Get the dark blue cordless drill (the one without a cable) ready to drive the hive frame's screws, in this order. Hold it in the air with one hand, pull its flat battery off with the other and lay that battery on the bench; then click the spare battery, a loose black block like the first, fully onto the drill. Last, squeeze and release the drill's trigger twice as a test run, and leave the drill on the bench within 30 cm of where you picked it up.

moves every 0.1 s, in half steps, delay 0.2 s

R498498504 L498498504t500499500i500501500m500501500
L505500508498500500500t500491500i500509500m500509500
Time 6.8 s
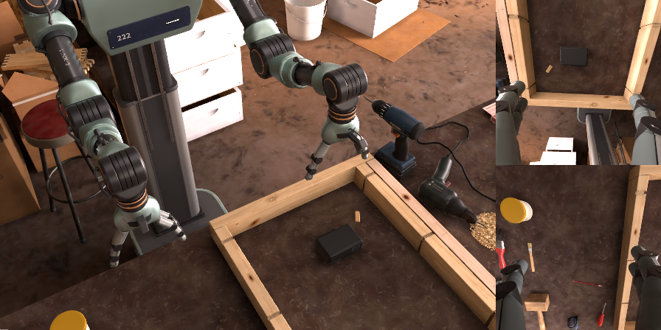C547 R434727408500600500588500547126t500425646i512574647m488574647e398696475 L538728464500600500412500453126t500575645i512426647m488426647e503696531

L513502513494500499500t500488500i500512500m500512500
L532504527490498499500t500489500i500511500m500511500
L554506544484496497500t500492500i500510500m500510500
L569504561479496494500t500493500i500504500m500504500
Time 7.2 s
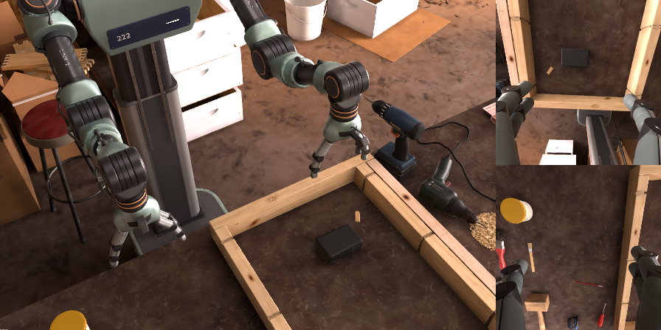C547 R433728408500600500588500547126t500425646i512574647m488574647e398696475 L542728466501600496412499453109t500564646i512438647m488438647e505700534

R500496504 L577502576479496492500i500504500m500504500
L576494588481496490500t500500501i500504501m500504501
L570488593483496485500t500486502i500516501m500516501
L560482593487496483500t500499500i500501500m500501500
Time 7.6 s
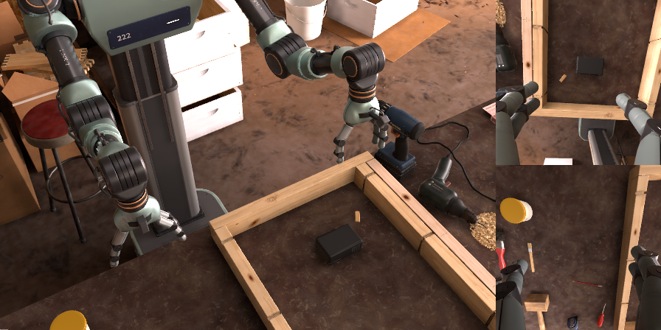C547 R434727408500600500588500547126t500425646i512574647m488574647e398696475 L558729481507598481413497450098t500558646i512443647m488443647e516709551

L552478598491496485500t500485500i500510500m500510500
L546474601497496484500t500506498i500493499m500493499
L543472603501494484500
L536472601505494484500
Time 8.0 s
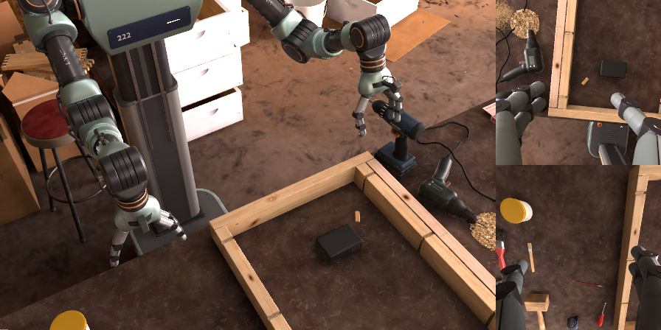C547 R434727408500600500588500547126t500425646i512574647m488574647e398696475 L571725502519595475415504448080t500548647i512452648m488452648e528712576

L534470602509494483500
L532466602513492483500
L532464600515490485500
L530462592517490485500
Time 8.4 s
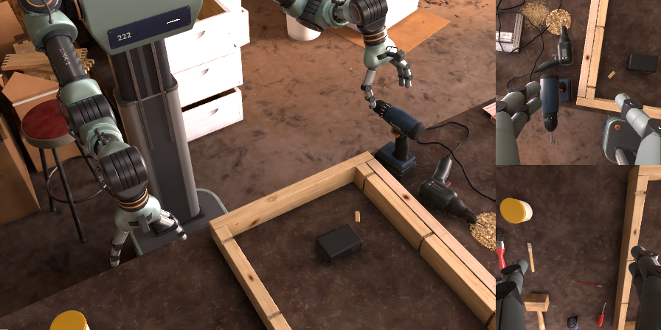C547 R434727408500600500588500547126t500425646i512574647m488574647e398696475 L579719523533593481419517444095t500557646i512445647m488445647e538701602

L525462582517492487500
L517470559513494489500
L511478537509494493500
L504486520506496496500
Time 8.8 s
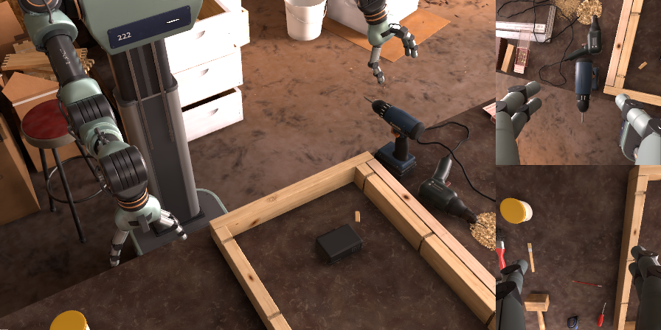C547 R434727409500600500588500547126t500425646i512574647m488574647e398696475 L586712540543590494425532442095t500557646i512445647m488445647e543681618

L501492510
hold
R496498502
hold
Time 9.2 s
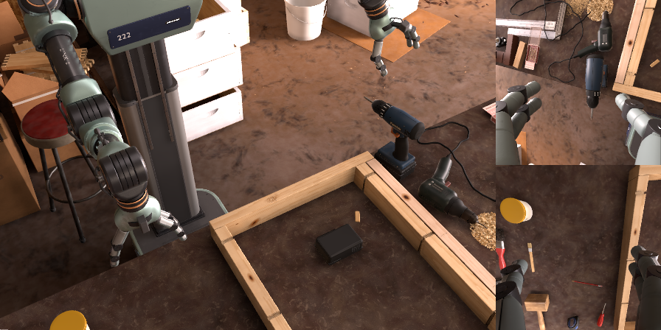C547 R434727408500600500588500547126t500425646i512574647m488574647e398696475 L587710542544590497426534442095t500557646i512445647m488445647e543678620

hold
hold
L493496507
hold
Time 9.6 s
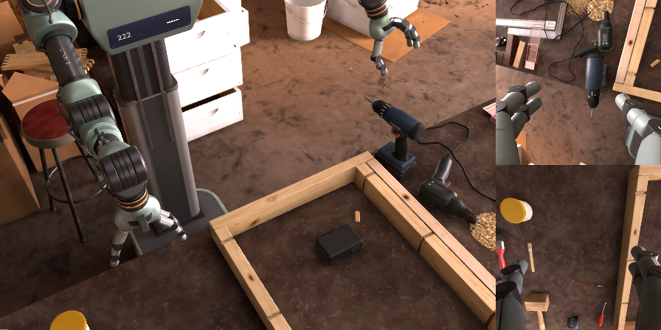C547 R434727408500600500588500547126t500425646i512574647m488574647e398696475 L587710542544590497426534442095t500557646i512445647m488445647e543678620

L493496507
hold
hold
hold
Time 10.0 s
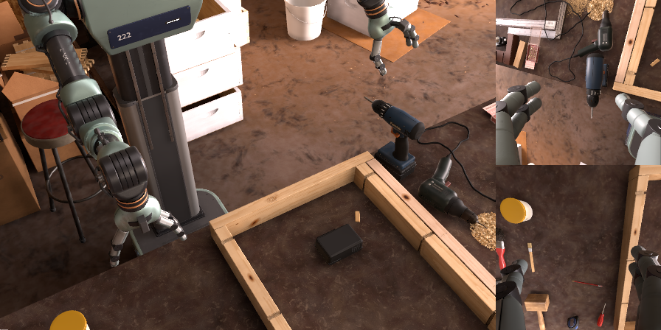C547 R434727408500600500588500547126t500425646i512574647m488574647e398696475 L586710543545589497426535442095t500557646i512445647m488445647e544674621

R498502502 L496500504
R498510502e502508498 L496508504e500516498
R496522502e502520498 L496522504e500532496
R496532500e500532498 L496534504e500544496
R496544500e500540498 L496544504e500550498
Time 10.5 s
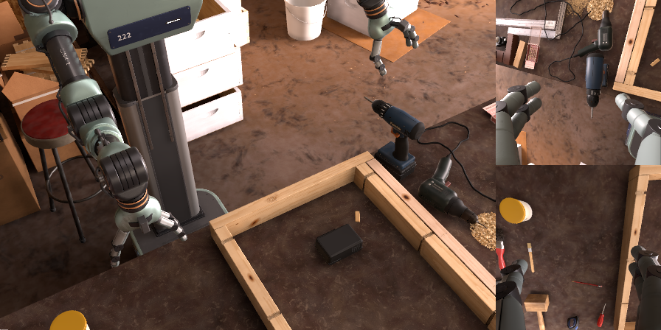C547 R434729409500600500588500547126t500425646i512574647m488574647e398698475 L586712543544590497426534442095t500557646i512445647m488445647e544677621

R496554500e500546500 L496552504e498552498
R496548502e500542500 L496546502e500550498
R496540502e502538500 L496538504e500546498
R498536502e502536498 L496536504e500546498
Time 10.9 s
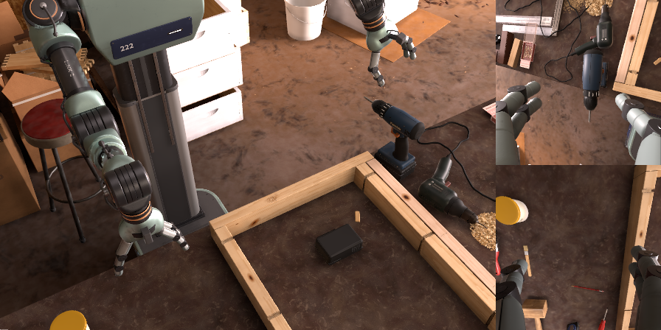C547 R434740408500600500588500547126t500425646i512574647m488574647e398708475 L586722543544590497426534442095t500557646i512445647m488445647e543686622

R498538502e502538498 L496538504e500550496
R496538500e502538498 L496538504e500550496
R496538500e502538498 L496538504e500550496
R496540502e502538498 L496538504e500550496
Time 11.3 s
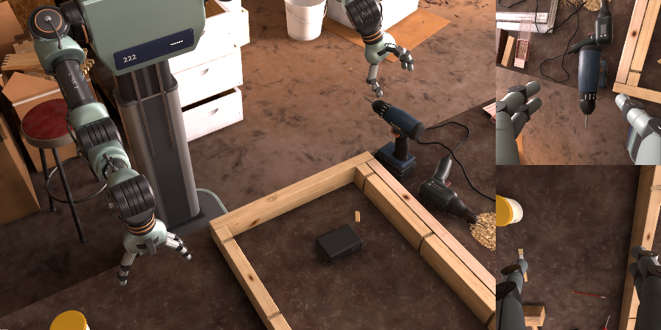C547 R434749408500600500588500547126t500425646i512574647m488574647e398717475 L586731543544590497426534442095t500557646i512445647m488445647e544695622

R496542502e502540500 L496540504e500550498
R498540502e502538498 L496538504e500548498
R498538500e502538498 L496538504e500550496
R498534500e502536498 L496534504e500550496
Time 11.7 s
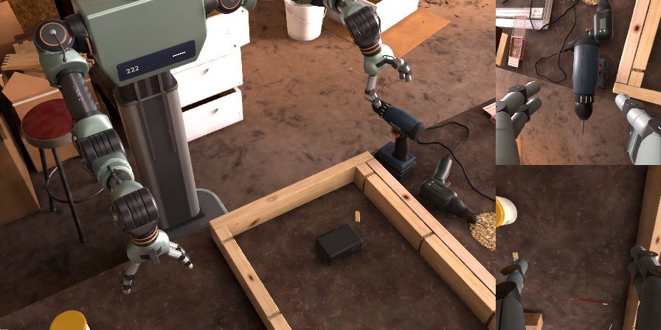C547 R434758408500600500588500547126t500425646i512574647m488574647e398727475 L586740543544590497426534442095t500557646i512445647m488445647e544704622

R496528502e502534496 L496526502e500548494
R496516502e502520498 L496514502e500534496
hold
hold
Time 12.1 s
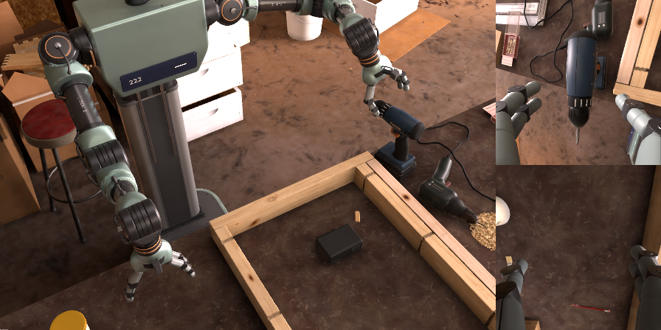C547 R434765408500600500588500547126t500425646i512574647m488574647e398734475 L586748543544590497426534442095t500557646i512445647m488445647e544712621

hold
hold
hold
L500508502t500492500i500504500m500504500
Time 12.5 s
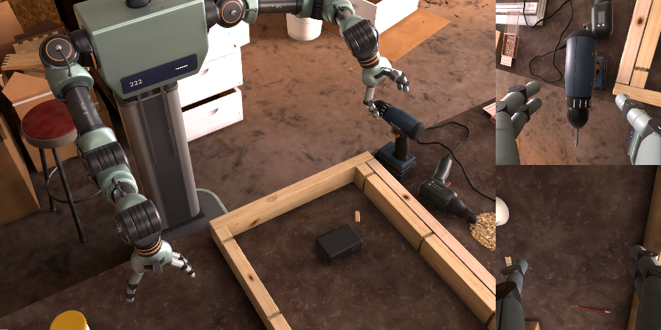C547 R434765408500600500588500547126t500425646i512574647m488574647e398734475 L586748543544590497426534442095t500557646i512445647m488445647e544712621

L506520501
L514534501t500494500i500504500m500504500
L518548501500502500500t500499500i500504500m500504500
L520552498i500504500m500504500
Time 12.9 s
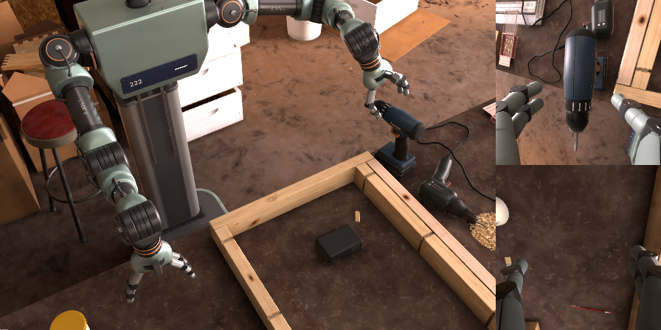C547 R434765408500600500588500547126t500425646i512574647m488574647e398734475 L588752543544590497426534442085t500550646i512448647m488448647e543717620

L518546499t500499500i500504500m500504500
L514536501t500498500i500505500m500505500
L510524503t500497500i500505500m500505500
L504512502t500497500i500505500m500505500
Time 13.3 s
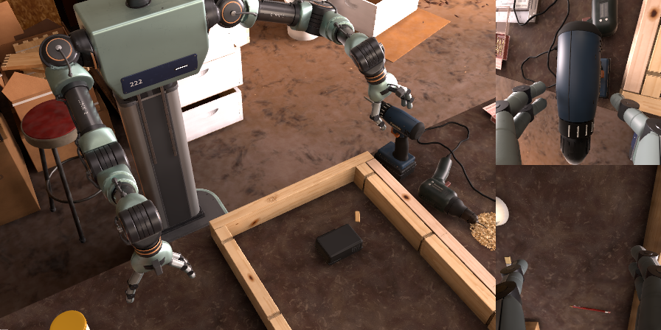C547 R434765408500600500588500547126t500425646i512574647m488574647e398734475 L593763542544590496426534443080t500549646i512452647m488452647e541726618

Lt500497500i500505500m500505500
Lt500497500i500505500m500505500
Lt500497500i500505500m500505500
Lt500497500i500505500m500505500
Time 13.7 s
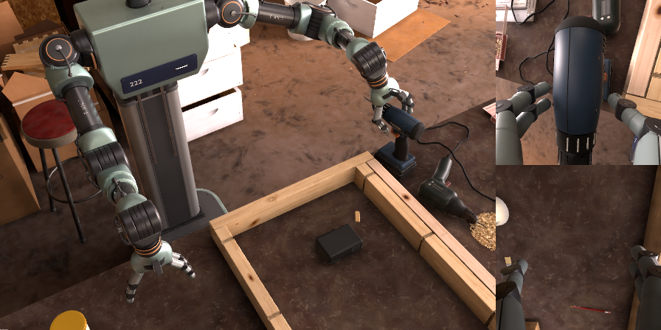C547 R434765408500600500588500547126t500425646i512574647m488574647e398734475 L594765542544590496426534443071t500546646i512458647m488458647e540727617

Lt500495500i500505500m500505500
Lt500495500i500505500m500505500
Lt500495500i500505500m500505500
Lt500495500i500505500m500505500
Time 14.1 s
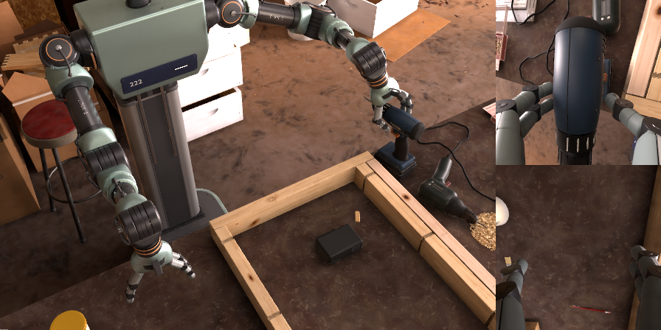C547 R434765408500600500588500547126t500425646i512574647m488574647e398734475 L594765542544590496426534443060t500541646i512464647m488464647e540727617

Lt500495500i500501500m500505500
Lt500495500m500500499
Lt500495500i500499500
Lt500495500m500499500
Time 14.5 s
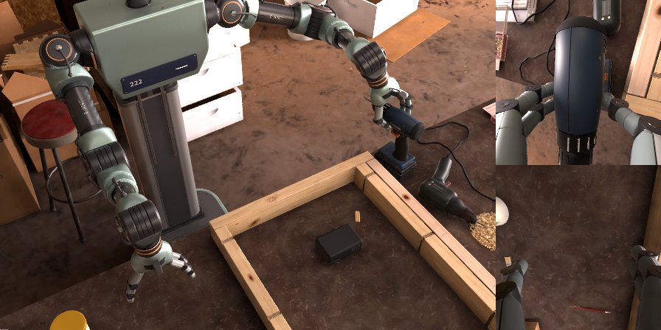C547 R434765408500600500588500547126t500425646i512574647m488574647e398734475 L594765542544590496426534443053t500536646i512465647m488467647e540727617

Lt500488497i500511498m500512498
Lt500474491i500524494m500524494
Lt500463483i500534489m500534489
Li500532490
Rt500503500i500497500m500497500 Lt500462483i500532489m500532489
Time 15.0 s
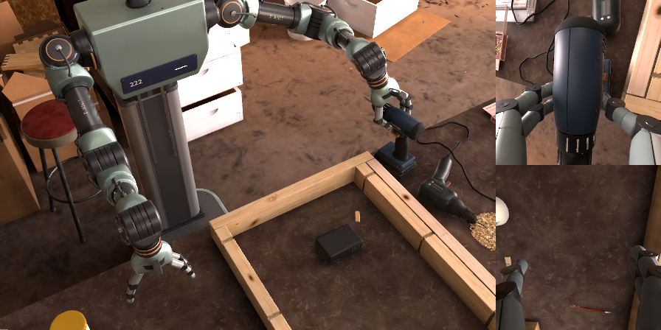C547 R434765408500600500588500547126t500425646i512574647m488574647e398734475 L594765542544590497426534443047t500532645i512467646m488468646e540728617

Rt500512500i500489500m500489500 L496486502
Ri500488500m500488500 L496474502
Rt500510499i500489499m500489499 L496450502
Rt500507499i500490499m500490499 L494424500498500500500
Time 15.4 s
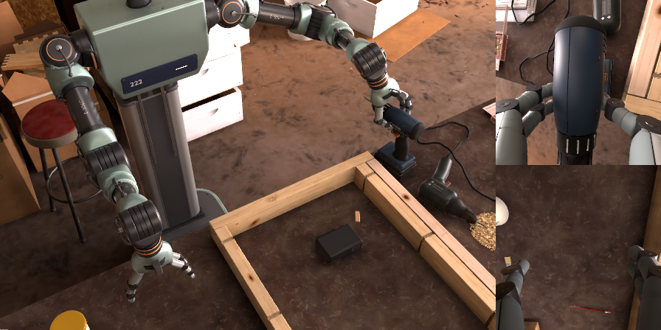C547 R434766408500600500588500547117t500433646i512566647m488566647e398734475 L594765542544590497426534443046t500531645i512468646m488469646e540727617

R494496502t500506500i500496500m500496500 L492406501498502498500
R496494502500498498500t500506500i500495500m500495500 L488392497498504498500
R508488501498494494500t500503500i500499500m500499500 L487398489498510498500
R518484503497490492500t500504502i500490501m500490501 L486416477496520498500
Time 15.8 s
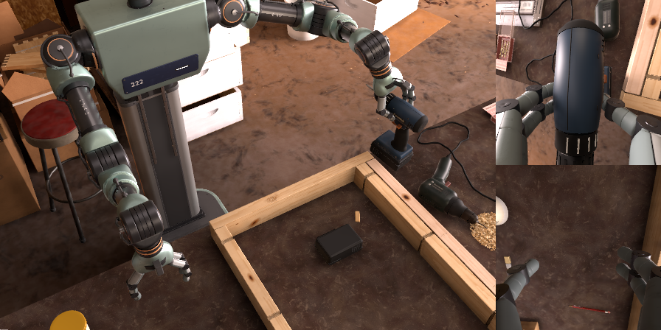C547 R434765408500600500588500547097t500442646i512556647m488556647e398734475 L594751541544590496425534443046t500531645i512468646m488469646e543722615

R526478504495486490500t500499500i500497500m500497500 L483434465496528496500
R533472505495482488500t500502500i500497500m500497500 L480444455496534496500
R535470507495482486500t500518499i500487500m500487500 L474458448494536497500
R535468507495482484500t500501500i500499500m500499500 L471466444494538497500
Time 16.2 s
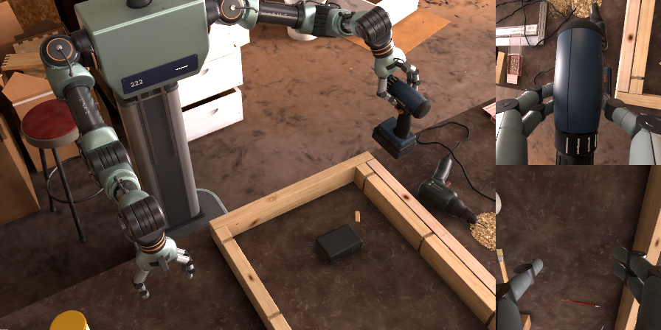C547 R440762409506600498584496555088t500445646i512550647m488550647e400732475 L592736535543589487417534456046t500531645i512468646m488469646e544724606

R535468507495482486500t500498500i500504500m500504500 L469474442496538498500
R537466509495482486500t500492499 L469476438496538498500
R535468509495482486500t500497499 L469482438496536498500
R535466511493482487500 L467482437494538499500
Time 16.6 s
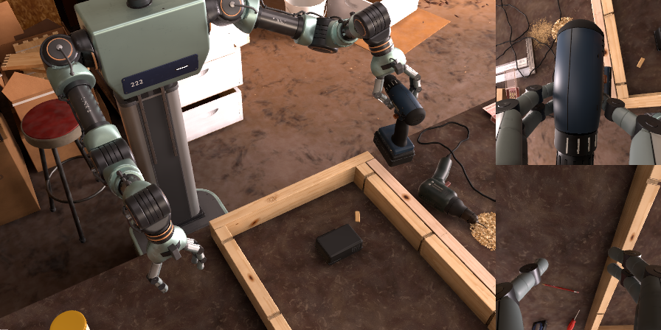C547 R449755410516599495575491566083t500449646i512549647m488549647e403730475 L587731521538589473408533480046t500531645i512468646m488470646e543730594

R533466513493482487500 L463482435494538499500
R533466513493482487500 L461482435494536497500
R533464513495482486500 L456484431496538496500
R531466513495482486500 L456484431496538496500
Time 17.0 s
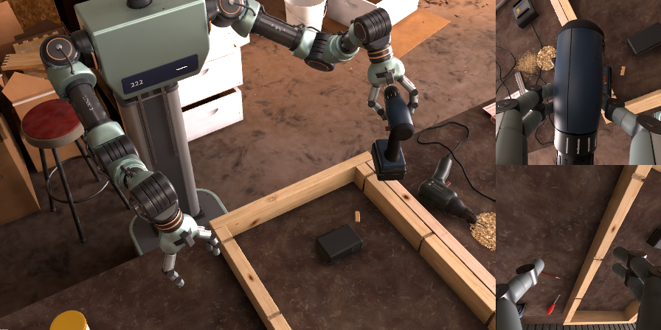C547 R458748412526596494564488576088t500447645i512552647m488552647e406728476 L581730506529587461406534506046t500531645i512468646m488470646e540734580

R531466515493482487500 L454482430494538497500
R533464515493482487500 L454482430494538497500
R531462515493484487500 L452482432494536497500
R532462517493484487500 L450480432494536497500
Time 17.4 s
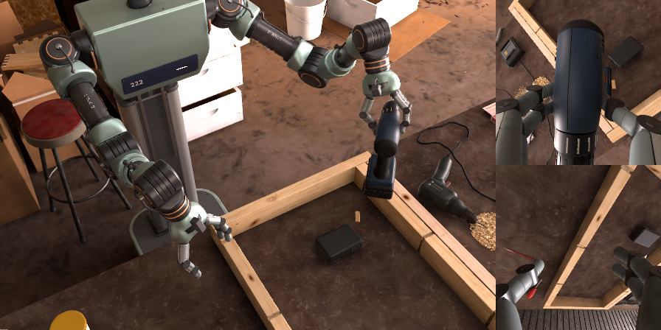C547 R467741414536593494552486585088t500447645i512552647m488552647e408726477 L572729490518586452412536531046t500531645i512468646m488470646e534736565

R532462519493482487500 L446480430494538497500
R530462520493482487500 L444478430494538495500
R530464520493484487500 L442478431494538495500
R528464520493484489500 L440476433494538495500
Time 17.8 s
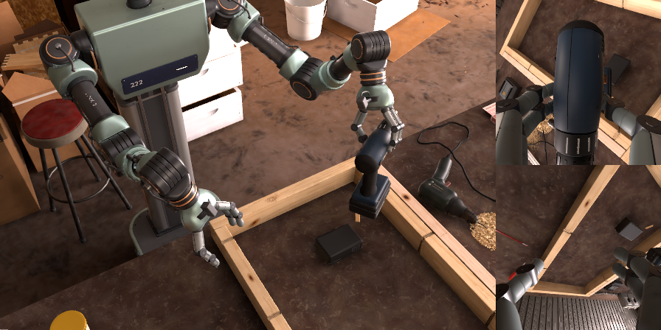C547 R475734417545589494539486591088t500447645i512552647m488552647e411724477 L562728474506584446425539553046t500531645i512468646m488470646e527734552

R528462520493484489500 L440476435494536495500
R528462520493484487500 L439476437494536495500
R528462522493484487500 L437476439496536494500
R526464522493484487500 L435476441495536492500
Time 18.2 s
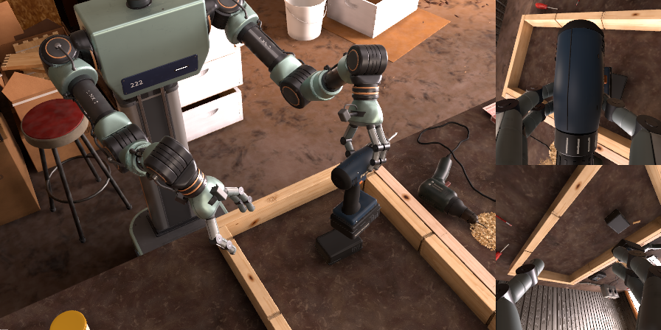C547 R483726421554584496526488596088t500447645i512552647m488552647e413721478 L550725458494582443444544570046t500531645i512468646m488470646e520730540

R526462522493484487500 L435474443493538493500
R526462522491484487500 L437474447493536493500
R528460524491484487500 L436476449495536492500
R526464524493484487500 L438476455495536492500
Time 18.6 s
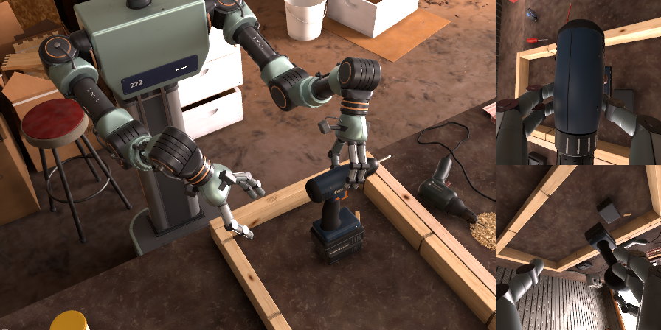C547 R490719424562578498513492599088t500447645i512552647m488552647e415718479 L537723444482582445468548582046t500532645i512468646m488470646e512722530

R524464522493486487500 L441478461498534494500
R520468520493488489500 L449478470498530494500
R513476517495492490500 L462482483496522496500
R507484513498494494500 L477484494496512498500
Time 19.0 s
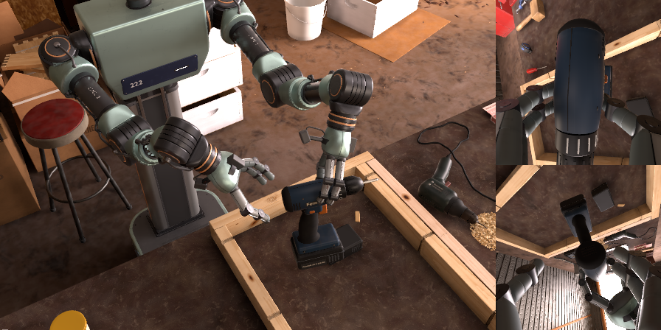C547 R497712428569572501502497600088t500447645i512552647m488552647e417716480 L524721434472582451493550587046t500532645i512468646m488470646e507712524

L490486501
R499494506
L499488506498500500500
hold
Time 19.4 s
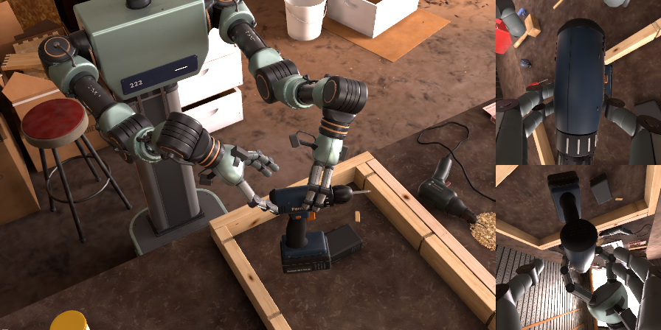C547 R499709430571570503498498600088t500447645i512552647m488552647e418715480 L520721431470582452501551586046t500532645i512468646m488470646e505709522

hold
hold
hold
R495496506
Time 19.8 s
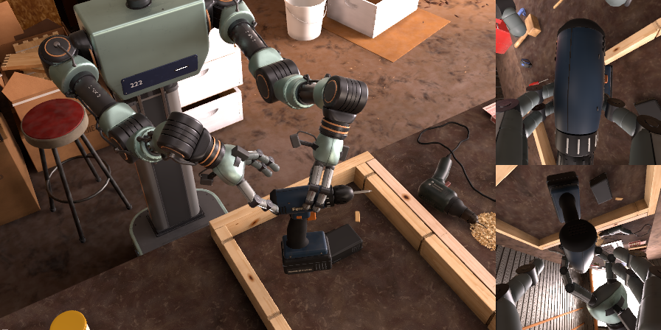C547 R499709430571570503498498600088t500447645i512552647m488552647e418715480 L521721431470582452501551586046t500532645i512468646m488470646e506709523

R493494509 L497486508
R491494509
L495486506
hold
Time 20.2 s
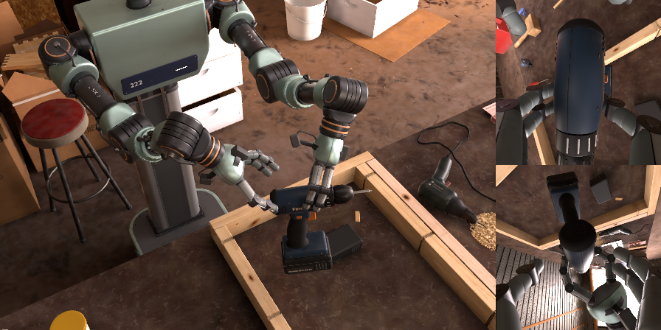C547 R499709430571570502498498600088t500447645i512552647m488552647e418716480 L521720431470582452501551586046t500532645i512468646m488470646e506709523

hold
hold
R502500506t500508500i500496500m500496500
R512508505498498502500
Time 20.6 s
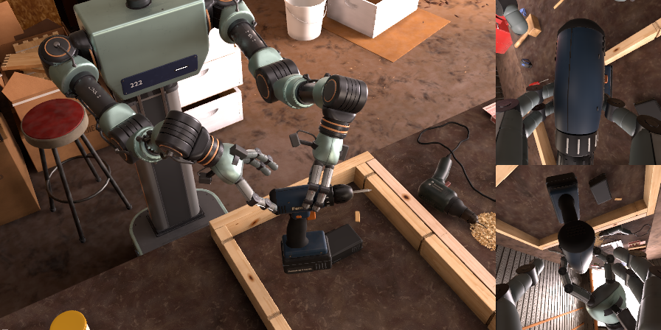C547 R498709430571570503498498600088t500447645i512552647m488552647e418716480 L520720431470582452501551586046t500532645i512468646m488470646e505709522

R524520504498496504500i500496500m500496500
R535528505500496504500t500501500i500496500m500496500
R535530505500496502500i500496500m500496500
R531530506t500500501i500496500m500496500
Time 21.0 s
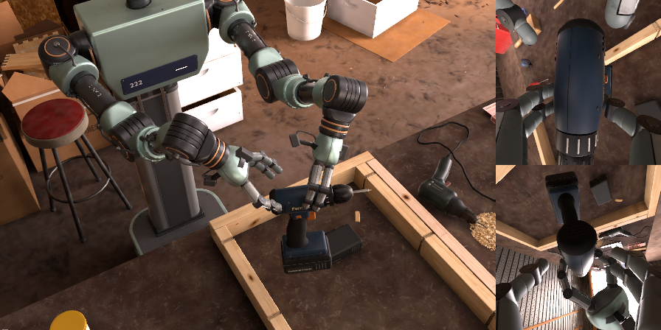C547 R503713430570572504496499600077t500454645i512548647m488548647e419713481 L520720431470582452501551586046t500532645i512468646m488470646e505709522

R521522508t500502500i500495500m500495500
R513516509t500503500i500495500m500495500
R504508506i500495500m500495500
R500500504t500504500i500495500m500495500
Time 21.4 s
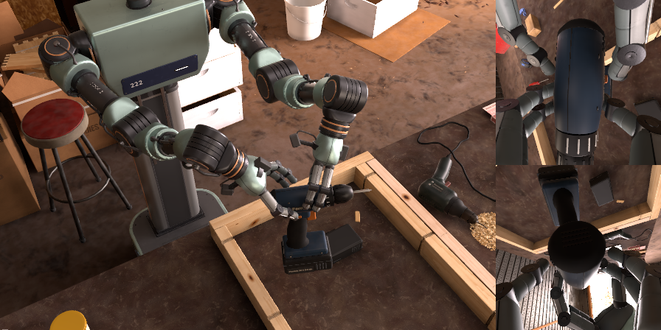C547 R510719431569572505495498600072t500455646i512543647m488543647e421712482 L520720431470582452501551586046t500532645i512468646m488470646e505709522

R496496504500500500500t500505500i500495500m500495500
Ri500495500m500495500
Rt500505500i500495500m500495500
Rt500505500i500495500m500495500
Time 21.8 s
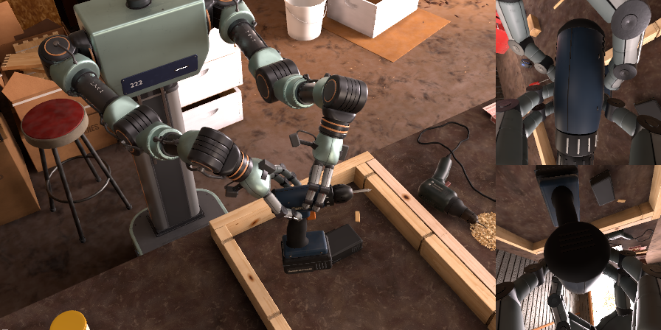C547 R511720431569572505495498600061t500459646i512538647m488538647e421711482 L520720431470582452501551586046t500532645i512468646m488470646e505709522

Rt500505500i500495500m500495500
Rt500505500i500494500m500494500
Rt500505500i500494500m500500499
Rt500507499i500494499m500494499
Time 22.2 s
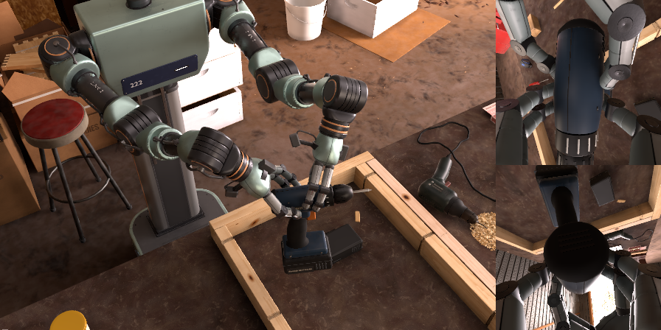C547 R511720431569572505495498600051t500465646i512532647m488533647e421711482 L520720431470582452501551586046t500532645i512468646m488470646e505709522

Rt500522493i500483495m500482495
Rt500535486i500473491m500471491
Rt500539483i500470489m500468489
Rt500539483i500469489m500467489
hold
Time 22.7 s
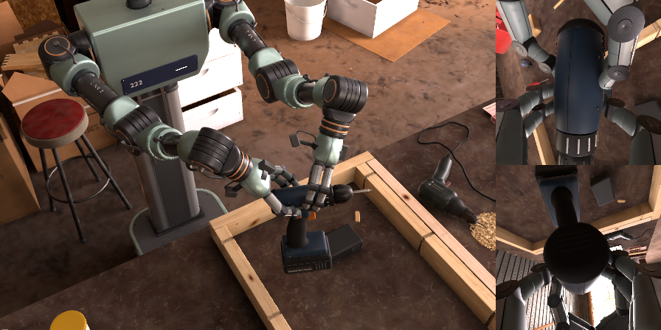C547 R511720431569572505495498600046t500468645i512530647m488532646e421711482 L520720431470582452501551586046t500532645i512468646m488470646e505709522

L497494506t500469488i500526492m500524493
Lt500487497i500510498m500510498
L497494506t500501500i500499500m500499500
Lt500501500i500498500m500498500
Lt500502500i500496500m500497500
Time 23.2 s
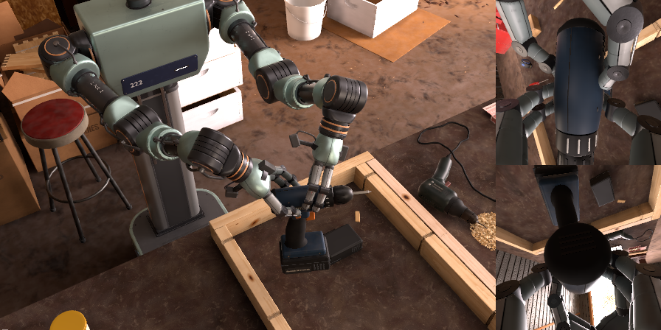C547 R511721431569572505495498600046t500468645i512530647m488532646e421711482 L520721431470582452501551586048t500533645i512468646m488470646e505710522

Lt500500499i500495500m500496500
Lt500507500i500489500m500488500
Lt500517499i500482500m500481500
Lt500528498i500476500m500475500
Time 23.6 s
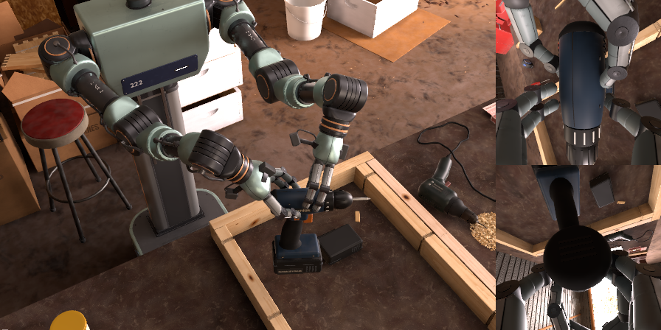C547 R511722431568573505495497600046t500468645i512530646m488532647e421711482 L520720431470582451501552586058t500540645i512464646m488466646e506710523

Lt500522499i500480500m500478500
Lt500511500
Lt500502501
Lt500499501i500498500
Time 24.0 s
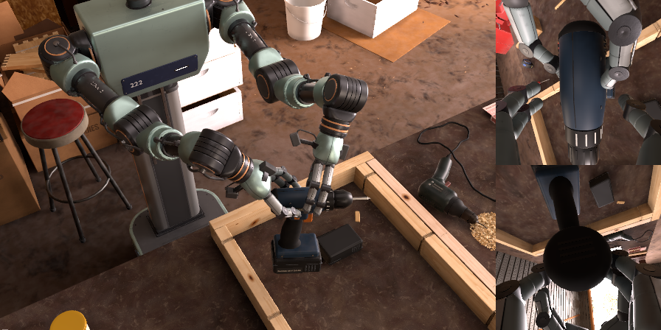C547 R511721431568573505495497600046t500468645i512530646m488532647e421711482 L520720431469582451501551586109t500566644i512439647m488440647e506709523

hold
hold
hold
hold
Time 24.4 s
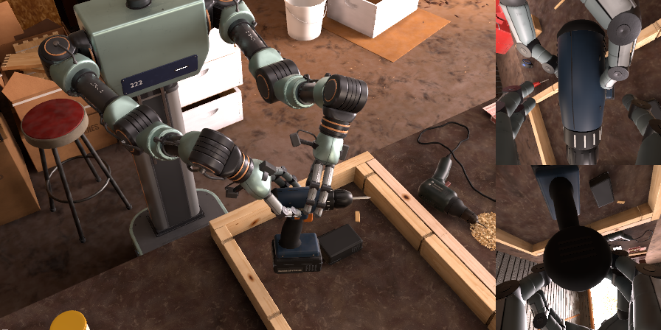C547 R511721431568573505495497600046t500468645i512530646m488532647e421711482 L520720431469582452501551586112t500565645i512436647m488436647e506710523

hold
hold
hold
L495494506
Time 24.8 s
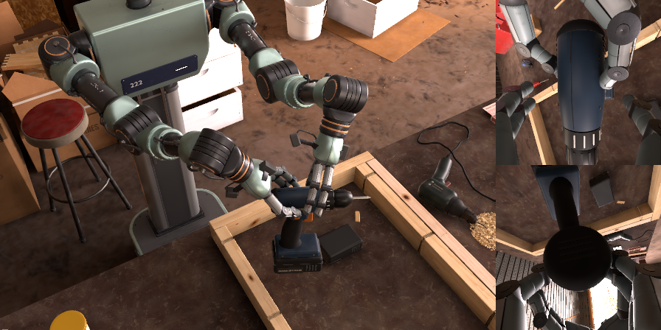C547 R511721431568573505495498600046t500468645i512530646m488532647e421711482 L520720431469582452501551586112t500565645i512436647m488436647e506710523

L499488510
L501478514
L506464524
R492488505 L511454531
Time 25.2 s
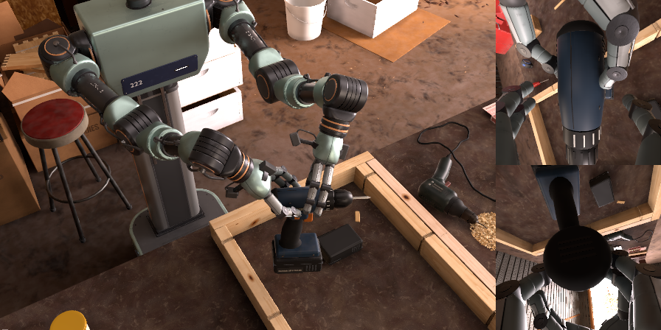C547 R511721431568573505495497600046t500468645i512530646m488532647e421711482 L521719431469582452501551586112t500565645i512436647m488436647e506709523

R488482501502504498500 L513450531494502504500
R484476495504510500500 L513450531489504509500
R479466490508516499500 L510458527481508514500
R477460488510518499500 L508466521475510518500
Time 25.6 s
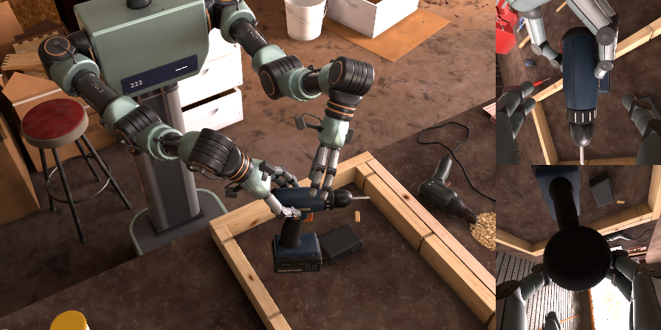C547 R510720430568573505497496600046t500468645i512530646m488532647e421710482 L524710437467580450501554584112t500565645i512436647m488436647e511707525

R473444486512520497500 L506474520474510520500
R471438486512522495500 L504478520472510520500
R473436486510524495500 L501482518470510521500
R475436488510524495500 L499486516468510521500
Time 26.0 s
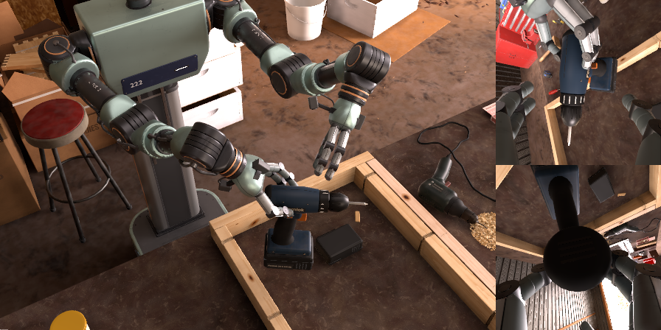C547 R507713426569573502511487599046t500468645i512530646m488532647e419706479 L527703440454565439498567574112t500565645i512436647m488436647e517713531

R475432490511522493500 L497490514468510521500
R477430492509522493500 L497492514470508521500
R477426494509522493500 L495494512470506523500
R478422498509522491500 L493494513470506521500
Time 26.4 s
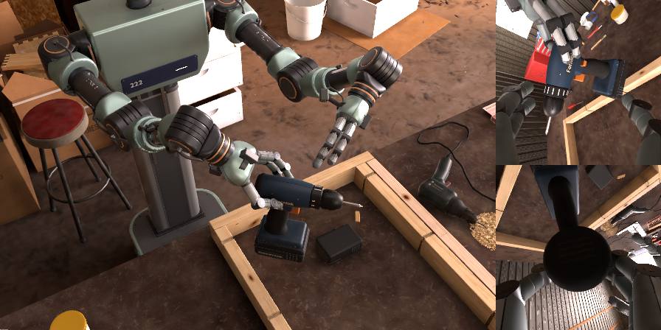C547 R503701423570571496528478594046t500468645i512530646m488532647e418701477 L527701442441541431491582556112t500565645i512436647m488436647e522722537

R478418502509522489500 L491496513468504523500
R478418504507522489500 L491494513468502523500
R478416506507520489500 L491496511470502523500
R479418508509520489500 L491496511470500523500
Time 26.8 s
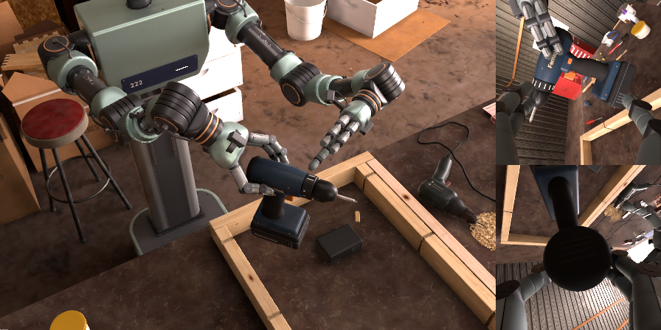C547 R500686421573568489541470586046t500468645i512530646m488532647e417695476 L526700444434514426478590537112t500565645i512436647m488436647e523732544

R479418510509520487500 L489496511470498523500
R479418514509520487500 L489494511472498522500
R477416516509520487500 L487492511472498524500
R478418520511518487500 L485492511470496525500
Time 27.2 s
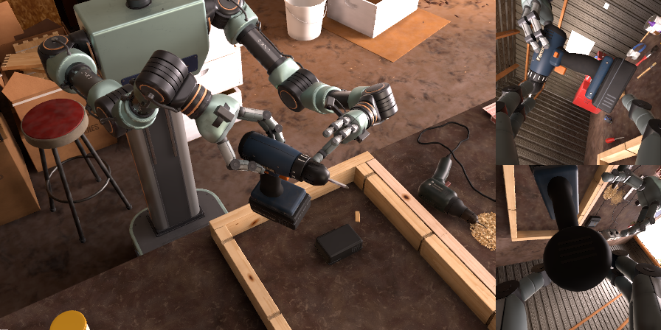C547 R497670422575564482552461576046t500468645i512529646m488531647e416688476 L525699446434486426462591516112t500565645i512436647m488436647e520741549

R478422522511518485500 L481490512470494525500
R478424522511518485500 L479488512472494524500
R478428524513518487500 L477486514472496524500
R478430524515518487500 L475482516472496524500
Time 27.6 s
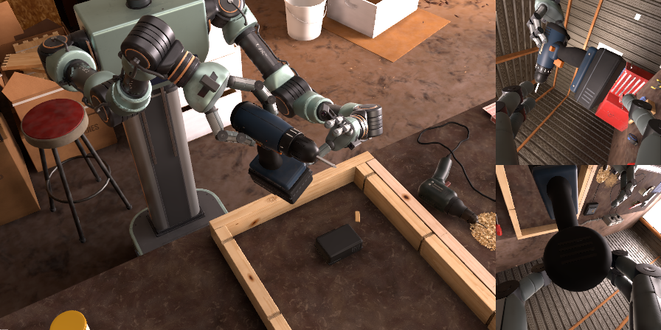C547 R494655425577560476558451564046t500468645i512529646m488531647e415681477 L523697447442459430446584496112t500565645i512436647m488436647e514749551

R478434526515516485500 L473478516472494524500
R478438528515516485500 L471474518472494524500
R478444528515516487500 L470470523472496524500
R478450526517516489500 L470466525472496524500
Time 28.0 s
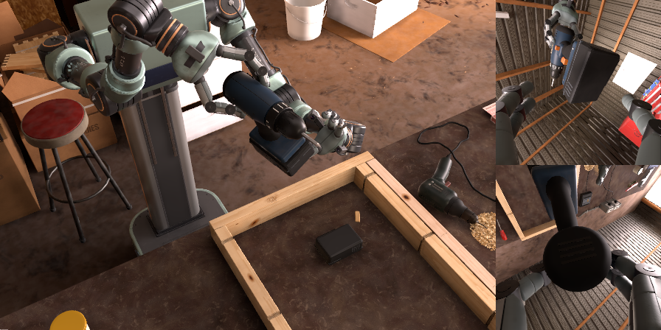C547 R490642429578556473562440550046t500467645i512529646m488531647e414674479 L519693450455435439432569477112t500565645i512436647m488436647e505756552

R482458524517514489500 L472466524474496522500
R484464521515512489500 L474468522477496518500
R487474517509508491500 L481476518483498513500
R489480513505504492500 L487484515489498509500
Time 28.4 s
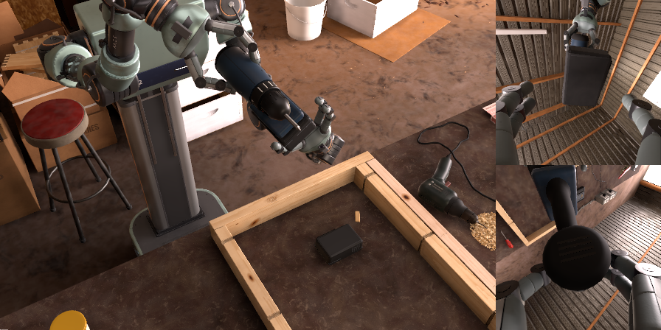C547 R487634433578555470563431535046t500467645i512529646m488531647e414669480 L514686455469418452422551463112t500565645i512436647m488436647e494760550

R493488509503502494500 L493490511
hold
hold
R495490506 L496496504
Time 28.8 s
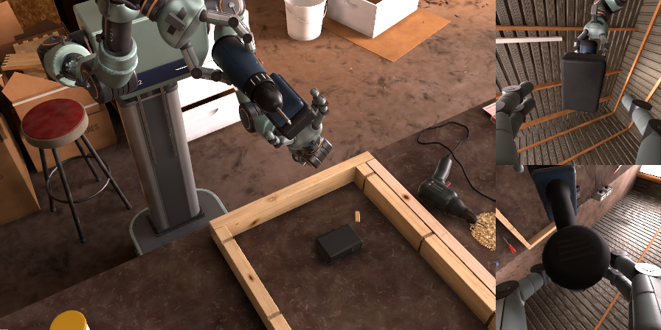C547 R486632434578555470562428530046t500466645i512529646m488530647e413669480 L512684457475413457420543459112t500565645i512436647m488436647e492760549

Lt500496500i500503500m500503500
L494490499498502500500t500494500i500505500m500505500
R493490507501500494500 L489484491496502500500
L486472479494502500500t500497500i500505500m500505500
L481462469494502500500t500498500i500505500m500505500
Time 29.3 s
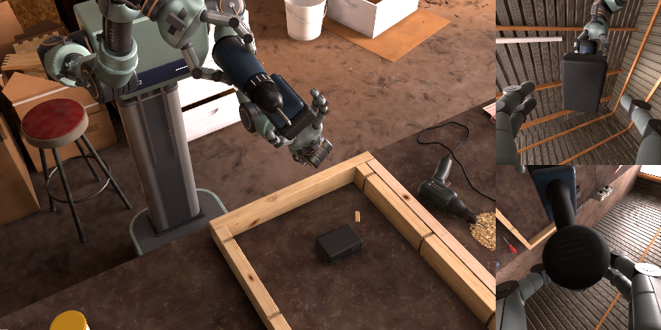C547 R487632434578555470562428530046t500466645i512528646m488530647e413669480 L512683456475413458420543459105t500561645i512439647m488440647e491759547

L482456471494502500500i500505500m500505500
L482456477t500498500i500505500m500505500
R495490506 L485460487t500497500i500505500m500505500
L488470495t500496500i500505500m500505500
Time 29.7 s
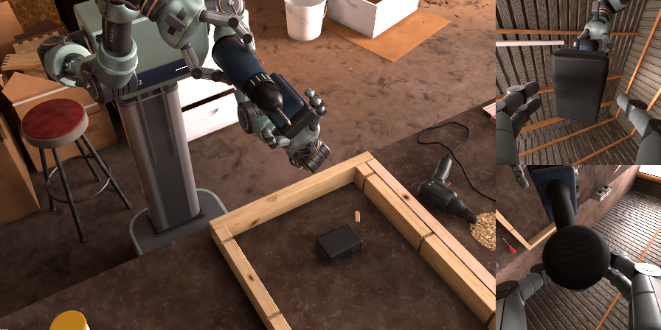C547 R486632434578554470562427530046t500466645i512528646m488530647e413669480 L509676449475411462419541458097t500559645i512445647m488445647e490752539

L494480500t500496500i500505500m500505500
Lt500496500i500505500m500505500
Lt500496500i500505500m500505500
L496496504t500496500i500505500m500505500
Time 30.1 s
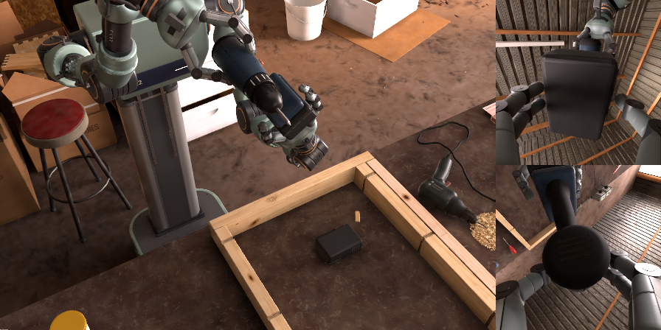C547 R487632434578554470562427530046t500466645i512528646m488530647e413669480 L508670447475411462419541458087t500554645i512451647m488451646e490750537

Lt500496500i500505500m500505500
Lt500496500i500505500m500505500
Lt500496500i500505500m500505500
Lt500496500i500505500m500499500
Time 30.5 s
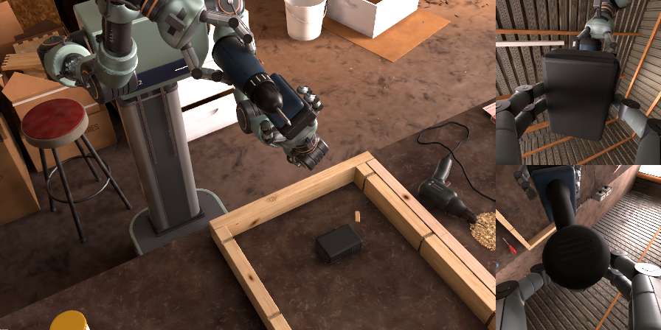C547 R487632434578555470562427530046t500466645i512528646m488530647e413669480 L508671447475411462419541458077t500550645i512456647m488456646e490750537

Lt500496500i500499500m500499500
Lt500487499i500510499m500511499
Lt500472496i500522497m500523497
Lt500459489i500535492m500534493
Li500533492
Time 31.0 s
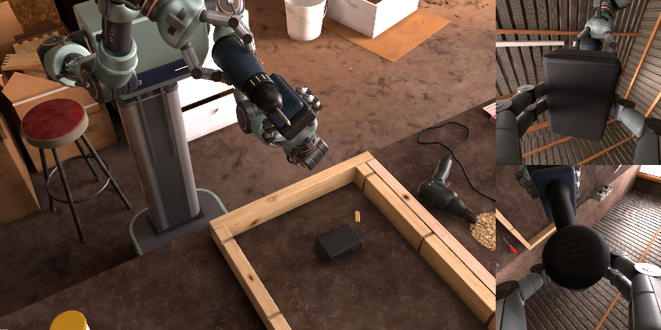C547 R487632434578555470562428530046t500466645i512528646m488530647e413669480 L508670447475411462419541458069t500545645i512459647m488459646e490750537

L497498506t500458487i500535491m500534492
L499502508498500500500
R492486505 L503508510
L505514512
R488480503 L509520513
R484476501 L511526513
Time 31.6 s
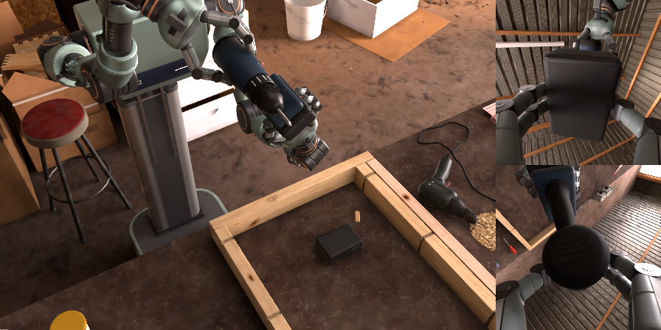C547 R487632434578555471562428530046t500466645i512528647m488530647e414669480 L508671448474411463419541458068t500545645i512460647m488459646e491751537

R484478503 L509524515
R492490503 L503510516
R492490503 L505510512
R492490503 L507510509
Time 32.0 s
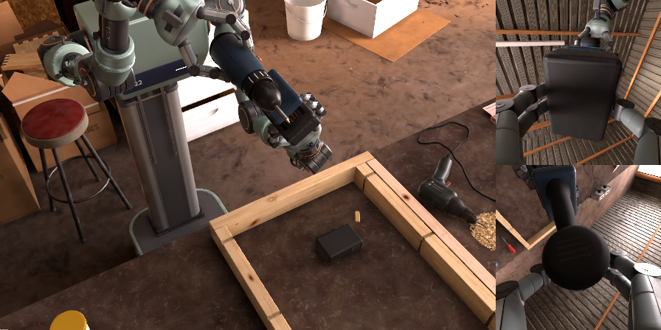C547 R486630434579554470561427530046t500466645i512528647m488530647e412667480 L511677450475411462419541458068t500545645i512460647m488459646e492753540

R492490505 L505508510
L501502508
hold
L497494506
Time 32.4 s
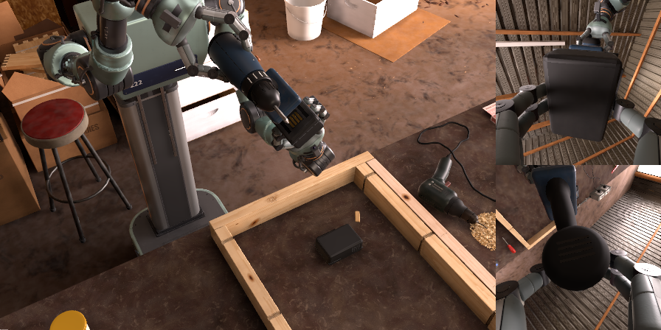C547 R485629433579554471561427530046t500466645i512528647m488530647e412666480 L513680451475411462419541458068t500545645i512460647m488459646e493754542

hold
hold
L496498502502500496500
L494504502503500492500
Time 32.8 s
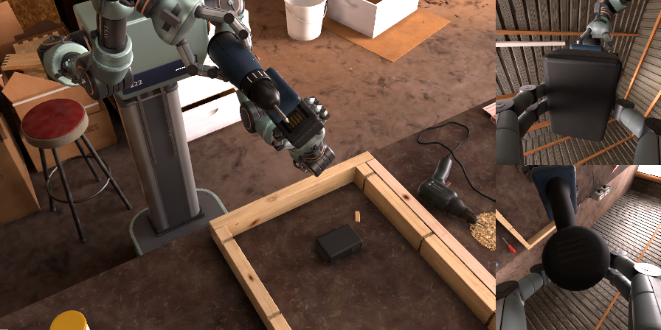C547 R485629433579554471561427530046t500466645i512528647m488530647e412666480 L513680451475411463419541458068t500545645i512460647m488459646e493754542

L494516500507500485500
L494526499512500479500
L496534496516498473500
L494542495517500468500
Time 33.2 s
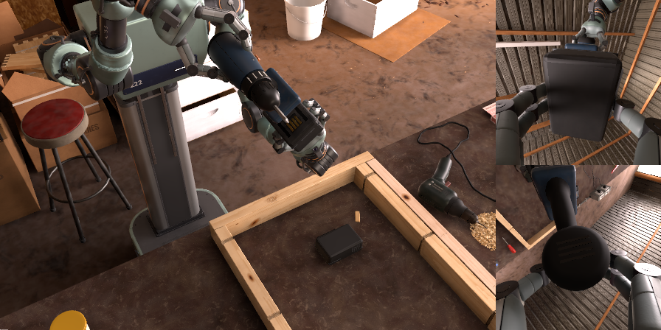C547 R485629433579554471561427530046t500466645i512528647m488530647e412666480 L512684450468415459422549460068t500545645i512460647m488459646e496754543

L494544495517500466500
L492542495517500466500
L490544495517500466500
L490546497517500466500
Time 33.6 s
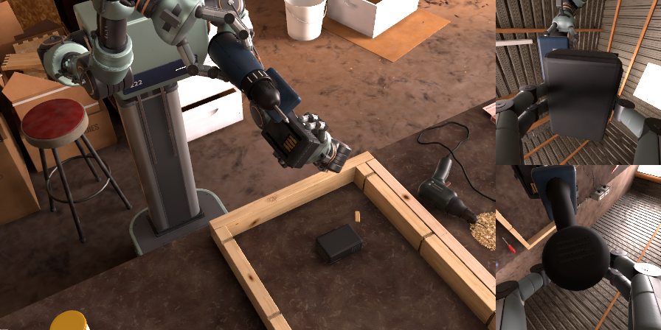C547 R485629433579554471561427530046t500466645i512528647m488530647e412666480 L512694448450431448437570467068t500545645i512460647m488459646e502753546

L490546497517502468500
L492546497517502468500
L492548497517502466500
L492548497517502466500
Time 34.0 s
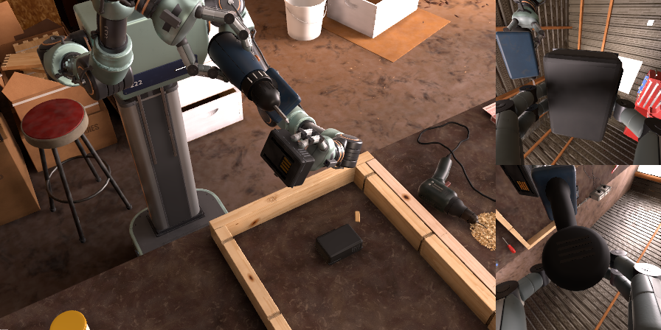C547 R485629433579554471561427530046t500466645i512528647m488530647e412666480 L510706446435452441456587478068t500545645i512460646m488460646e507751547

L492548497519500466500
L492548497519500466500
L492548499517502466500
L492548499517504468500
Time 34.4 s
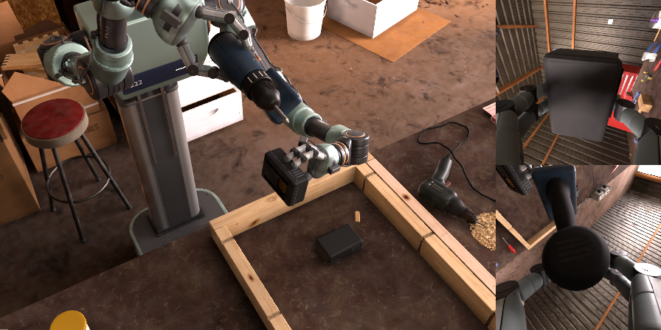C547 R485629433579554471561427530046t500466645i512528647m488530647e412667480 L509719444426479437479597492068t500545645i512460646m488460646e510749547

L494546499517502468500
L496546498517502466500
L496546498517502466500
L496546500517502468500
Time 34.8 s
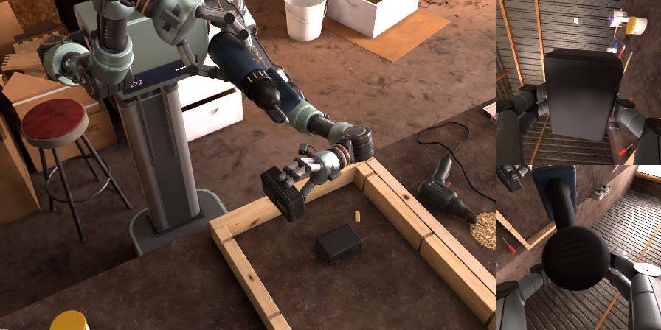C547 R485629433579554471561427530046t500466645i512528647m488530647e412666480 L508731443423506437503600505068t500545645i512460646m488460646e511746545

L496546500517502468500
L498544500517504468500
L498542500519504466500
L498542500519502466500
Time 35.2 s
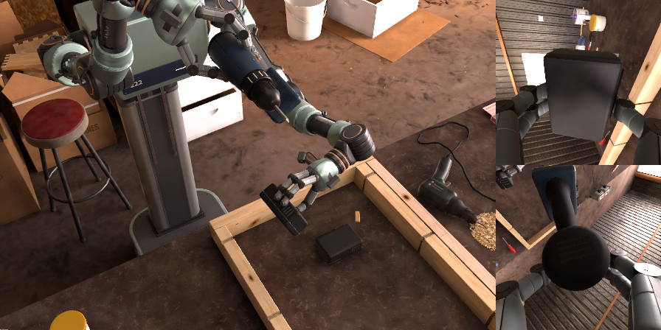C547 R485629433579554471561427530046t500466645i512528647m488530647e412667480 L508743442426532441527595518068t500545645i512460647m488460646e509744542

L498540500517502468500
L500540500517502468500
L498540500519502466500
L498540500519502468500
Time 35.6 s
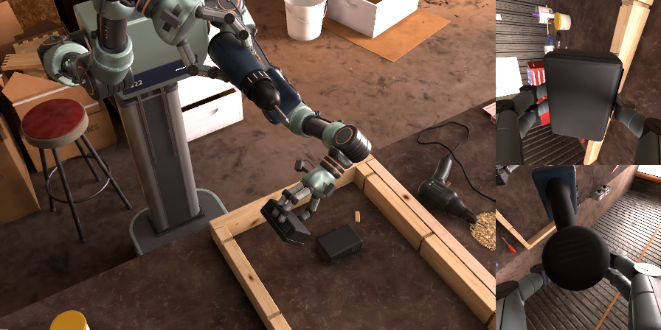C547 R485629433579554471561427530046t500466645i512528647m488530647e412666480 L509754441436557449549582530068t500545645i512460647m488460646e506741537

L498538500517502466500
L498538502517502466500
L496540504517502468500
L496540504517502468500
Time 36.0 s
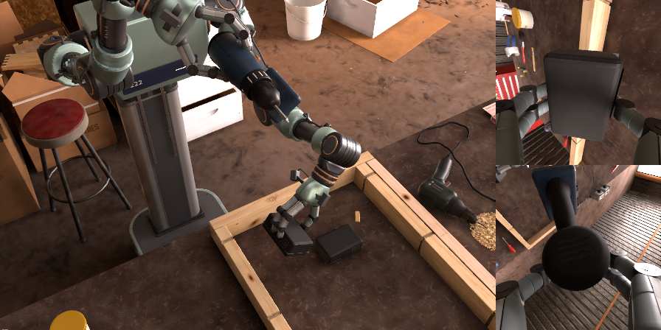C547 R485629433579554471561427530046t500466645i512528647m488530647e412667480 L510765441452578459568562539068t500545645i512460647m488460646e501739533

L496540504517502468500
L497542506517502466500
L495544506517502466500
L495546506514502471500
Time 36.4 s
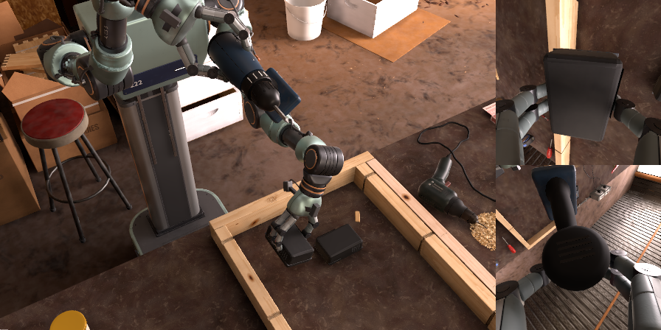C547 R485629433579554471561427530046t500466645i512528647m488530647e412666480 L510775441471592472581539545068t500545645i512460647m488460646e493739529

L495552508510502477500
L497558508507502483500
R497492506 L499560506503502490500
L498560504
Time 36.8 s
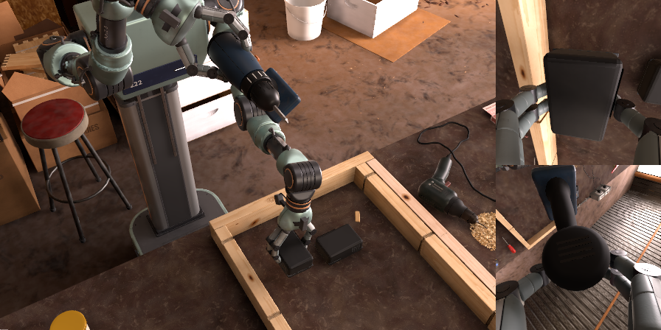C547 R485629433579554471561427530046t500466645i512528647m488530647e412666480 L510788442490598482587518546068t500545645i512460647m488460646e488740528

L499552506
L497542506
L496526504500500500500
L497516506
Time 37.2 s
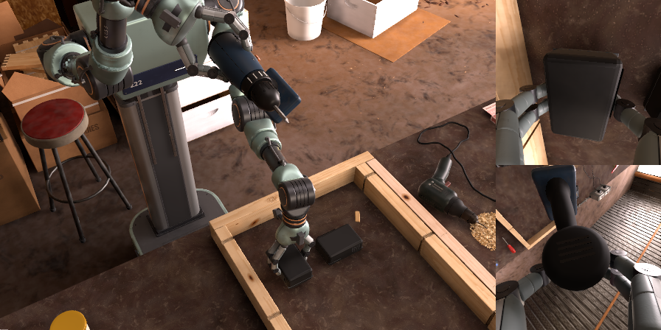C547 R485629433579554471561427530046t500466645i512528647m488530647e412666480 L510801442493598483588515546068t500545645i512460647m488460646e488740528

L499504506
L499502506
hold
hold
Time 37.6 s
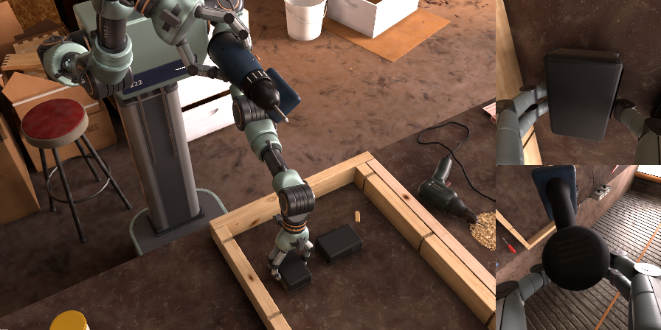C547 R485629433579554471561427530046t500466645i512528647m488530647e412666480 L510805442492598482588515546068t500545645i512460646m488460646e488739528

hold
L497502506
hold
L495506506
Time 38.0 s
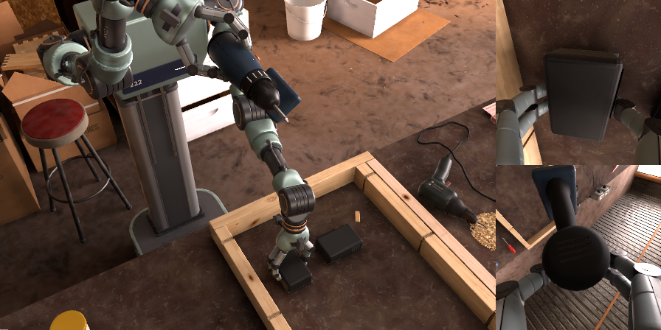C547 R485629433579554471561427530046t500466645i512528647m488530647e412666480 L510805442493598482588515546068t500545645i512460646m488460646e488739528

L495510506
hold
hold
L497510508
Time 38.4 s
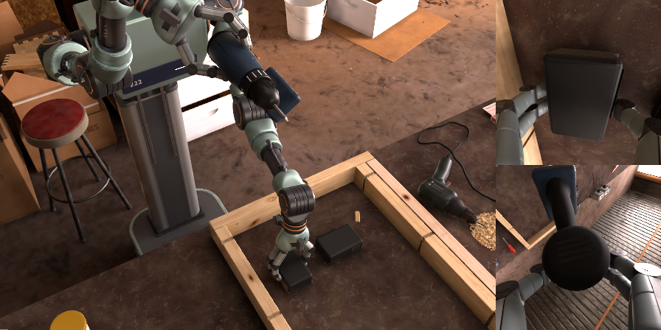C547 R485629434579554471561427530046t500466645i512528647m488530647e412666480 L510805441493598482588515546068t500545645i512460646m488460646e488739527

hold
L498498504500500500500
hold
hold
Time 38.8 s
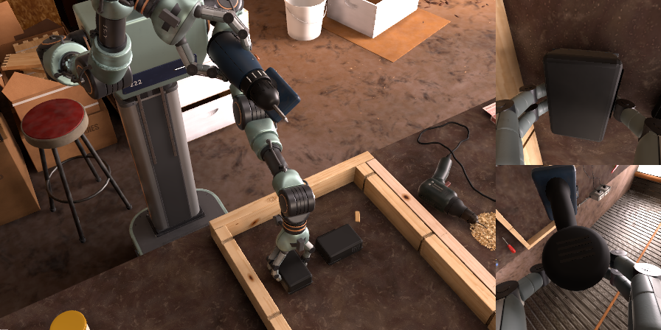C547 R485629433579554471561427530046t500466645i512528647m488530647e412666480 L510805441493598482588515546068t500545645i512460646m488460646e488739527

hold
L497498506
L497496506
hold
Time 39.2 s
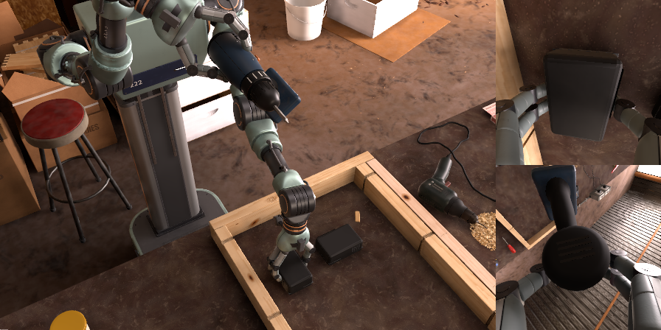C547 R485629433579554471561427530046t500466645i512528647m488530647e412666480 L510805441493598482588515546068t500545645i512460646m488460646e488739527

L498496504
hold
Lt500467493i500526495m500526495
Lt500489499i500509499m500509499
Lt500501500i500499500m500499500
Lt500502500i500498500m500498500
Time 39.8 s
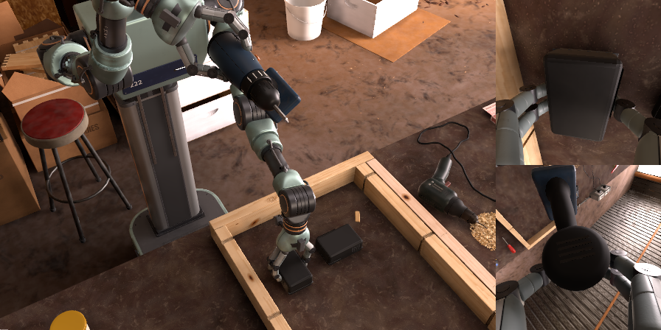C547 R485629433579554471561427530046t500466645i512528647m488530647e412666480 L511805441492598482588515546069t500545645i512460647m488459646e489738527

Lt500502500i500497500m500497500
Lt500503500i500496500m500496500
Lt500511500i500487500m500487500
Lt500518500i500480500m500481500
Lt500514500m500483500
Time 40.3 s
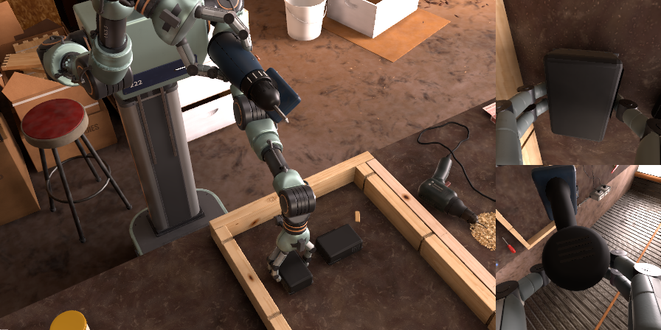C547 R485629433579554471561427530046t500466645i512528647m488530647e412666480 L511805441493598482588515546077t500549645i512456647m488455647e489738527

hold
hold
hold
Li500499500
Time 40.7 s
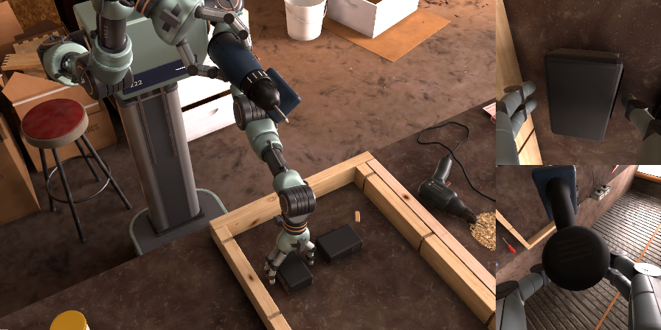C547 R485629433579554471561427530046t500466645i512528647m488530647e412666480 L511805441493598482588515546111t500565645i512437647m488437647e489738527

hold
L497496506
L495500508
L495502512
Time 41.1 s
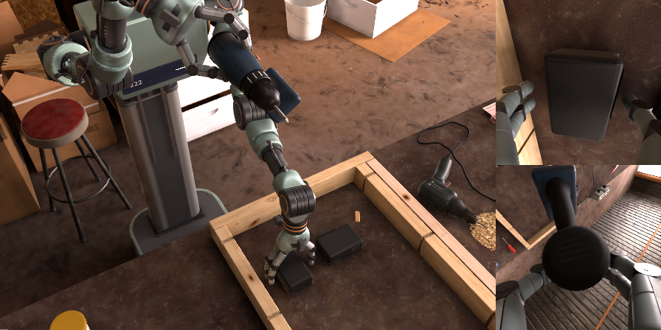C547 R485629433579554471561427530046t500466645i512528647m488530647e412666480 L510805441493598482588515546112t500565645i512436647m488436647e488739527

L497486510502500500500t500500501
L499464506
L498442504500496500500
L499432506500492500500
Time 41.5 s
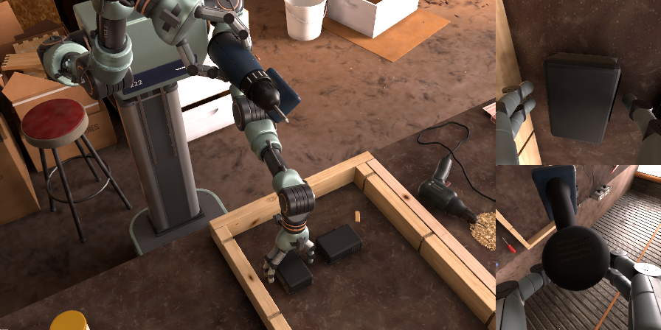C547 R485629433579554471561427530046t500466645i512528647m488530647e412666480 L510802442493598483588515546112t500566646i512436647m488436647e488740528

L503434508500484502500
L507442509502476502500
L513450513502468502500
L517458513502464500500
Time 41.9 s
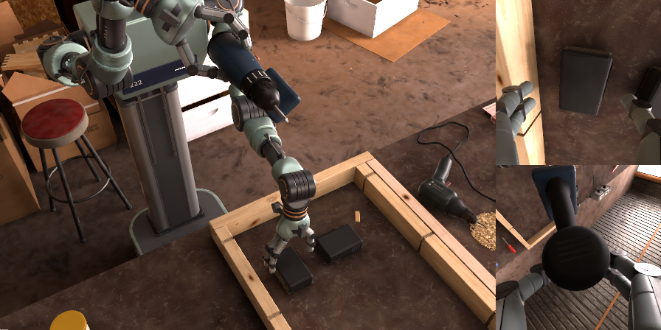C547 R485629433579554471561427530046t500466645i512528647m488530647e412666480 L511789443494598483581515556112t500565646i512436647m488436647e487740528

L519466516504462500500
L519470516504462500500
L522474518502462498500
L524478518502462498500
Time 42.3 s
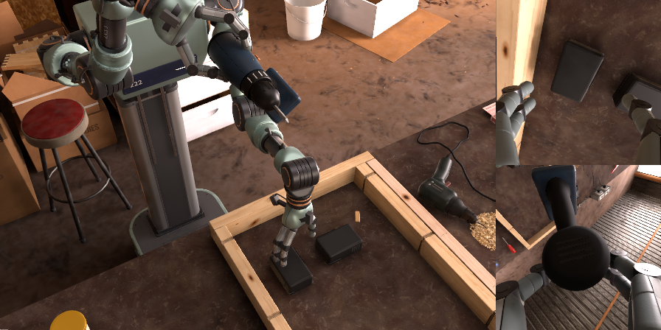C547 R485629433579554471561427530046t500466645i512528647m488530647e412666480 L516782445498599484563514577112t500565646i512436647m488436647e488740528

L524484520502462498500
L524488520500462498500
L524492522500462498500
L524494522500464498500
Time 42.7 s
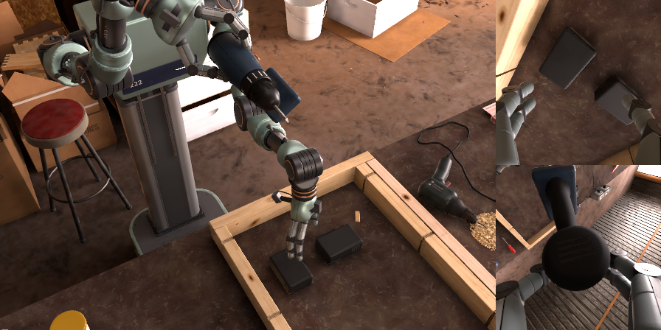C547 R485629433579554471561427530046t500466645i512528647m488530647e412666480 L522779449504599485538512592112t500565646i512436647m488436647e489741529

L524498522500464498500
L526502522500462498500
L526504524500462498500
L526506524498464498500
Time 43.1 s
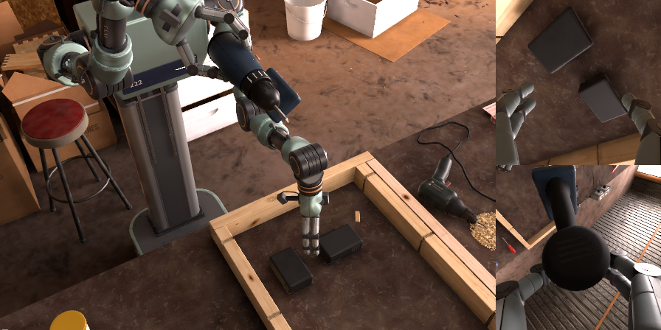C547 R485629433579554471561427530046t500466645i512528647m488530647e412666480 L528779453510599487511512599112t500565646i512436647m488436647e491743531

L526510526498462498500
L528514526498462498500
L528518526498462498500
L526520528496464498500
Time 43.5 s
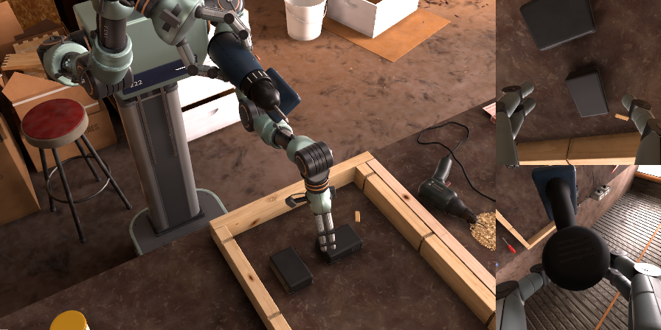C547 R485629433579554471561427530046t500466645i512528647m488530647e412666480 L534782457514598489483513598112t500565646i512436647m488436647e493746534

L522518526496466498500
L520516524498470498500
L513512517498480498500
L507508511498488500500
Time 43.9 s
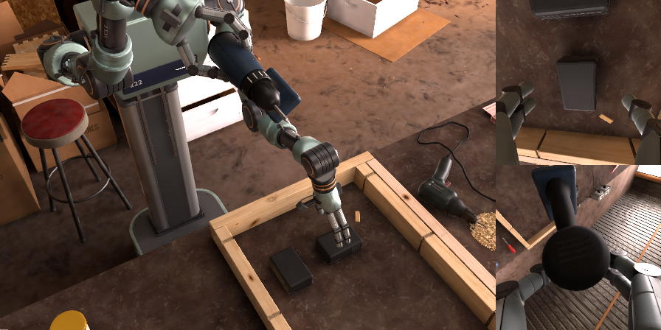C547 R485629433579554471561427530046t500466645i512528647m488530647e412666480 L540786462517598491459515590112t500565646i512436647m488436647e495749537

L503500508
L499498506500498500500
hold
hold
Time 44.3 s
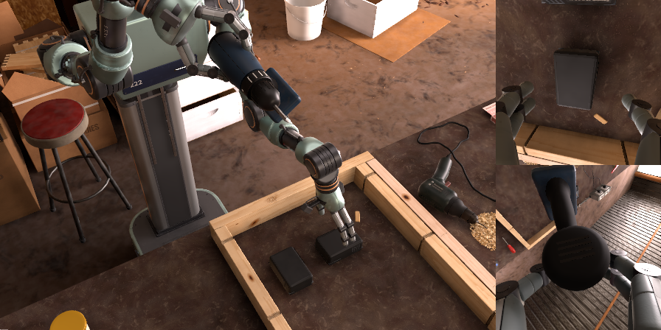C547 R485629433579554471561427530046t500466645i512528647m488530647e412666480 L541788464518598491454516587112t500565646i512436647m488436647e496749538

L498496502
hold
L498500502t500495500i500505500m500505500
L500510502
L504526500i500505500
L508544497t500498500i500505500m500505500
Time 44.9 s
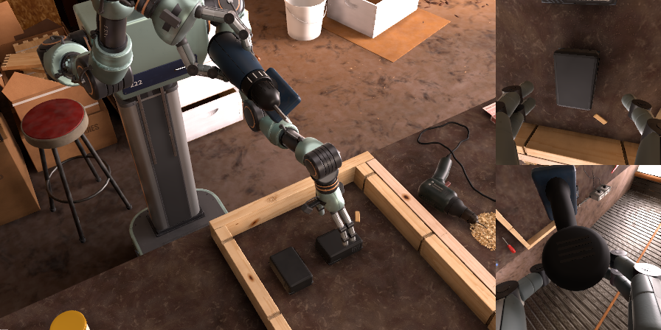C547 R485629433579554471561427530046t500466645i512528647m488530647e412666480 L541789463518598492454516587107t500563646i512438647m488439647e496749538

L510552495t500498500i500505500m500505500
L508550495498500498500i500505500m500505500
L506542498t500497500i500505500m500505500
L504532502t500497500i500505500m500505500
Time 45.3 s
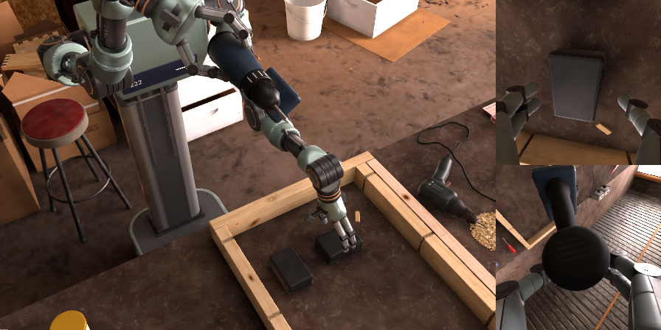C547 R485629433579554471561427530046t500466645i512528647m488530647e412666480 L544799462518598492453516587098t500559646i512444647m488444647e497749538

L502518502t500496499i500505500m500505500
L500506502t500496499i500505500m500505500
Lt500496500i500505500m500505500
Lt500496500i500505500m500505500
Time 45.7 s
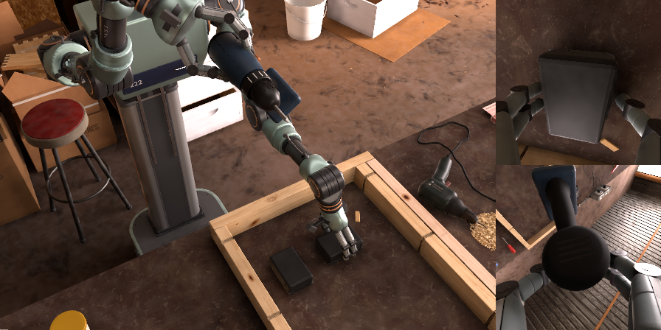C547 R485629433579554471561427530046t500466645i512528647m488530647e412666480 L545806461518598491454517587088t500555646i512450646m488450647e497748538

Lt500496500i500505500m500505500
Lt500496500i500505500m500505500
Lt500496500i500505500m500501500
Lt500496500i500500501
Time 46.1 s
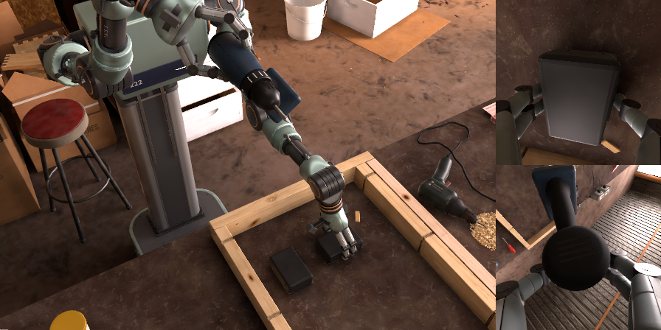C547 R485629433579554471561427530046t500466645i512528647m488530647e412666480 L545806461518598491454517587079t500551645i512455646m488455647e497748538

Lt500496500i500499500m500499500
Lt500496500
Lt500501500
Lt500486499i500511499m500512499
Lt500470495i500524497m500524497
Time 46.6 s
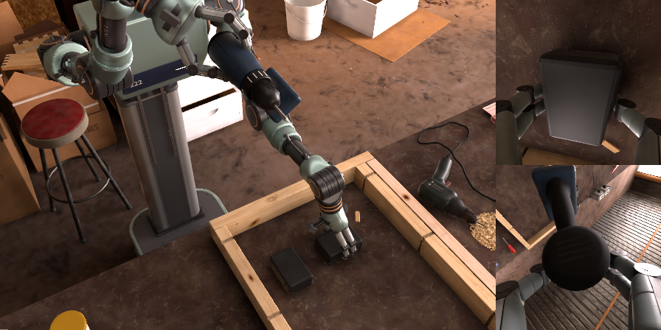C547 R485629433579554471561427530046t500466645i512528647m488530647e412666480 L545806461518598491454517587074t500546645i512455647m488455647e497748538

Lt500459488i500533493m500533493
hold
L498496502t500458487i500534492m500535492
hold
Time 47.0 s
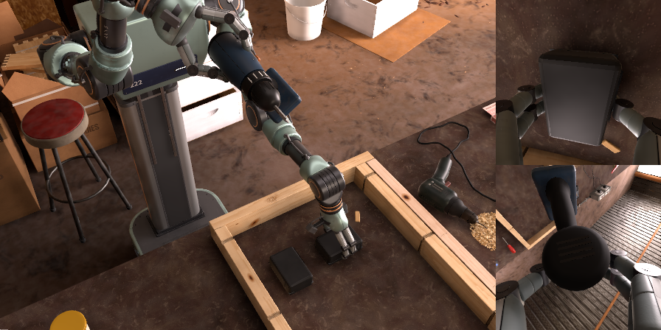C547 R485629433579554471561427530046t500466645i512528647m488530647e412666480 L545806461518598491454516587068t500543645i512458646m488457646e497748538

Li500535492
L498496504
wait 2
L496486504
L496474504
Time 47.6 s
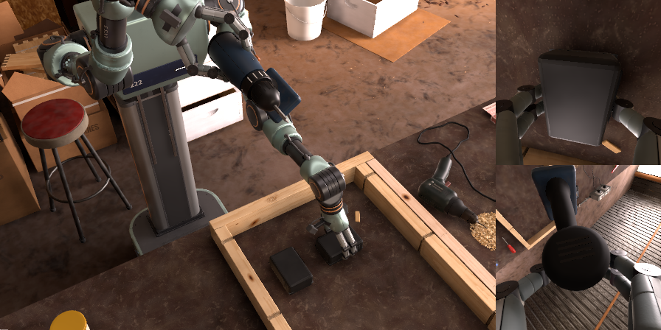C547 R485629433579554471561427530046t500466645i512528647m488530647e412666480 L545806461518598491454517587068t500543645i512458646m488457646e498748538

L498450502
L498430502
L498414500496502502500
L496414500492502505500
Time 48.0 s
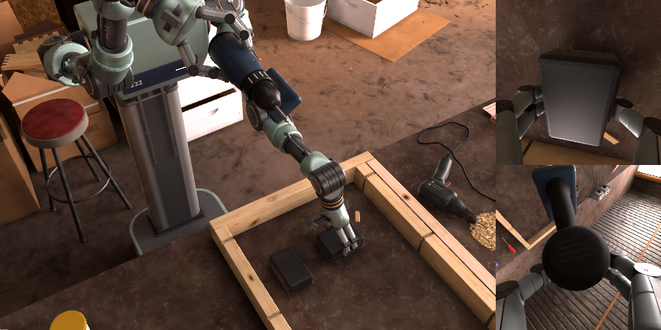C547 R485629433579554471561427530046t500466645i512528647m488530647e412666480 L545798461518598491454517587068t500543645i512458646m488457646e498748538

L500418496485504507500
L501430494477506512500
L501438492471510514500
L501448492469512513500
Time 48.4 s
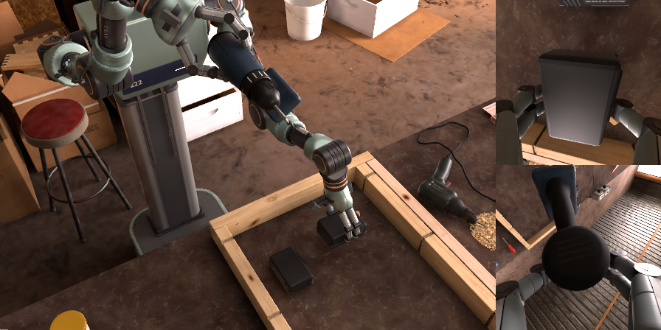C547 R485629433579554471561427530046t500466645i512528647m488530647e412666480 L545781459512597480455524586068t500543645i512458646m488457646e501747539

L501452490467512513500
L499452492465512513500
L497452492465514511500
L496454494465514509500
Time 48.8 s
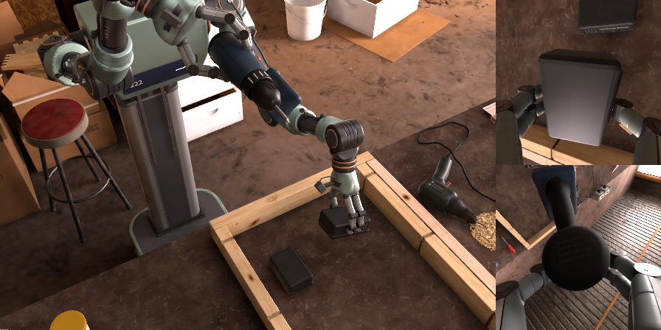C547 R485629433579554471561427530046t500466645i512528647m488530647e412666480 L546772456500590456460540582068t500543645i512458646m488457646e508749545

L492456495465514509500
L488456495465514511500
L486454495465516511500
L484450495465514511500
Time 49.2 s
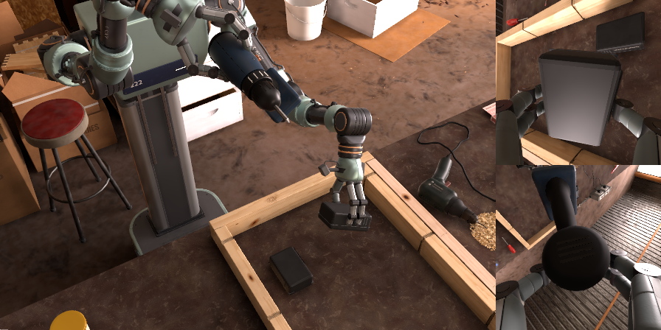C547 R485629433579554471561427530046t500466645i512528647m488530647e412666480 L544763453488575435464557574068t500543645i512458646m488458646e513752553

L480450498465514511500
L478450498465514511500
L478448500465512513500
L476444500465510513500
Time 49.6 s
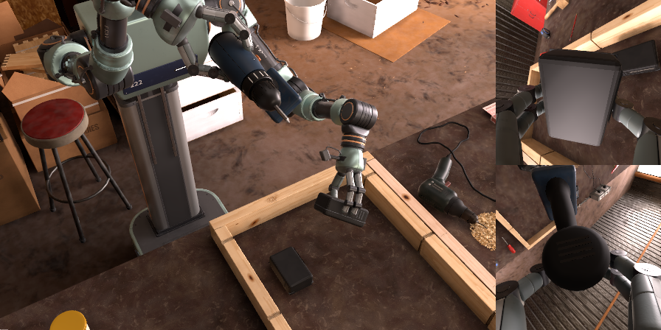C547 R485629433579554471561427530046t500466645i512528647m488530647e412666480 L541753451474555420466572560068t500543645i512458646m488458646e516753560

L474444500465510513500
L474442500465510515500
L476442502465510517500
L476440502465508517500
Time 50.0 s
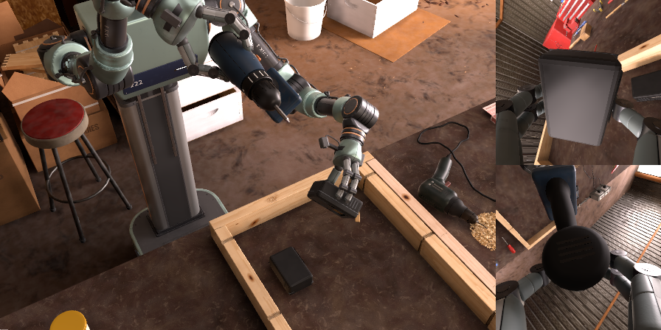C547 R485629433579554471561427530046t500466645i512528647m488530647e412666480 L536741451464530412462582543068t500543645i512458646m488458646e518755565

L478440502465508515500
L478440502465506515500
L478438502465506517500
L476436502465506519500
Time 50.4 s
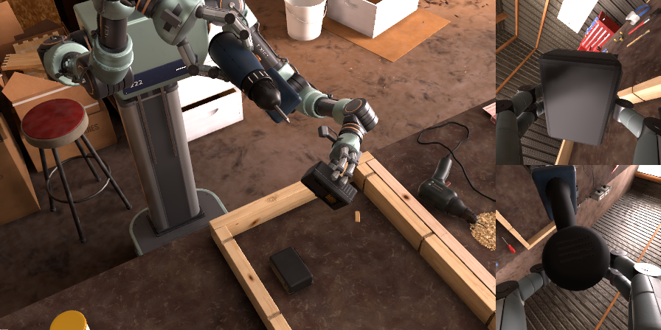C547 R486629433579554471561427530046t500466645i512528647m488530647e412666480 L532728450457501410454585524068t500543645i512458646m488458646e517756566

L478436502465504519500
L478438502465504517500
L478438502465504517500
L476436502465502517500
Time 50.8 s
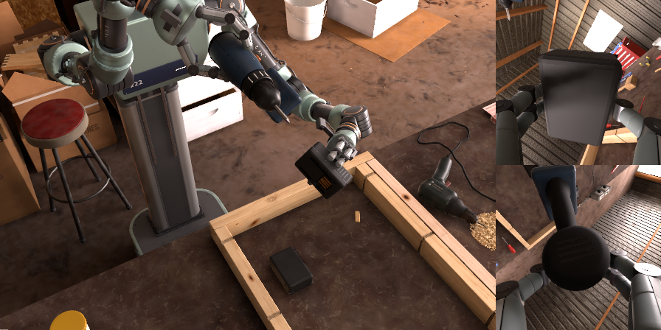C547 R485629433579554471561427530046t500466645i512528647m488530647e412666480 L528715450455473415443582504068t500543645i512458646m488458646e514757564

L474436502465502517500
L472436502463502517500
L472436502463502517500
L470436502465502517500
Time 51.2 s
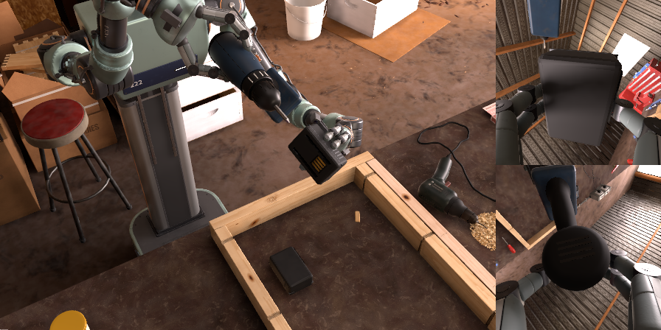C547 R485629433579554471561427530046t500466645i512528647m488530647e412666480 L524702450459446426432572484068t500543645i512458646m488458646e508758558

L468434505465502517500
L466434507465500515500
L464436507467500515500
L464438505469500515500
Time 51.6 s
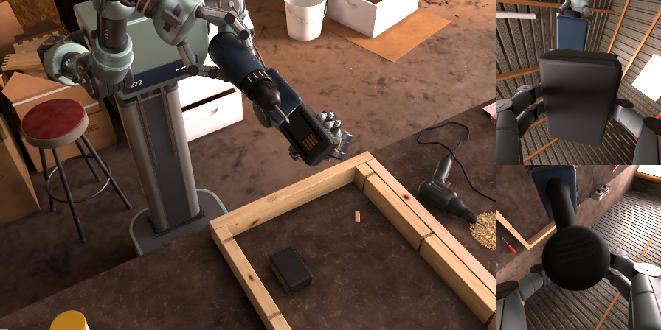C547 R485629433579554471561427530046t500466645i512528647m488530647e412666480 L519688451467424444424557468068t500543645i512458646m488458646e500757550

L466440501475500512500
L468442497483500507500
L471450494
L477458494498500500500
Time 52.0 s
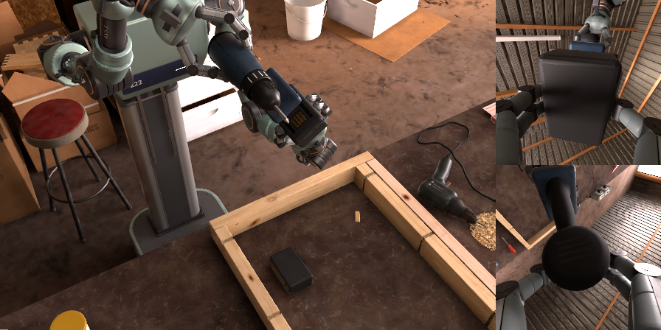C547 R485629433579554471561427530046t500466645i512528647m488530647e412666480 L512676450475412459419543459068t500543645i512458646m488458646e493754542

L484470495
L490480499
L494488502
R495492506
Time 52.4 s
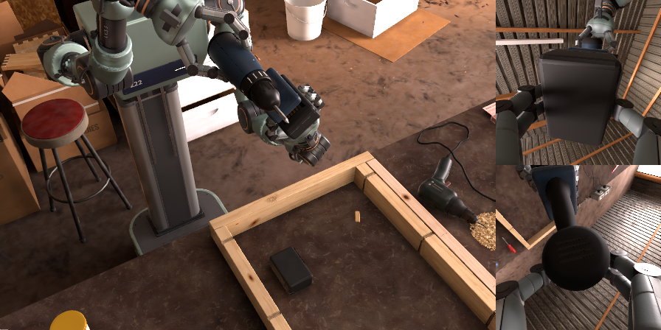C547 R485629433579554471561427530046t500466645i512528647m488530647e412666480 L509670448475412460419542458068t500543645i512458646m488458646e491752539

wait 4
L495496506
hold
hold
L497492506498500500500
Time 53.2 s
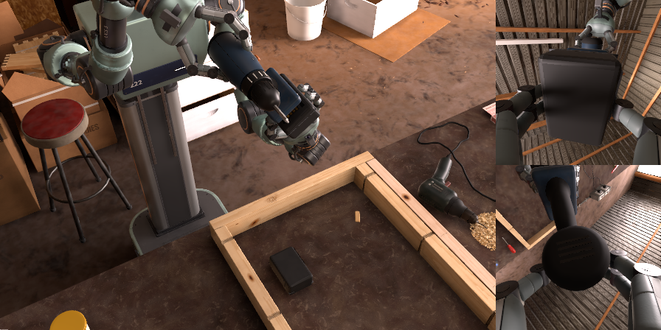C547 R485629433579554471561427530046t500466645i512528647m488530647e412666480 L509670448475412460419542458068t500543645i512458646m488458646e491752539

hold
L494494504
L492492503
L492490503500500498500
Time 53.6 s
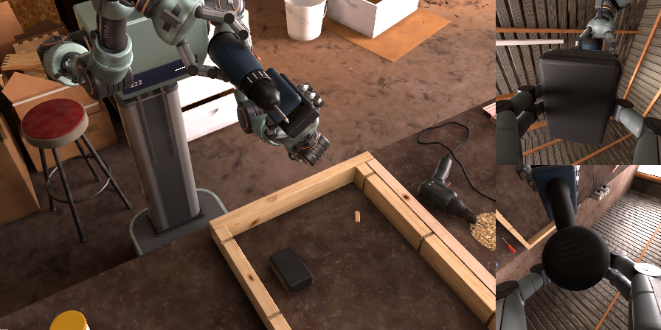C547 R485629433579554471561427530046t500466645i512528647m488530647e412666480 L509670448475412460419542458068t500543645i512458646m488458646e491752539

L490484501
L488482501502500498500
L488480499
L488482499
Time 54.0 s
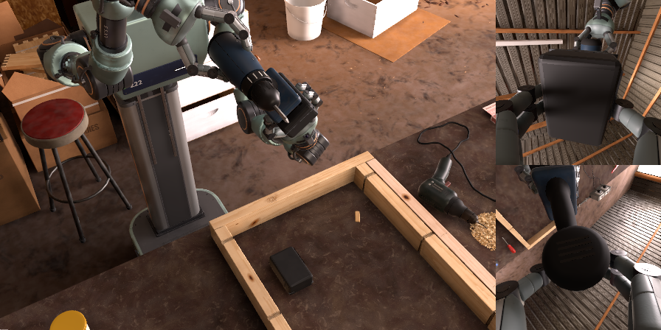C547 R485629433579554471561427530046t500466645i512528647m488530647e412666480 L507668448474412460420543458068t500543645i512458646m488458646e490751538

R495494506 L488480499
R497496508 L490480499
R499500510 L490482499
R503506512 L488478499
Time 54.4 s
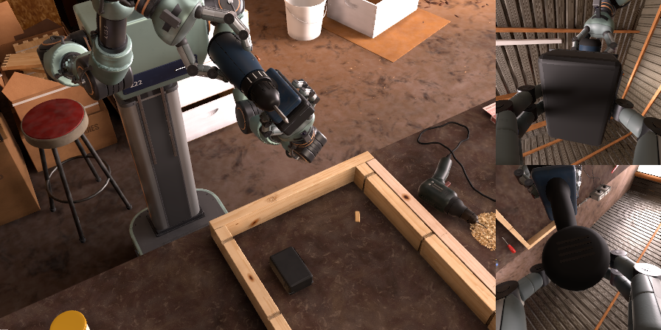C547 R485629433579554470561427530046t500466645i512528647m488530647e412667480 L506666446474412459420543459068t500543645i512458646m488458646e490750536

R507510513 L486474499
R509514515 L484468499
R511518515 L482466499
R513520515 L482466499
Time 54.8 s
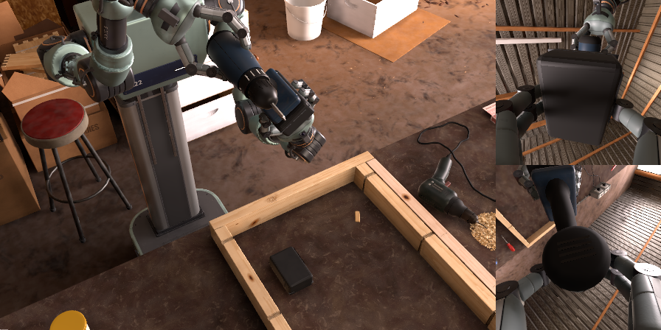C547 R485629434579553469561427530046t500467645i512528646m488530647e412668480 L506665445475413459420543459068t500542645i512458646m488457646e489749536

L482466501
hold
hold
R513516513 L484470505
R513514511 L487472507
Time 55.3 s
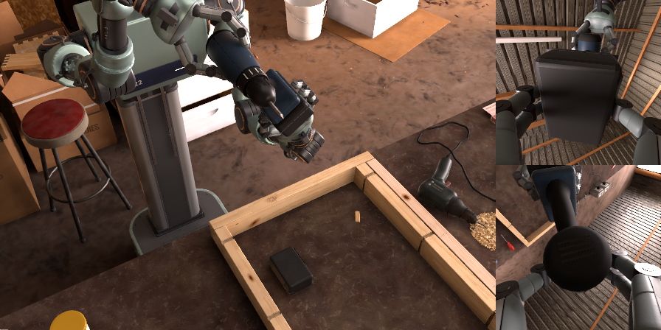C547 R484629434579552468561426530045t500467644i512529646m488531647e413669479 L505665445475413458419543459068t500542645i512457646m488457646e489749535

R509510509 L491478509
R507506507 L493484511
R502500506 L495490510
R498494504 L499494510
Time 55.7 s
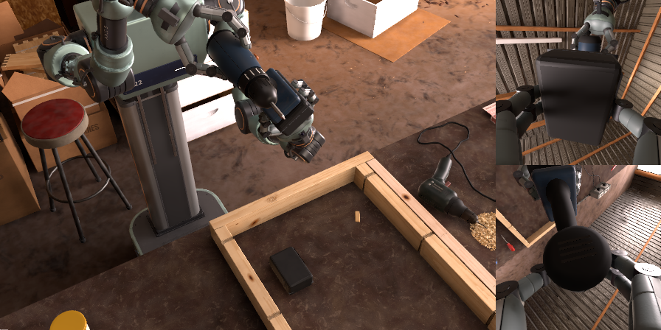C547 R485629434579553469561427530046t500467644i512529647m488531647e412668480 L506666446474412459420543459068t500542645i512457646m488457646e489750536

R496492502 L499496508
R492488503 L499500508
hold
L499498506
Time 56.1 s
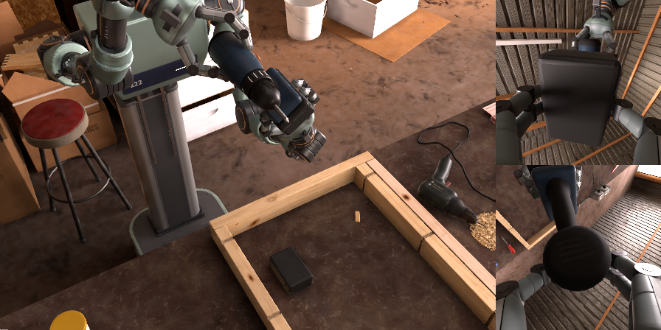C547 R485629433579554471561427530046t500467645i512529647m488530647e412666480 L506666447474412459420543459068t500542645i512458646m488457646e489750536

hold
hold
L496494504
hold
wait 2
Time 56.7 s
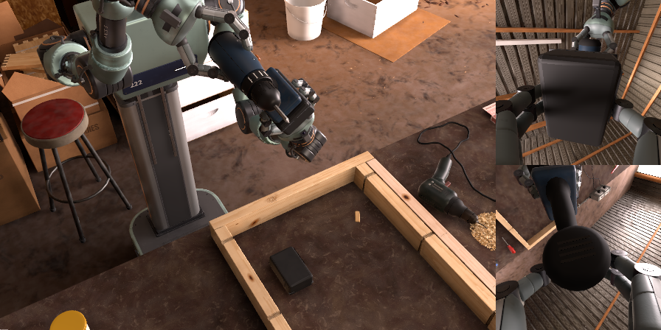C547 R485629433579554471561427530046t500467645i512528647m488530647e411666480 L506666446474413459420543459068t500542645i512458646m488457646e489750536

L497498506t500463490i500531494m500531494
Lt500482498i500514499m500515499
Lt500501500i500499500m500500501
L499498506t500502500i500498500m500498500
Lt500502500i500497500m500497500
Lt500502500i500496500m500496500
Lt500508500i500491500m500491500
Lt500518500i500484500m500484500
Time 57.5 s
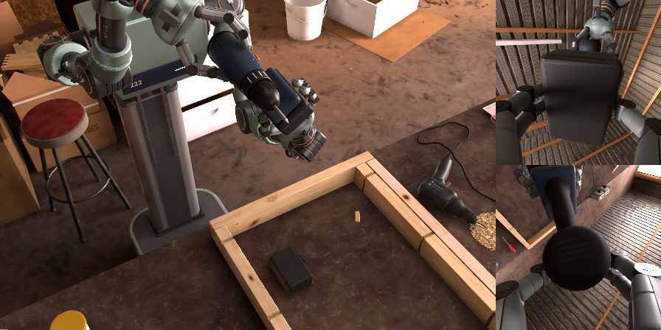C547 R485629433579554471561427530046t500467645i512528647m488530647e411666480 L506666447474412459420543459075t500547645i512455646m488455647e489750536

Lt500522499i500482500m500483500
Lt500513500
Lt500504500
Lt500498501i500498500
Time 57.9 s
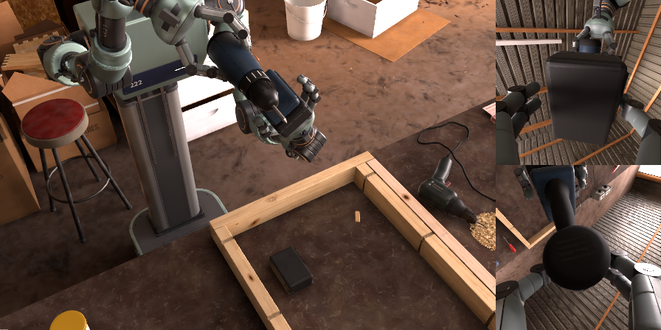C547 R485629433578554470562427530046t500466645i512528647m488530647e411665480 L506666447474412459420543459111t500566645i512438647m488438647e490750536

Lt500498500
hold
hold
L497498506
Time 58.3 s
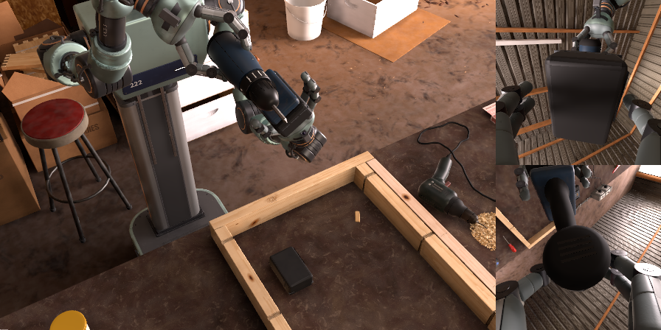C547 R485629433578554470562427530046t500467645i512528647m488530647e411665480 L506666447474412459420543459114t500566646i512435647m488435647e490750536

L499500506
L503506510
L505512514
R497492506500500496500 L511526517
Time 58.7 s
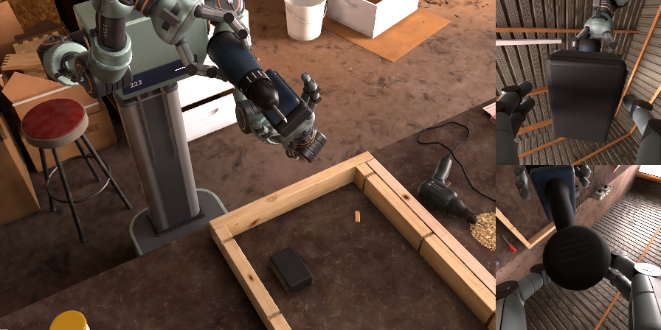C547 R485629433578554470562427530046t500467645i512528647m488530647e411665480 L507667447474412459420543459114t500566645i512435647m488435647e490750537

R499494506498498496500 L518540523502502500500
R506502503494494497500 L520552524510504501500
R514510499490490499500 L518560525516506503500
R520522496484486501500 L512566521524508504500
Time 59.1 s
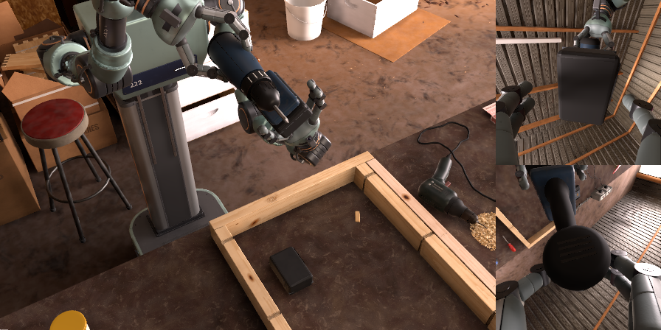C547 R486630433579554471561428533046t500467645i512528647m488530647e412666480 L511676450474414457419544461114t500566645i512435647m488435647e492755542

R524530494480482502500 L505566518531508506500
R528538494478480504500 L501566516533510509500
R526540494478480504500 L497560514533510511500
R522546494478478506500 L495554512533510511500
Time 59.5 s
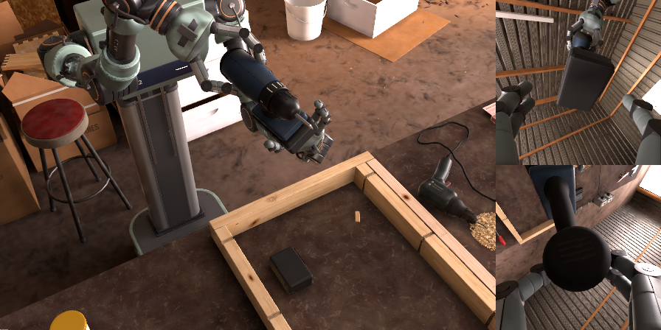C547 R492638430580554473560437550046t500467645i512528647m488530647e414671480 L513691453474424441415547477114t500566645i512435647m488435647e492763554

R522556494479478508500 L491552511533508513500
R520558496481478510500 L491546509531506513500
R520564498481476510500 L491544507531506515500
R516566499481476510500 L492536505527506516500
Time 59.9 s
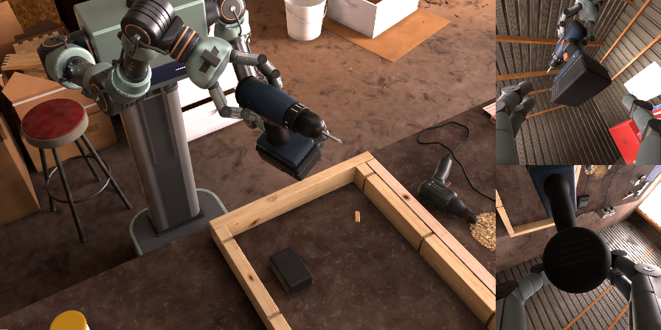C547 R499652428579557478554451568046t500467645i512529647m488530647e417679479 L513704454477438425409542493114t500566645i512435647m488435647e491769564

R514570501481476512500 L492532501526504518500
R512574501483476513500 L492530497526502518500
R512576503485476513500 L492528495524502518500
R510576505485476511500 L494528495524502520500
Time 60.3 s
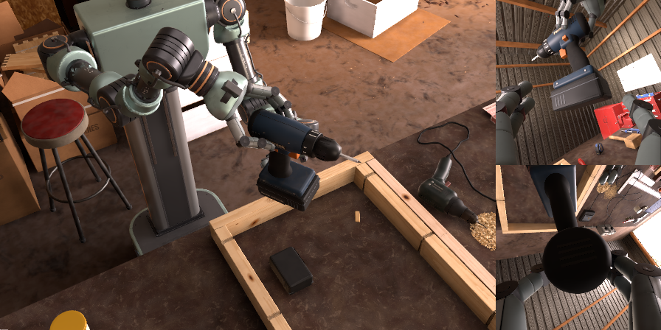C547 R503670427576563484544467583046t500467645i512529647m488531647e419687479 L512713453482452414405530503114t500566645i512435647m488435647e488771569

R509580507483474513500 L493528493524500520500
R509584509483474513500 L495530490524498520500
R509586511485472513500 L497534488524498522500
R509588515487470511500 L497540488524498524500
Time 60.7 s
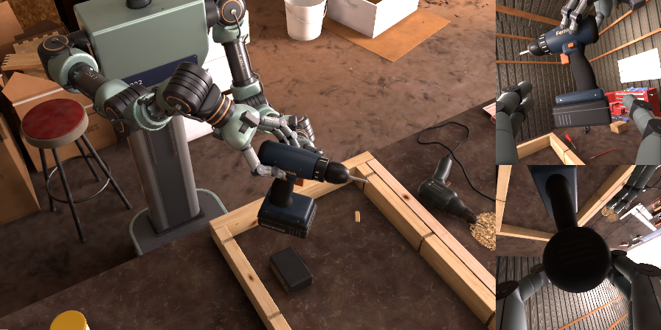C547 R507690427571570491530482594046t500467645i512529647m488531647e421695480 L512720451488466407401514507114t500566645i512435647m488435647e484772570

R507584515485472511500 L497544488524498524500
R505578516485474509500 L499544490524496522500
R503566516489476507500 L501542494522496520500
R499546516492482505500 L498532496517496515500
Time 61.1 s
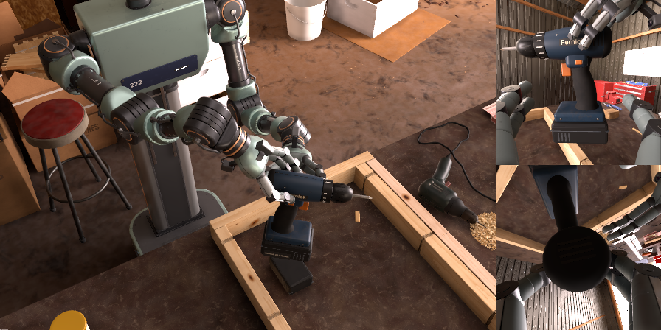C547 R510711429565576498511493599046t500467645i512529647m488531647e422703482 L512731447495482402400495506114t500566645i512435647m488435647e480773570

R497522512494488502500 L496520500511498509500
R495504508494494500500 L496508502506498503500
hold
L496496504500500500500
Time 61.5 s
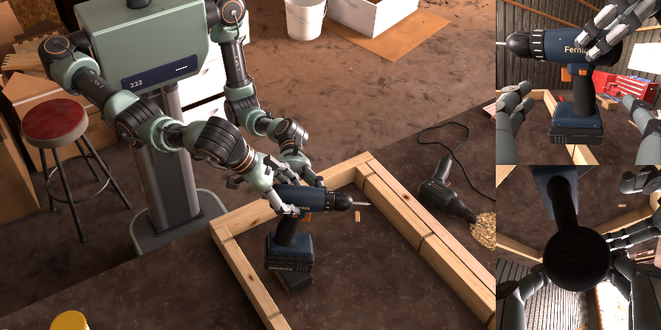C547 R511720431562578502501497600046t500467645i512529647m488531647e423706483 L513737446498491400401487503114t500566645i512435647m488435647e478773569

R492488505498500500500
hold
R494488504498500500500
hold
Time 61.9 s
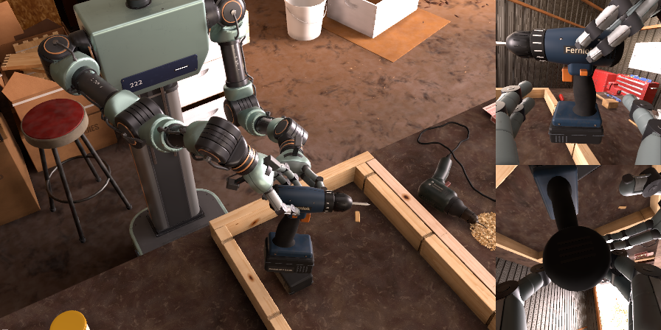C547 R511720431562579501501498600046t500467645i512529647m488531647e423706483 L513737446498491400401487503114t500566645i512435647m488435647e478773570

L496496502
R492488505 L496494500
hold
hold
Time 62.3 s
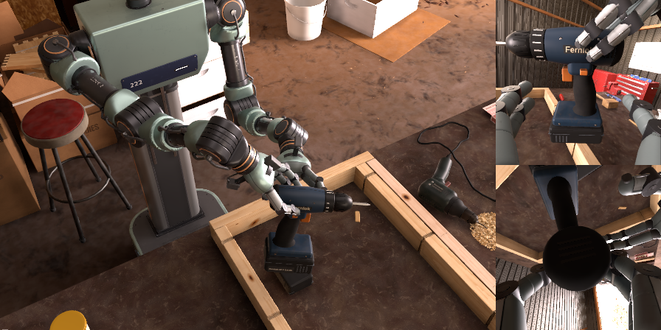C547 R511720431562579501501498600046t500467645i512529647m488531647e423705483 L513737446498491400401487503114t500566645i512435647m488435647e478773569

L493494493t500498500i500501500m500501500
R492488505496500500500 L492492481502500500500t500490500i500510500m500510500
L493490460504500500500t500488500i500512500m500511500
R494488504498500498500 L492488447t500490500i500511500m500511500
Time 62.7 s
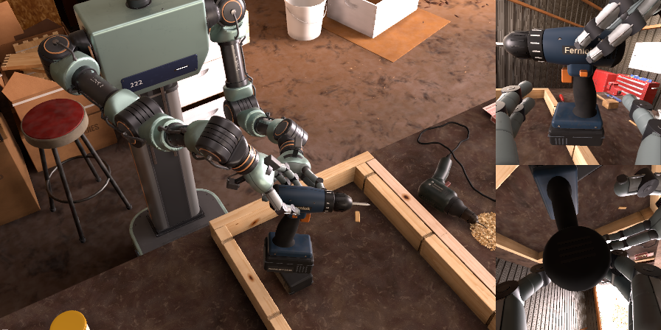C547 R511720431561579501501498600046t500467645i512529647m488531647e423705483 L512736443498492400401487503108t500563645i512437647m488438647e478772567

L492488447502500500500t500494500i500511500m500511500
L492490456t500496500i500512500m500511500
L496492474t500495500i500512500m500511500
L497492488t500493500i500512500m500512500
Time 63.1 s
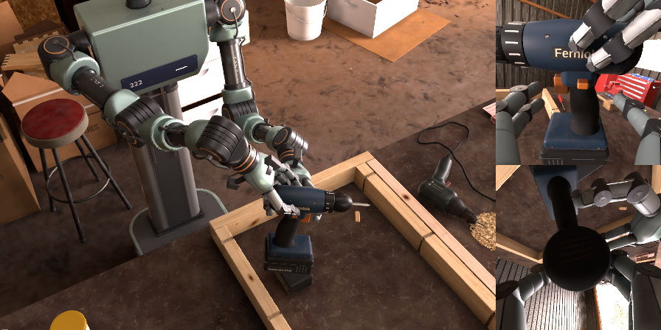C547 R511720431561579501501498600046t500467645i512529647m488531647e423705483 L511735432498493400401486503083t500553645i512452647m488452647e477768556

Lt500492500i500512500m500512500
Lt500491500i500512500m500512500
L496496504t500492500i500499500m500512500
Lt500490500m500505500
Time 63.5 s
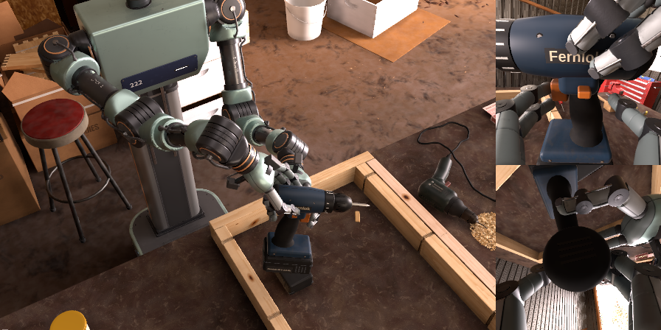C547 R511720431561579501501498600046t500467645i512529647m488531647e423705483 L512735430498493400401486503063t500544645i512462647m488466647e478767555

R494490504 Lt500488500m500506500
Lt500488500
Lt500498499i500504499m500504499
Lt500486496i500517498m500513496
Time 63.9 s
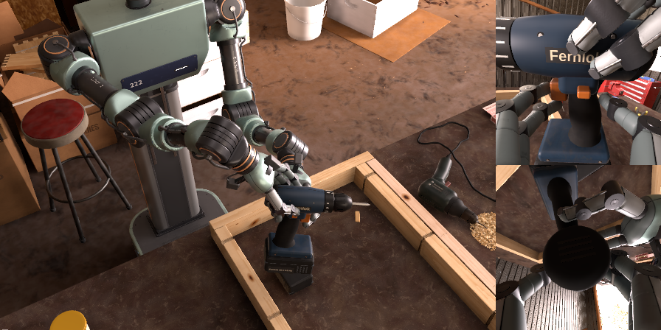C547 R511720431561579501501498600046t500467645i512529647m488531647e423706483 L511735430498493400401486503049t500533646i512459647m488474647e477767555

Lt500473489i500529493m500523491
Lt500465484i500533491m500525489
Lt500467485i500528492
Lt500464484i500528492m500528489
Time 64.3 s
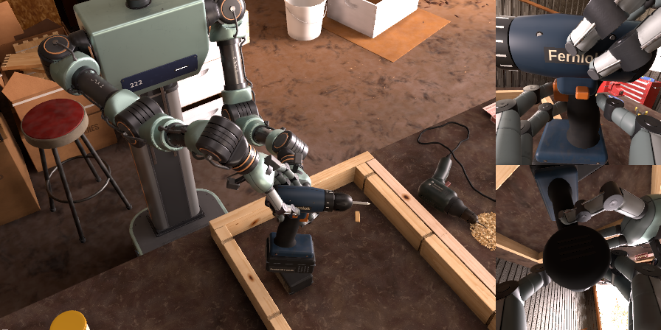C547 R511720431561579501501498600046t500467645i512529647m488531647e423706483 L511735430498493400401486503038t500529644i512468646m488480644e477767555

hold
hold
Lt500465485i500527492m500527489
Lt500466485i500526492m500526489
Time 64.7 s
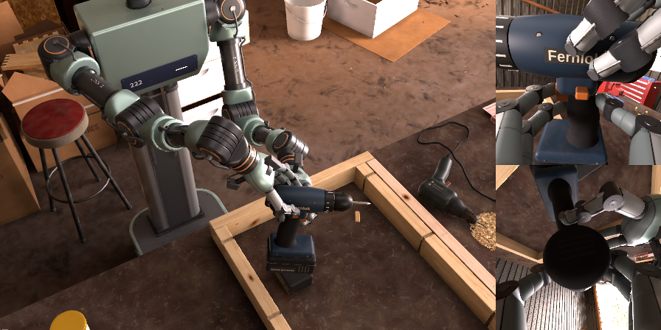C547 R511720431561579501501498600046t500467645i512529647m488531647e423706483 L512735430498494400401486503037t500529644i512468646m488481645e477767555

Lt500467487i500525493m500525490
Lt500468487
Li500524493
Lm500524490
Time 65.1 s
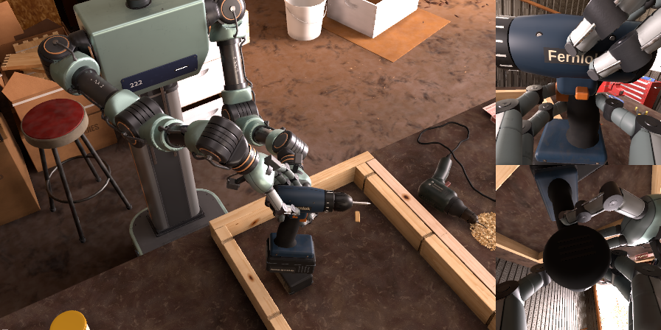C547 R511720431561579501501498600046t500467645i512529647m488531647e423706483 L511735430498494400401486503037t500529644i512468646m488481645e477767555

Lt500469488
hold
hold
Lt500478493i500516496m500517494
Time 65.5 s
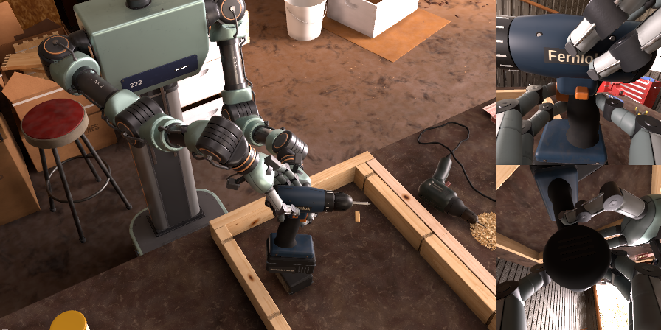C547 R511720431561579501501498600046t500467645i512529647m488531647e423706483 L511735430498494400401486503038t500529644i512468646m488481645e477767555

Lt500493499i500505500m500505499
Lt500501500i500499500m500499500
Lt500502500i500499500m500498500
Lt500502499i500500499m500496500
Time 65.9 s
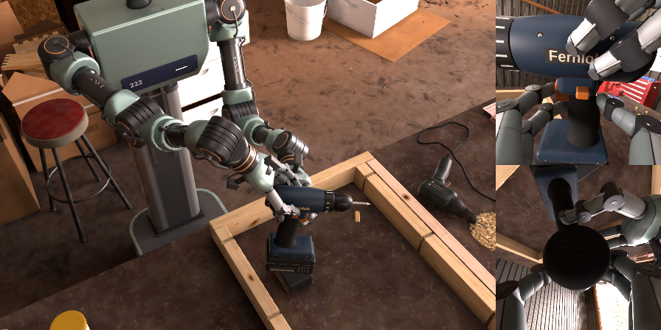C547 R511720431561579501501498600046t500467645i512529647m488531647e423706483 L512735430498494400401486503043t500532645i512463647m488480645e478767555

Lt500502499i500500499m500494500
Lt500510500i500494499m500482501
Lt500511501i500493500m500483501
Lt500508501m500486501
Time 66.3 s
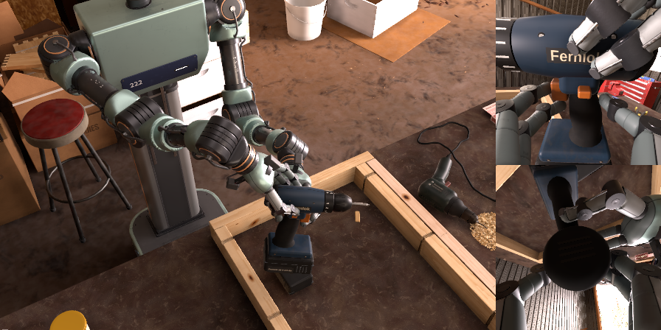C547 R511720431561579501501498600046t500467645i512529647m488531647e423706483 L512735430498494400401486503053t500536644i512460646m488473646e478767555

Lt500501500i500500501
Lt500498500i500504500
hold
hold
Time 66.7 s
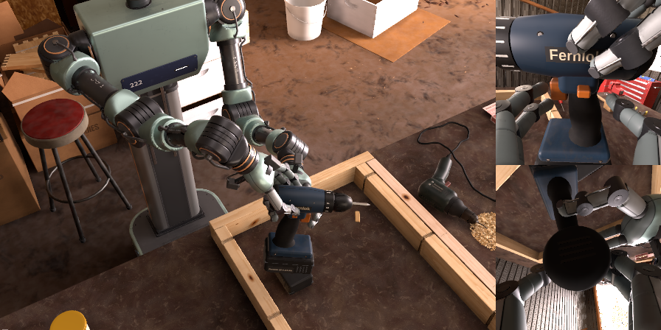C547 R511720431561579501501498600046t500467645i512529647m488531647e423706483 L512735430498494400401486503068t500543645i512456647m488460647e477767555

hold
Lt500499500m500501500
Lt500491500i500509500m500509500
Lt500488500i500512500m500512500
Lt500488500i500503500m500512500
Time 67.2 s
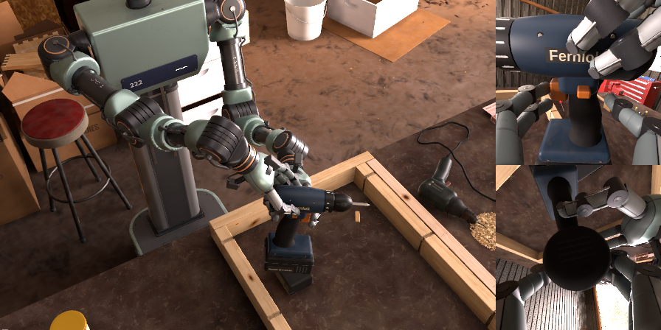C547 R511720431561579501501498600046t500467645i512529647m488531647e423706483 L512735430498493400401486503065t500541645i512459646m488460647e477767555

Lt500499500m500499500
Lt500486497i500513498m500508498
Lt500473490i500528494m500518494
Lt500464484i500534490m500527491
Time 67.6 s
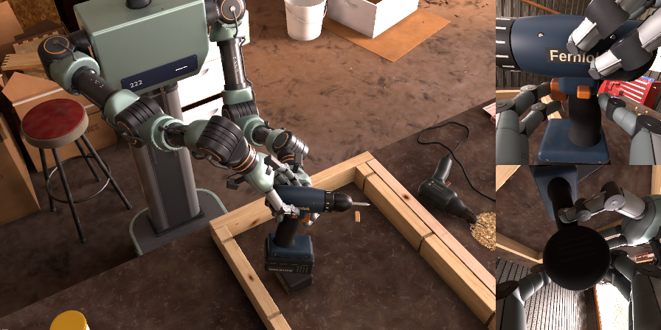C547 R511720431561579501501498600046t500467645i512529647m488531647e423706483 L512735430498493400401486503052t500534646i512460647m488469647e478767555

Lt500468486i500531491m500519493
Lt500465484i500534489m500523492
hold
L496496504500500500500
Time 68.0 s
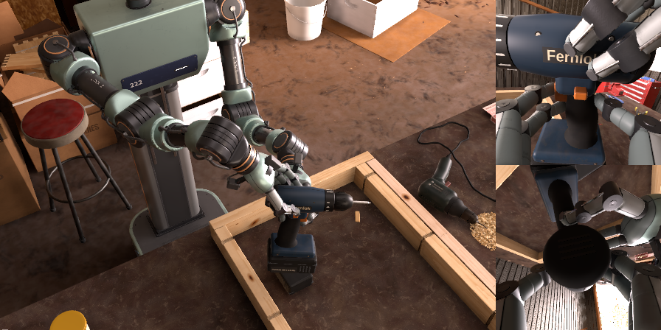C547 R511720431561579501501498600046t500467645i512529647m488531647e423706483 L511735430498493400401486503037t500527644i512467646m488479644e477767555

Li500534489
hold
hold
Lt500466485i500533489m500521492
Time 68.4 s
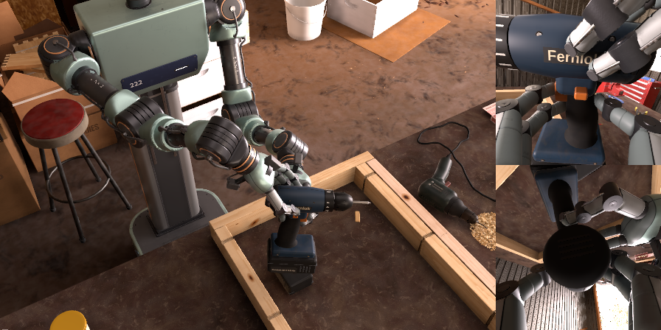C547 R511720431561579501501498600046t500467645i512529647m488531647e423706483 L511735430498494400401486503037t500527644i512467646m488479644e477767555

hold
hold
hold
Lt500467486i500532490
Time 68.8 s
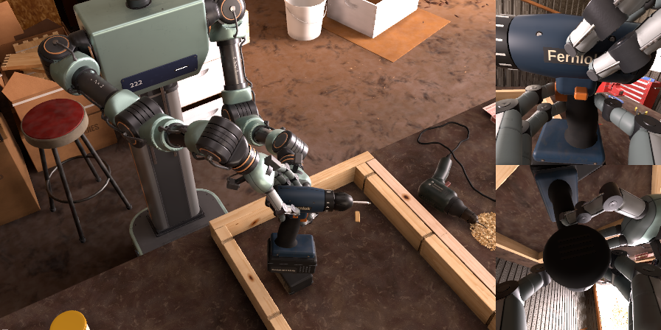C547 R511720431561579501501498600046t500467645i512529647m488531647e423706483 L511735430498494400401486503037t500527644i512467646m488479644e477767555

hold
hold
hold
hold
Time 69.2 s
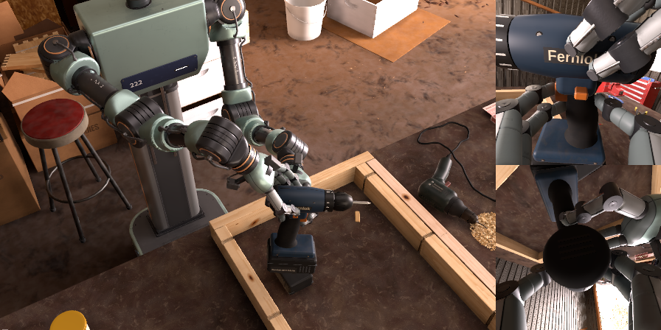C547 R511720431561579501501498600046t500467645i512529647m488531647e423706483 L511735430498494400401486503037t500527644i512467646m488479644e477767555

Lt500468486i500531490m500520493
hold
hold
hold
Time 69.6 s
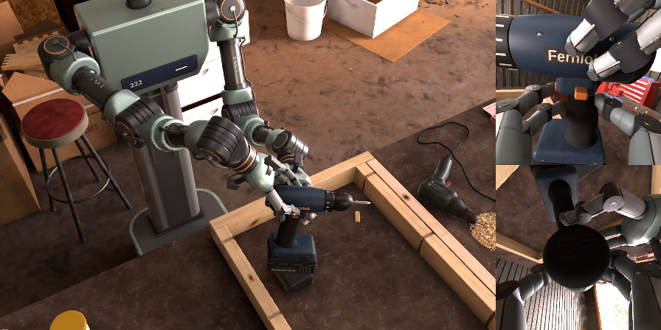C547 R511720431561579501501498600046t500467645i512529647m488531647e423706483 L511735430498494400401486503037t500527644i512467646m488479644e477767555

hold
Lt500468487
hold
Lm500519493
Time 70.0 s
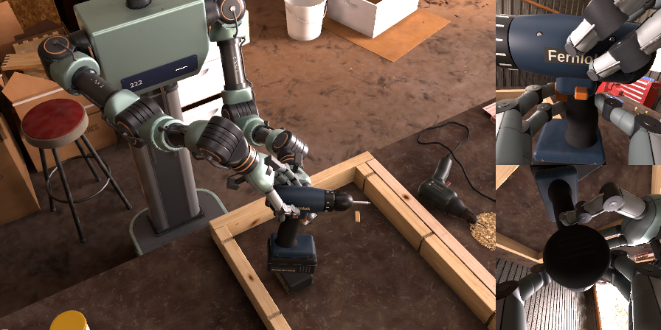C547 R511720431561579501501498600046t500467645i512529647m488531647e423706483 L511735430498494400401486503037t500527644i512467646m488479644e477767555

hold
hold
hold
hold
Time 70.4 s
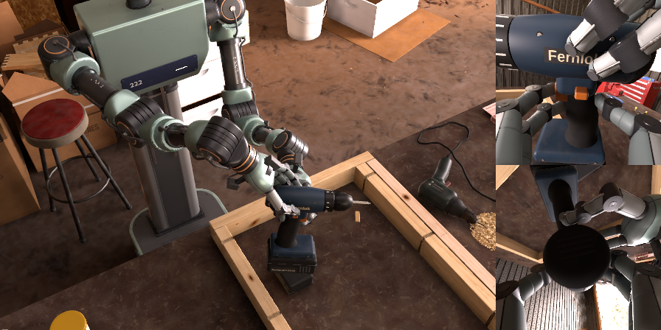C547 R511720431561579501501498600046t500467645i512529647m488531647e423706483 L511735430498494400401486503037t500527644i512467646m488479644e477767555

Lt500469487i500530491
hold
hold
hold
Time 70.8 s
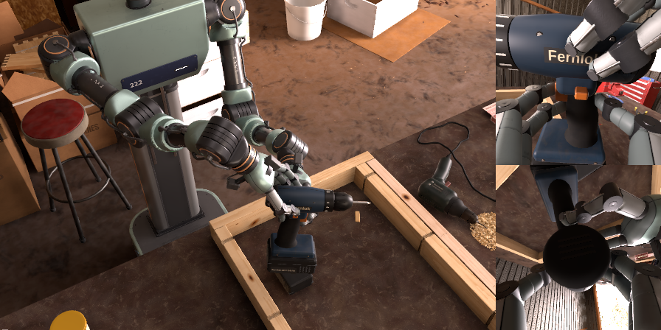C547 R511720431561579501501498600046t500467645i512529647m488531647e423706483 L511735430498494400401486503037t500527644i512467646m488479644e477767555

hold
hold
hold
hold
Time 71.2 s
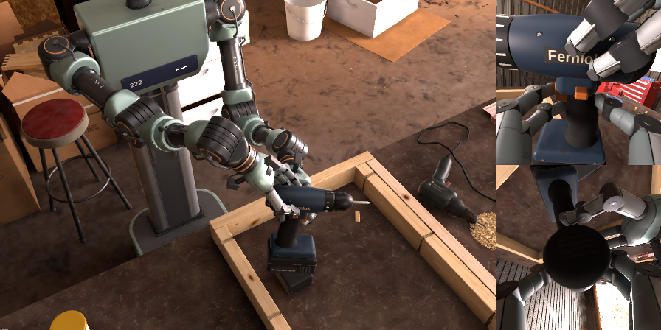C547 R511720431561579501501498600046t500467645i512529647m488531647e423706483 L511735430498494400401486503037t500527644i512467646m488479644e477767555

hold
hold
hold
hold
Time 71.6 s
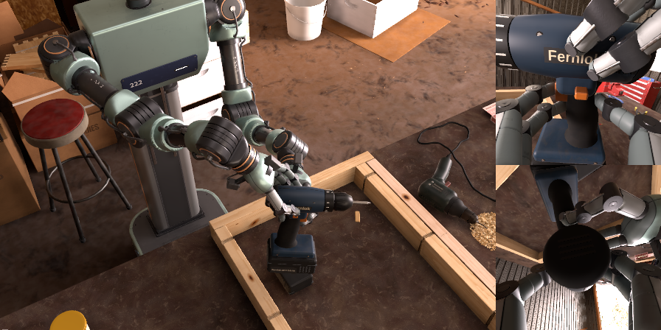C547 R511720431561579501501498600046t500467645i512529647m488531647e423706483 L511735430498494400401486503037t500527644i512467646m488479644e477767555

hold
hold
hold
hold
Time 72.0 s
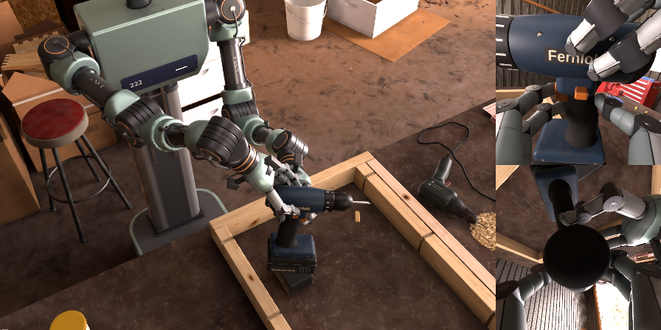C547 R511720431561579501501498600046t500467645i512529647m488531647e423706483 L511735430498494400401486503037t500527644i512467646m488479644e477767555

hold
Lt500474491i500526493m500516495
Lt500489497i500511498m500507498
Lt500501500i500499500m500499500
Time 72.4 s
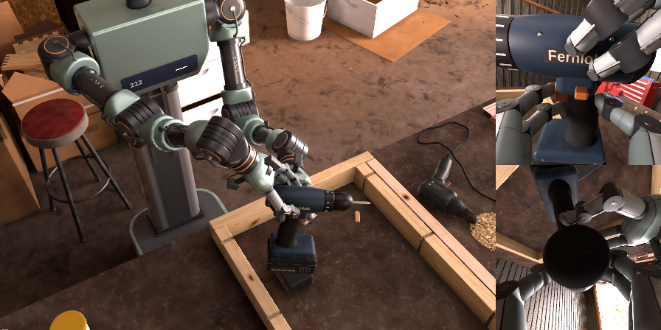C547 R511720431561579501501498600046t500467645i512529647m488531647e423706483 L511735430498494400401486503037t500528644i512467646m488479644e477767555

Lt500502500i500498500m500498500
Lt500502500i500499500m500496500
Lt500501499i500501499m500495500
Lt500509500i500495499m500484501
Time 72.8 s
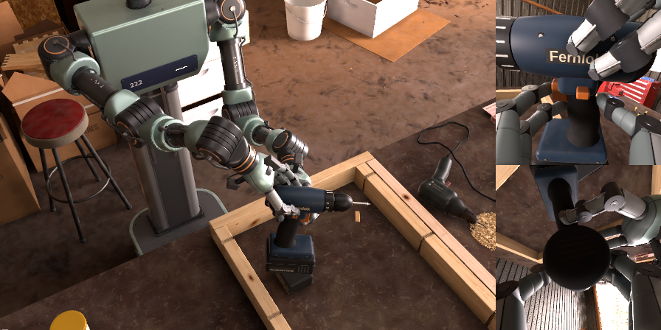C547 R511720431561579501501498600046t500467645i512529647m488531647e423706483 L512735430498494400401486503045t500532645i512461647m488478645e477767555

Lt500520500i500485499m500476502
Lt500524500i500480500m500476502
Lt500514500i500489500
Lt500504500i500499500m500492500
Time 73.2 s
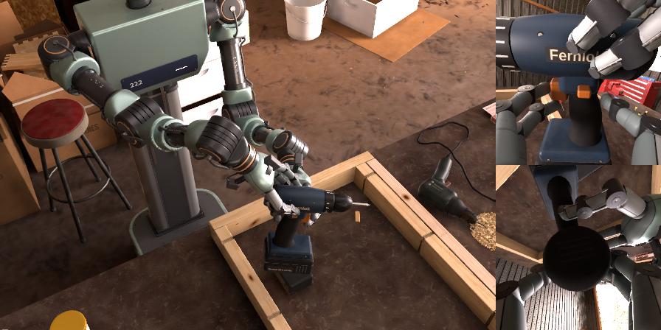C547 R511720431561579501501498600046t500467645i512529647m488531647e423706483 L511735430498494400401486503072t500545645i512452646m488460646e477767555

Li500504500
hold
Li500502500
hold
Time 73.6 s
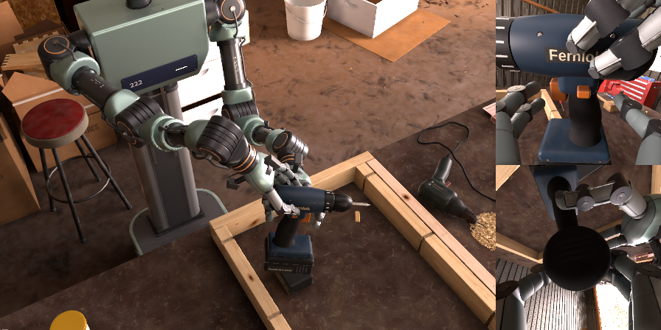C547 R511720431561579501501498600046t500467645i512529647m488531647e423706483 L511735430498494400401486503089t500554645i512446646m488449647e477767555

hold
hold
hold
hold
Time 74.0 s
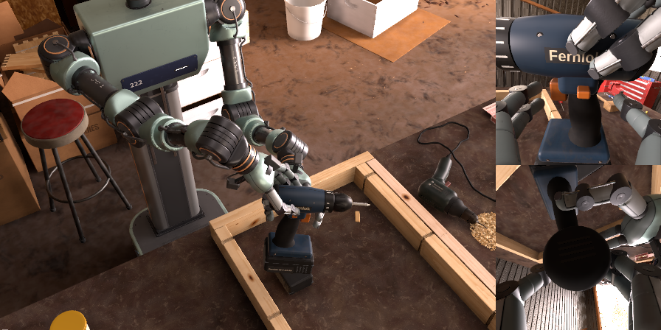C547 R511720431561579501501498600046t500467645i512529647m488531647e423706483 L511735430498494400401486503089t500554645i512447646m488449647e477767555

L497496508
L497496516
L496498530
L498500546
L503498558500502496500
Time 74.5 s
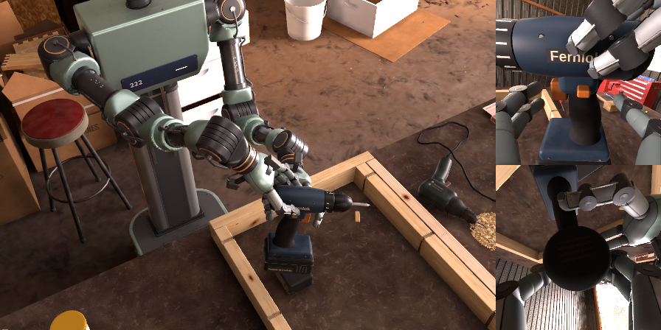C547 R511720431561579501501498600046t500467645i512529647m488531647e423706483 L512735432498494400401486503089t500554645i512447646m488449647e477768557

L507492562501504492500
L511486559503510486500
L516480551504516480500
L517478541508520475500
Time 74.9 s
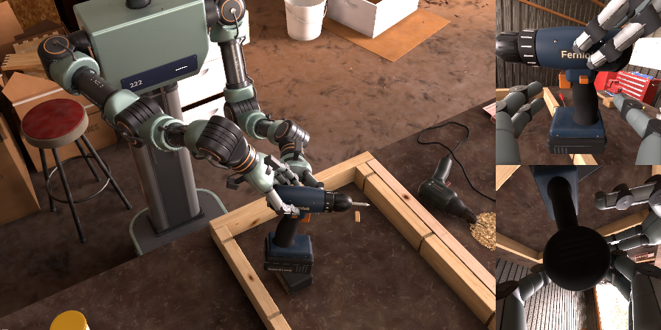C547 R511720431561579501501498600046t500467645i512529647m488531647e423706483 L513735443496495400401490505089t500554645i512447646m488449647e483772567

L515474535508520473500
L513472531510522471500
L510472527510524471500
L510472523510524471500
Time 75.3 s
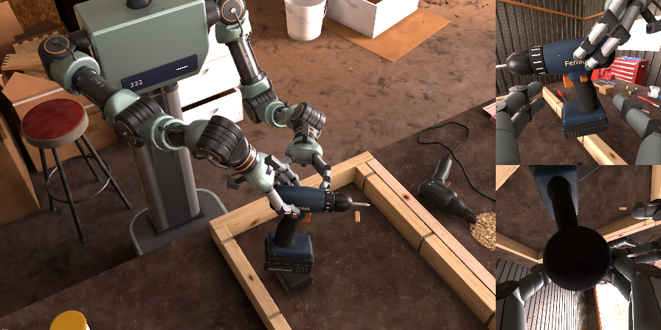C547 R511720431561579501501498600046t500467645i512529647m488531647e423705483 L517731451481502402402508519089t500554645i512448646m488448647e500768572

L512474519510522471500
L513472513512522471500
L515472509512522471500
Rt500540482m500469489 L518470503510522471500
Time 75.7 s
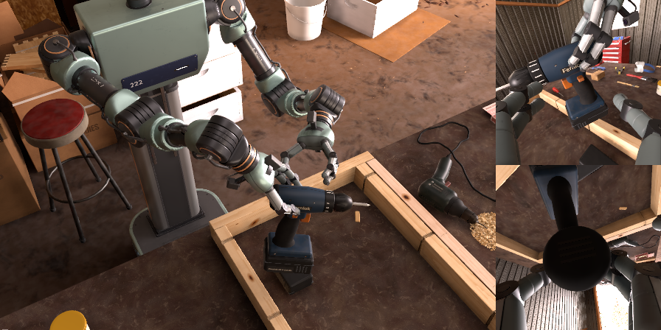C547 R511720431561579501501498600046t500467645i512529647m488531647e423706483 L520726456466516407411526537089t500554645i512448646m488448647e513760570

L520468498507522469500
L521466490508522471500
L521464484508522471500
L516464479508522471500
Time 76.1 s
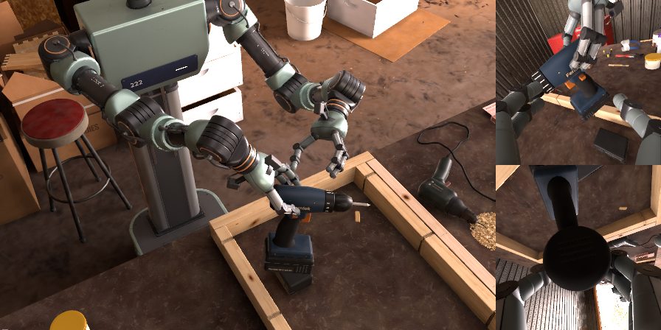C547 R511720431561579501501498600046t500467645i512529647m488531647e423706483 L525721455457531415426541553089t500554645i512448646m488448647e521749559

L512466475507522469500
L508466471508522471500
L501468468508522471500
L495470468508522471500
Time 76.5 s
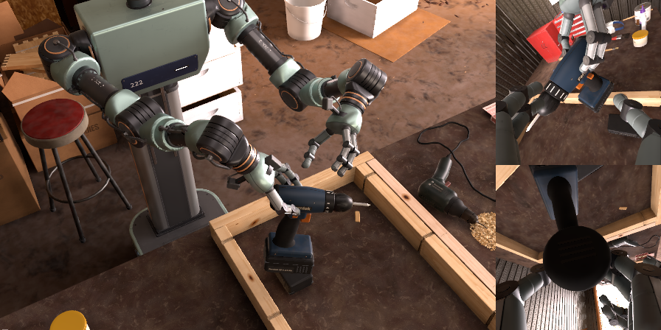C547 R511720431561579501501498600046t500467645i512529647m488531647e423706483 L529714450451545426447552567089t500554645i512448646m488448647e522734545

L492472471509522469500
L490476475511520469500
L486480481512518471500
L487484487512516473500
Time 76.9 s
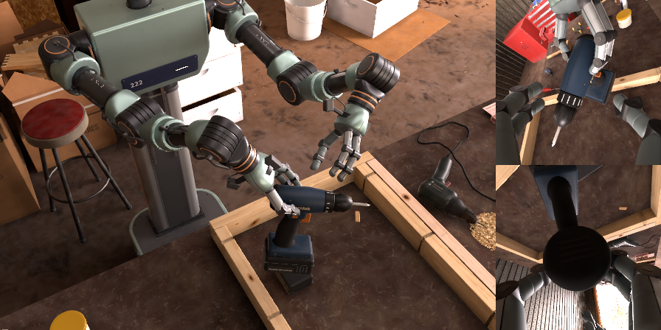C547 R511720431561579501501498600046t500467645i512529647m488531647e423706483 L530710442450561438471556578089t500554645i512448646m488448647e519716532

L487488493510514475500
L490490499508512481500
L492492501505508488500
hold
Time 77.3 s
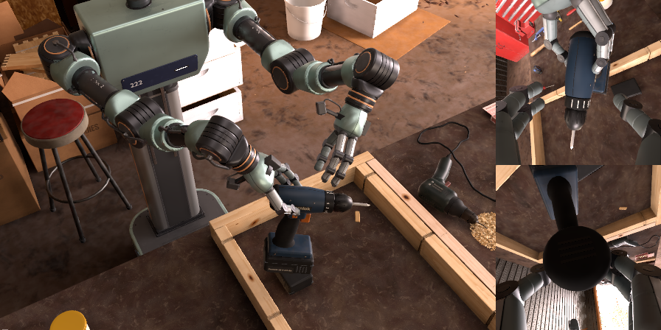C547 R511720431561579501501498600046t500467645i512529647m488531647e423706483 L528708439456574449491552585089t500554645i512448646m488448647e515703527

hold
hold
hold
hold
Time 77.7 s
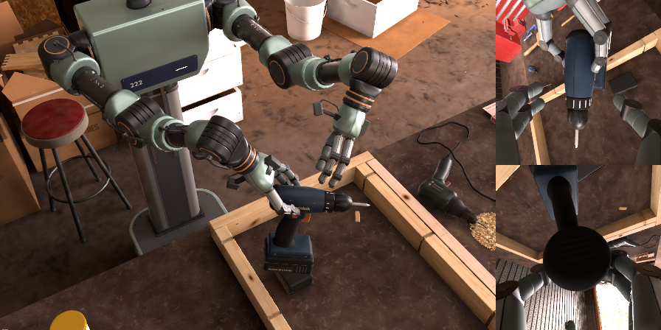C547 R511720431561579501501498600046t500467645i512529647m488531647e423706483 L528707439458577452495551586089t500554645i512448646m488448647e514701526

L493496507
hold
hold
L488504501t500497500i500503500m500502500
L484516495t500495500i500505500m500504500
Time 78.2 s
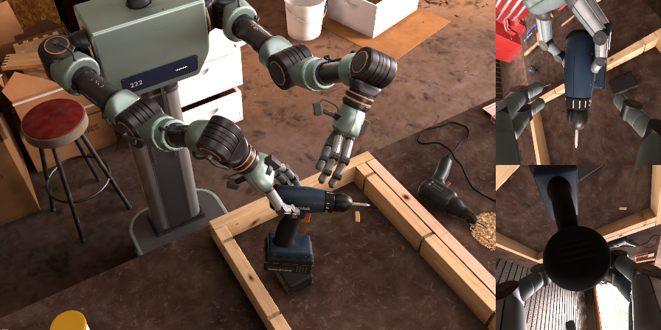C547 R511720431561579501501498600046t500467645i512529647m488531647e423706483 L528707439458577452495551586089t500554645i512448646m488448647e514701526

L477530488i500506500
L470538482502500500500t500497500i500505500m500505500
L468540481t500498500i500505500m500505500
L472534482t500498500i500505500m500505500
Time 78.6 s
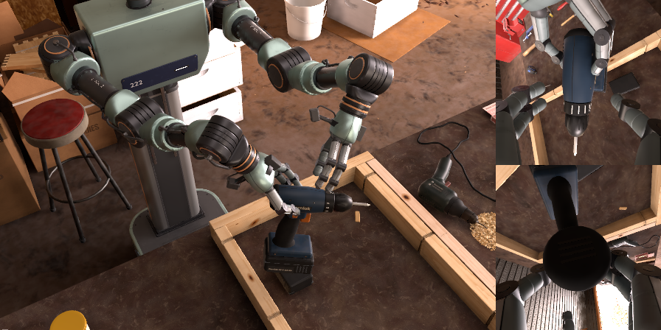C547 R511720431561579501501498600046t500467645i512529647m488531647e423706483 L525713436457577452495551586080t500549645i512452646m488452647e512705525

L479524488t500497500i500505500m500505500
L483516493t500497500i500505500m500505500
L488506499t500496500i500505500m500505500
Lt500495500i500505500m500505500
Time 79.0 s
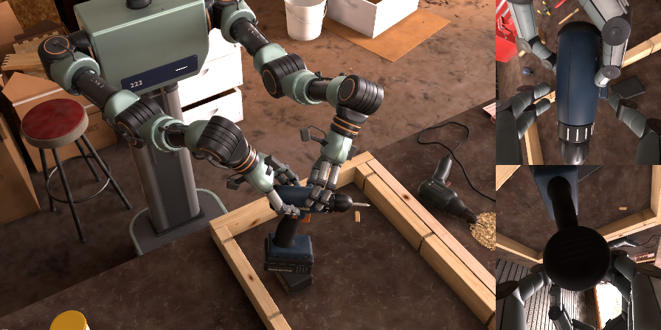C547 R511720431561579501501498600046t500467645i512529647m488531647e423706483 L521720432457577453495550586072t500547645i512458646m488457647e509707524

L495496506t500495500i500505500m500505500
Lt500495500i500505500m500505500
Lt500495500i500505500m500505500
Lt500495500i500505500m500505500
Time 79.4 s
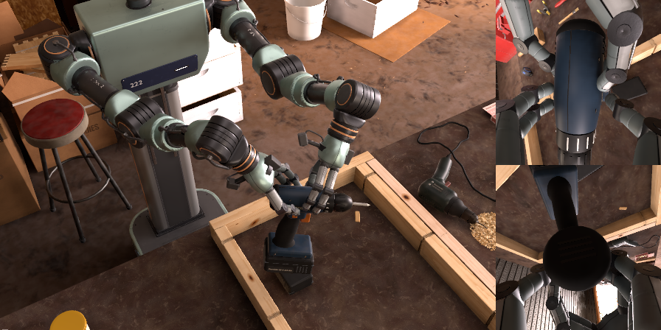C547 R511720431561579501501498600046t500467645i512529647m488531647e423706483 L520721431457577453495550586061t500542645i512463646m488463647e509707524

Lt500495500i500499500m500505500
Lt500495501i500499500m500500499
Lt500496501m500499500
Lt500494499i500505499m500506499
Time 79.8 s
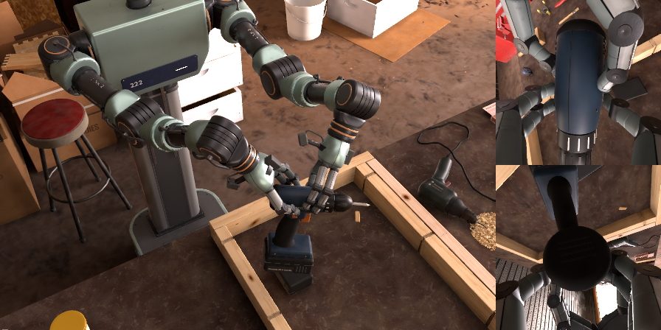C547 R511720431561579501501498600046t500467645i512529647m488531647e423706483 L520721431457577453495550586053t500535645i512465647m488466647e509707524

Lt500480495i500518497m500520496
Lt500467487i500529492m500531491
Lt500463484i500531491m500533489
Lt500461483i500532490m500534488
Lt500462483
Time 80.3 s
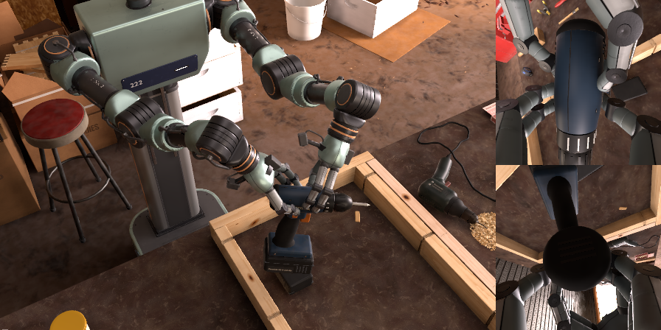C547 R511720431561579501501498600046t500467645i512529647m488531647e423706483 L520721431457577453495550586048t500532645i512467646m488468647e509707524

R494496504500500500500t500533487i500476492m500475492
Rt500513497i500490498m500490498
Rt500499500i500501500m500501500
Rt500498500i500502500m500502500
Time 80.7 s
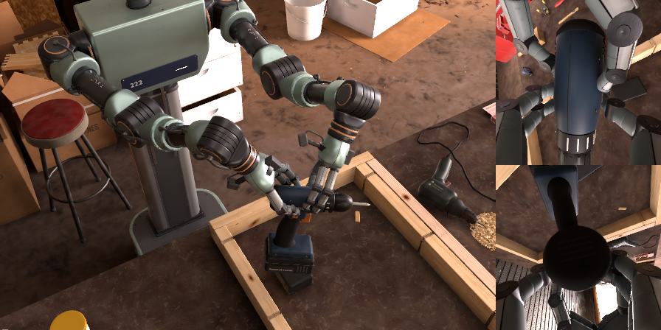C547 R511720431561579502500498600047t500467645i512529647m488531647e423705483 L520722431458577453495550586047t500532645i512467646m488468647e509707524

Rt500497500i500502500m500502500
Rt500497500i500501500m500503500
Rt500489500i500512499m500511499 L497482506496500500500
Rt500481501i500520500m500519500 L497482506
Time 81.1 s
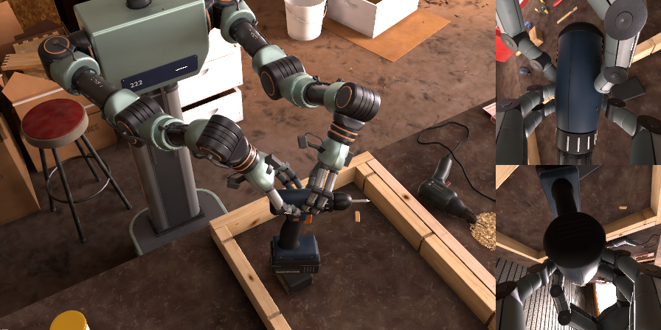C547 R511719431561579501501499600053t500463645i512533647m488534647e423705483 L520723431458578453495549587047t500533645i512468647m488469646e508708524

Rt500485501
hold
Rm500504499
Ri500501499 L497488506m500532489
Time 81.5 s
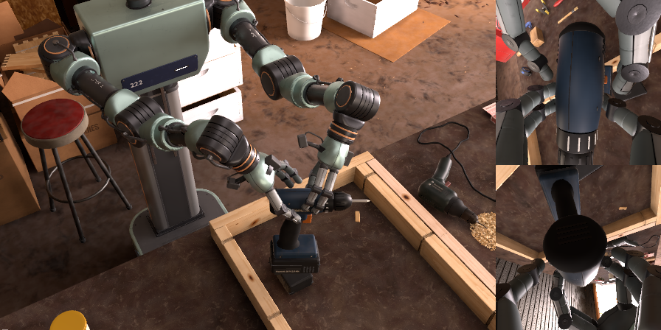C547 R511720431561579501501498600088t500447646i512552647m488552647e423705483 L520722431458577453495550586047t500533645i512468647m488469646e508708524

hold
hold
hold
hold
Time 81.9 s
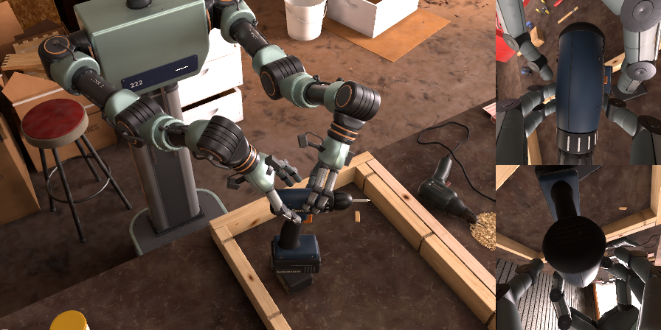C547 R511720431561579501501498600090t500446646i512553646m488553646e423705483 L520722431458577453495550586047t500533645i512468647m488469646e508708524

R492494505
R488488505
R480476506
R466460505
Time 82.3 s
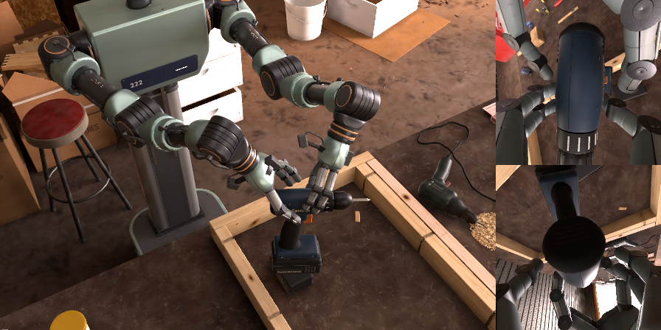C547 R511719431561579501501498600090t500446646i512553646m488553646e423705483 L520722431458577453495550586047t500533645i512468647m488469646e508708524

R454446504 L497488508
R452444504 L503488512498496502500
R454444506 L512488519500490502500
R466458507 L529490532502480504500
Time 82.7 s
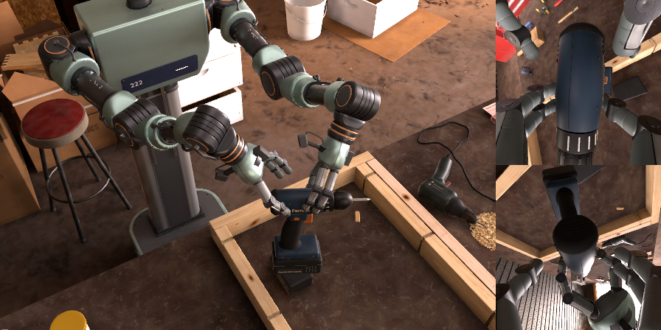C547 R503710431561579501501498600090t500446646i512553646m488553646e421705481 L521722431458577452494550586047t500533645i512468647m488469646e509708524

R481474508 L542492543504472504500
R491488507 L554494552504466506500
R495494506 L559494557504464506500
L561496563504462506500
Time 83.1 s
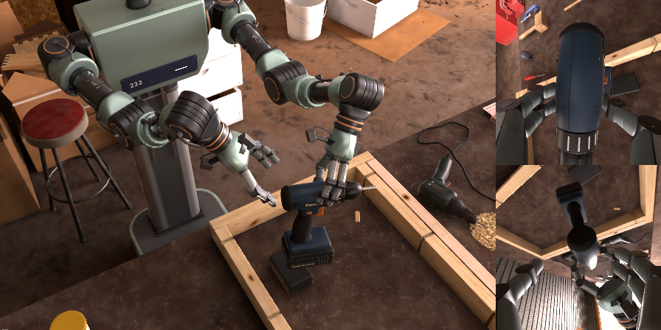C547 R499704431561579501501498600090t500446646i512553646m488553646e420704480 L530722438466578448476547585047t500533645i512468647m488469646e513716528

L562496565506462505500
L560498567506462505500
L558496567504462504500
L556498572504462504500
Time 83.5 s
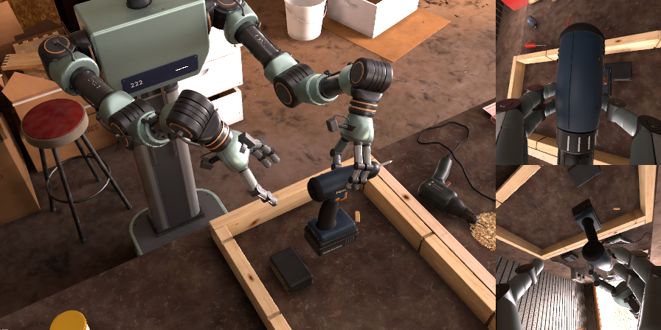C547 R499704431561579501501498600090t500446646i512553646m488553646e420704480 L544724451479580444451541577047t500533645i512468647m488469646e520725537

L554498574504462504500
L552498574504462504500
L550496572504462504500
L548496576506460503500
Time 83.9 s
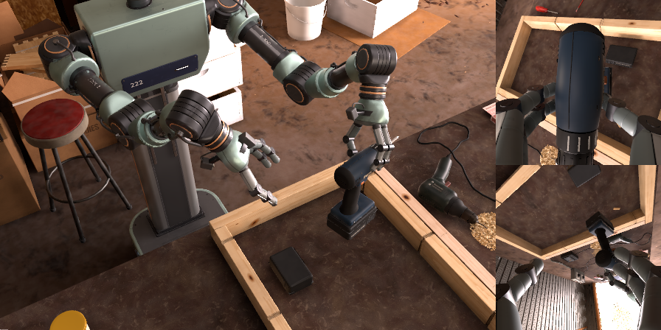C547 R499704431561579501501498600090t500446646i512553646m488553646e420704480 L558727466494582444430537561047t500533645i512468647m488469646e527731548

L546496576506460501500
L547496578504460502500
L545494579504462502500
L541494579504462502500
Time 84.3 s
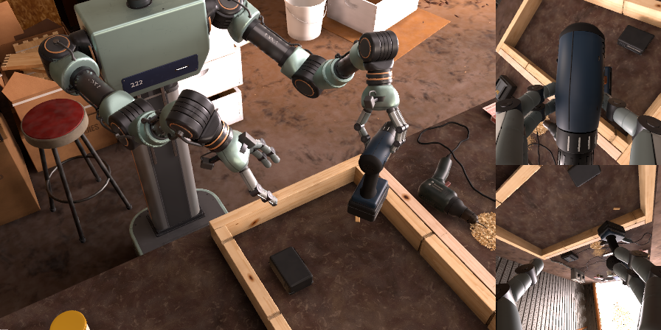C547 R499704431561579501501498600090t500446646i512553646m488553646e420704480 L570729482509585448414533539047t500533645i512468647m488469646e533734561

L539492579504460502500
L534492577504460500500
L532492576504462500500
L530492576504460500500i500531488m500531490
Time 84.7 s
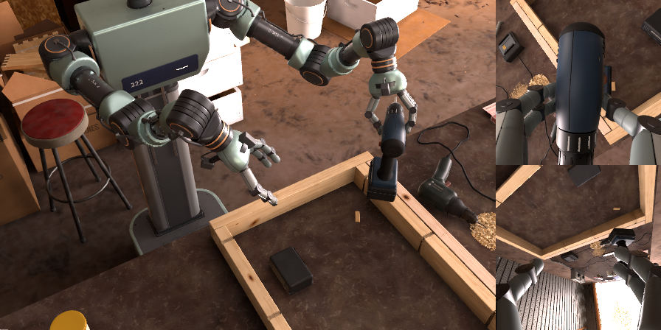C547 R499704431561579501501498600090t500446646i512553646m488553646e420704480 L580730498522587456406531514047t500533645i512468647m488469646e538734574

L528492574504462500500
L526494572504462500500
L526494570504460498500
L522498568504460498500
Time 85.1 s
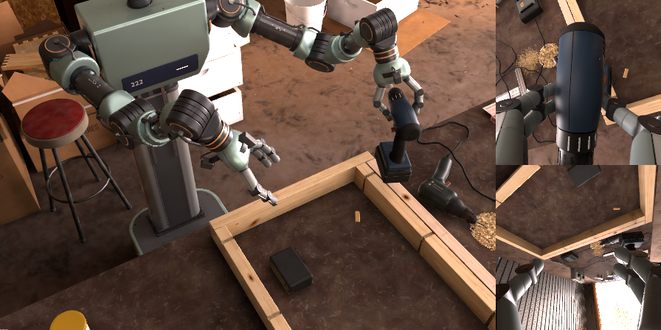C547 R499704431561579501501498600090t500446646i512553646m488553646e420704480 L588731514534588468406531487047t500533645i512468647m488469646e542732587

L519502565504462498500
L517510563504462500500
L515516557504462500500
L510528547504466502500
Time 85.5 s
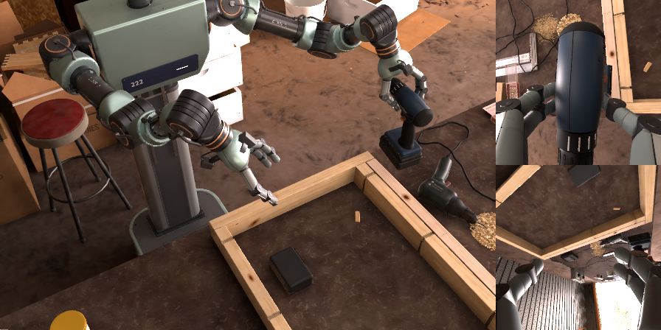C547 R499704431561579501501498600090t500446646i512553646m488553646e420704480 L595734528542589482414533461047t500533645i512469647m488469646e543729597

L505540540504470502500
L500550528504478500500
L497554516502488500500
L493552509500496500500
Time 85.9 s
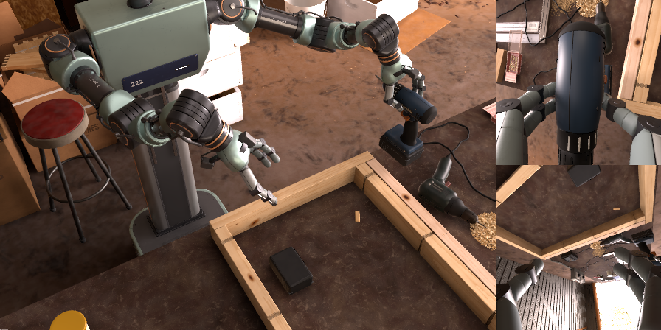C547 R499704431561579501501498600090t500446646i512553646m488553646e420704480 L598745536544590495424534444047t500533645i512469647m488469646e542730603

L490546505
L492528503
L492514503
L492498503
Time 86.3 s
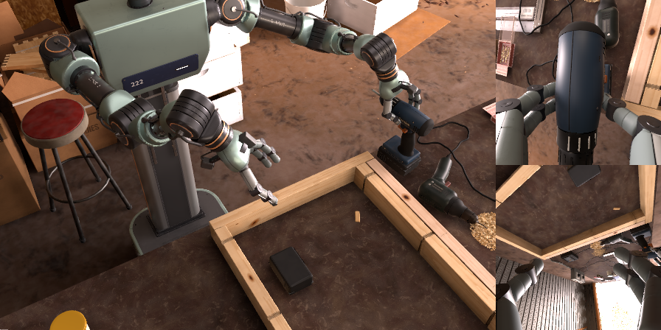C547 R499704431561579501501498600090t500446646i512553646m488553646e420704480 L598757537543590496425534443047t500533645i512469647m488469647e540733607

L492490503
L492486503
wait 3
R492498501
R490498501
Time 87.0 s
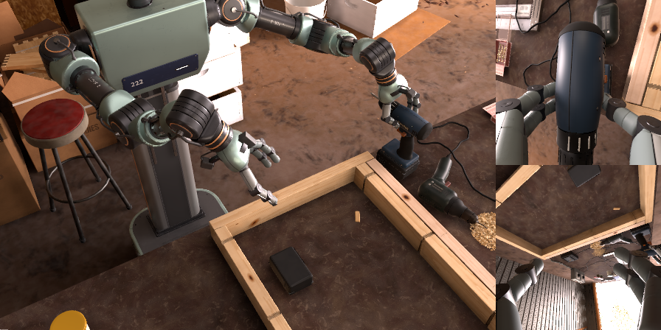C547 R499704431561579501501498600090t500446646i512553646m488553646e420704480 L598759537543590496425534443047t500533645i512469647m488469647e540733608

R490496501
hold
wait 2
L492492505
L491500507
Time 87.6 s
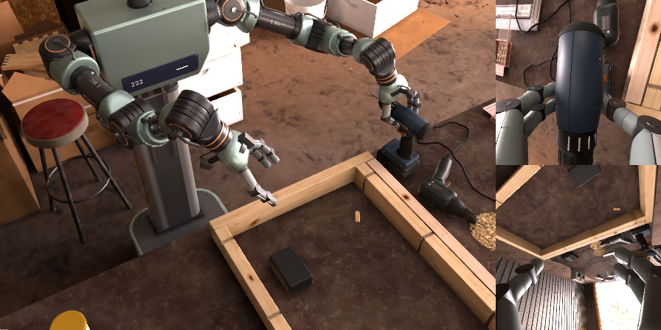C547 R499704431561579501501498600090t500446646i512553646m488553646e420704479 L598759537543590496425534443047t500533645i512469647m488469647e540733608

L487506511
L485510513498498498500
L484506519498498496500
L480504522496500496500
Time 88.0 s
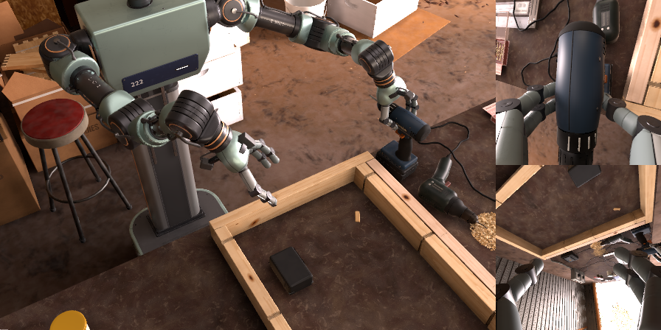C547 R499704431561579501501498600090t500446646i512553646m488553646e420704479 L596763539544590496425534443047t500533645i512469647m488469646e540732611

L483504517496500496500
L487502511
L488498505
hold
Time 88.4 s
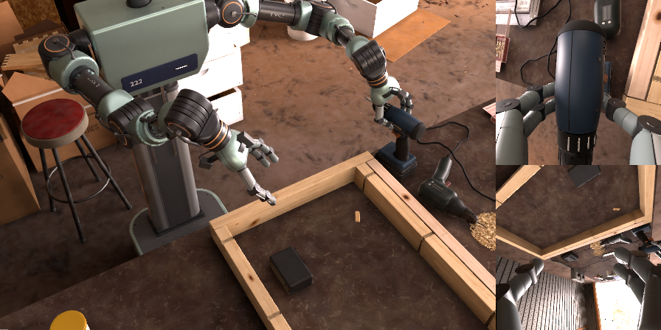C547 R498704431561579501501498600090t500446646i512553646m488553646e420704479 L594764542546588494426534442047t500533645i512468646m488469647e541724620

hold
hold
L494496504500500500500
hold
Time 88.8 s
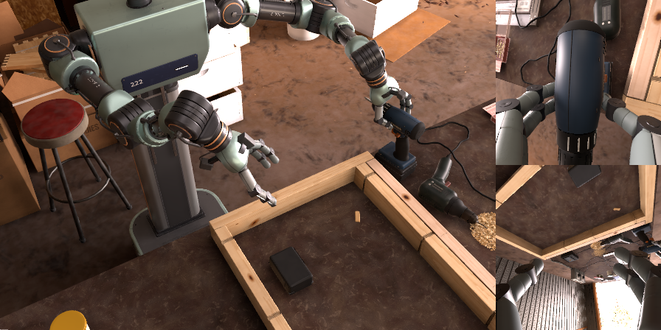C547 R499704431561579501501498600090t500446646i512553646m488553646e420704479 L594764542546588494427535442047t500533645i512468646m488469647e541723620

hold
hold
L494496502500500500500
hold
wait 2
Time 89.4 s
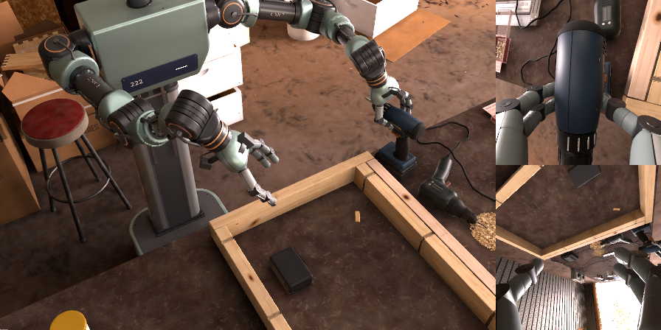C547 R499704431561579501501498600090t500446646i512553646m488553646e420704479 L594764542547588494427535442047t500533645i512468646m488469647e541723620

Lt500463485i500530490m500530491
Lt500481495i500515496m500515497
Lt500501500i500500501m500500501
Lt500502500i500499500m500499500
Lt500503500i500498500m500498500
Lt500503500i500497499m500497499
Lt500508500i500492499m500491499
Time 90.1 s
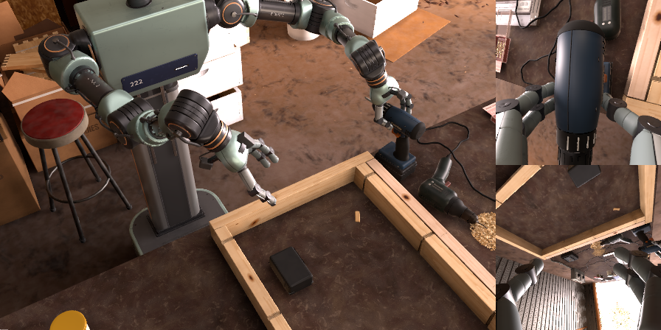C547 R498704431561579501501498600090t500446646i512553646m488553646e420704479 L594764542547588494427535442052t500535645i512465647m488466647e541724620

Lt500516501i500483500m500482499
Lt500521500i500479500m500478499
Lt500516500m500484500
hold
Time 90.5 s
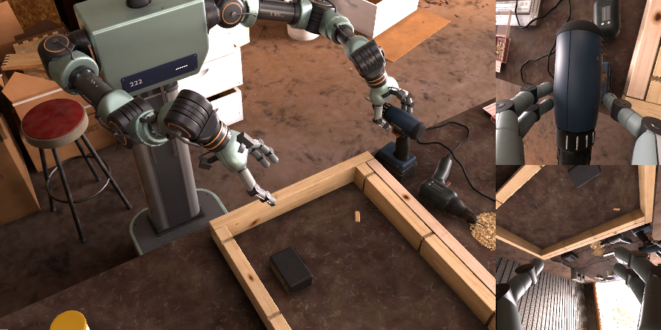C547 R498704431561579501501498600090t500446646i512553646m488553646e420704479 L594764541546588494426535442076t500546646i512454647m488454647e541724620

Li500497500
hold
hold
hold
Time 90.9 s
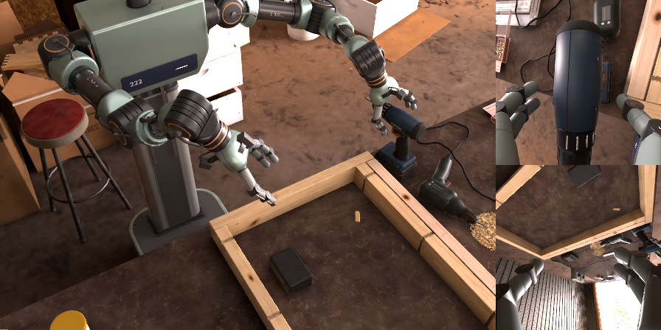C547 R498704431561579501501498600090t500446646i512553646m488553646e420704479 L594764542546588494426535442100t500558645i512442647m488442647e541724620

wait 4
L494492504
L488486505
L483472507
L479456508
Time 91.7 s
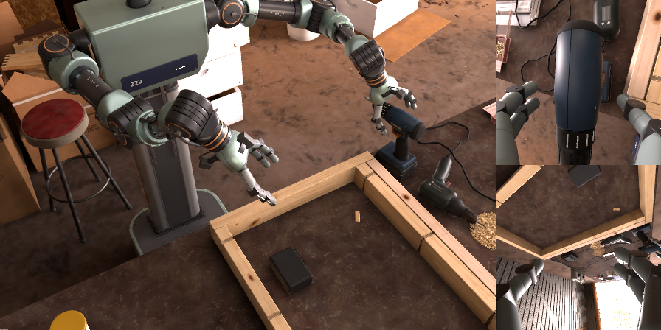C547 R498704431561579501501498600090t500446646i512553646m488553646e420704479 L593763542546588494427535442100t500559645i512442647m488442647e541722621

L472444506
L464436505500500502500
L464428503
L466420505
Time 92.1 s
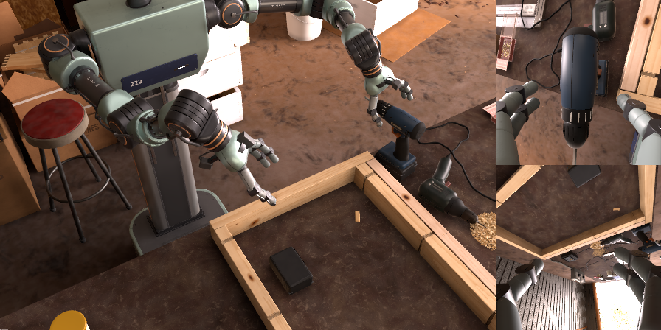C547 R498704431561579501501498600090t500446646i512553646m488553646e420704479 L588752542546588494426535442100t500559645i512442647m488442647e544707624

L470422506e503488494
L473428510e503506490
L479442510e501502494
L487464509e500482502
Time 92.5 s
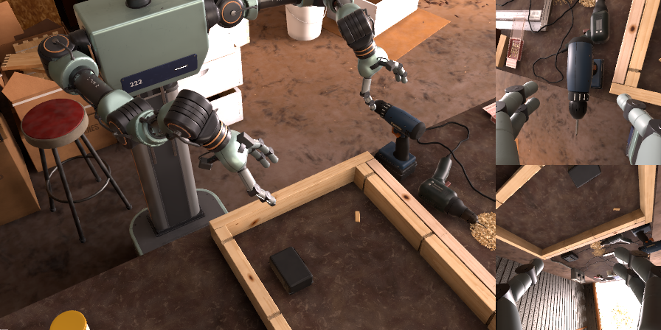C547 R498704431561579501501498600090t500446646i512553646m488553646e420704479 L582736543546589494426534442100t500559645i512442647m488442647e544702623

L491480507
hold
hold
hold
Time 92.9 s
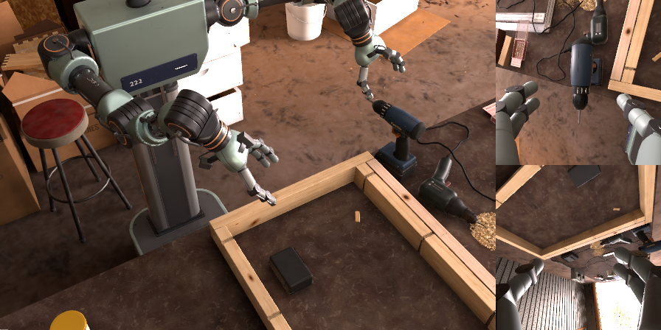C547 R498704431561579501501498600090t500446646i512553646m488553646e420704479 L580731543546589494426534442100t500559645i512442647m488442647e544700623

hold
hold
L498500504
hold
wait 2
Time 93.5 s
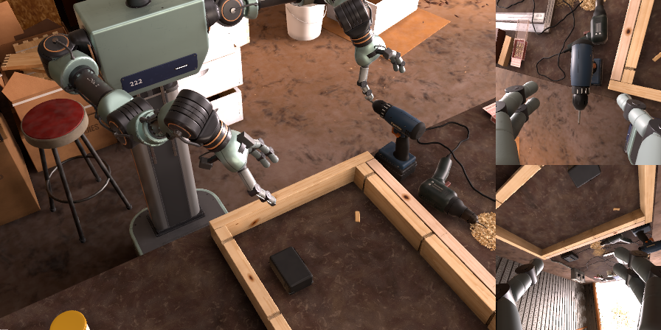C547 R498704431561579501501498600090t500446646i512553646m488553646e420704479 L581731543546589494426534442100t500559645i512442647m488442647e544700623

hold
hold
hold
hold
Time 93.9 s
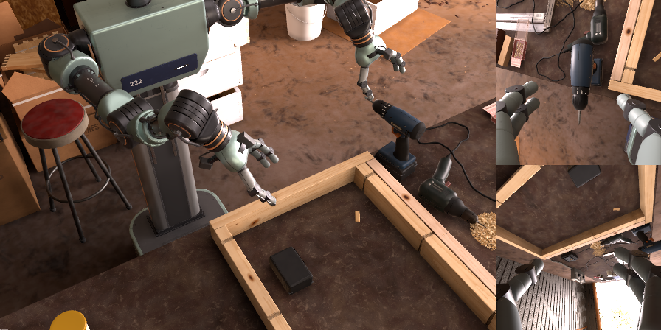C547 R498704431561579501501498600090t500446646i512553646m488553646e420704479 L581731543546589494426534442100t500559645i512442647m488442647e544700623

hold
hold
hold
hold
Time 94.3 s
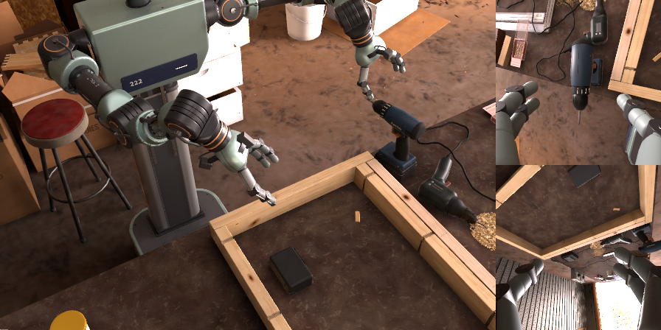C547 R498704431561579501501498600090t500446646i512553646m488553646e420704479 L581731543546589494426534442100t500559645i512442647m488442647e544700623

done
